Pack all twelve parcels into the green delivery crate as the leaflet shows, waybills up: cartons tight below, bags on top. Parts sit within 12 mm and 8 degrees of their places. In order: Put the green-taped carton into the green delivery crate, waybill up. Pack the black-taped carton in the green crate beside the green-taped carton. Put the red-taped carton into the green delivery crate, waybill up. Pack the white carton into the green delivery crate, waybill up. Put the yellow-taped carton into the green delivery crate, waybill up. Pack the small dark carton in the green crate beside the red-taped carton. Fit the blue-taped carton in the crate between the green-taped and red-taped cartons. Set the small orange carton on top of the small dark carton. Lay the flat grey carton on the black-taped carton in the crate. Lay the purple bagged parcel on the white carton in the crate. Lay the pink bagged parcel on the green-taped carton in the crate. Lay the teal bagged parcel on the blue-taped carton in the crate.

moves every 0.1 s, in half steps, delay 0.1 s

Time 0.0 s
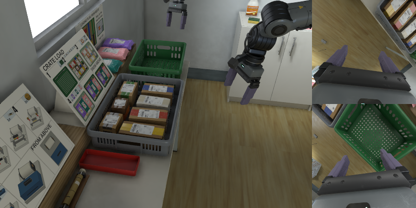C536 R529653652490596475430511570094e621593641 L570643463481598508463486592094e654556450

hold
B502502502
B507507507
B514514513
B522522519
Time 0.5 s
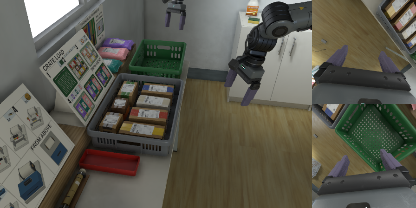C536 R526653649490596475429511569094e619593640 L570643460481598507462486591094e654556449

B528528525
B534534530
B538539535
B542542539
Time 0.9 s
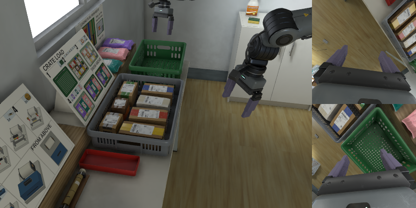C536 R509653630492596474424511564094e602593626 L566643445481598506456486589094e650556439

B544545541
B546547542
B546548543
B546548543
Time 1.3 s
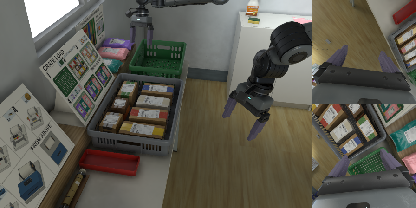C536 R479653589495596473416511553094e575593602 L562643413480598503444486582094e646556422

B544546541
B542543538
B538539535
B534534531
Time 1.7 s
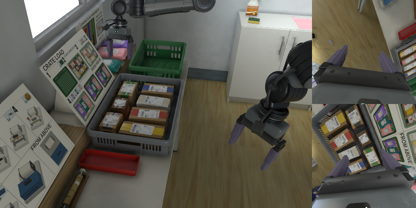C536 R460653553499596473411511543094e551593573 L562643388480598501435486575094e645556404

B528528526
B522522521
B516516515
B509509508
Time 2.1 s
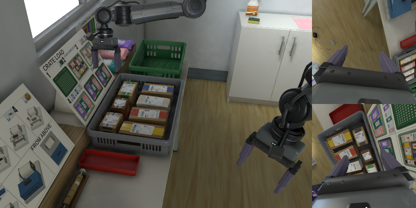C536 R448653524501596473407511535094e538593553 L564643368480598499429486569094e645556392

hold
hold
hold
hold
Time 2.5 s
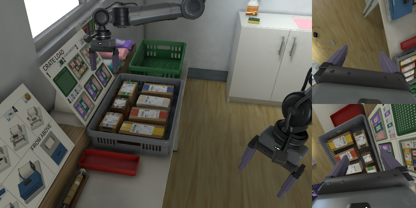C536 R447653522501596473407511535094e536593550 L564643367480598499428486568094e645556390

hold
hold
L486494510501506506500
L469484523504512513500
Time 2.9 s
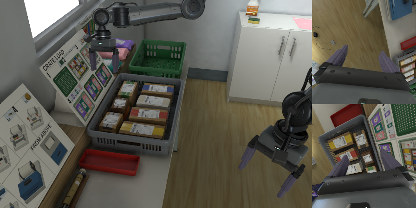C536 R447653521501596473407511534094e536593550 L564643367479598499429486569094e645556390

L448474539503514515500
L432466550503514515500
L425464555503514515500
L425462555503516515500
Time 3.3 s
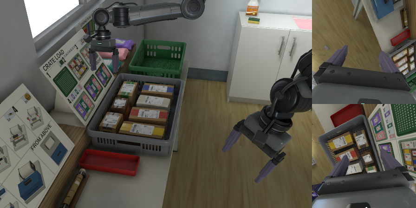C536 R447653521501596473407511534094e536593550 L554637374470595504437477575094e644557390

L424462557503516515500
L424460557503514515500
L424462557503512517500
L425462555501514516500
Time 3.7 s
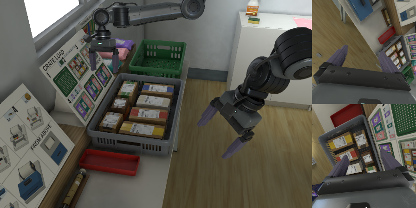C536 R447653521501596473407511534094e536593550 L535628388459591510451469581094e637557386

L425462555501514516500
L425460555503514517500e455516492
L424460557501514516500e452524497
L424460557501512516500
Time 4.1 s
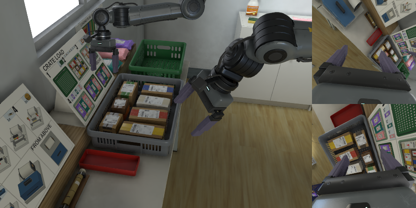C536 R447653521501596473407511534094e536593550 L518619401450585516464463585094e628559383

L424460557501512516500
L429464554501512518500
L443470542499512518500
L464480528499512516500
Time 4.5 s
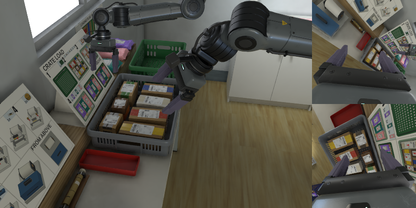C536 R447653521501596473407511534094e536593550 L504612412442579520475459588094e616565384

L483490513500508510500
L495498503
hold
hold
hold
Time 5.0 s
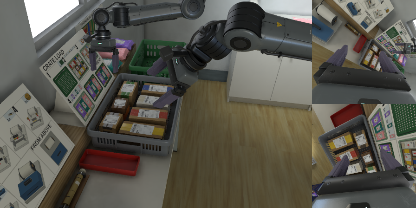C536 R447653521501596473407511534094e536593550 L499609415438574523483458589094e614568385

R498498500
R494496499502498502500
R491492496505498505500
R485488493507498507500
R481482492507496507500
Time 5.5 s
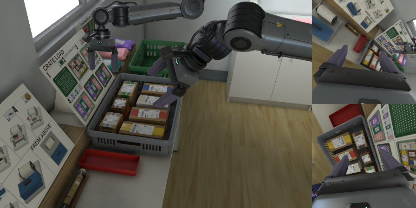C536 R446652521499597475406508534094e535593550 L499609415437574523483458589094e614568385

R477480490508494510500
R474476489512492512500
R472474487514492515500
R471474482515492517500e480494521
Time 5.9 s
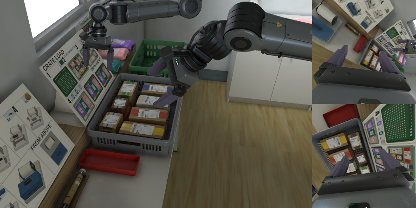C536 R440647518492598483404497529094e533592552 L499609415437574523483458589094e614568385

R473474483517490517500e477494524
R473474483517488517500e476492522
R475478479519488520500e476490522
R479484482521488520500e475488526 L500498500
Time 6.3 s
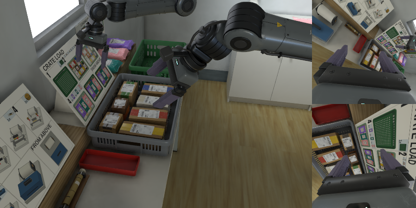C536 R434642514479598495404481520094e528591556 L499609415437574523483458589094e614568385

R484490485521486520500e477488528
R486494487521486520500e476488530
R490500490521484520500e476486530
R492506490523478520500e474484532
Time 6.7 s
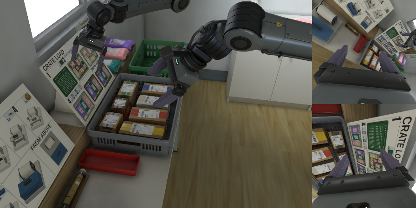C536 R431640511466594506406466508094e522588562 L499609415437574523483458589094e614568385

R495506485525468521500e472482531
R496504477525454519500e470478529
R499502463528440515500e467470524
R502496443530422514500e465464516
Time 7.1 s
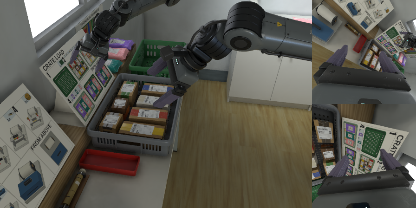C536 R430641508449585512415452477094e516583569 L499609415437574523483458589094e614568385

R513492421533404510500e461458511
R530496414537392507500e458452505
R546508427542388502500e459448503
R557520454547390498500e459444503
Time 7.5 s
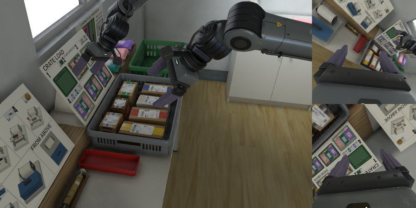C536 R434640490440579490467464413094e507574571 L499609415437574523483458589094e614568385

R563532487550396493500e463444503
R564542526553404487500e466444506
R561544558554412483500e470444507
R555542587553420479500e472444507
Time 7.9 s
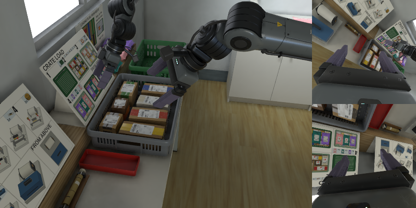C536 R446647489454587482531496405094e499562572 L499609415437574523483458589094e614568385

R547534608551428477500e476446510
R540524627551438475500e479448506
R532512634550448473500e483452505
R528500637546458470500e485454503
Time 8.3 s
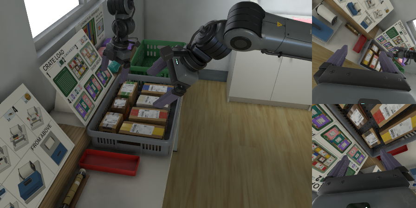C536 R457655517477597502581520444094e493550575 L499609415437574523483458589094e614568385

R524488637542466471500e487454506
R519478630538472472500e489458506
R517474619533478474500e491464504
R515470605529484475500e493470503
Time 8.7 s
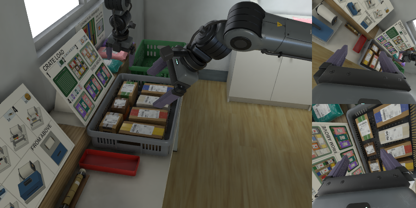C536 R462652547494596529595514472094e490540577 L499609415437574524483458589094e614568385

R514468590526488478500e496476501
R513470574522492482500e498478502
R512476557515494484500e498480502
R507480542512496490500
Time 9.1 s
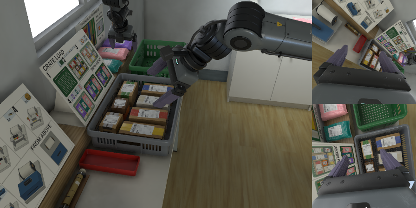C536 R465646566506589545598503481094e489534579 L499609415437574523483458589094e614568385

R504486525507498493500
R502494511
hold
hold
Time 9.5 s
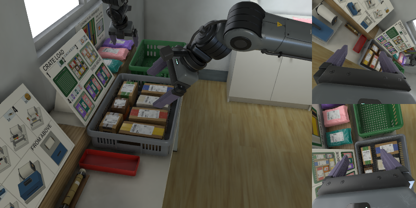C536 R466643571509587549599500483094e489532580 L499609415437574523483458589094e614568385

hold
R500504500 L500504500
R500512500e499512496 L500512500e500516502
R500526500e499526496 L500526500e500532502
R502538500e500540498 L500538500e500540500
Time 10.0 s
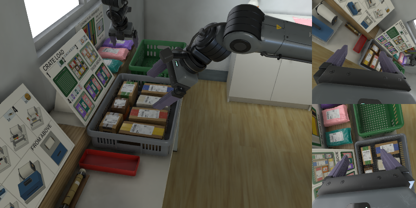C536 R466645571509587549599500483094e489533579 L499611415437574523483458589094e614569386

R500548500e501548496 L500548500e502542502
R500548500e501546494 L500548500e504542503
R500542500e501542496 L500542500e502540500
R500538500e500540500 L500538500e500540500
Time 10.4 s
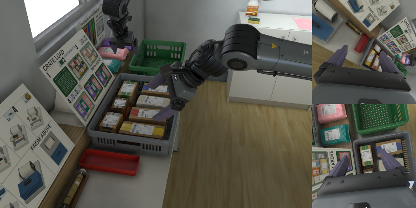C536 R466656571509587549599500483094e489543579 L499621415437574523483458589094e614578386

R500538500e500540500 L500540500e500540500
R502540500e500540500 L500540500e500538500
R500536500e500538500 L500536500e500536498
R500538500e500538500 L500536500e500538500
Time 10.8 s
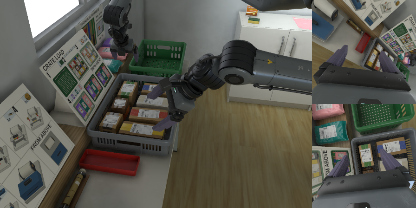C536 R466664571509587549599500483094e489551579 L499630415437574523483458589094e615587386

R500536500e500538500 L500536500e500538500
R500536502e500538500 L500538500e500538500
R500534500e500536500 L500536500e500536498
R500534500e500536500 L500534500e500536498
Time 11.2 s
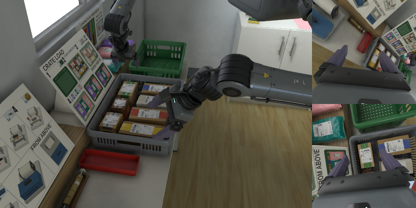C536 R466672571509587549599500483094e489560579 L499638415437574523483458589094e614595386

R500528500e500530502 L500526500e499534496
R500514500e500518502 L500514500e499522496
hold
hold
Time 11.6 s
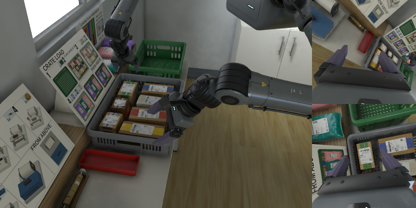C536 R466677571509587549599500483094e489566579 L499643415437574523483458589094e614602385

hold
hold
R500506500
R500524500
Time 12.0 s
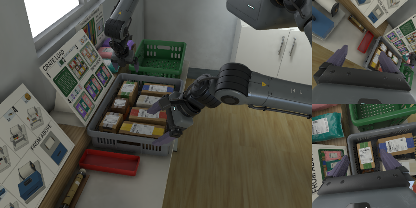C536 R466677571509587549599500483094e489566579 L499643415437574523483458589094e614602385

R500546502502500500493
R499572504
R500590502500498500491
R502580502
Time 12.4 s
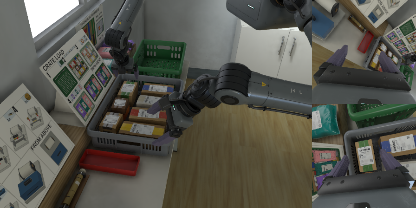C536 R466689571509586550599500483094e490573575 L499643415437574523483458589094e614602385

R500558502
R498530502
hold
hold
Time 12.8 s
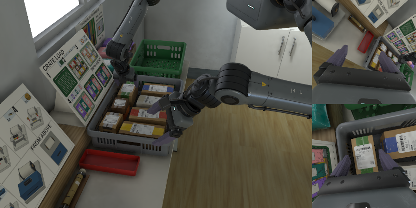C536 R466700572509586550599500484085e493584570 L499643415437574523483458589094e614602385

hold
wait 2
R498518500
R498536500
R502542498e520544481
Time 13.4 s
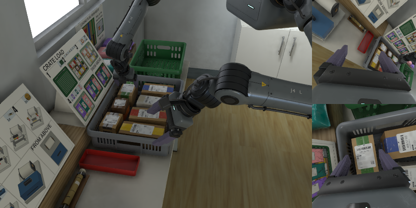C536 R465701572508587549599500484085e494585570 L499643415437574523483458589094e614602385

R500538498e521544486
R500524500e514526490
Re504508499
hold
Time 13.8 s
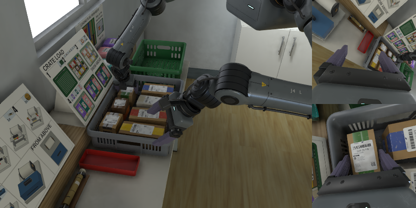C536 R466709571509586549599500484085e498593566 L499643415437574523483458589094e614602385

R500500502500500502479
hold
hold
hold
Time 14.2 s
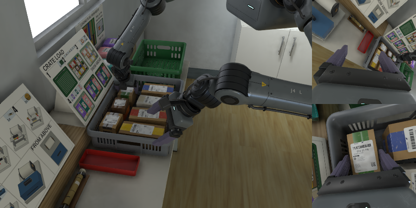C536 R466709571508587549599501484085e498593567 L499643415437574523483458589094e614602385

hold
hold
R500500500
hold
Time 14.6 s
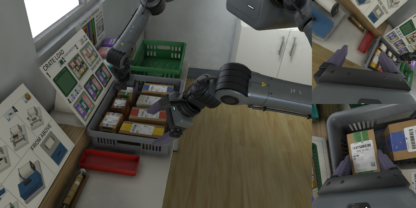C536 R466709571508587549599500484076e498593567 L499643415437574523483458589094e614602385

hold
R500486500
R500464500
R498432502
R498404502
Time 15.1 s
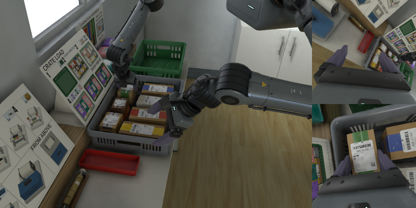C536 R466705571507587549599501484076e496590570 L499643415437574523483458589094e614602385

R498392502
R501396506500498498500
R506414534502488498500
R510436565502478498500
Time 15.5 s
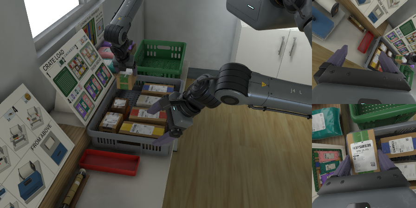C536 R466681573506587549599501486076e491574581 L499643415437574524483458589094e614602385

R514464588500470498500
R515484596500466498500
R517494597500464500500
R515494596500464500500
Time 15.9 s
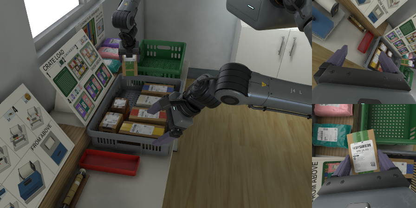C536 R468674589497587550600500506076e493564601 L499643415437574524483458589094e614602385

R515492596500464500500
R517494595500464500500e569494610
R519496593500464500500e594512621
R521496593500462500500e614514621
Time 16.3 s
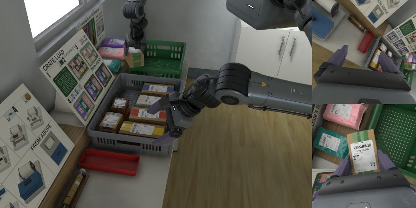C536 R472673613482587546593500537076e504560624 L499643415437574524483458589094e614602385

R523494594502462500500e626508611
R524494592502464500500e633502594
R526496590500464500500
R530498589500464502500
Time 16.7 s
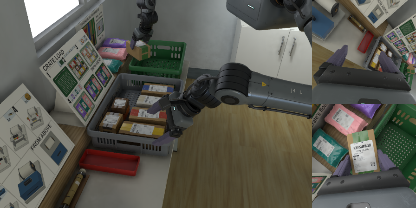C536 R478672633470586540579499561076e531562648 L499643415437574524483458589094e614602385

R533498585498462502500
R535498586498462500500
R535496584500462502500
R537498584500462502500
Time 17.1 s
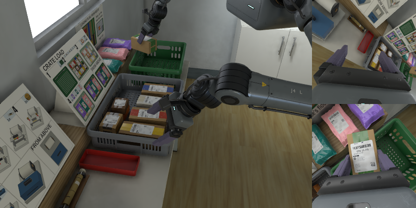C536 R485672652460587529559500581076e559558659 L499643415437574524483458589094e614602385

R540500583500462500500
R540500583500464500500
R540506581500464502500
R539512576500464500500
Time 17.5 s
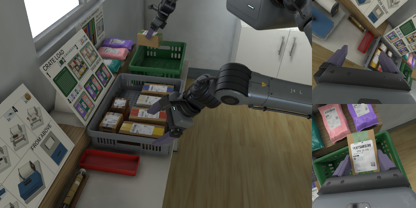C536 R494672670453587517534500594076e573553660 L499643415437574524483458589094e614602385

R528512556502474500500
R517510532502484500500
R506506513
R501500504500498500500
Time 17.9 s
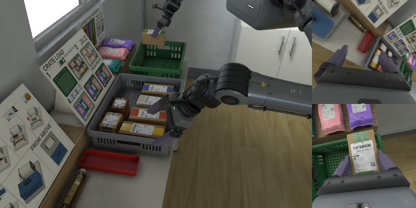C536 R499675681451587509517499599076e574551660 L499643415437574523483458589094e614602385

hold
hold
R500526502
R497554504
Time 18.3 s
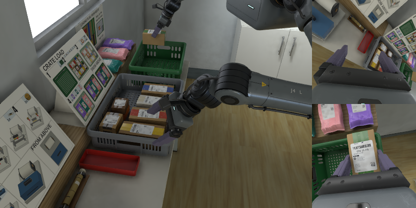C536 R499675681451586509516500599076e574551660 L499643415437574523483458589094e614602385

R496570501e414532494
R498574502e399538487
R502578502
R502578500
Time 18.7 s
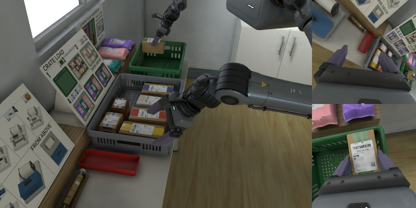C536 R499691681450586508516500599076e557558658 L499643415437574523483458589094e614602385

R500570498e442568473
R502562498e469568478
R506546501e485548483
R502528500e492530488
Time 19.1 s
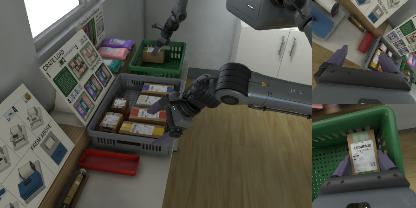C536 R499706681451587508516500599076e543573652 L499643415437574523483458589094e614602385

R498512502e499516496
hold
R502500500500500500500
hold
R500500500
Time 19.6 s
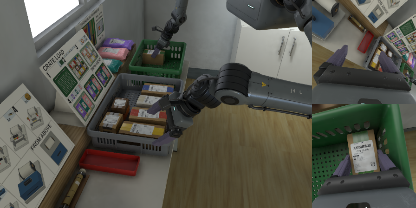C536 R499709681451587508516500599076e543578651 L499643415437574523483458589094e614602385

hold
R500500500500500500510
R500500500500500500506
hold
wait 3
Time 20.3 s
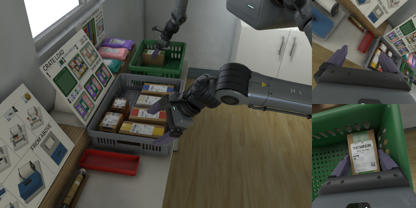C536 R499709681451587508516500599085e543578651 L499643415437574523483458589094e614602385

R498496500508500499500
R492486501523500496500e512474512
R484478497534500494500e516468515
R484474497538500493500
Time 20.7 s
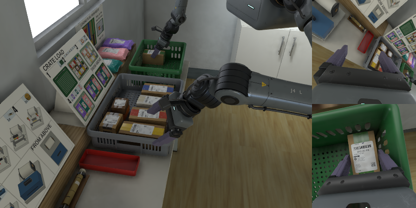C536 R498707681451586515516492598082e544575652 L499643415437574523483458589094e614602385

R488480498529500495500
R494490499
hold
hold
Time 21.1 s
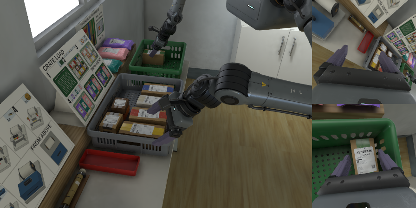C536 R496703681454583532516472595082e545571653 L499643415437574523483458589094e614602385

R500500500500500500460
R500500500500500500460
R500500500500500500460
hold
hold
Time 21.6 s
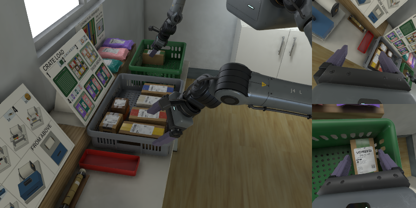C536 R496703681454583532516472595082e545571653 L499643415437574523483458589094e614602385

R500500500500500500467
hold
hold
hold
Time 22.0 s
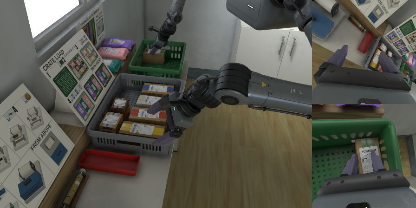C536 R496703681455583532516472595042e545571653 L499643415437574523483458589094e614602385

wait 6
R500500502
hold
R501500504
hold
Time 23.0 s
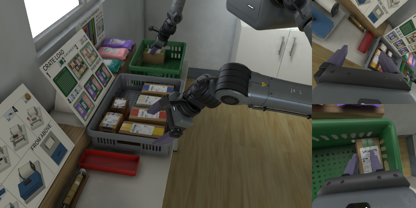C536 R496703681454583532516472595036e545571653 L499643415437574523483458589094e614602385

hold
hold
R500484500
R500460500
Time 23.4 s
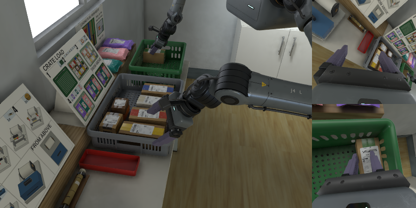C536 R496703681454583532516472595036e545571653 L499643415437574523483458589094e614602385

R498428498
R496408489500500500504
R486414463500494498500
R477436435499486494511
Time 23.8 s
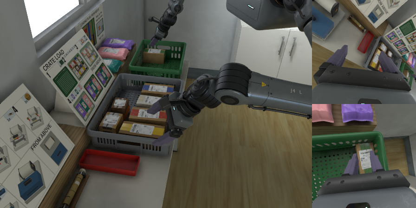C536 R496686679454583533515471595036e553559657 L499643416437574524483458589094e614602385

R468466411499480492500
R464488400499476492517
R462502395498476491500
R462502395499476492507
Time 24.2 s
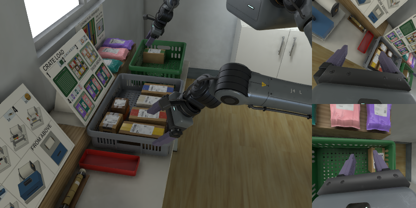C536 R489680659455586525499471596053e556553658 L499643415437574523483458589094e614602385

R462502395499476492500
R464502398500476490506
R464500396500476490500
R464500396498476491505
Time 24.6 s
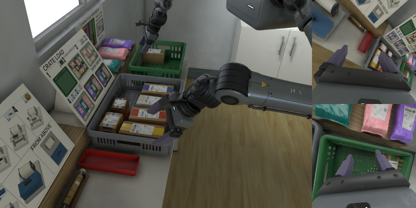C536 R482680639457588518481472594066e550558657 L499643415437574523483458589094e614602385

R464502396498476491500
R466502396499476492505
R469500395499476492500e441530469
R469500395500476490504e437528466
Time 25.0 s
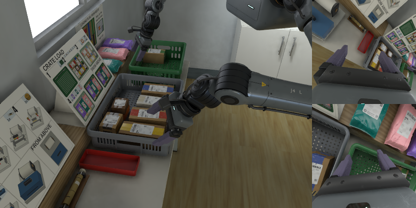C536 R474681616460591509462474589076e540566653 L499643415437574523483458589094e614602385

R468500397500476490500e436530460
R472502395500476490500
R473500393499476492500
R475500394499476492504
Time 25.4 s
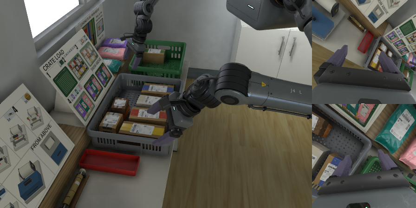C536 R466681590466594501443478579080e526572644 L499643415437574523483458589094e614602385

R477502394499476492500
R477502394500476490500
R479500392500476490500
R479498392499476492500
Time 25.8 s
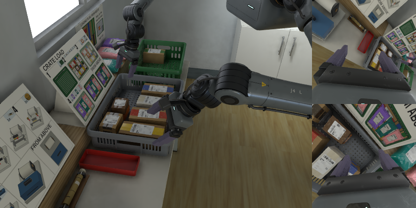C536 R461681566473596496428483567084e513579630 L499643415437574523483458589094e614602385

R483500395499476492500
R483500393499476492500
R483500393499474492500e456506408
R483500393499476492500e459502403
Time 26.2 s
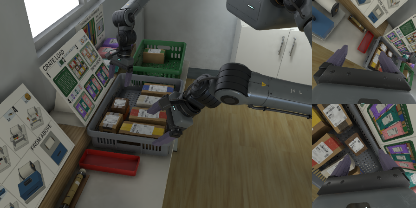C536 R457681543481598491416488552084e502583612 L499643415437574523483458589094e614602385

R483502393499476492500
R485510395500476490500
R484524399500476490500
R485540406499478492500
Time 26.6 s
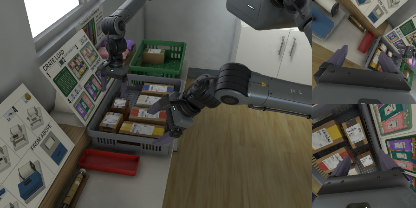C536 R454683519490599488407495535084e495584589 L499643415437574523483458589094e614602385

R489562419499480494500
R493574438499484496500
R496566465
R496546489e520516449
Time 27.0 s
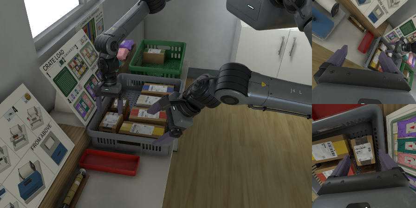C536 R452696503497599486402500522084e497590562 L499643415437574523483458589094e614602385

R495524503e508504479
hold
R500502502500500500500
hold
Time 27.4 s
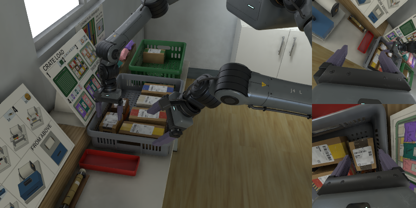C536 R451701503497599486402500522084e499592555 L499643415437574523483458589094e614602385

hold
R502504498
R507508497500498500500
R507516497
R502526498
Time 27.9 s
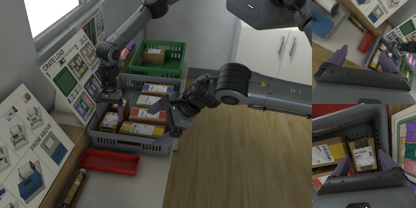C536 R452702502497599486402500522084e500592554 L499643415437574523483458589094e614602385

R500530498
R500526498
R500516500
hold
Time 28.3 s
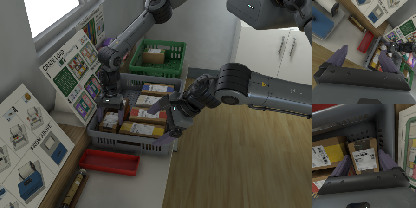C536 R452707502497599486402500521084e504596548 L499643415437574523483458589094e614602385

hold
R498500500500500500480
hold
hold
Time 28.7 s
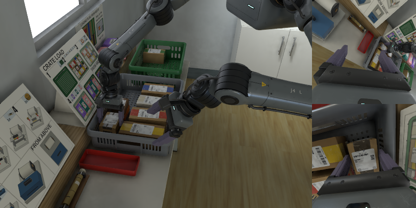C536 R452708502497599486402500521084e505597546 L499643415437574523483458589094e614602385

hold
hold
hold
hold
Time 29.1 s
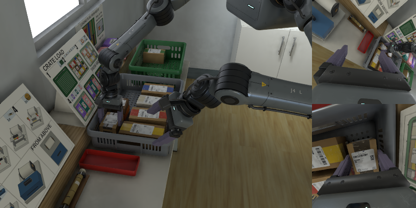C536 R452708502497599486402500521075e505597546 L499643415437574523483458589094e614602385

hold
R500484502
R500464502
R498430502
R501406504500502500500
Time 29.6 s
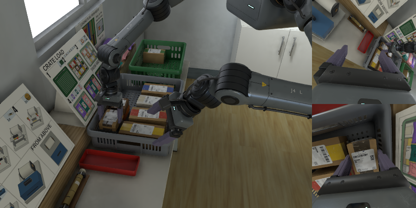C536 R452703502497599487402500521075e501594552 L499643415437574524483458589094e614602385

R505402525500506500500
R510420555500512498500
R515454584500520498500
R518482601500524498500
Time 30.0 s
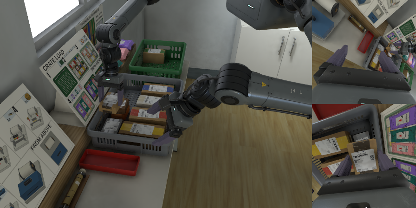C536 R453685508496599487403499526075e493584572 L499643415437574524483458589094e614602385

R521496608500526498500
R521498610500526500500
R519496609500526500500
R519496609500526498500
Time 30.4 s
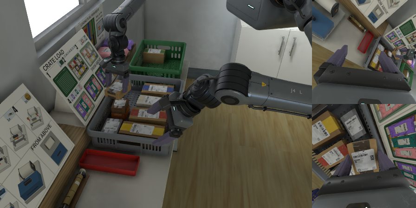C536 R457682531493599488410499544075e496582597 L499643415437574524483458589094e614602385

R521496608500526498500
R521496608500526500500
R523496608500526500500
R525496606500524500500
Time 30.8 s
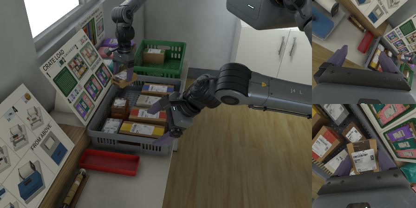C536 R462681558491599490423499563075e504580618 L499643415437574524483458589094e614602385

R529496605500524500500
R531498605500526500500
R536498604500526500500
R538496603500526500500
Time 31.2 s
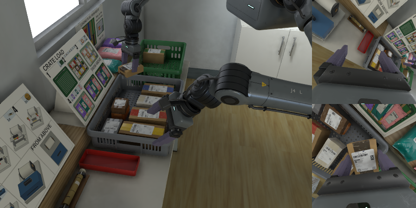C536 R468681578489599491434499576075e516575635 L499643415437574524483458589094e614602385

R542498601500526500500
R545498600500524500500
R549498598500524500500
R551498597498524500500
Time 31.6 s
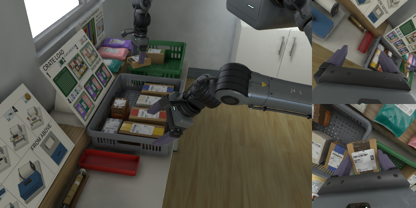C536 R478680604487599494452499588075e531569647 L499643415437574524483458589094e614602385

R554500595498524500500
R558500594500524500500
R563500591500524498500
R563498591500522498500
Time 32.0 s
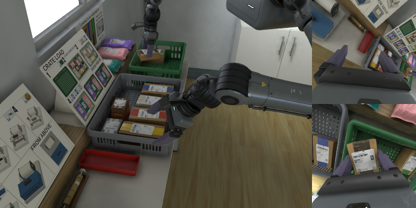C536 R491680625487599496470500595075e545561655 L499643415437574524483458589094e614602385

R563498591500522500500
R565500591502524500500e555466512
R565500589502524500500e555474510
R563500587500522500500e546472506
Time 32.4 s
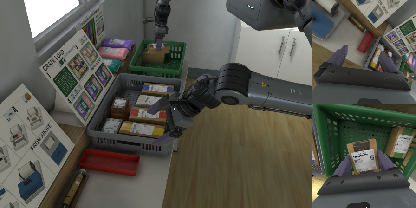C536 R505680645486599499487500599075e557552658 L499643415437574524483458589094e614602385

R563500589500522502500
R565504589500524500500
R565508589500524500500
R560512584500522500500
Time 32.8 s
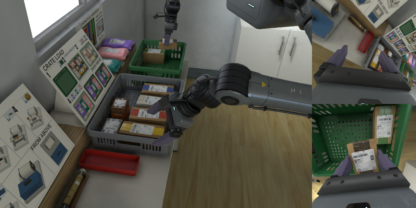C536 R517680662486599500503500600075e566547659 L499643415437574524483458589094e614601386

R545512563500518500500
R527508540500510500500
R513504517
R503500505502502500500
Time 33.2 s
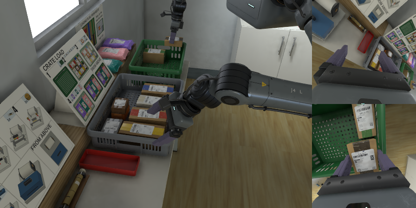C536 R528683676486599502516500599075e568546659 L499643415437574523483458589094e614601386

R500500500
hold
R500504500
R500526500498500498500
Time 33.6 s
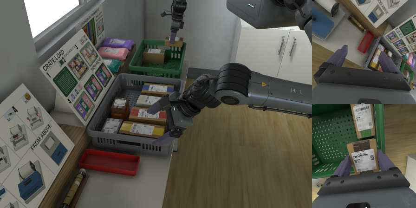C536 R528683677486599503516500599075e568546659 L499643415437574523483458589094e614601386

R500552498e464542499
R498568498e452552497
R500574500
R500576502
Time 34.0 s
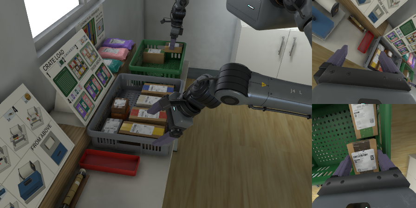C536 R528695676487599502516500599075e560553659 L499643415437574523483458589094e614602385

R500576500
R500570498
R500560498e473564483
R502544500
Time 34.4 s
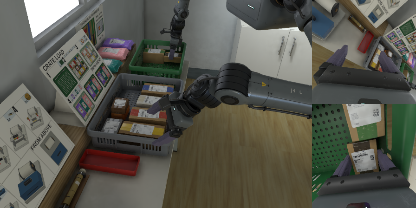C536 R527711676487599502516500599075e547568655 L499643415437574523483458589094e614602385

R506528501
R498512500
hold
hold
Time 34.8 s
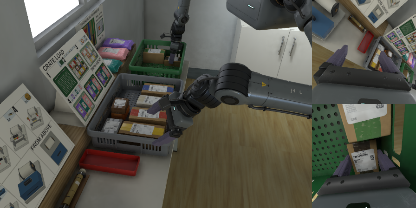C536 R528717676487599502516500599075e545575653 L499643415437574523483458589094e614602385

R500500502500500500510
R500500502500500500507
R500500500
hold
hold
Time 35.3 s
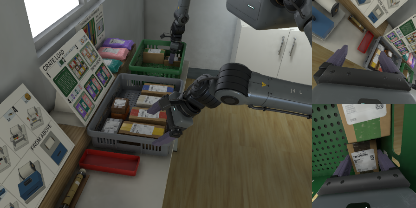C536 R528717676487599502516500599075e545575653 L499643415437574523483458589094e614602385

hold
R498500500502500500500
R498494500514500499500
R496488499529500495500
R494484499538500493500
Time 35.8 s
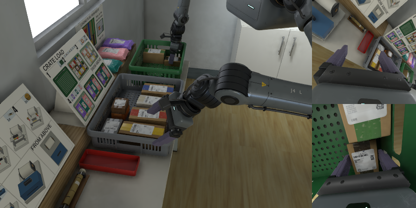C536 R528716676487599507517495599082e545574653 L499643415437574523483458589094e614602385

R494486497536500492500
R498490500521500496500
hold
R502500502
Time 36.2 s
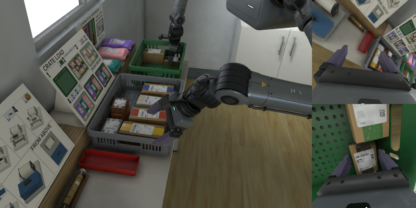C536 R527713676491595529516472595082e545572653 L499643415437574523483458589094e614602385

R500502500500500500460
R500500498500500500460
R500500500500500500460
hold
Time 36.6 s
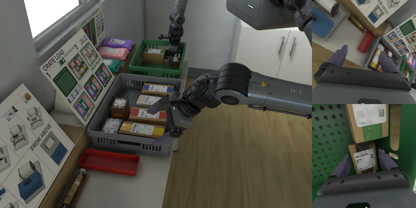C536 R527713676491595530516472595082e545572653 L499643415437574523483458589094e614602385

R500500500500500500462
hold
hold
hold
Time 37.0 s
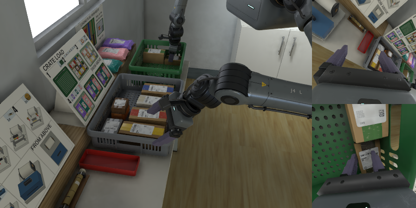C536 R527713676491595530516472595039e545572653 L499643415437574523483458589094e614602385

hold
hold
R500482498
R500460498
R498430500
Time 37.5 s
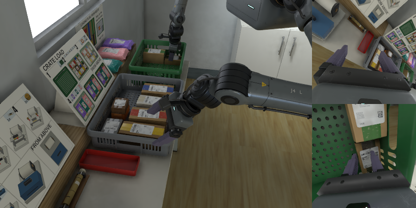C536 R527710675491595530516472595039e545570654 L499643415437574523483458589094e614602385

R497408495
R497398493
R494400487500500500507
R476422463497498504500
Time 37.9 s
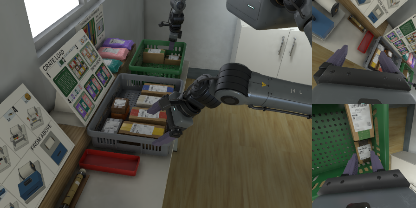C536 R526690675491595530516471594039e556555658 L499643415437574524483458589094e614602385

R457450435497498508515
R444476417497498508500
R439494412497498508510
R437502411496500509500
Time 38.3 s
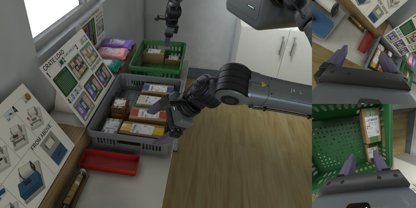C536 R517681660486595528516474595060e562548659 L499643415437574523483458589094e614602385

R437502409494500509508
R439500410494498509500
R441500410496498509507
R444500408496498509500
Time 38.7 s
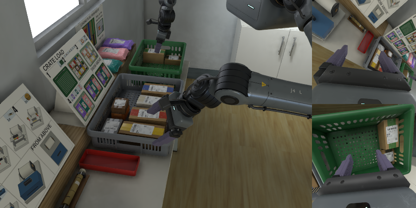C536 R503681640479595524517479596076e554555658 L499643415437574523483458589094e614602385

R446500405496498509506
R451498403496498509500
R457498403496498509505
R464500400496498509500e444540471
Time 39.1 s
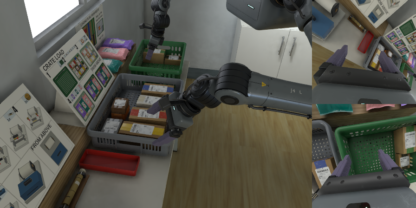C536 R492680619472593521517483597087e544563654 L499643415437574523483458589094e614602385

R468500397496498511504e439536464
R474498396496498511500e440536461
R485500395496498509500e443544455
R491500395497500508500
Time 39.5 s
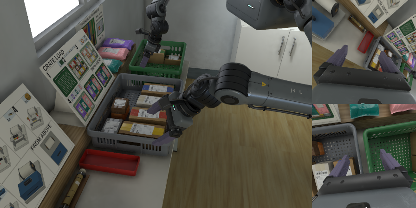C536 R485680596464591518516487598091e531572647 L499643415437574523483458589094e614602385

R497500394497500508503
R501500392496498509500
R507500394496498509500
R513500395496498509500
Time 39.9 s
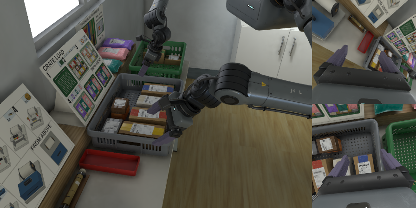C536 R485680573458589515516491598094e519583634 L499643415437574523483458589094e614602385

R515500395497498508500e455556404
R517500395497498508500e452546387
R516500393497500508500e430510361
R518502393497500508500e413466330
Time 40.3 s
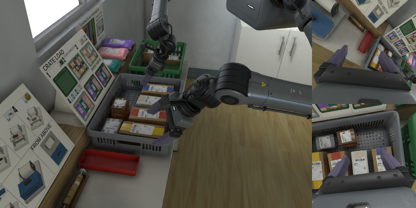C536 R489680549452587511515495599094e508594613 L499643415437574523483458589094e614602385

R513506397498500510500e427448314
R513522405498500510500e466476341
R517538410499500508500e504518381
R516560424499500506500e522542415
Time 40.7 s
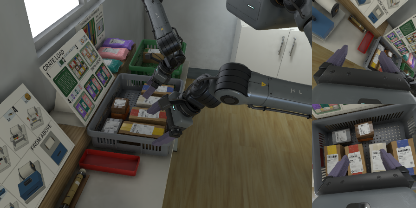C536 R492684527446583509515499599094e495588577 L499643415437574523483458589094e614602385

R512570437497498504500
R507562465498498502500
R502546488
R500526500
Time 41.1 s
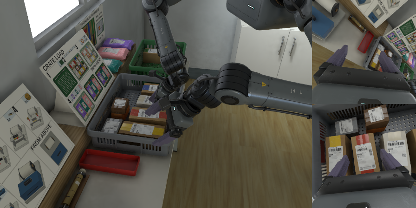C536 R494697516443582508514500599094e500596562 L499643415437574523483458589094e614602385

hold
hold
hold
R500518502
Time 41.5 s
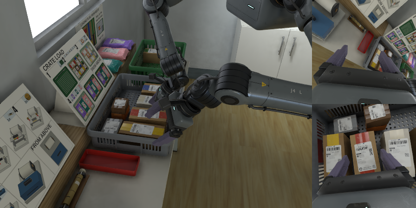C536 R494699516444582508514500599094e501597562 L499643415437574523483458589094e614602385

R498536502
R500542502
R500538502500500502500
R502522500
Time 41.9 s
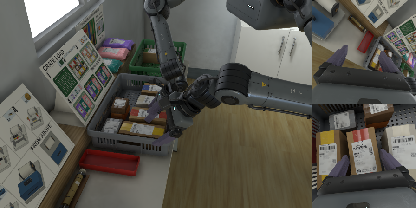C536 R494706516443582508514500599094e502599561 L499643415437574523483458589094e614602385

R502506498
hold
R498500500500500500482
hold
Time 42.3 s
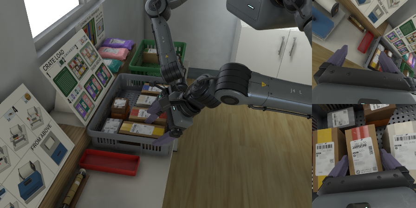C536 R494708516443582508514500599094e503600560 L499643415437574523483458589094e614602385

hold
hold
hold
hold
hold
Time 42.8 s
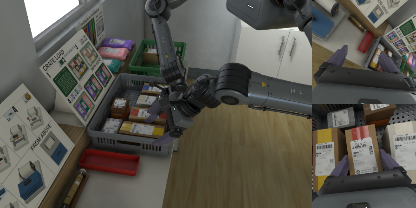C536 R494708516443582508514500599088e503600560 L499643415437574523483458589094e614602385

hold
R500486500
R500466500
R498432502e486478512
R500406500e480468511
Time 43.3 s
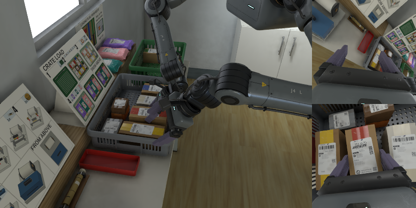C536 R494705516443582508514500599088e502599562 L499643415437574523483458589094e614602385

R498394500500500500500e472444489
R495396503500498500500e463400457
R484412530502488500500e459378478
R475434558502478500500e464396542
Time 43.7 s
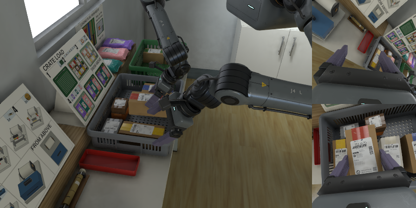C536 R494683516443582506513501599088e495585559 L499643415437574524483458589094e614602385

R471464578502472500500e473432605
R469486582502468500500
R470494576500470500500e497436640 L500500500
R473494568500472500500e510440632
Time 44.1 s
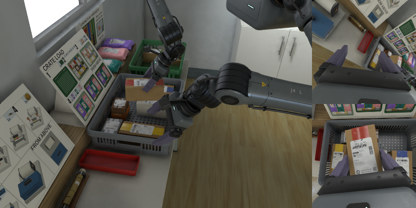C536 R488674531443582496493500600088e489567577 L499643415437574524483458589094e614602385

R476494563500472500500e524454633
R477494559498474500500e548482647
R479494557498476500500e566506650
R482494556500478500500e572512629
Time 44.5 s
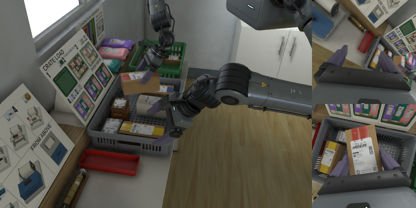C536 R482673545445582485473500596088e495559607 L499643415437574524483458589094e614602385

R482494566500472502500e587508624
R479494582498466502500e605502623
R483494592498464502500e618506611
R487496593500464502500e619508593
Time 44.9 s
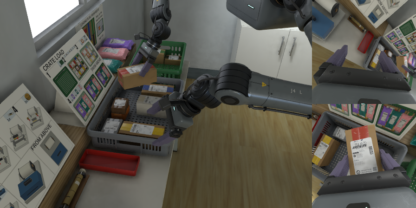C536 R478672560450582473453500588088e513560635 L499643415437574524483458589094e614602386

R495496593500464500500e615510572
R501496596500464500500e602504553
R506498599500464500500e585496536
R512500598500464500500
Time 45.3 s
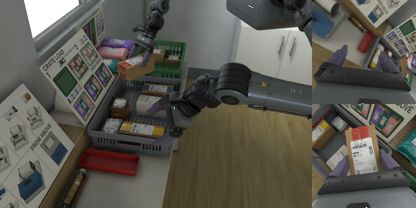C536 R477671580459582460431501572088e538561652 L499643415437574524483458589094e614602386

R519498597500464502500
R521498595500464502500
R525500598502464500500
R525502598502464500500
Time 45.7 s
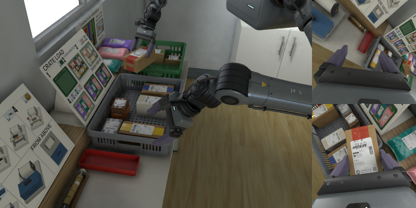C536 R481671602471582450413500550088e551560657 L499643415437574524483458589094e614602386

R523506598500464500500
R523512594500466498500
R517512572500474498500
R510512545500482500500
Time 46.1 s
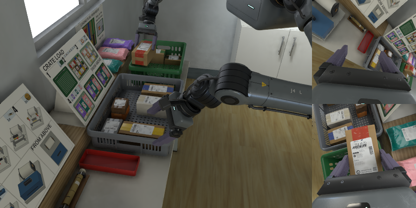C536 R486673623486582444403500525088e551559657 L499643415437574523483458589094e614602386

R506508521
hold
hold
hold
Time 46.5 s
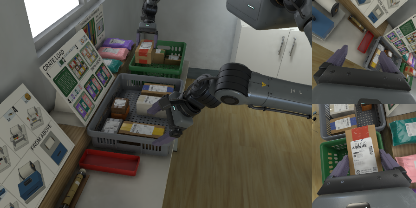C536 R488674630490582443401500517088e548560656 L499643415437574523483458589094e614602386

hold
R500500500500498500500
R500510500
R498534498
R501556496
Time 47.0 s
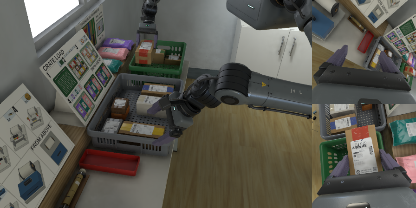C536 R488675629491582443401500516088e547560656 L499643415437574523483458589094e614602386

R498570498
R500576500
R500578500
R500576500
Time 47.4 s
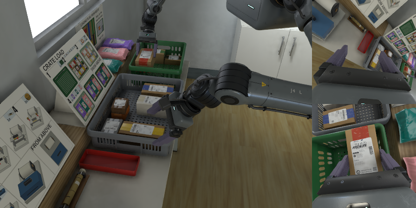C536 R488690629491582443401500516088e537567651 L499643415437574523483458589094e614602386

R500568502
R500556502
R500540502
R500524500
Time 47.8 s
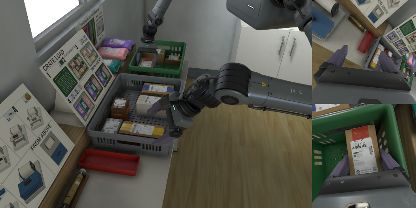C536 R488705629491582443401500516088e531580644 L499643415437574523483458589094e614602386

hold
R500502502
hold
hold
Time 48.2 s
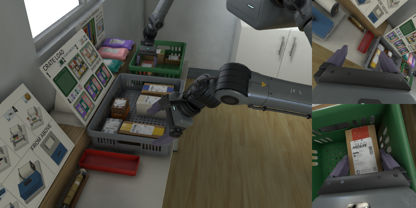C536 R488708629491582443401500516088e531583643 L499643415437574523483458589094e614602386

R500502500502500500510
hold
hold
hold
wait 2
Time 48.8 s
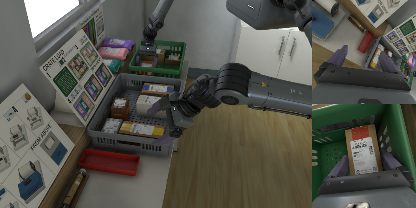C536 R488708629491582443401500516094e530583643 L499643415437574523483458589094e614602386

R500496500501500506500
R501486494502500521500
R504478491506500532500
R504474491506500536500
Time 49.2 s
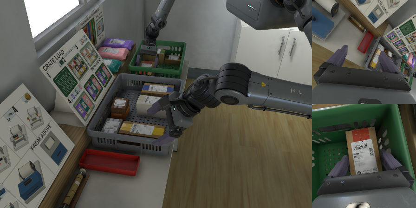C536 R488706628482581445402489516094e532581645 L499643415437574523483458589094e614602386

R502476490504500531500
R503488494503500517500
hold
hold
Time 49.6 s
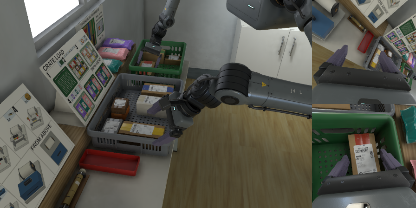C536 R489703626468579447405471515094e538576649 L499643415437574523483458589094e614602386

R500500500498500500460
R500500500500500500460
R500500500500500500460
hold
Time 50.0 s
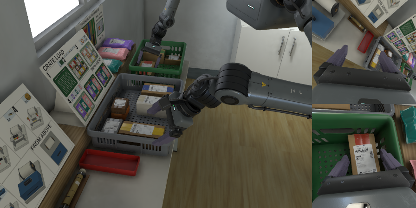C536 R488703626468579447405471515094e538576649 L499643415437574523483458589094e614602386

R500500500500500500460
hold
hold
hold
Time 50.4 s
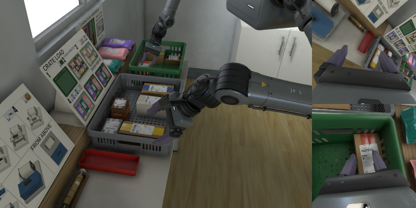C536 R489703626468579447405471515049e538576649 L499643415437574523483458589094e614602386

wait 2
R500482500
R502458500
R504426501500502500500
R505406495500504498506
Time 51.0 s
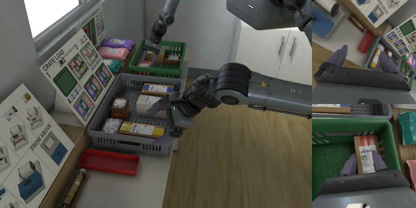C536 R489698626468579447405471515049e540572651 L499643415437574523483458589094e614602386

R496416475499514496500
R486440453497526493513
R481468439496532491500
R479488437496534491506
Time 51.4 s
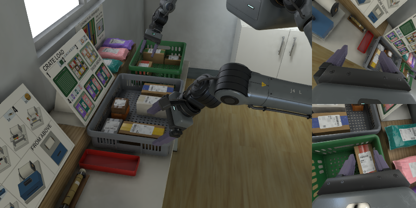C536 R488682623465579450406473523056e552559657 L499643416437574524483458589094e614602386

R477498437498536491500
R479502439498538489506
R481502439498536489500
R483500440498536491505
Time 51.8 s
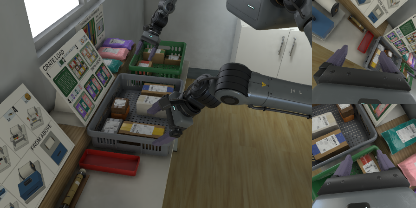C536 R483680607458581460416482551074e550560656 L499643415437574523483458589094e614602386

R485500438498536491500
R489502437498536491504
R495502436498536491500
R499500437498536489503
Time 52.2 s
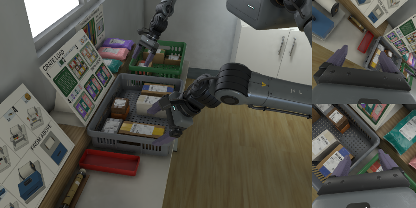C536 R480680594454584471432488573083e543564654 L499643415437574523483458589094e614602386

R506500436498536489500
R510500435498538491500
R516502434500538490500
R522502433498536489500e439530454
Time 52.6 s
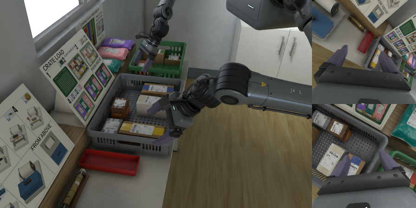C536 R481680580453587482455494589086e534570649 L499643415437574523483458589094e614602386

R525502431498536489500
R529502432498536489500
R533504431498536489500
R535508431498538489500
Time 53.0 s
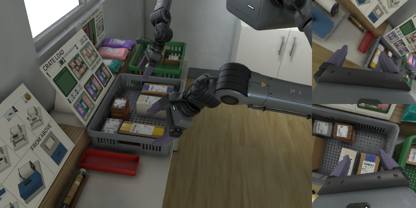C536 R486680565457590493481498598086e521577638 L499643415437574523483458589094e614602385

R533518431500538490500
R533534433500536490500
R529562442499532492500
R524582456499526494500
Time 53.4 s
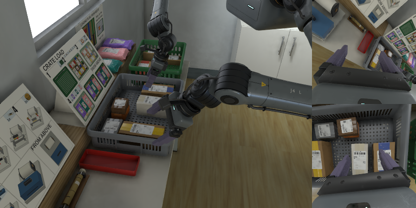C536 R494684550463593503508500600086e509591618 L499643415437574523483458589094e614602385

R517574477499516496500
R505552495
R500524502
hold
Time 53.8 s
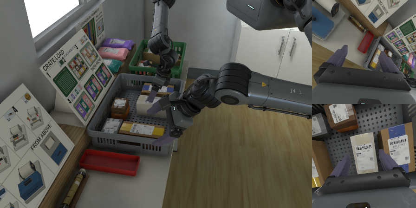C536 R497699543466594507521500598086e510601608 L499643415437574523483458589094e614602385

hold
hold
R498516502
R498532502
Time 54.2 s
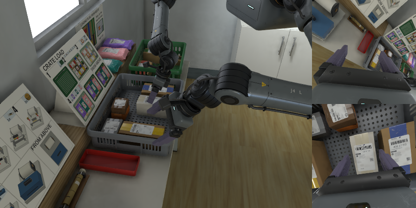C536 R497700544466594507521500598086e510601608 L499643415437574523483458589094e614602385

R500538500
R500534500
R500520500
hold
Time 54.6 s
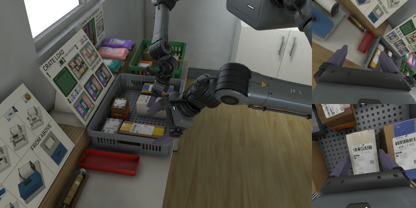C536 R497708544466594507521500598086e510603606 L499643415437574523483458589094e614602385

hold
R500498500500500498480
hold
R500500500500500500500
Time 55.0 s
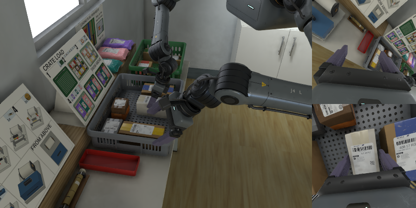C536 R497708544467594507521500598086e510603606 L499643415437574523483458589094e614602385

hold
hold
R500500500
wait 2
R500486500
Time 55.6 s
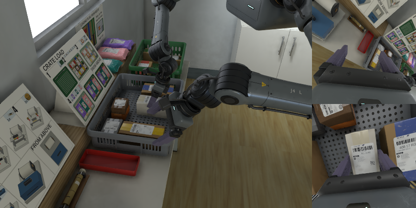C536 R497708544467594507521500598078e510603606 L499643415437574523483458589094e614602385

R500466500e493486505
R498432500
R496404499
R498394502e483472503
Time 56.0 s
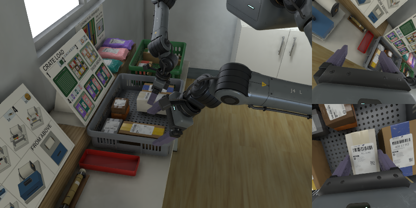C536 R497700544467594507521500598077e509600608 L499643415437574523483458589094e614602386

R497398508e467450494
R488414532e472434517
R479432561502500500500e498438557
R476458587e528446591
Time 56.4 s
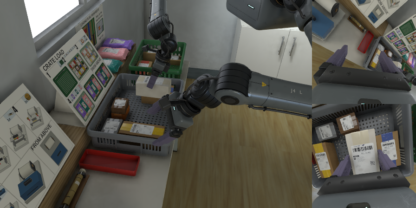C536 R496679546466594507521500598077e505590610 L499643415437574523483458589094e614602386

R474480597500498500500e552450605
R475490601
R481490602500498500500
R495490603500498500500
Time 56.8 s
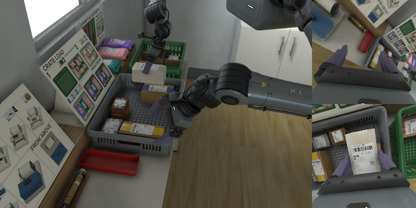C536 R490673567467594507520500598077e514579631 L499643415437574524483458589094e614602386

R509492603500498500500
R528496601500498500500
R541496595500498500500
R555498589
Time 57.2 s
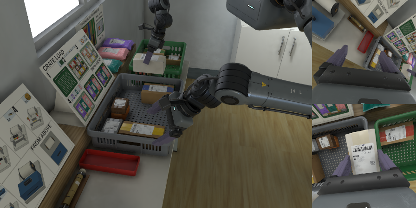C536 R492671589467594506518500598077e534568649 L499643415437574524483458589094e614602386

R559500586500498500500
R562504585
R559508580500498502500
R544512559
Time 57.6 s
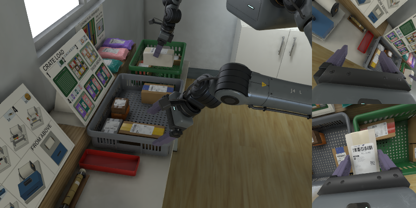C536 R505672609467594506517500599077e554555658 L499643415437574524483458589094e614602385

R526512535500498500500
R510508514
R501502504
hold
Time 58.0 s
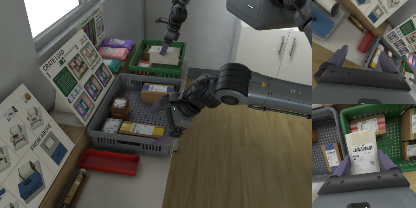C536 R511674617466594505516500599077e560550659 L499643415437574523483458589094e614602385

hold
R502526500
R504554501
R502570498
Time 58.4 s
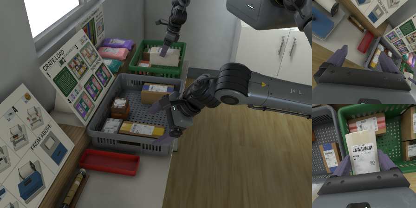C536 R512678618466594506516500599077e559551659 L499643416437574523483458589094e614602385

R500574498
R500576500
R502574500
R500568500
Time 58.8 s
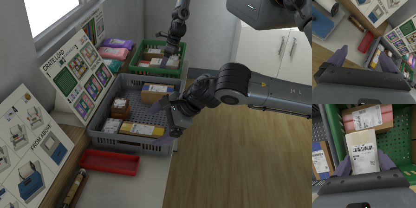C536 R512695618466594505516500599077e549563656 L499643415437574523483458589094e614602385

R502560500e463544479
R502544500
R498526500
R502512500
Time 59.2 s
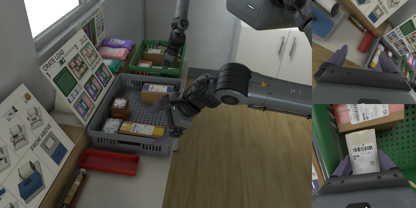C536 R512707618466594505516500599077e541573652 L499643415437574523483458589094e614602385

hold
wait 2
R500500500500500500510
R500500500500500500507
hold
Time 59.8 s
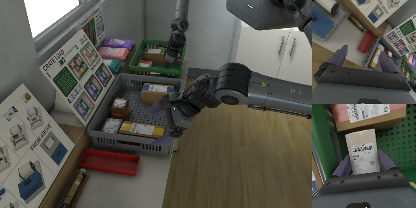C536 R512708618466594506516500599077e541574651 L499643415437574523483458589094e614602385

hold
hold
hold
R500500500498500500500
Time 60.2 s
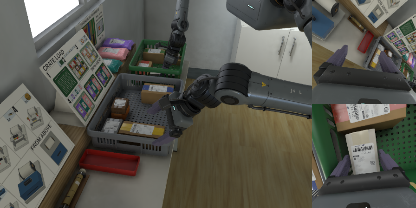C536 R512708618466594506516500599084e541574651 L499643415437574523483458589094e614602385

R500492502483500503500
R497484506471500505500
R499480508464500506500
R495480505464500506500
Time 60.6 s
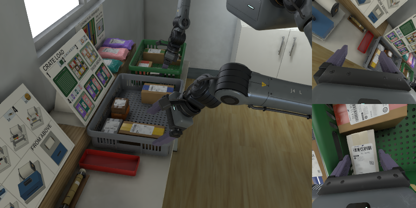C536 R512706618464593492516515598084e543571653 L499643416437574524483458589094e614602385

R498488502477500504500
R500496502
hold
R500500500500500500460
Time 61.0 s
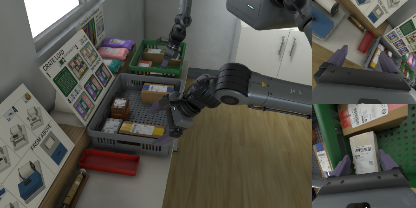C536 R511704619462590479515529595084e546569654 L499643415437574523483458589094e614602386

R500500500500500500460
R500500500500500500460
hold
R500500498500500500468
hold
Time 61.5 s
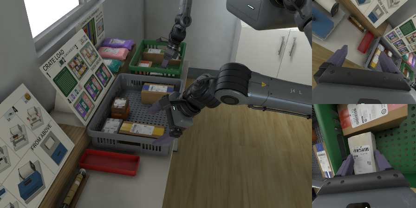C536 R511704619462590479515529595056e546569654 L499643415437574523483458589094e614602385

hold
R500500500
hold
hold
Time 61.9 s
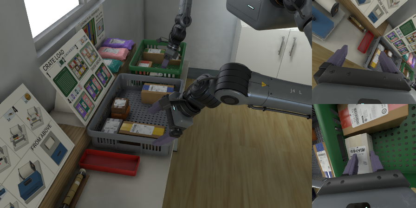C536 R511704619462590479515529595038e546569654 L499643415437574523483458589094e614602385

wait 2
R500482502
R500458502
R499428506
R498408502500500500505
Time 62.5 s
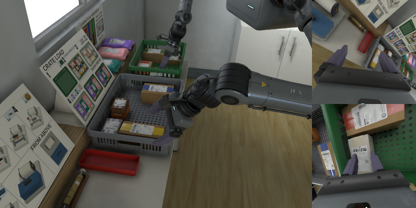C536 R511699619462590479515529595038e549565656 L499643415437574523483458589094e614602385

R484414477502500500500
R467436447504502503513
R455466423504502503500
R449490411506500503519
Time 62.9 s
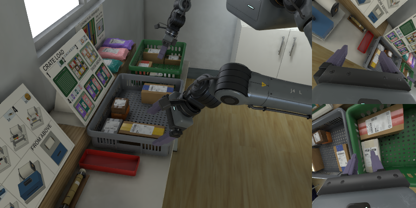C536 R506681612461590481516527595047e558553658 L499643415437574523483458589094e614602386

R446498407506500503500
R444500406506502503508
R446500407506502503500
R446500407505502505507
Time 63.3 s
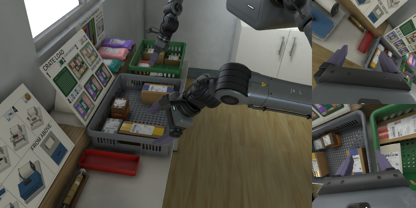C536 R495680591459590485516523596066e547563655 L499643416437574523483458589094e614602386

R448500407507502505500e419550453
R450500405508500503507
R453500404508500503500
R459500403506502503505
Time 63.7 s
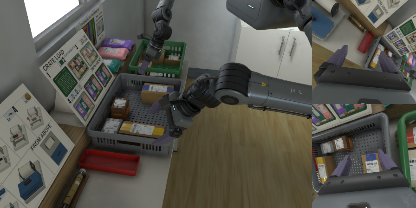C536 R483680571456589490516519597080e529574645 L499643415437574523483458589094e614602386

R464498400506502503500
R468500399508502503505
R476500396507502505500
R485500395507502505500e445548388
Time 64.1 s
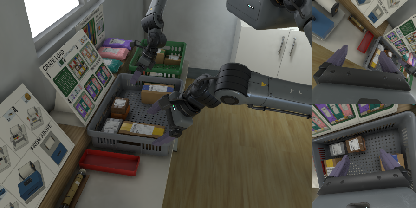C536 R476680551453588494517515597090e513585627 L499643416437574523483458589094e614602386

R495500395509502504500e453548380
R503498395509502506500
R517500397509502506500
R528502401509502504500
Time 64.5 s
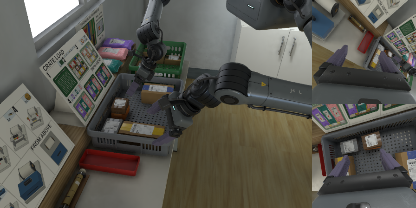C536 R474680528450586500518510598090e504596601 L498643415437574523483458589094e614602386

R531500408508502503500
R532502416506502503500e483488369
R529510422508502503500e470446356
R521520418509502506500e499466360
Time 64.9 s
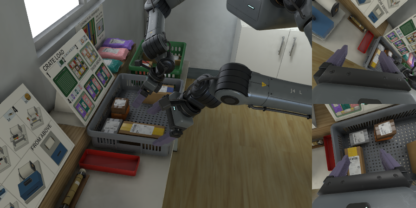C536 R482681507448585505519506598090e503602574 L499643415438575523483458589094e614602386

R527544422509502506500e531506386
R526572436
R516578458504500503500
R505562485
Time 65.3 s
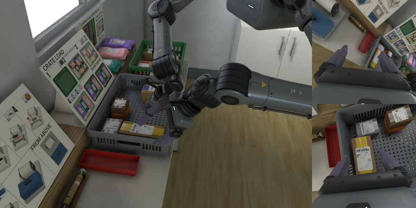C536 R487692490444582511520500598090e507600548 L499643415438575523483458589094e614602386

R502540498
R500518502
hold
R500500500
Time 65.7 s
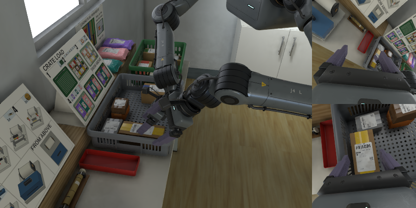C536 R487699488444582512520500598090e511603544 L499643416437574523483458589094e614602386

hold
R500508502
R500526502
R500538502
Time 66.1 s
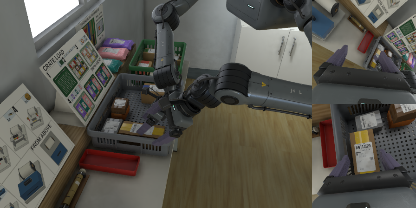C536 R487701489444582511520500598090e511604544 L499643415437574523483458589094e614602386

R500540500
R500532498
hold
hold
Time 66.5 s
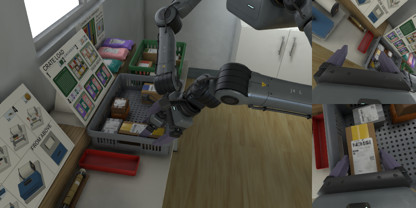C536 R487708488444582511520500598090e514606542 L499643415437574523483458589094e614602386

R500500502500500500482
hold
hold
hold
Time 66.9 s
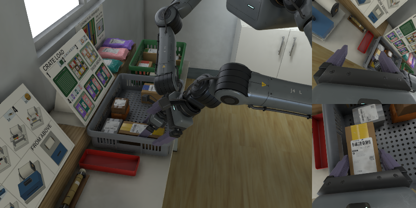C536 R487708489444582511520500598084e514606542 L499643415437574523483458589094e614602386

hold
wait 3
R500486500
R500466500
R498434500
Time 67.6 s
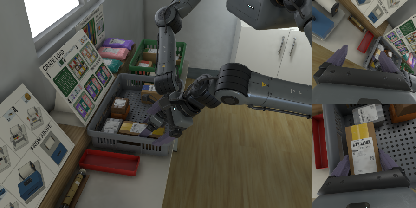C536 R488707489444582511520500598084e513606543 L499643415437574523483458589094e614602386

R498408500e473474513
R496402499e475470505
R499406496500500500500e466430475
R495418517500494500500e451398481
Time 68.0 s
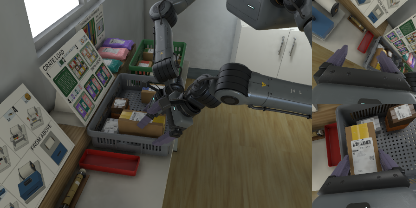C536 R487690489444582511519500598084e508601546 L499643415437574524483458589094e614602386

R485428550502486500500e444408526
R479454580502478500500e447438578
R477478593502472500500e453456609
R478492598500470500500e462456627
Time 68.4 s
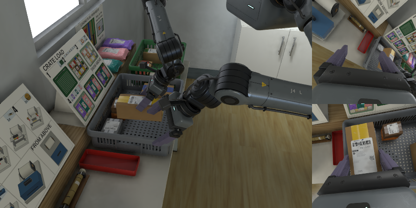C536 R485675498443582505509500600084e496583552 L499643415437574524483458589094e614602386

R478494600500470500500
R478494600500470500500
R480496600500468498500e503438649
R484494599500468498500e524448659
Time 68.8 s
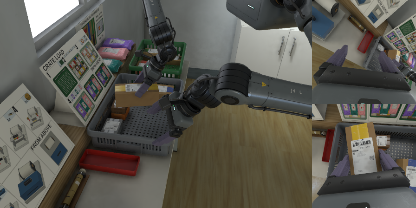C536 R480674520443582492486500599084e490572581 L499643415437574524483458589094e614602386

R486494599500468500500e548468668
R492494600498468500500e574484664
R498494601498470502500e594496662
R504494600498470502500e611504647
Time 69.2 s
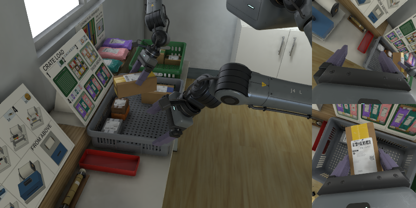C536 R477673541448583479463500593084e499564616 L499643415437574524483458589094e614602386

R510496599500470502500e619504626
R516496601500470502500e629504607
R522498600500470502500e628498589
R530498601500472500500e614488564
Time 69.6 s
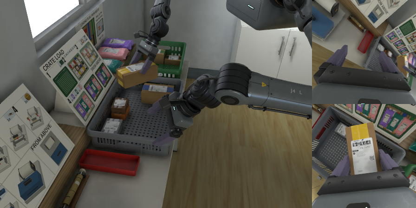C536 R479672560453582468445500583084e525565644 L499643415437574524483458589094e614602386

R535498598500472500500
R540498595500474500500
R546500594500476500500
R548498590500476500500e571474521
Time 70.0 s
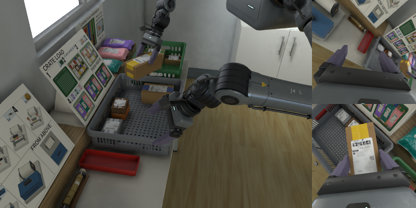C536 R487672585462582458426500568084e548561656 L499643415437574524483458589094e614602386

R551498589500476500500e560472515
R555500589500476500500
R555500589500476500500
R555500589500476500500
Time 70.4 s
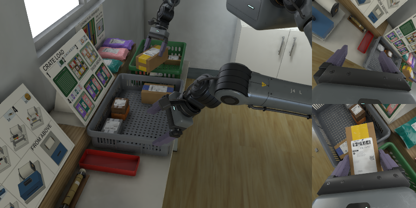C536 R497671602469582452416500555084e563555659 L499643415437574524483458589094e614602386

R555500587500476500500
R555502587500476500500
R555502589500478500500e518488501
R555506589500476500500e504498499
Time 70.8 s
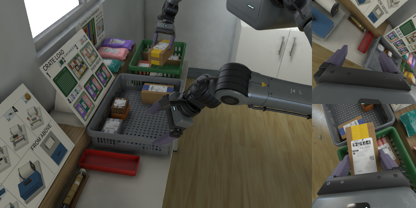C536 R511672624479582446407500536084e569550660 L499643415437574524483458589094e614602386

R555512587500476500500e490494500
R546514571502480500500e476496498
R530510548502486500500
R514506523
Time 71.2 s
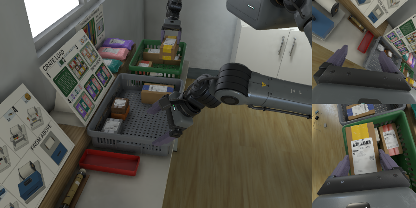C536 R523674643489582444402500520084e568549659 L499643416437574523483458589094e614602386

hold
R502500502
hold
hold
R500514500
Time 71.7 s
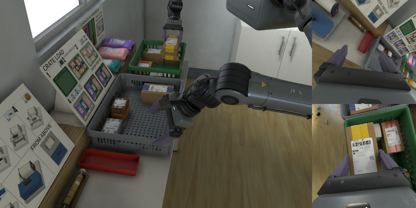C536 R525675646490582444401500517084e566549659 L499643415437574523483458589094e614602386

R499540496498498500500e462522497
R497562493e442540493
R500574498e439552489
R500576502
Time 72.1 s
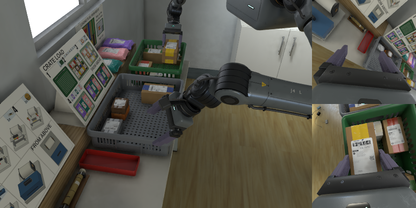C536 R524683645491581443401500516084e559554659 L499643415437574523483458589094e614602386

R500578502
R500574500
R502566500
R502552500e489554482
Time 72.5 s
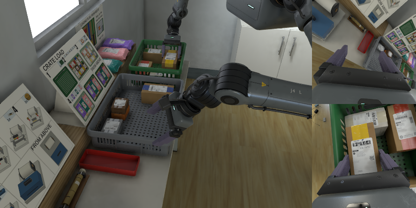C536 R524698645491581442401500515084e546570654 L499643415437574523483458589094e614602386

R500536500
R500518502
R498506502
hold
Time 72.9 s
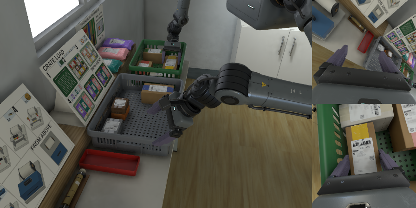C536 R525708645491582443401500516084e545579651 L499643415437574523483458589094e614602386

hold
R500502500502500498510
R500502500500500498506
hold
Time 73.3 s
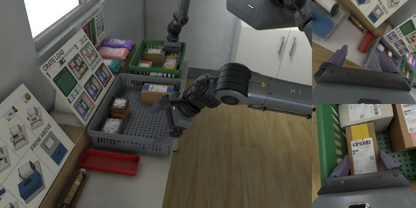C536 R524708645491582443401500516084e545579651 L499643415437574523483458589094e614602386

hold
R500498500501500496500
R497488495499500484500
R493480493495500471500
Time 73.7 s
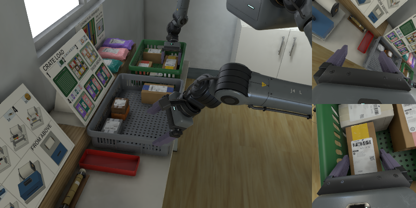C536 R525708645492582443401502516090e544579651 L499643415437574523483458589094e614602386

R492476490494500464500
R496476489494500464500
R497484493496500479500
hold
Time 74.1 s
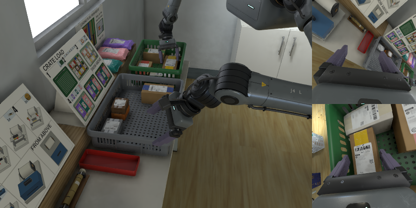C536 R523703643511579440405526516090e539576650 L499643415437574523483458589094e614602386

R502500500500498498500
R500502500500498500460
R498500500500500500460
R502500500500500500460
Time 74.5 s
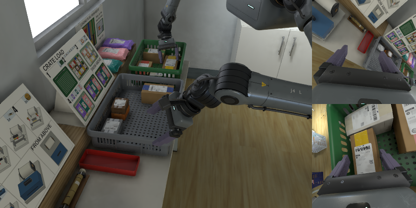C536 R523703643514578439405529515090e538576649 L499643415437574523483458589094e614602386

hold
hold
R500500500500500500470
hold
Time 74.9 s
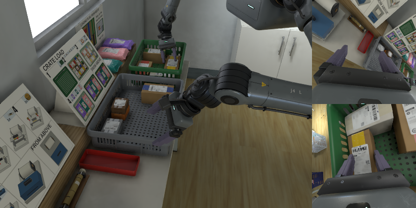C536 R523703643514578439405529515053e538576649 L499643415437574523483458589094e614602386

hold
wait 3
R500498500
R500482500
R498460502e519464518
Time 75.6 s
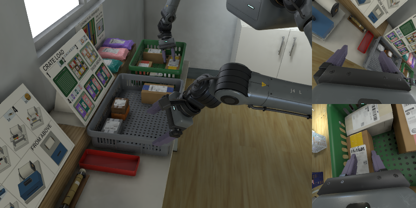C536 R523702643514578439405529515044e538576649 L499643415437574523483458589094e614602386

R493430503
R491408496500502498506
R470414476502510498500
R449434454504518499514
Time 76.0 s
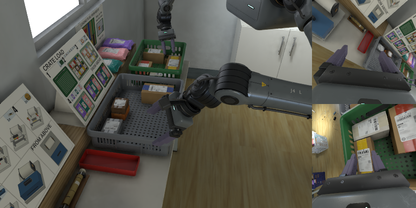C536 R521686642513579440406528517044e546564655 L499643416437574524483458589094e614602386

R432464437506524499500
R422488429508530499523
R420500424508532499500
R420502424508532499507
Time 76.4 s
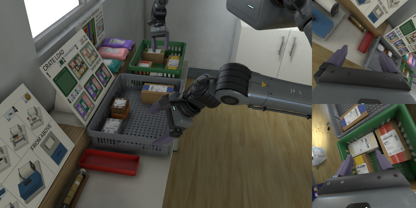C536 R508680630503582443410528534067e552559657 L499643415437574523483458589094e614602386

R420502424508532499500
R420500424508534499508
R425500423510534500500
R429500420510534500506
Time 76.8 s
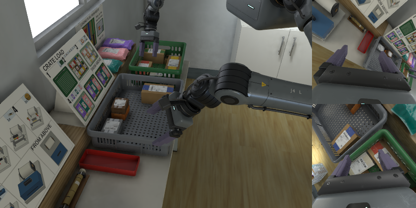C536 R489680611489586450424525560082e546561655 L499643415437574523483458589094e614602386

R434500417510534500500
R436500415510534500504
R443502412510536500500
R449502411510536500500
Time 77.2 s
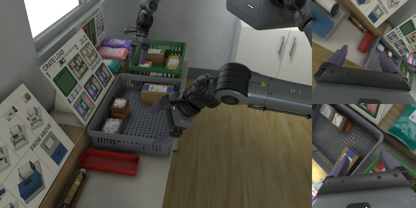C536 R474680593478590461442520579092e536565651 L499643415437574523483458589094e614602386

R458500409510536500500
R464500410511536498500
R470500407511536498500
R477500406510534500500
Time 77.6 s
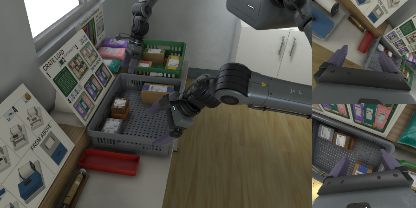C536 R465681573470592476467514593092e523570641 L499643415437574523483458589094e614602386

R481502405510534500500e426526415
R481506405511536498500
R481518407511536498500
R485536414510534500500
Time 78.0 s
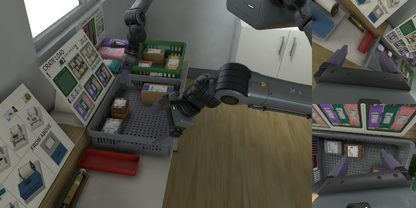C536 R461681555467594489489507599092e507577623 L499643416437574523483458589094e614602386

R491562429508528499500
R491578448506520499500
R497570473504512499500
R499548492502504500500
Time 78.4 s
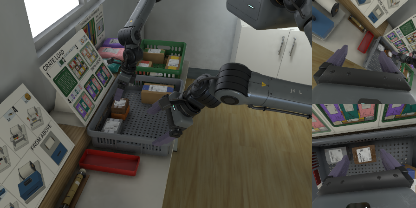C536 R458695538467594503512501599092e499588599 L499643415437574523483458589094e614602386

R500526502
hold
hold
hold
R497514504
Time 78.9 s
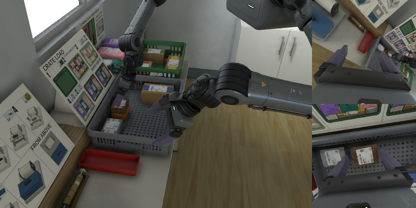C536 R458700537466594504512500599092e500592595 L499643415437574523483458589094e614602386

R495528503500502500500
R500534502
R500532500
R500518500
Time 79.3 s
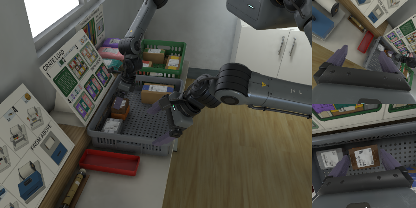C536 R457704538467594504513500599092e500595593 L499643415437574523483458589094e614602386

hold
R500500500
R500500500500500500484
hold
hold
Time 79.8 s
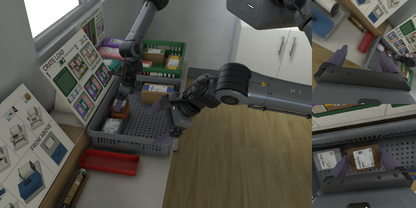C536 R458708538466594504513500599092e501596592 L499643415437574523483458589094e614602386

hold
hold
hold
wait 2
R500486500
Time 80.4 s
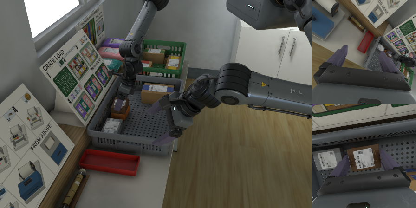C536 R458708538466594504513500599087e501596592 L499643415437574523483458589094e614602386

R500466500
R498438502e486466520
R502414500500498500500
R516408493500494500500
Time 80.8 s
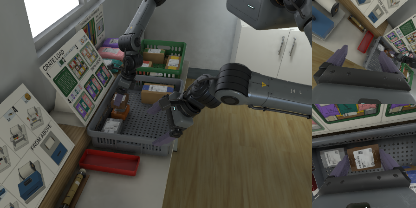C536 R458698538466594504513500599087e499592595 L499643415437574523483458589094e614602386

R536422482500490500500
R561450468502482500500
R581476458502476498500
R590492453500472498500
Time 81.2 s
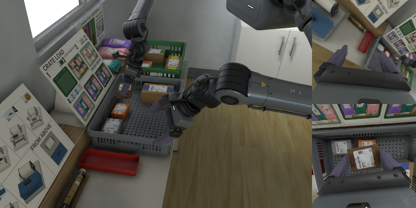C536 R468683533465594501502500600087e498585600 L499643416437574524483458589094e614602386

R592496454500472500500
R592494456500472500500
R585494457500474500500e495508473
R563496469500482500500
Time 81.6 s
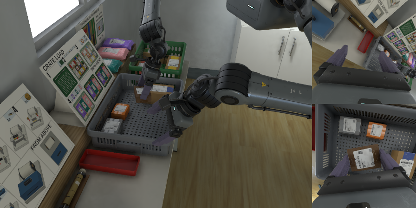C536 R488682523466594493481500598087e498588597 L499643415437574523483458589094e614602386

R538498481500488500500
R518498491
hold
R500500500
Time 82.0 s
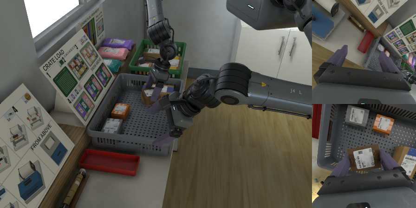C536 R495681519467594491473500596087e497589593 L499643415437574523483458589094e614602386

hold
B500499499
B499494495
B499484488
B498472479
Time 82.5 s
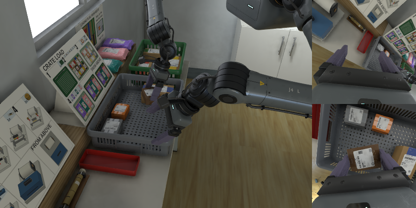C536 R495681520467594491474500597087e498589595 L498643416438574524484458589094e613602386

B497461470
B496453462
B496446457
B495440453
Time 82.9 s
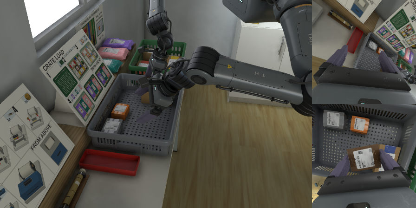C536 R493681550466594495484500599087e502589619 L485643446440574530493458590094e599602401

B495436450
B494435449
B494436450
B495440452
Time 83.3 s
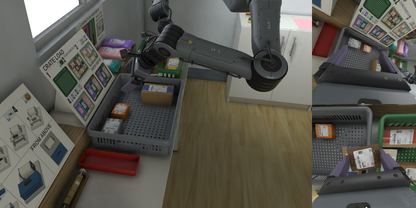C536 R495681594465594500500500600087e515589660 L472643493446574539507458590094e578602430

B495445456
B496452462
B497460468
B498470476
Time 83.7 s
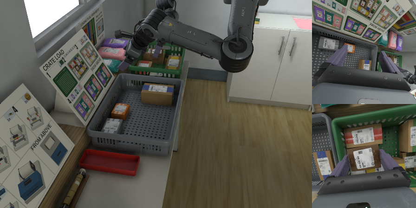C536 R503681630466594504512500599087e531589694 L466643533451574546519458589094e563602458

B499481485
B500492493
hold
hold
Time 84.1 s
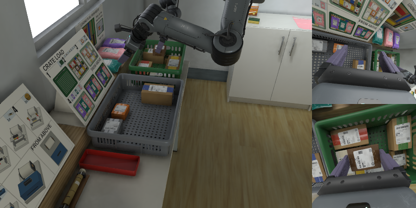C536 R506681641466594506516500599087e539589707 L466643545453574547522458588094e558602469

hold
hold
hold
hold
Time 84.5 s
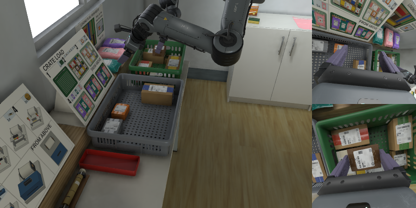C536 R506681640466594506516500599087e539589706 L466643544453574547522458588094e558602469

R500528498
R498556498
R500572498
R500576500
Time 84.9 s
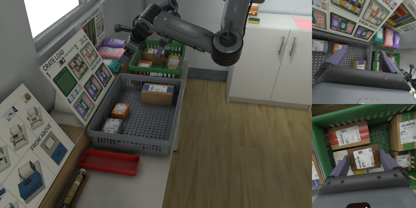C536 R506689640466594506516500599087e539592705 L466643545453574547522458588094e558602469

R500580502
R500580500
R500572500
R500564500
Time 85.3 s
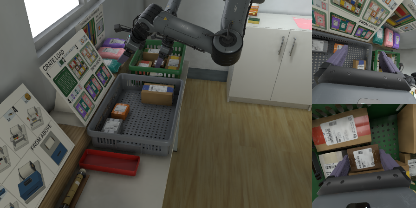C536 R506707640466594506516499599087e541599702 L466643545453574547522458588094e558602469

R500546500
R500528500
R500514500
hold
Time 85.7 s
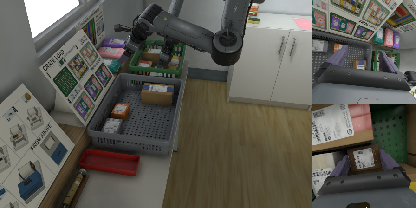C536 R506716640466594506516500599087e542603698 L465643545453574547522458588094e558602469

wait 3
R500500502500500500510
hold
hold
R500500500
hold
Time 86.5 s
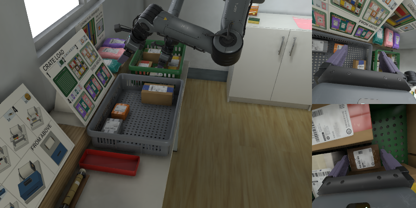C536 R506716640466594506516500599094e542603698 L466643545453574547522458588094e558602469

hold
R498496500492500501500
R495490503477500504500
R493484507466500506500e520470557
R493480507462500505500e526472558
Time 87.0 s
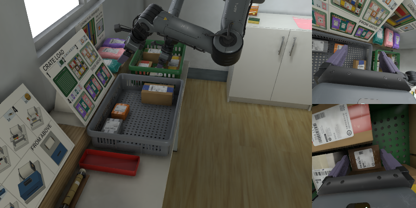C536 R505715640465594498516508598094e543601702 L465643544453574547522458588094e558602469

R491482502469500504500e523480543
hold
hold
hold
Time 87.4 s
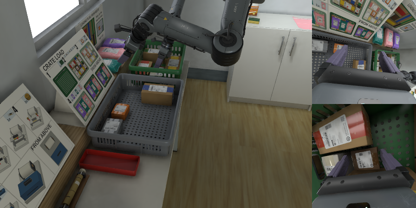C536 R504712642462590480516528595094e547597710 L466643545453574548522458588094e558602469

R500500500500500502460
R500500500500500500460
R502500500500500500460
hold
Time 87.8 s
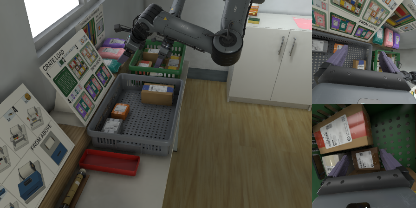C536 R504712641462590479516528595094e547597710 L466643545453574548522458588094e558602469

R500502500500500500460
R500500500500500500471
hold
hold
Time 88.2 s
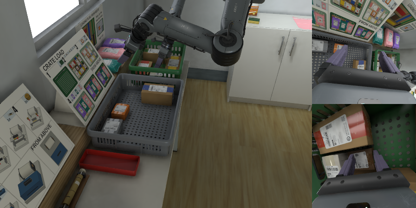C536 R504712641462590479516528595049e548597710 L465643545453574547522458588094e558602469

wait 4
R498500498
hold
hold
hold
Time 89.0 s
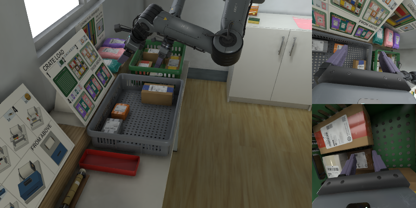C536 R504712641462590479516528595048e547597710 L466643545453574547522458588094e558602469

R500478500 L510512502498500498496
R500450502 L522524502497502495488
R499420504 L535538507497504493500
R501402504 L546550506496504491480
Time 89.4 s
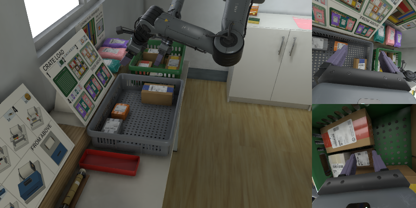C536 R504705641462590480516528595048e548594713 L469646545455576547522459588094e559602469

R503394496500498498500e500442533 L550554507494504491500
R501400482501498496503e487450514 L550554507494506491488
R504432448503498494500e462476477 L550554507494506491500
R510468412505498493505e437504435 L550552507494504491492
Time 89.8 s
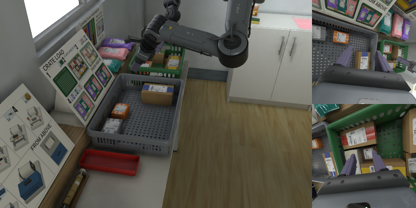C536 R504683639463591480515528595048e548583719 L479658547463581545523461589066e563604469

R512488392506498491500 L550552505494504491500
R510498390506498491500 L548552505496504491492
R512502392506498491500 L550554507494504491500
R512502390506496489504 L552554507494504491492
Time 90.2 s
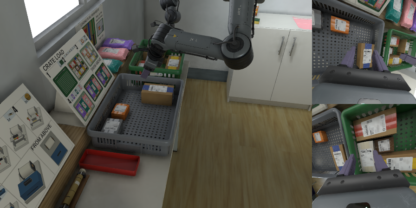C536 R506681619468593482515524596053e534586702 L489669548469585543523463590050e567606470

R512500392508496489500e455516378 L550552507496504491500
R512500392508498491500e466514376 L548552505494506491494
R512506392506498491500e480514378 L546554506494506491500
R511516398506498491503 L543556512496504491500
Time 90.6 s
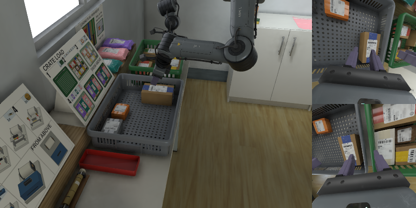C536 R509681592477596487514517598057e525591676 L501682550477589539524466591036e571608471

R509546418503498494500 L533558518497502493500e518530524
R507574442503498496500 L522558522
R503574470 L514550523
R501556484 L505534515498500500497
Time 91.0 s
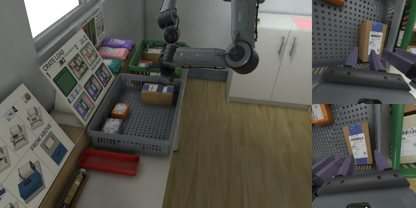C536 R511693576481598490514513598060e526596654 L508695554482591538524467591036e574614476

R499530496 L501516508
hold
L500500500
R500500500
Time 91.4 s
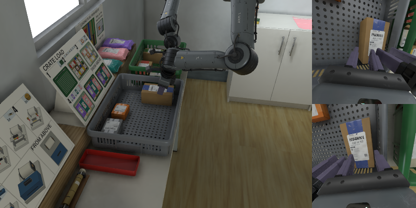C536 R511698575481598490514513598060e528600650 L508698555482591537524467591033e575617479

hold
hold
R500512502 L498514500
R502524502 L498526500502502500500
R504530503 L500532500
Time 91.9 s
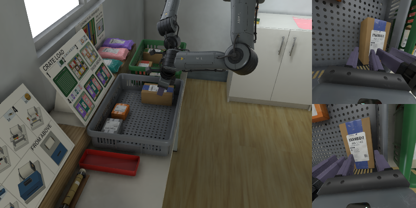C536 R511700575481598490514513598060e528600651 L508700555482591538524467591033e575617479

R500526498498500502495 L500530500500500500500
R499516494493500503500 L500518500
R499506492491498506484
R498502489486498510500 L500500500
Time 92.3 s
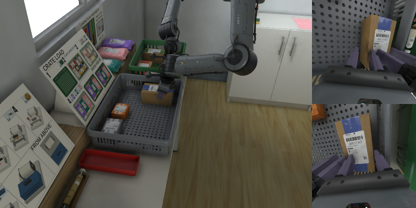C536 R511705574480597487513516598052e530602650 L508705555482591538524467591033e575619481

R498502489482496511489
R499502496481494513500
R500502498481496513500
hold
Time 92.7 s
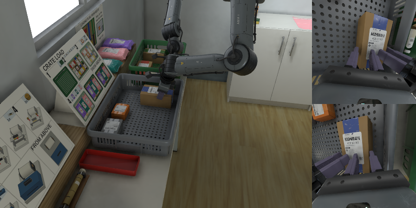C536 R511705573473593475509528596034e530603657 L508705555482591538524467591033e575619481

R502500498496498501500
R498500498
hold
hold
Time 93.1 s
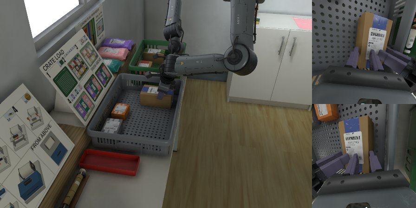C536 R511705572470591470507533594034e530603660 L508705555482591538524467591033e575619481

R502500498500504500500 L499500506500502500500
R501500496500506500500 L500500512500506500500
R498500487 L503500519
R496500479 L504500521
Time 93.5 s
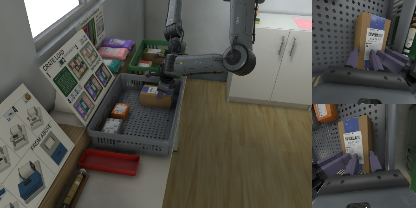C536 R511705572470591471509533594034e530604660 L508705557483591538527467591034e574619482

R498498477 L506500523
hold
hold
R500488480 L504490521
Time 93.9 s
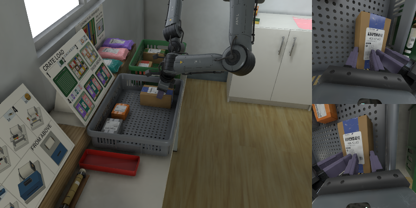C536 R510705572470591473510531594036e530604658 L508705557482592535526470592036e574620482

R500474480 L504476521
R498452479e485478503 L504452521e501494494
R498430479 L505432519e498488487
R498414479 L505416519e489484482
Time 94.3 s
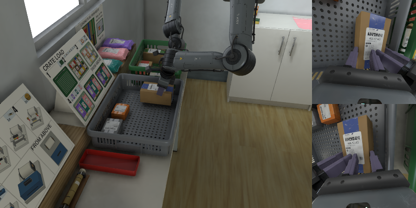C536 R511699572470592473510531595036e529602659 L508698557482592535526470592036e573619481

R498406479 L505406519e481480480
R498400479 L502402521e475480483
R499402486 L503404527
R499416508 L503418549
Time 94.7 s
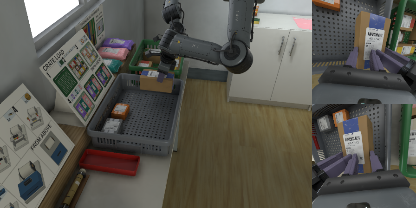C536 R510679572469592474510530595037e525594663 L508679557482592535526470592036e569614476

R497434536 L502434576e433504520
R495462560 L502462600e417506531
R493484570 L500484610e414510545
R494494574 L501494616e418514558
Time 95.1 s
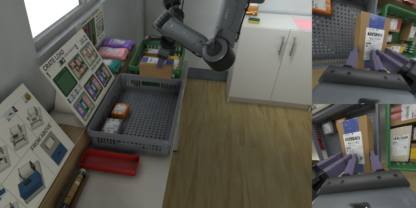C536 R510668585470592474510530595037e523588674 L507668570482592535526470592036e555613479

R496494577494496501500 L501494616508500499500e421512565
R494494576 L501494616e428512572
R494494574 L501494616e435510579
R494494576 L501494616e436504582
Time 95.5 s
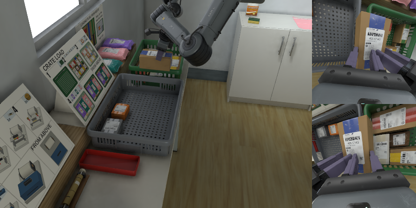C536 R509668603470592474509530595036e528584694 L506668589481592535525470592036e537615493

R494494576492496501500 L501494614509500498500e450508586
R494496574 L501492614e463514591
R496496577 L503494616e459502590
R494494576 L501494616e465496589
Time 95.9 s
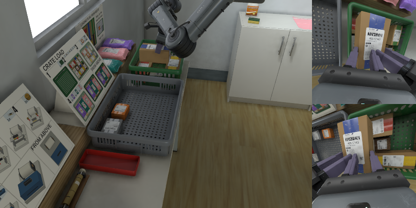C536 R508669626470592474509530595037e539579713 L505668612482592535525470592036e525616512

R493494574 L499492614508500499500e479500592
R494496574 L501492614
R496496575491496502500 L503492614
R494496576 L501490614508500499500
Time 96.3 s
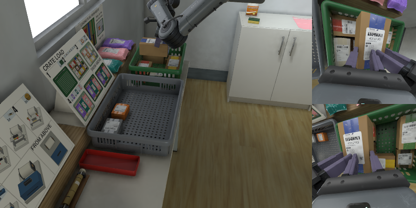C536 R507668647470592474509530595036e554574727 L504668633481592535525470592036e518615532

R493500572494496501500 L502496612
R493518558 L502516598
R494540542 L503536582508500499500
R497554514491496502500e506516499 L504550554
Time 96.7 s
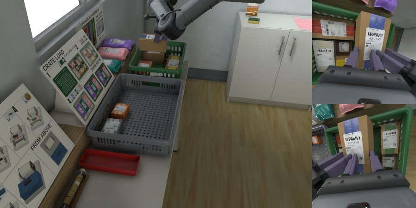C536 R506672666471592474508530595037e567571735 L503672651481592534524470592036e518614550

R498556491 L504550531
R498542477 L505536517
R500526478 L505520517
R500510480 L505506519
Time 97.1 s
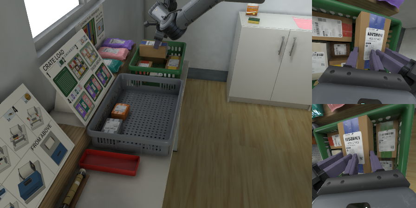C536 R506683669471592473508531595036e567575734 L503683654481592534524470592036e520615553

hold
L505492519
hold
R498500479 L507496520
R500520478494494501500 L507516518508498499500
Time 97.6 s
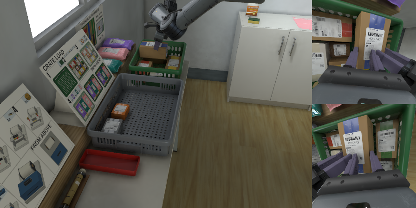C536 R506684669470592473508530595036e567576734 L503684654481592535524470592036e520615553

R500542476494492501500 L509538518
R503556474 L509552516
R500560476 L507556518508500499500
R498554475 L505550515
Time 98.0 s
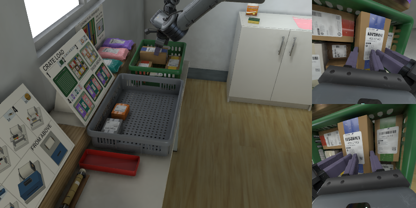C536 R506694669471592473506530595036e565580731 L504694654480592534523470593036e521616553

R499544473 L503540515
R498536475 L503530517
R498528477 L505522519
R500514480 L506508521
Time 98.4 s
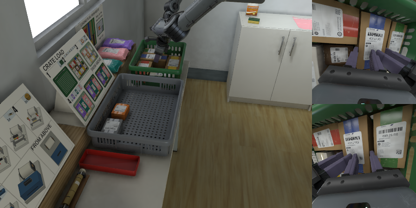C536 R506704668471592473506530595036e562586727 L503704653480592534522470593036e523618554

L508498522
R502504480 L508496522
L508496522
R501502482 L509496520
R499502492 L504496509
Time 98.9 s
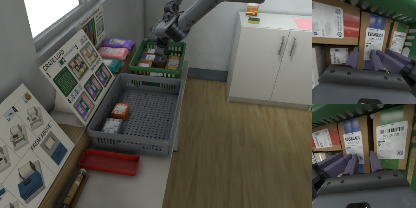C536 R505705668471592473506530595035e562587727 L503705653480592534522470593036e524618555

R500498502 L500492498
R501478506e506482511 L498474491
R500456510e511470518 L496454487504500499500
R501446516e518464524 L495446483
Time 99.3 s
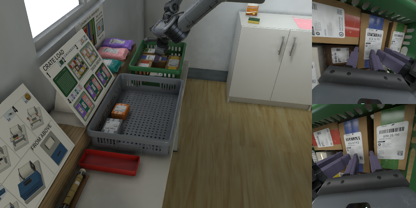C536 R506703668471591470505532594034e562586728 L503703652480591537523468592033e523618551

R502446521 L496446475500500500503
R505430529498502502500 L493434462498500500500
R507412538497504506504 L485424446496500497508
R510408547496510513500 L473444426494498497500
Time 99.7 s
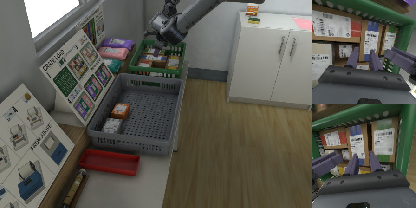C536 R506692672471591470505533594034e569577734 L503692647481591538523467592033e519617543

R512414547492516521507 L464472408491498494509
R514420545489520524500 L462492397487498492500
R512428543489522526500 L458500395487498492507
R510444534490518523500 L456502394487498494500
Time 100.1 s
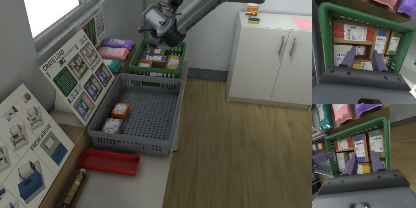C536 R509670683455584469511539591041e589568742 L495681627484593532520472594049e516613530

R508460524493514517500 L456504394487498494507
R502478513 L454502396487498494500
L456502396487498494507
R498500500 L456500396487498494500
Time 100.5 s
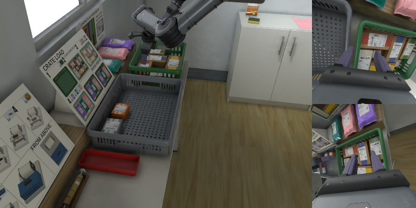C536 R511661689442576471515545588041e602563743 L487681607487596524518479596063e514608517

L458500397487500492508e490462453
L460502397487500492500e488456455
L456502396489498494507e485450459
L456502396487498494500e488456463
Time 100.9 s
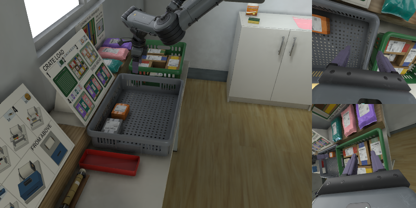C536 R510661689441576471515545588041e602563743 L478682584493599515516487598078e513600507

L458502397487498494506e493462470
L460510399489498494500e496472475
L459520403489498494503
L467546417492498497500
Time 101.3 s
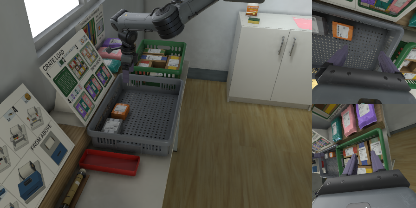C536 R510661689441576471515545588041e602563743 L467683558498600505514496599091e511592500

L472572432494500499500
L480592445496500499500
L483596462
L489580474
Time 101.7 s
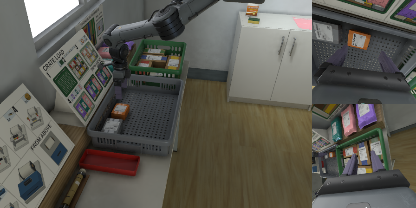C536 R510661689442576471515545588041e602563743 L460697542500600500513500599094e512595501

L493558482
L496530491
L498510498
hold
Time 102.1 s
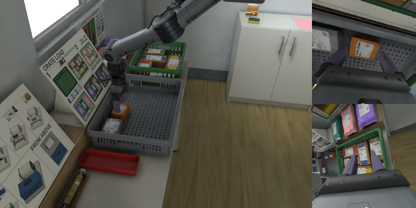C536 R510661689442576471515545588041e602563743 L459710538500600500513500599094e512600507

L500500500
L500504500
L500520500500506500500
L502534502500512500500
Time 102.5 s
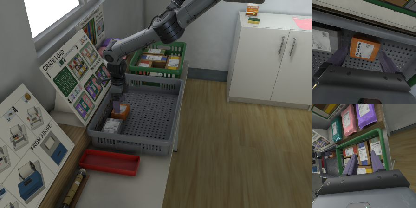C536 R510661689442576471515545588041e602563743 L458711537500600500514500599094e512600507

L502524502
hold
L498500498
L500500498500500500482
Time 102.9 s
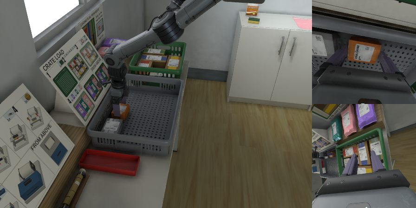C536 R510661689442576471515545588041e602563743 L459715538500600500519500598094e512602511

hold
hold
hold
hold
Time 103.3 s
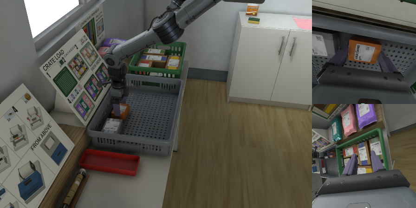C536 R510661689442576471515545588041e602563743 L459715538500600500519500598087e512602510

hold
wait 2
L500484500
L500464500
L498432500
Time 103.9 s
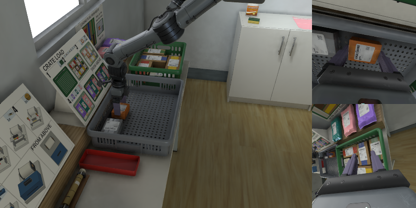C536 R510661689442576471515545588041e602563743 L459713538500600500519500598087e512601509

L500404500
L500392502
L502394509
L515414537
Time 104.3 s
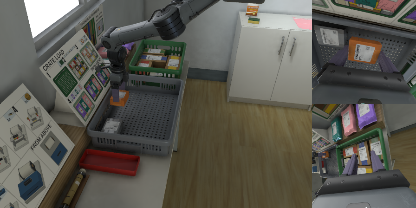C536 R510661689442576471514545588041e602563743 L459692538499600500519500598087e512593499

L528440566e484476507
L538466590e475480528
L541484599e470484541
L545492600e471490549
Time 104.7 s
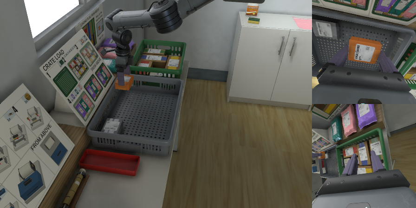C536 R510661689441576471515545588041e602563743 L465681553500600500519500598087e509587499

L545492600e469486555
L545494600e468482563
L545494600500498498500e471484570
L547494598e474486575
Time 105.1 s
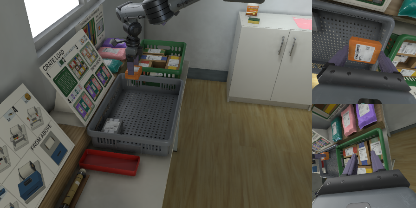C536 R510661689442576471515545588041e602563743 L475679575500600500518500598087e502584511

L547494598e480488578
L547496598e485492583
L547498598e490498586
L547498596e494492590
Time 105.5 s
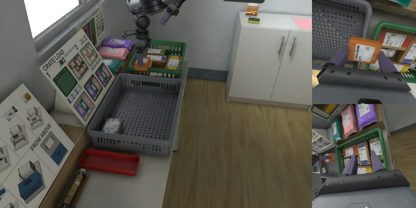C536 R510661689442576471515545588041e602563743 L485678597500600500518500598087e498582528

L550498595500498500500e499492591
L551498597
L551500597
L552504595
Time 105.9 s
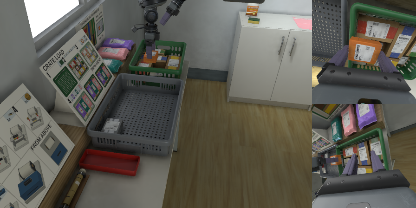C536 R510661689442576471515545588041e602563743 L497678618501600500517500599087e498581549

L548510590
L536514568
L521512540
L507506516
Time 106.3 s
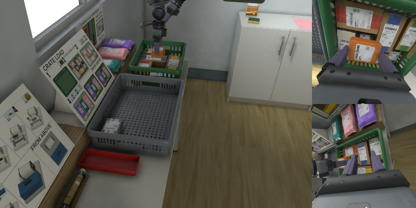C536 R510661689442576471515545588041e602563743 L506681635500600500517500599087e504584567

hold
hold
hold
hold
L500526498
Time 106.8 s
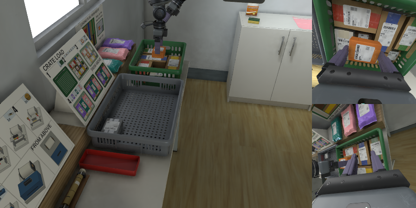C536 R510661689442576471515545588041e602563743 L506681637500600500517500599087e505585569

L501552496500498502500
L503560496
L500554498
L498546498
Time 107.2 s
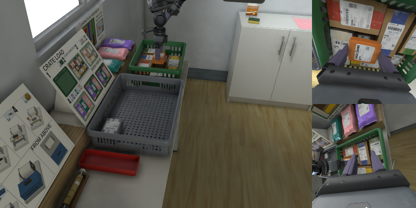C536 R510661689442576471515545588041e602563743 L506692636500600500516500599087e507589570

L500538500
L500534500
L498530500
L500530500
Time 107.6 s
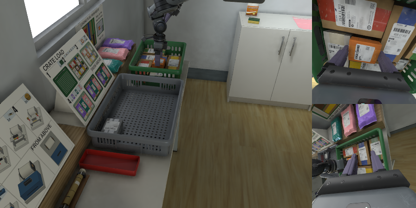C536 R510661689442576471515545588041e602563743 L506699636500600500516500599087e511594572

L500528500
L500516500
L500504500
hold
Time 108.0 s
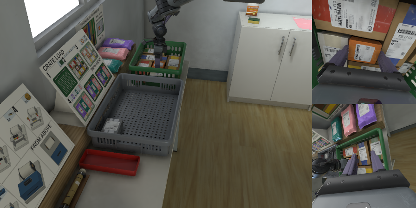C536 R510661689442576471515545588041e602563743 L506705636500600500516500599087e513597574

hold
L500500500500500500510
hold
hold
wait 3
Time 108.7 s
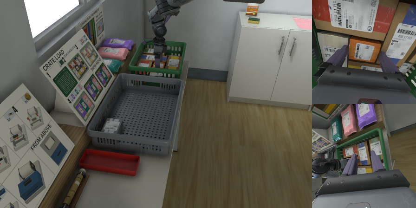C536 R510661689442576471515545588041e602563743 L506705636500600500516500599094e513597573

L500498500
L500482500
L500462500
L498432500
L497410495500498500500
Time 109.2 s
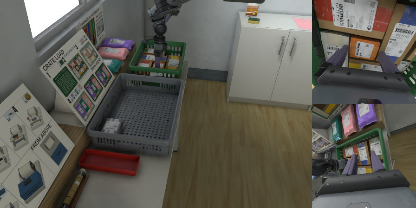C536 R510661689442576471515545588041e602563743 L506701636500600500516500599094e511595572

L486414475500492500500
L476430451498484498500
L464460428498474498500e467478427
L455486414500468500496e473488416
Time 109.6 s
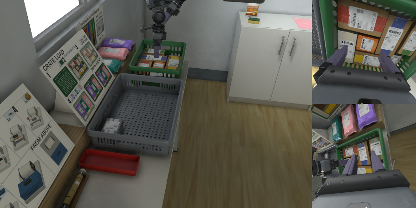C536 R510661689441576471514545588041e602563743 L504685632499600500512500599094e503587563

L454500406500468500500e480496411
L454502406500468500495e486496410
L454500406500468498500
L452500408500468498500
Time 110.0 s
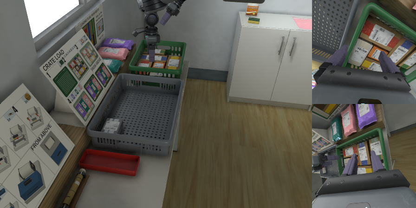C536 R510661689442576471515545588041e602563743 L494681611499600500485500599094e498585543

L454502408500468500500
L456502407500466500500
L457500405500466500500
L459500405498468500497
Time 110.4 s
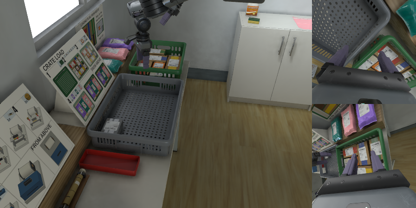C536 R510661689442576471515545588041e602563743 L485681593500600500464499593089e499584524

L459500405498468500500
L460500405500468500500
L463500404500468500500
L463500404500468500500
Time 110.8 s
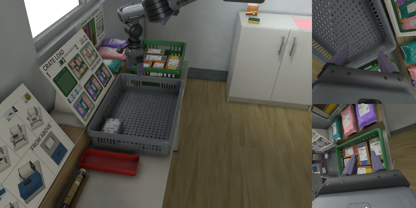C536 R510661689441576471515545588041e602563743 L474681569500600500439500579086e502582509

L465500404500468500500e520484447
L467500402500468500500
L467500402500466500500
L469500401500466500500
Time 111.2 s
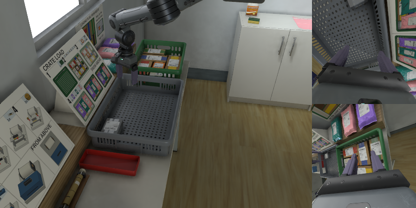C536 R510661689441576471514545588041e602563743 L467681548500600500422500562086e507579496

L471500401500468500500
L471504401500468500500
L471516405500468502500
L472534411500470502500
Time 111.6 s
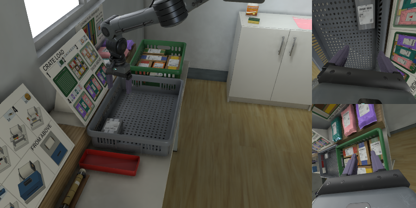C536 R510661689442576471515545588041e602563743 L460681526500600500408500540086e512578488

L477558425500476500500
L482578442500480500500
L486590457500484500500
L490592468500488500500
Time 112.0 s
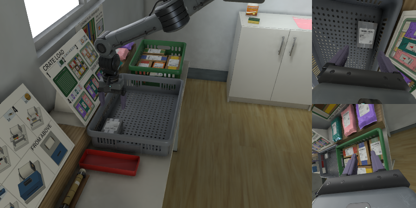C536 R510661689442576471515545588041e602563743 L455691510500600501403500523086e513583489

L495572483498494502500
L499548496
L498524502
hold
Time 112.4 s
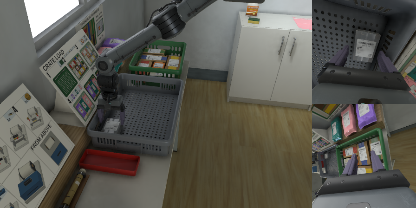C536 R510661689442576471515545588041e602563743 L453709504500600500401500516086e511593500

L498500500
hold
L500504500
L498522502
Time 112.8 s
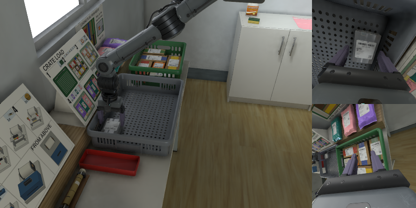C536 R510661689442576471515545588041e602563743 L453710504500600500401500516086e511594501

L496536501
L497526504
L498510502502500500500
hold
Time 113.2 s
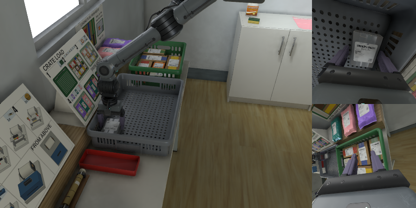C536 R510661689442576471515545588041e602563743 L453715505500600500401500516086e510598509

L498498500500500500478
hold
hold
hold
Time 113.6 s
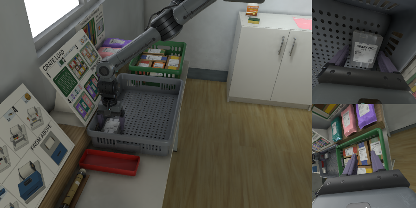C536 R510661689442576471515545588041e602563743 L453715504500600500401500516086e510598509

hold
hold
hold
hold
L500486500
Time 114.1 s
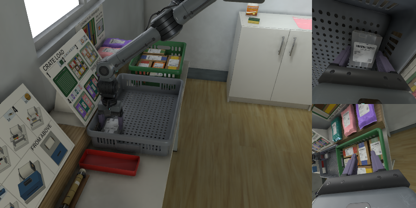C536 R510661689442576471515545588041e602563743 L452715504500600500401500516075e510598509

L500466500
L498432498e505446428
L500406498e509432418
L500396498e511434429
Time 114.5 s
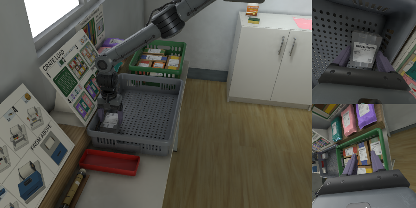C536 R510661689442576471515545588041e602563743 L452705504499600500401499516075e511592500

L505398505500502498500
L518412526500510498500
L534432549502518500500
L549462568502526500500
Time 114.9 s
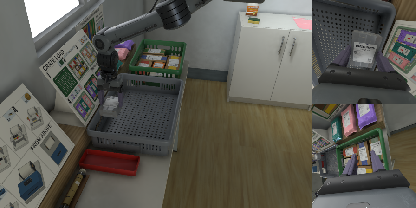C536 R510661689441576471514545588041e602563743 L455684508499600500402499521075e514579486

L559486580502532500500
L561498588502534500500
L559498586502534500500
L559498586504534501500
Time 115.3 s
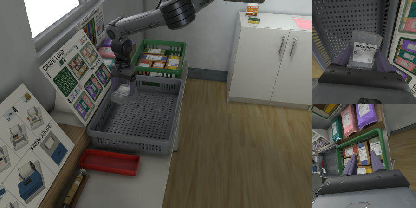C536 R510661689442576471515545588041e602563743 L468681526499600501410498544075e517577481

L559498586504534501500e489504514
L561498587502534500500e484504519
L559498588502534500500e481510527
L559498586502534500500
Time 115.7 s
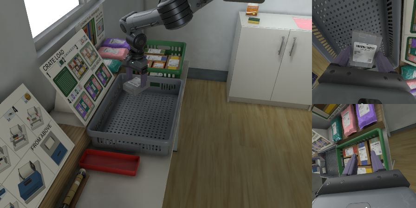C536 R510661689442576471515545588041e602563743 L479680542498600503423496563075e515578484

L561498587502534500500
L559498586502532500500
L559498586502532500500
L559498586502534500500
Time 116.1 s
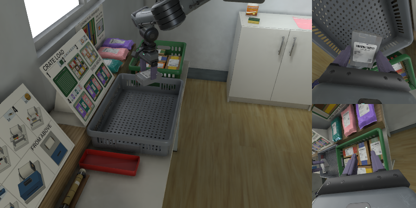C536 R510661689442576471515545588041e602563743 L492680561499600505441495581075e511582492

L561498587504534501500e474516562
L561498587504534501500e473514568
L559498586502534500500
L560498584502534500500
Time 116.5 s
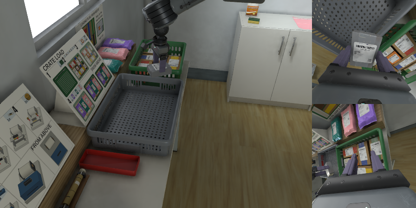C536 R510661689442576471515545588041e602563743 L508679583500600508467493594075e505586506

L561496587502534500500
L561496587502534500500e482504596
L561498588502534502500e483492605
L559498586504532503500e493496602
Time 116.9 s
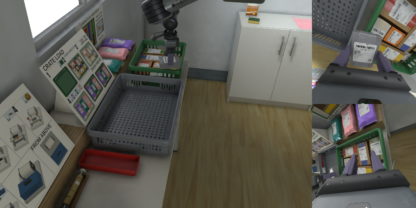C536 R510661689442576471515545588041e602563743 L519679600501600508490492599075e501589526

L562498585504532501500
L560496584502534500500
L558496582502532500500
L543498563502524500500e512490577
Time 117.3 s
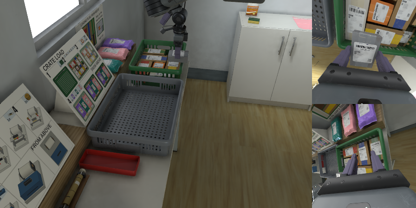C536 R510661689442576471515545588041e602563743 L534678621503599510519490598075e501590548

L526498537502514500500e502474553
L510498514e499480526
L504500503500502500500e501494508
hold
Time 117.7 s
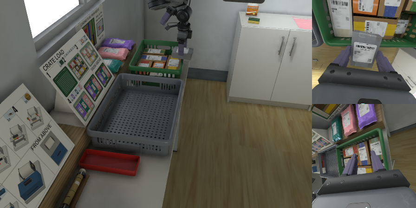C536 R510661689442576471515545588041e602563743 L539678628503599510527489596075e503587560

hold
hold
B502493502
B504481506
B507468511
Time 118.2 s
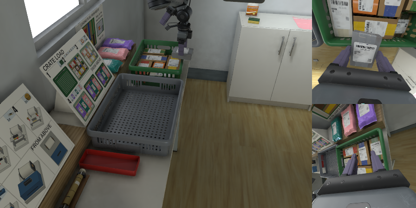C536 R510661689442576470514546588041e602563744 L539679628503599510528490596075e503587561

B510457514
B513448517
B514443518
B514441519
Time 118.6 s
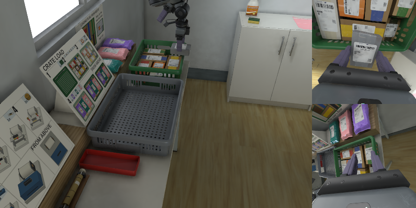C536 R505661704443576468511545588041e595563762 L537678644503599510524489597075e503587575

B514442519
B513447518
B511455515
B508466511
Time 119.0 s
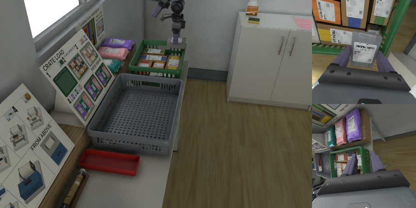C536 R497661725445576465506545589041e583563787 L532678668502599511518489598075e503587596

B505478507
B502491503
hold
hold
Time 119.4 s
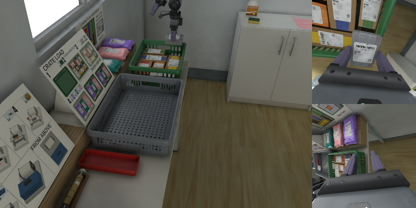C536 R494661734446576464503545589041e578563798 L530678677502599511516489598075e502587605

hold
hold
hold
hold
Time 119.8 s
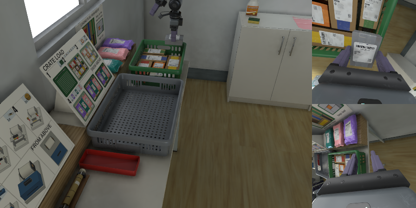C536 R494661733446576464504545589041e578563798 L530678676502599510516489598075e502587604

L500524502
L499550506
L501560506
L501558504
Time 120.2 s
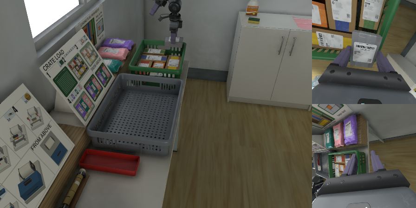C536 R494661733446576464504545589041e578563798 L530682677502599510516490598075e503590605

L500554502
L500548502
L500540500
L502532500
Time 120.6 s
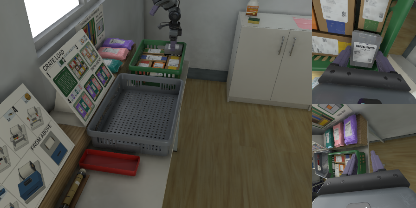C536 R494661733446576464504545589041e578563798 L530696678502599510516490598075e507596607

L500528502
L500528502
L500516500
L500504498
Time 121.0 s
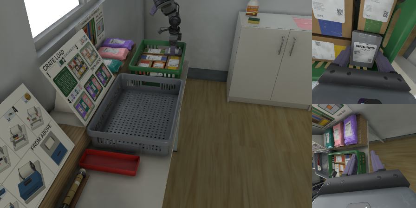C536 R494661733446576464504545589041e578563798 L530703678502599510516489598075e509599608

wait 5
L500500498
hold
hold
hold
R489504494 L500502500500500500510
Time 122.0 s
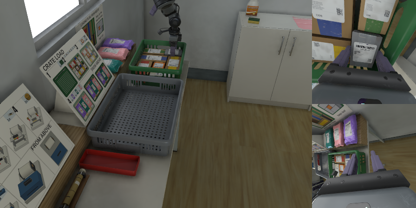C536 R494661733446576464504545589041e578563798 L530704678502599510516489598075e509599607

R476510485 L500498498500500500505
R462518477502498500500 L499478496
R452522471504496503500 L498452491
R447522470 L490426488
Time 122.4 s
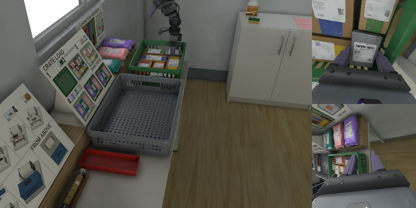C536 R489663730446576464503545589041e572566797 L530702677502599510516489598083e509599607

R447524470502498500500 L482412487502502502490e467446478
R447524470502498500500 L448432493507502507500
R447522470502498502500 L413464500512504512495
R449522468504498503500 L395486507514504515500
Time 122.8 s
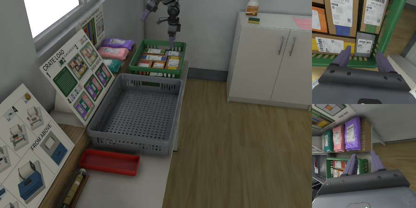C536 R477668723446576464500544590041e559571792 L525686675499599513517487598075e502589601

R447522468504498503500 L391498508515504517495
R447522470 L387502508515504517500
R449524470502498500500e447516466 L387502508515504517495
R449524470504496501500 L386502510517506517500
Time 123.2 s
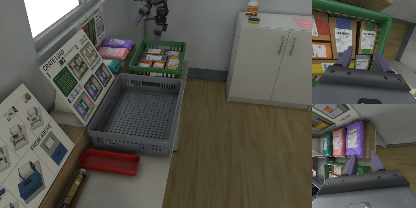C536 R467673717445575464499542591041e547577786 L504684676489597522522480596065e500585593

R447522470 L388502510517506517495
R449524468502498502500 L389500508517504517500e498494487
R449522470502498502500 L390500510517504517495e499496494
R446522472504498503500 L388500510517504517500e500502502
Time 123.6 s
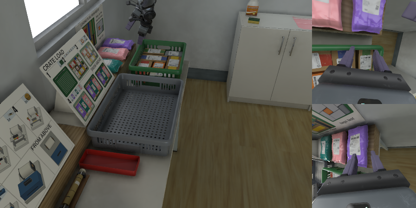C536 R454679709445576464496540591041e536581777 L476684678477591536529471591055e499583589

R451522471 L390502510517504517495
R462518475502498500500 L391500508517504517500
R472512485502498500500 L395500507515504517497
R485506493 L413500508512504514500
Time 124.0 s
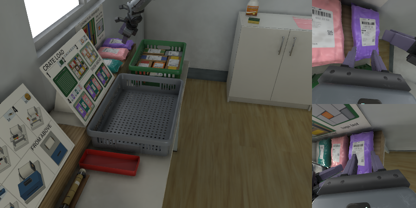C536 R443684703445576464494539592041e528586767 L452684680467582547536465586045e500585591

L440500507510502510500
L471502505
L492502501502500502500
hold
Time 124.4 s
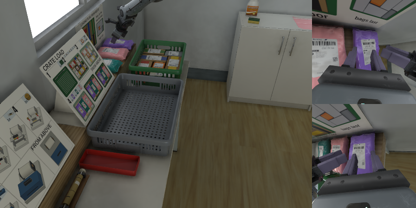C536 R441684702445576465494538592041e527586765 L438684681462576553540462583042e501588595

hold
R498514500500496500500 L502514502500498500500
R496528501500494500500 L501528504500494500500
R498532502 L503534505
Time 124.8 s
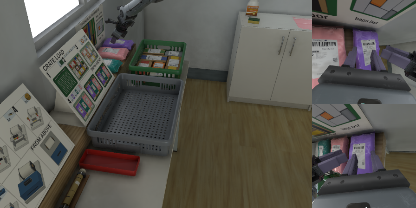C536 R441685702445576464493538592041e527587765 L437685681462576553541462583042e502589596

R500530500 L502530502
R499518494 L501518504
R498506487 L502506511
R495500481 L503500519
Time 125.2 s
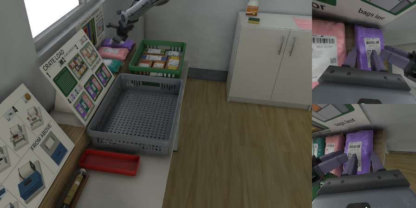C536 R441691702446576463491538592041e526591761 L438691682461576552539462584042e504593600

R496500477 L504500523
R498500475 L508500524502500498500
L508500522
R500500478496496501500
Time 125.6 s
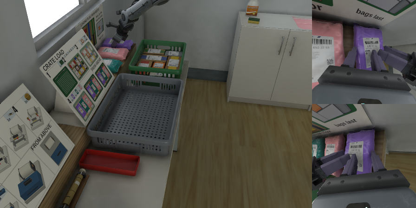C536 R440691701446576465492537593042e525591760 L437692684460576551537463585044e505593602

hold
hold
R500488478 L508488522
R500474478 L509474520
R498446477 L506446521
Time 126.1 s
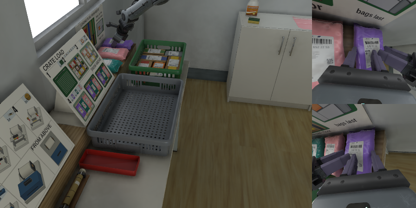C536 R440691700446577465492536593043e525590761 L437691684460577550537464585044e504593602

R498426477e500460524 L509424520
R508418467e500458524 L519418510
R523426451 L534426494
R545454431 L554454473e489462427
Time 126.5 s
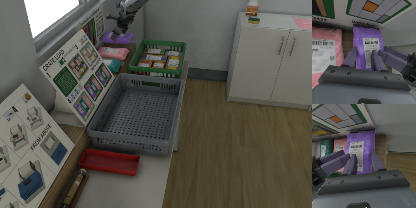C536 R441678700446577466492536593043e526583766 L438678683459577550537464586044e500584593

R558480417 L566480459
R565494412 L574494453
R565496412 L573498455
R565498412 L573498455
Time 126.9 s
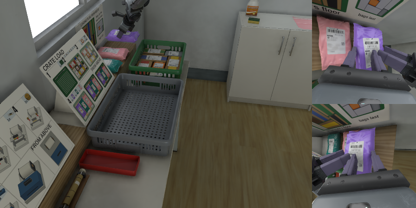C536 R453673687446577466492536593043e527582768 L450672671459577549537464586044e499578576

R565496412 L571498454
R565496410e489520474 L572498452
R565496412 L571498454
R565496412 L572496452
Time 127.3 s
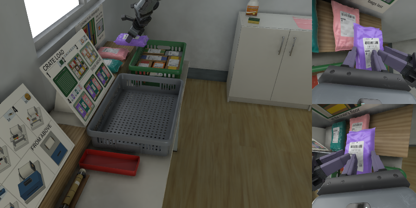C536 R467673673446577466492535593043e526586764 L464673656460577549537464586044e504576559

R565496412 L574496453
R565496412 L574498453
R565496412 L571498454e551510430
R567496413 L571498454e560514430
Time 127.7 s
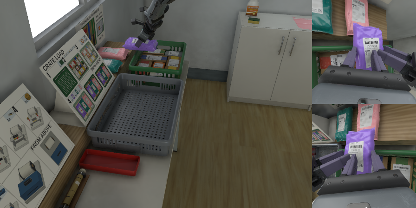C536 R481674658446577466492535593043e524592757 L479673642460577549537465586044e512576544

R567496413 L571498454e568516431
R565494414 L571498454e575514433
R562498416 L569500456
R552516428 L557516468
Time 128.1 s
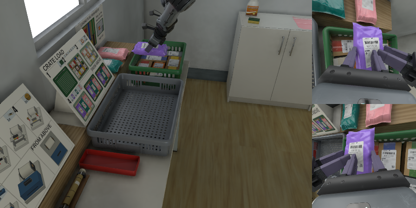C536 R496674644446577466491535593043e522600747 L493674627460577549537465586044e526578528

R537530444 L541532485e542526479
R517528464 L524530504e525530495
R505518474 L512522514
R497506481 L504508521
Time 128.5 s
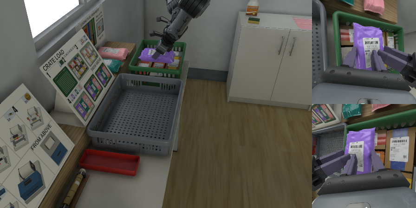C536 R504680635446577466492535593043e522604737 L502680619460577549537465586044e536581522

R497498481
hold
hold
R495510483492500501500 L502514523508506499500
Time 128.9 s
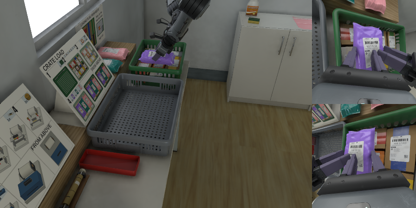C536 R504682635446577466491535593043e522604736 L502682619460577549537465586044e536582523

R493530482 L500532524
R497536483492500501500 L502536525
R497532481 L504534521
R497532481 L504534521
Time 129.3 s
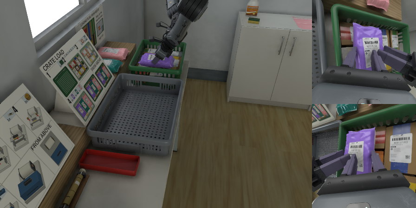C536 R504687636445577467492535593043e522605734 L501687619460577550538465585044e535585525

R497530481 L506532521
R499516482 L506518523
hold
hold
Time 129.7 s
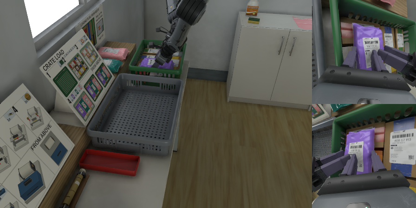C536 R503695636445577467493535593043e522607731 L501695619460577550538465585044e534589528

R504500491 L502500509
R504500499e492490501 L501496496
R503502496 L499472486
R498502489 L496446477
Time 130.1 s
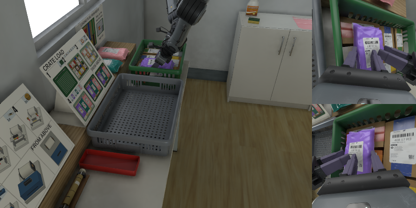C536 R504695636445576465493537593042e521606731 L501695619461576551539463585043e534589527

R496502477 L494442468
R495500471 L496452469e520456469
R496500469 L496468475
R495500471 L495482481
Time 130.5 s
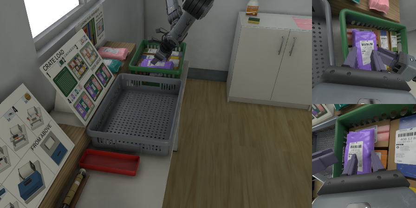C536 R503695633445575464492538592041e521607729 L500685613461576553539462584042e539580520

R497500483
hold
hold
L500500500
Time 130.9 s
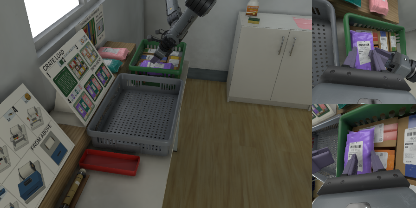C536 R503695628446575464492539592041e522609726 L500681610461575553539461584042e541578518

hold
R500486500 L500496500
R500464502 L500492500
R484446509 L480490511
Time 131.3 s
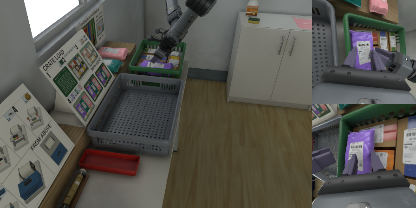C536 R503694628446575463492539592041e522608726 L500681610461575553539461583042e541577518

R464438520 L453490524
R441454534 L430496538
R423482545 L421502544
R414500549 L416506546
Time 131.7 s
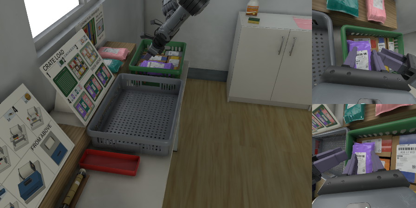C536 R495682632445575464492539592041e521604735 L491679615461575553539461583042e535578522

R413502551 L414506547500502500500e439510554
R413502551 L414506547e440508558
R413504551 L414506545e446510559
R413504551 L416508546e450512562
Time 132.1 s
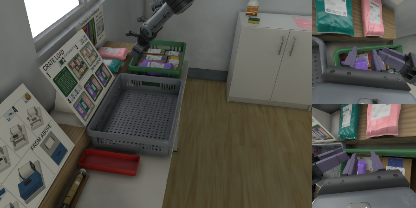C536 R474683644445575464492539592041e520599742 L469681626462575554540461583042e522581533

R413504551500502500500 L416508546
R413504551 L416506546
R414502549 L416508546
R415502552 L416508546
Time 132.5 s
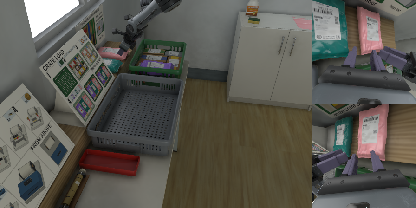C536 R455684656445575464493539592041e518595744 L451683636462575554540461583042e512584547

R415504552e488484490 L416506546
R427502542e486486485 L428506538
R446500531 L446504529
R472502519 L471504515
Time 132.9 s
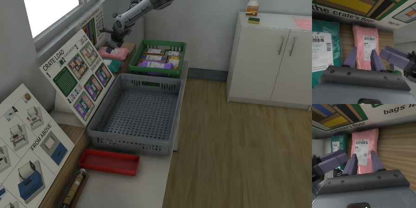C536 R437684666445575464493539592041e516592742 L434684646462575554540461583042e505587564

R491502506
R498500500
L500500498
hold
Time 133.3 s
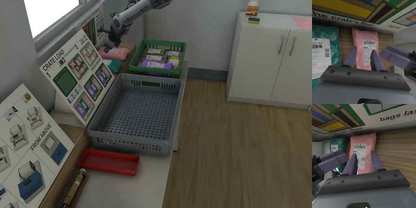C536 R435684667445575464493539592041e515592742 L431685647462575553540461583042e504588569

hold
hold
L500500500
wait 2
R502514500 L500512502
R502528502 L502526502
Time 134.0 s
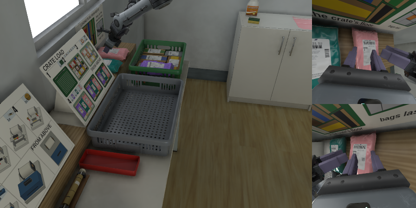C536 R435684667445575464493539592041e515592742 L431685647462575553540461583042e504588569

R504534503 L504532503
R502532500 L502530502
R499518494 L499518506
R496504487 L502506511
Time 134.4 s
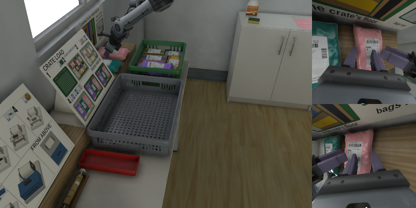C536 R435691668445576464493539592041e516595739 L431691648462575553540461583042e505592573

R495500483 L503498519
R496500477 L506500523
R500500476 L507500526
hold
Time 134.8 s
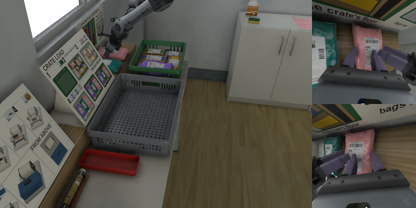C536 R434691666445576466494537593042e516596736 L431691649461576551539463584044e505592574

hold
R502490478 L510488524
R502474478 L510474524
R498448477 L506446523
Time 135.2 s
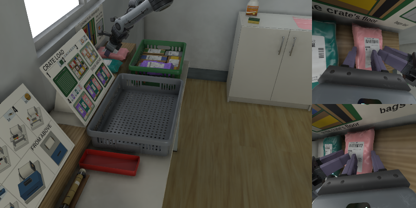C536 R435691666445577467494536593043e515596736 L432690649461577551539464585044e505592574

R498424477 L506426523
R512416480 L520418526
R531424485 L541426530507504497500e495456462
R559452488 L567454533
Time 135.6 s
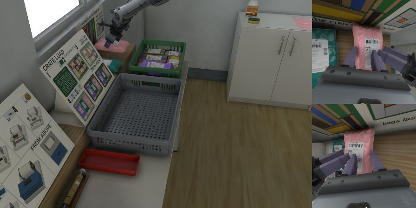C536 R437676666445577467494536593043e515589743 L434676649460577550539464585044e503584567

R579478492e521490551 L585480536
R591492492 L599494537
R589494494492496501500 L599498538
R589496494 L595498538508502499500
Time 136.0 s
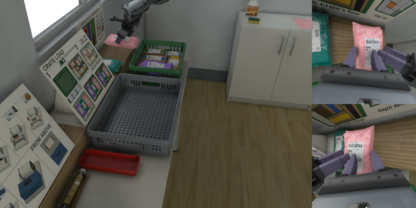C536 R452673669445577467494535593043e519586755 L449672652461577550539465585044e505580558

R589496494 L597498538
R591496494 L599498537e510514490
R587496494491496502500 L599498537
R588496496e531502532 L595496538509502498500
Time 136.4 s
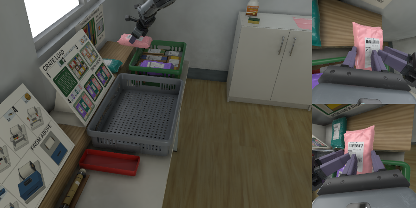C536 R474673672445577467493535593043e526587764 L470673656460577550539465585044e508582554

R589496494492496501500e531504528 L597498536
R586494496e536510527 L597498536
R587496494e536514525 L599498537
R588496496e536514523 L599498537
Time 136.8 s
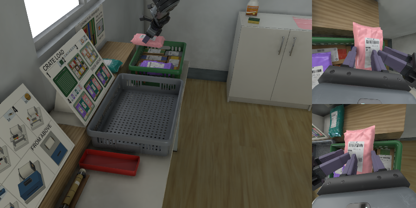C536 R493674676446577467493535593043e534587772 L490673659460577549538465586044e510586553

R584500495 L593500535509502498500
R567514492 L577516533
R545530488491496502500 L556530529
R519530483 L532530524
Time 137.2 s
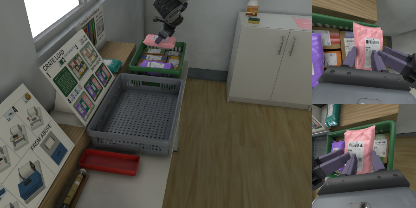C536 R509676678446578467493535593043e542591776 L505676662460577549538465586045e512593555

R504520480 L512520521
R498506479 L504508521
hold
hold
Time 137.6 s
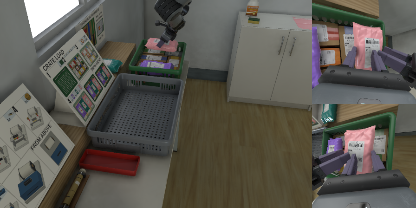C536 R512682679446577467492535593043e543595775 L508682662460577549538465586045e514597557

L507494520
R494496479 L507498520
R493512480 L505512519509502498500
R493528480 L504528521509500498500
R493534480492496501500 L506536521
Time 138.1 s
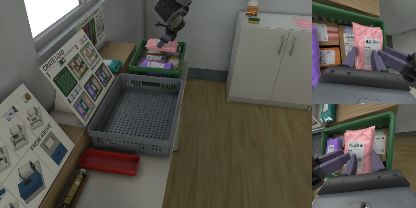C536 R512684679446577466492535593043e543595774 L508683662460577549538465586044e514598557

R496532479 L506536521
R496532479 L505532519
R498530479e491520480 L507530520e502516521
R498516479 L507518520
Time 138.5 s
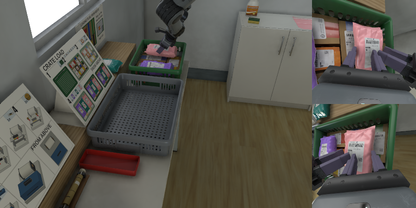C536 R511692679447578466491535593043e543599771 L508691662459577549537465586044e516602560

R496500479
hold
hold
R499500494e515506507 L504496511
R501496506e531504520 L501498504
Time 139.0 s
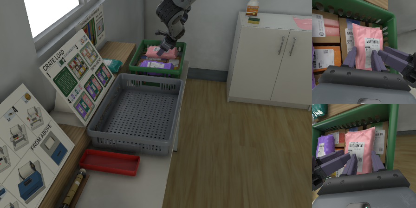C536 R511695679446577466491535593043e542600770 L508695662460577549537465586044e516603561

R503472517 L503498507
R504446523 L502498511
R501442529498500502500 L502500523
R504454531 L504500531
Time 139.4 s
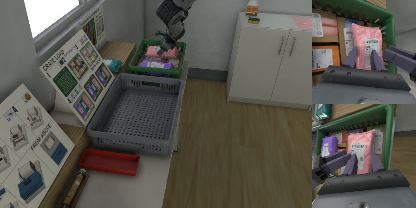C536 R512689682446576463490538592041e547597776 L509695663461576552538462585042e516603561

R505470527 L506500532
R505484519 L505500527
R501492508 L501500514
L501500504
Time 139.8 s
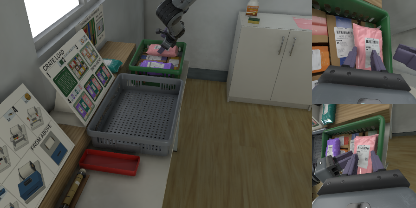C536 R513682688446576463490538592041e552591783 L510695670461576552538461584042e515605566

R500500500
hold
hold
hold
R500496500 L500476500
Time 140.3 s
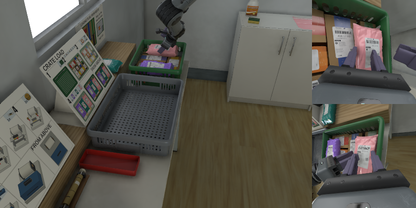C536 R513681688446576463490538592041e552590783 L510695670461576552538462584042e515605567

R494490497 L496452497500500500504
R468488484 L475440483498498500500
R441490469498500498500 L449440468494498499510
R420496457499500496500e437496464 L424464451492498499500e487450461
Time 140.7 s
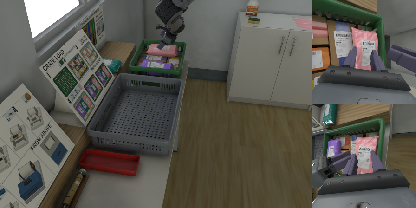C536 R510680687446576463490538592041e551590782 L508686669461576552537462585042e514601562

R413504453499500496500 L411492443490496498511
R411506453499502496500 L406504438490496498500
R413506453501502496500 L408504438491496496507
R411506453501500496500 L406504436491496496500
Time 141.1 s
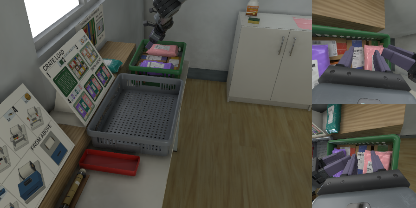C536 R492680677448577462492540591041e537590773 L490682657460580545535467588059e512592555

R409506451499500496500 L406504438490496498506
R413506453499502496500e447504435 L408504438490496498500e488472498
R413506453501500496500 L408506438490494498506
R411506453501500496500 L406504438490494498500
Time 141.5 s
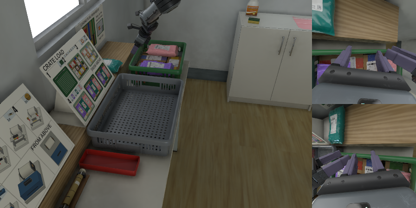C536 R472682666450578462494540591041e526592760 L469683643461584538531473591072e510586552

R413506452499502496500 L408504438488496498507
R413506452499502496500 L410504439488496498500
R411506453501500496500 L407504440490496498506
R409506453501500496500 L408504438490496498500
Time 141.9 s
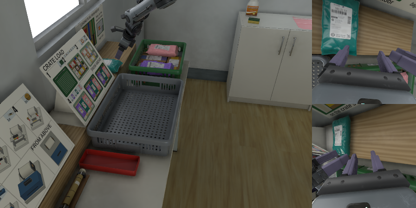C536 R453683656452579462496541591041e517594743 L449684630461587530527480594085e508582554

R415506454 L411504441490496498503
R432504463500502498500 L427502452492496499500
R451504477500502498500 L449500466494498499500
R474502489 L475500483
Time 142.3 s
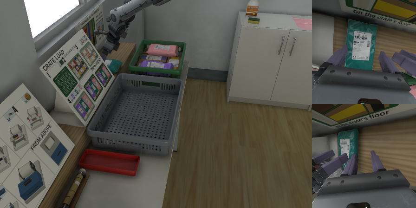C536 R434684646455581462497541591041e511594722 L430685617462589523524486596094e505581560

L493502495
hold
hold
R502514500 L502510502
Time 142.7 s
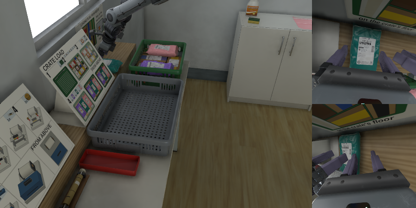C536 R431685644455581462497541591041e511594717 L427685615462590522524487596094e504581562

R504528501 L506522503498498500500
R506534501 L508528503
R502530500 L501526504500500500495
R500516500 L499516506504502501500
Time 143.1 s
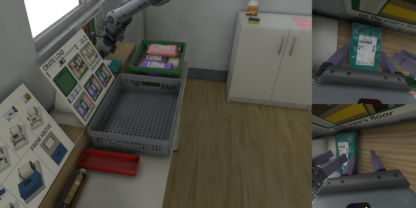C536 R432689644455581462498541591041e512596715 L427688615462590521524488596094e504584564

R500506500 L504504513508504499479
L505498517514506499500
L506498523519510497463
L507500526523512496500
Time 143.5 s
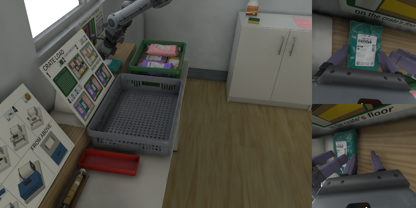C536 R432692645455581463497541591041e513597713 L428691617463589526526483595093e505586564

L507502530523510494468
L504504523523510494500
L501504514523510496500
L501502504514506499500
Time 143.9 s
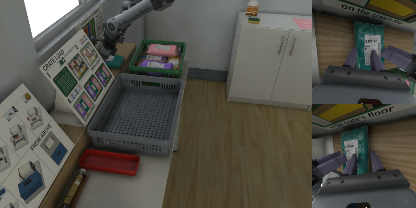C536 R432692645455581463497541591041e513597713 L429691624469584545533465588040e506589565

hold
hold
hold
R500500498 L498500500
R494500491 L492500501
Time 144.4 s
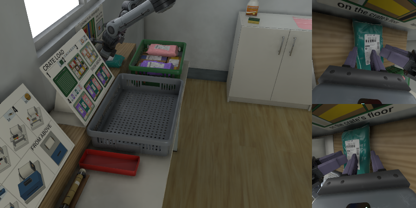C536 R432692645455581463497541591041e513597713 L429691624471581551535459584040e507590565

R489500484 L485500503
R490498476 L490500512
R494498477 L498502520
R498498477
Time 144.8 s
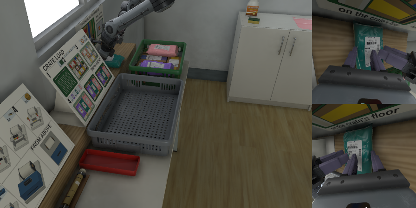C536 R430692642455581463498540591042e513597708 L427691624471581551534459585041e506590568

R500498480496498501500 L506500523
hold
L506500521
R500496480
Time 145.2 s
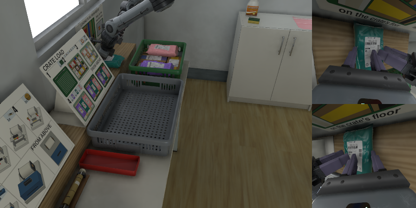C536 R430692642455582464498539592042e513597706 L427692625470582549534461586042e506590568

R499486482 L506490523
R499472482 L505474525
R501446484 L505448527
R504426487 L507428528e494456466
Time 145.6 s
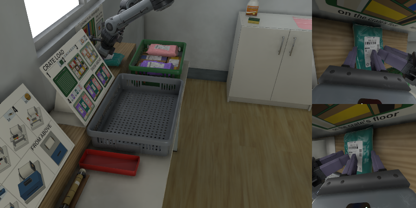C536 R430689642455582465498539592043e512596708 L427688625470582549534461586042e505589566

R517422497 L520424526
R535432510 L537430519
R563458512e500480575 L563456520
R581486511 L583482521502500498500
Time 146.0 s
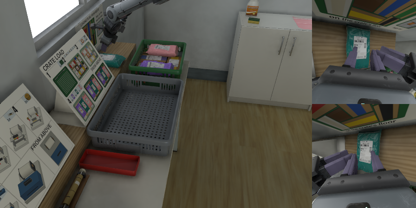C536 R435673643454581463498541591040e509589723 L433673630470581550535460585040e505579557

R591502513 L594498521
R593504513 L596502522
R591504513500498500500 L594500521
R592504511 L594500521
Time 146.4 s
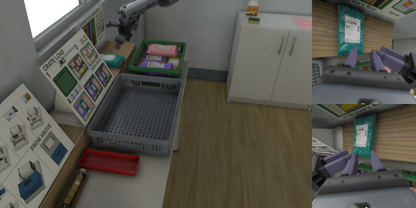C536 R455672646454581462497541591040e513589738 L452673633470581550534460585040e511579546

R591504513 L594502521e519504475
R591504513 L594502521
R591502513500498500500 L594500521502500500500
R592504511e522506535 L594500521
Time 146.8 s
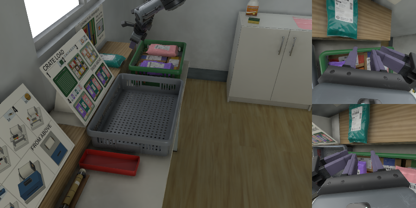C536 R472673649455581462497541591040e518592748 L470673636470581550534460585040e516580540

R592504511e521506530 L594502521
R591504513498498500500e523508529 L591500523
R591504513 L593502523502500498500
R589506512 L591504523
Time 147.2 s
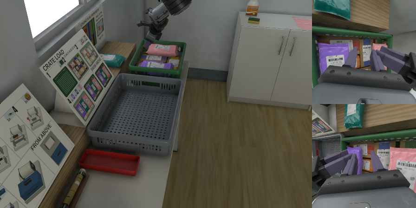C536 R494673653455581462496541591040e523593755 L492674640469581550533460585040e520583537

R572522507 L574520518
R550538503 L552536514e508528510
R527536499 L527534509
R509526498 L511524506
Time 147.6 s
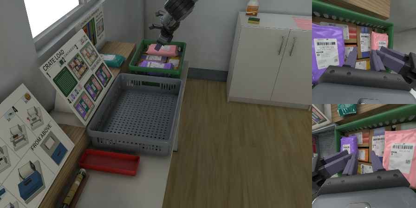C536 R507678656455581462496541591040e528596759 L505678643470581550533460585039e523589537

R501514496 L503512505
R501504496
hold
hold
R477500492 L480498500
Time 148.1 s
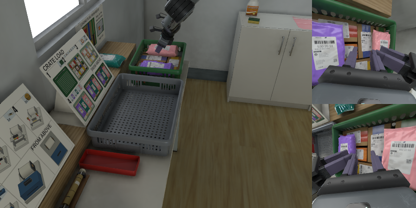C536 R508681656455581461496541591040e529598759 L506682643470581550533460585039e524591538

R451500489 L452498493
R421496486500500500500 L421494486
R403496484 L402494480
R395498485e467486468 L393496476
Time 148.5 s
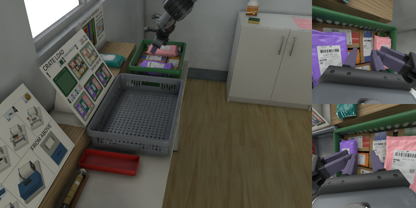C536 R499681654455581461496541591041e526597756 L496682641470581550533459585040e522588538

R394498489e466484463 L391496476500502500500e475476514
R394496489 L393496474e472478521
R395496487500502500500 L393496474
R397496487 L393498472
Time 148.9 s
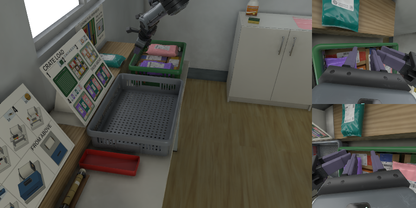C536 R475681651455581461496541591041e520594748 L473681636471581551534459585040e517584541

R397496487 L393496474
R397496487 L393496474
R397496487 L395496475
R397498487 L395498475500502500500
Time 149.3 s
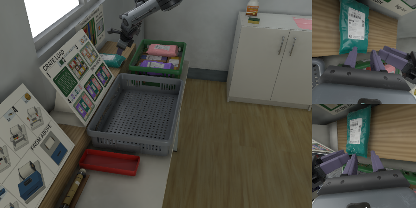C536 R455680648455581462497541591041e514593737 L452680631471581551534459585040e512582547

R403500488500502500500 L401502476
R434516492 L430516483
R470532497 L467532490
R494528501 L492528497
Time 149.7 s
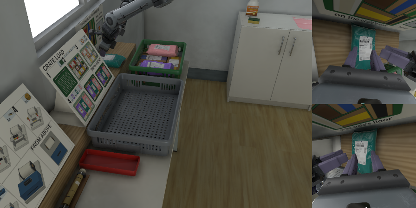C536 R432681645455581462497542591041e510592721 L428681625471581552535458584040e506584560

hold
hold
hold
L502502500
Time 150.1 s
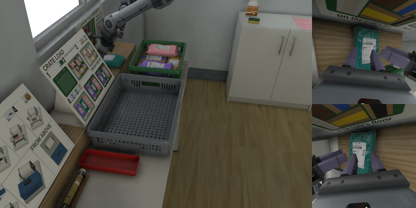C536 R431684645455581462497541591041e511593718 L427684625471581552535459584040e505586563

hold
hold
L500502500
hold
hold
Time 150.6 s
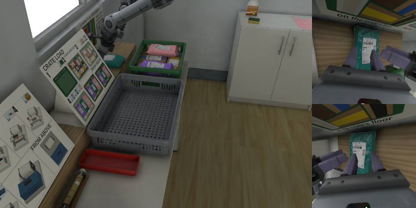C536 R431684645455581462497541591041e511593718 L428685625471581551535459584040e505586563

hold
R505512497500510500500 L498510500500510500500
R507524495500518502500 L496520501500518500500
R507532495 L498528502500512500500
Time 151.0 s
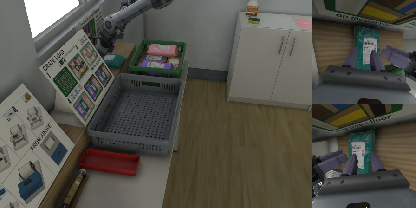C536 R432686645453581464502541591041e511594718 L427686625474581553539459582040e505586564

R500532498502504500500 L498532500
R496522497 L501522504
R498508489500500500500 L502508509
R499500482 L507498516
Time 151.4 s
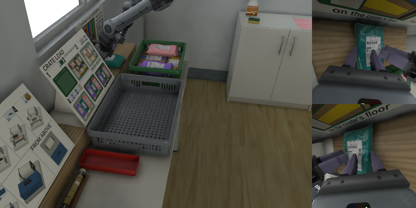C536 R432692644451581466505541591041e513598713 L427692626476581554542459581040e505590571

R502500476 L513498519
R505498474 L514500521
hold
hold
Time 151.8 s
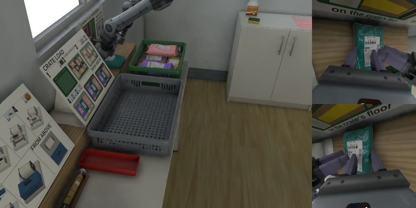C536 R432692643451581468506539592043e513598711 L428691626474582551541461582042e505590569

hold
R512486478 L518488522
R520472477 L527474519
R518452477 L527456521
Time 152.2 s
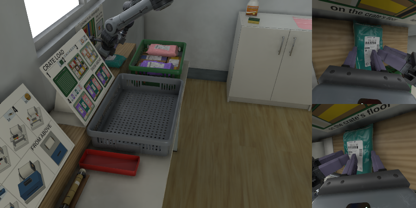C536 R434691643452582469506539592043e513598712 L430690626474582551541461583042e505589568

R513438482e487472540 L522442522
R513438498 L517440509e499458461
R514442499 L518442511502502498500e500460467
R511462498 L513464508
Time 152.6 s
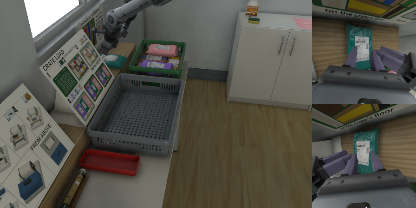C536 R437678641451581467505540591040e511592721 L434678628475581553542460582040e506581558

L507488507
hold
hold
R494516499494498497503 L492518497503502496503
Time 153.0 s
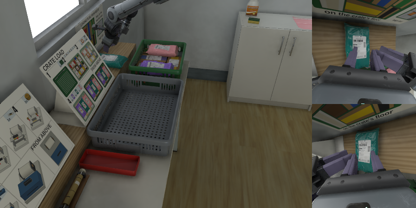C536 R438675641451581467505541591040e510591724 L435675628475581553542460582040e506578556

R489536504493496493506 L486536489504502491506
R488546508493496493500 L481546482502502488500
R488544510493498493500 L481544480502502490500
R492540509495500495500 L488538486501500494500
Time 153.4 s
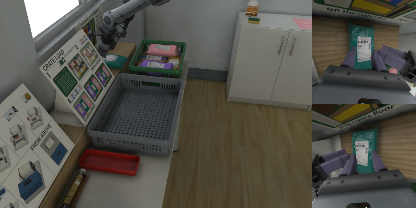C536 R436683642456581462505545589046e511593721 L431683626481582555540455580046e504582562

R498534502 L496536491
R500532500 L499536496
R500528500 L500534500500500500500
R498518498500500500500 L499518504
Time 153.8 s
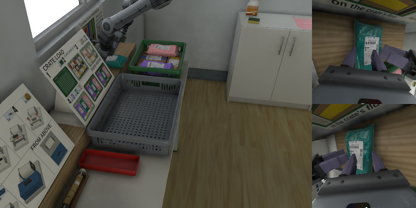C536 R435691643457581461506546589046e513597716 L431691624483582555539454580046e504588570

R498504491 L502506511
R494498479 L503500519
R493500472 L507500528
R495498471 L511500530
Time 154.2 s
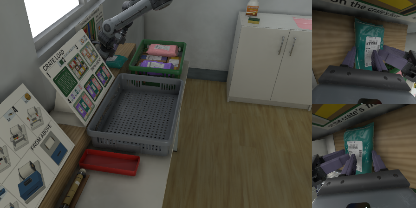C536 R434692642457582462507545589048e513598713 L430692625482582554539456581047e504590572

R499498471 L511500530
hold
hold
R501482474 L511484530
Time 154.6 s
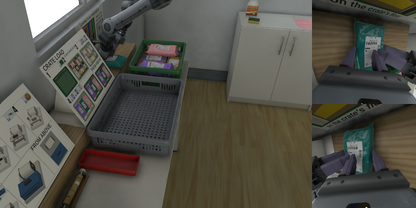C536 R434693642458583464507543590048e513597710 L430692625481583552538458582048e504589572

R503464474 L513468531
R503444474 L512448533
R508434477 L516438535
R512430478 L520434536
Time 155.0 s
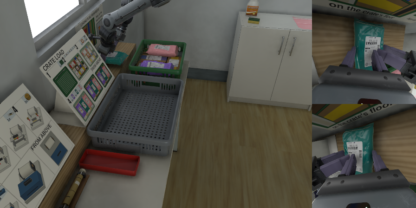C536 R435685642458583464507542590049e511595715 L431685626481584551538458582048e504585567

R512434478 L522438535
R507454475 L517460532
L511484530
hold
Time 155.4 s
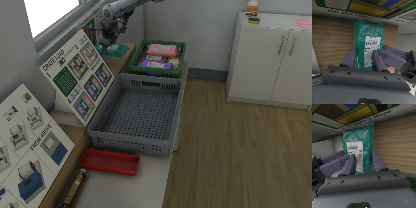C536 R437676643458583465507542590049e510590723 L433675627481584551538458582048e504578559

hold
L509496530
R511490476 L519496532
R526490478489496502500 L534498535
R550490483489494502500 L560498539509500498500
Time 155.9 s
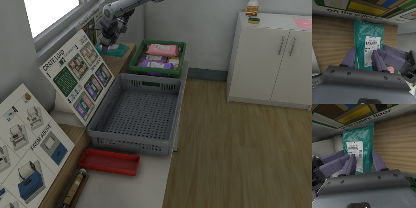C536 R438676643458583464507542590049e510590724 L434675627482584551538458582048e504578558

R571492489 L583498544
R587492492492494501500 L597496546511500498500
R595494493e522506559 L603496545511498498500e528506456
R594492495489494502500 L605496546511498498500
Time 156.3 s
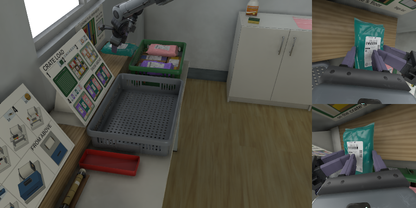C536 R450676645459583464505542591049e513592735 L446675629481584551537458583048e509578549

R596492497489494502500 L605496546511500498500
R596492497489494502500 L607496546511500498500
R596492495490494500500 L606494544511498498500
R594492497490494500500 L606494544511498498500
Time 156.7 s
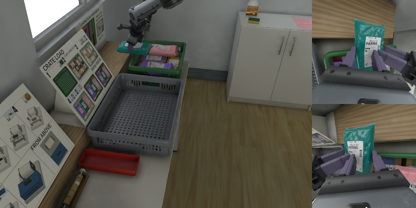C536 R474676650460583462501542591049e519593748 L470676634479584550534458584048e515579541

R596494497490494500500e529508540 L604494544511498498500e519518487
R596494499489494502500e530506538 L606494544511498498500
R590494498489494502500 L602496541509498498500
R578510496 L588512539509498498500
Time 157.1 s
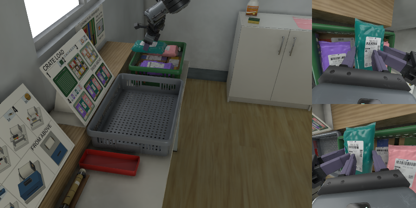C536 R492676654462583461499542591049e525594757 L489676638477584550532458585048e520582537

R559526490492496501500 L567528535
R531526485 L540528528
R508518481 L516520523
R498506479 L504508521
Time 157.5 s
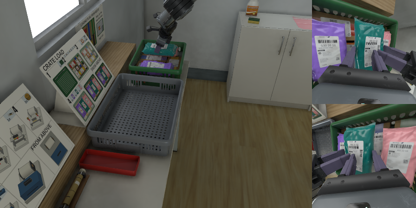C536 R508681657462583460496542591049e530597761 L505681641477584549530458586048e522588537

hold
hold
R498492479
R498496479 L504498521
R493510480490498500500 L502512523511498498500
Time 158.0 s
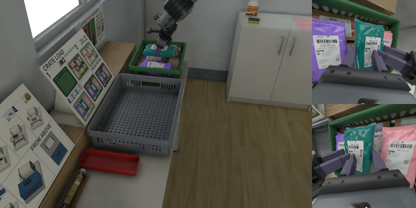C536 R508683657462583460496542591049e531598761 L505683641477584549530458586048e523589538

R491526480490496500500 L502528525
R493532480 L504532523508498499500
R498530479 L504532523508500499500
R500528480 L504532521
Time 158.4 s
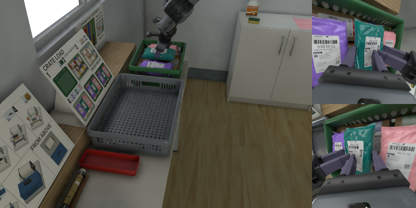C536 R507688658463583459495543590049e531600760 L504688641476584549529457586048e523593539

R498526479 L506528521
R498514479 L506514521
R500504480 L504500523
hold
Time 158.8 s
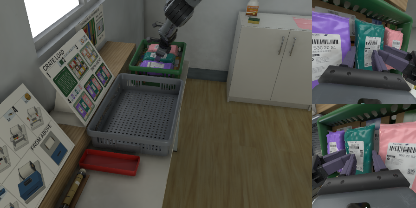C536 R507695658463583458495543590048e532603758 L505696641475584549528458586048e524596541

hold
R501502492496500501500 L502496511506500499500e496498501
R504502503498502500500 L500496498504500499500
R503494505 L501490496502500500500
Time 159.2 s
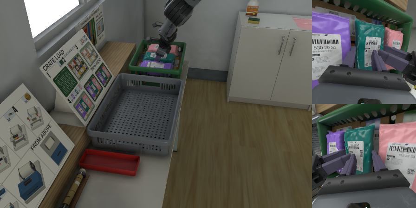C536 R507695658463583459495542590047e532603758 L504695641476584549528458586046e523596542

R503484505498500500500 L501482496502498500500
R499468504e494480511 L498466498
R499456504 L497456493
R500456512 L496456487
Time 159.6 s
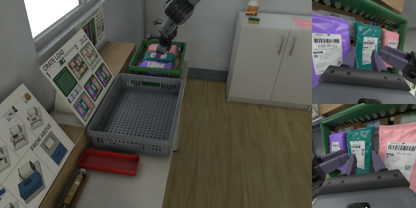C536 R507691658463583459496543590046e532601760 L505691640475583549528457586046e524593539

R504458521500500500504 L498458479500500500504
R504446535 L496446467
R504432543500500500519 L492432456500500500520
R505432552 L489432449
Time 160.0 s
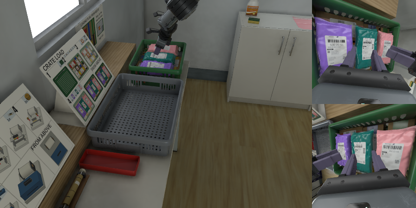C536 R508679665463583458496543590046e533595767 L504678634475583549527457586046e526586533

R506436558500500500536 L490436443500502498539
R505436562 L490436441
R503440560500500498517 L488440443500500500521
R502452547e532452538 L490452453
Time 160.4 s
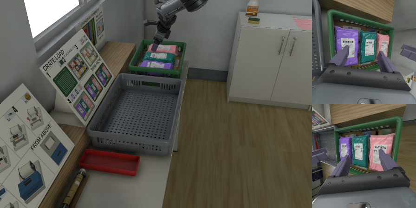C536 R509664678463583458496543590092e541583779 L501664622475583550528457586092e534574521

R502466535500500500500e526464527 L492466466
R501484518 L495482483
R501496504
hold
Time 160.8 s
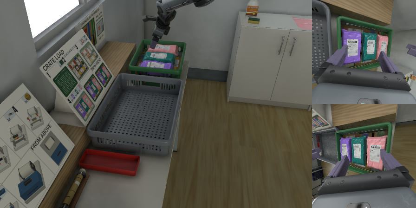C536 R509658684463583458496543590094e547575786 L500658615475583549528457586094e541569516

hold
hold
hold
hold
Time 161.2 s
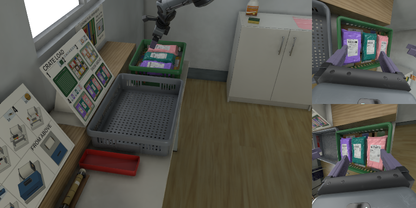C536 R509658684463583458496543590094e547575786 L500658616475583549528457586094e541569516

hold
hold
hold
hold
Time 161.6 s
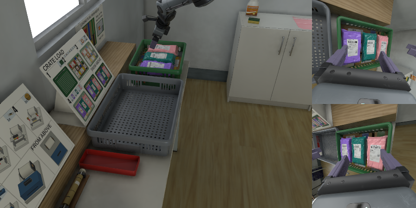C536 R509658684463583458496543590094e547575786 L500658616475583549528457586094e541569516

done
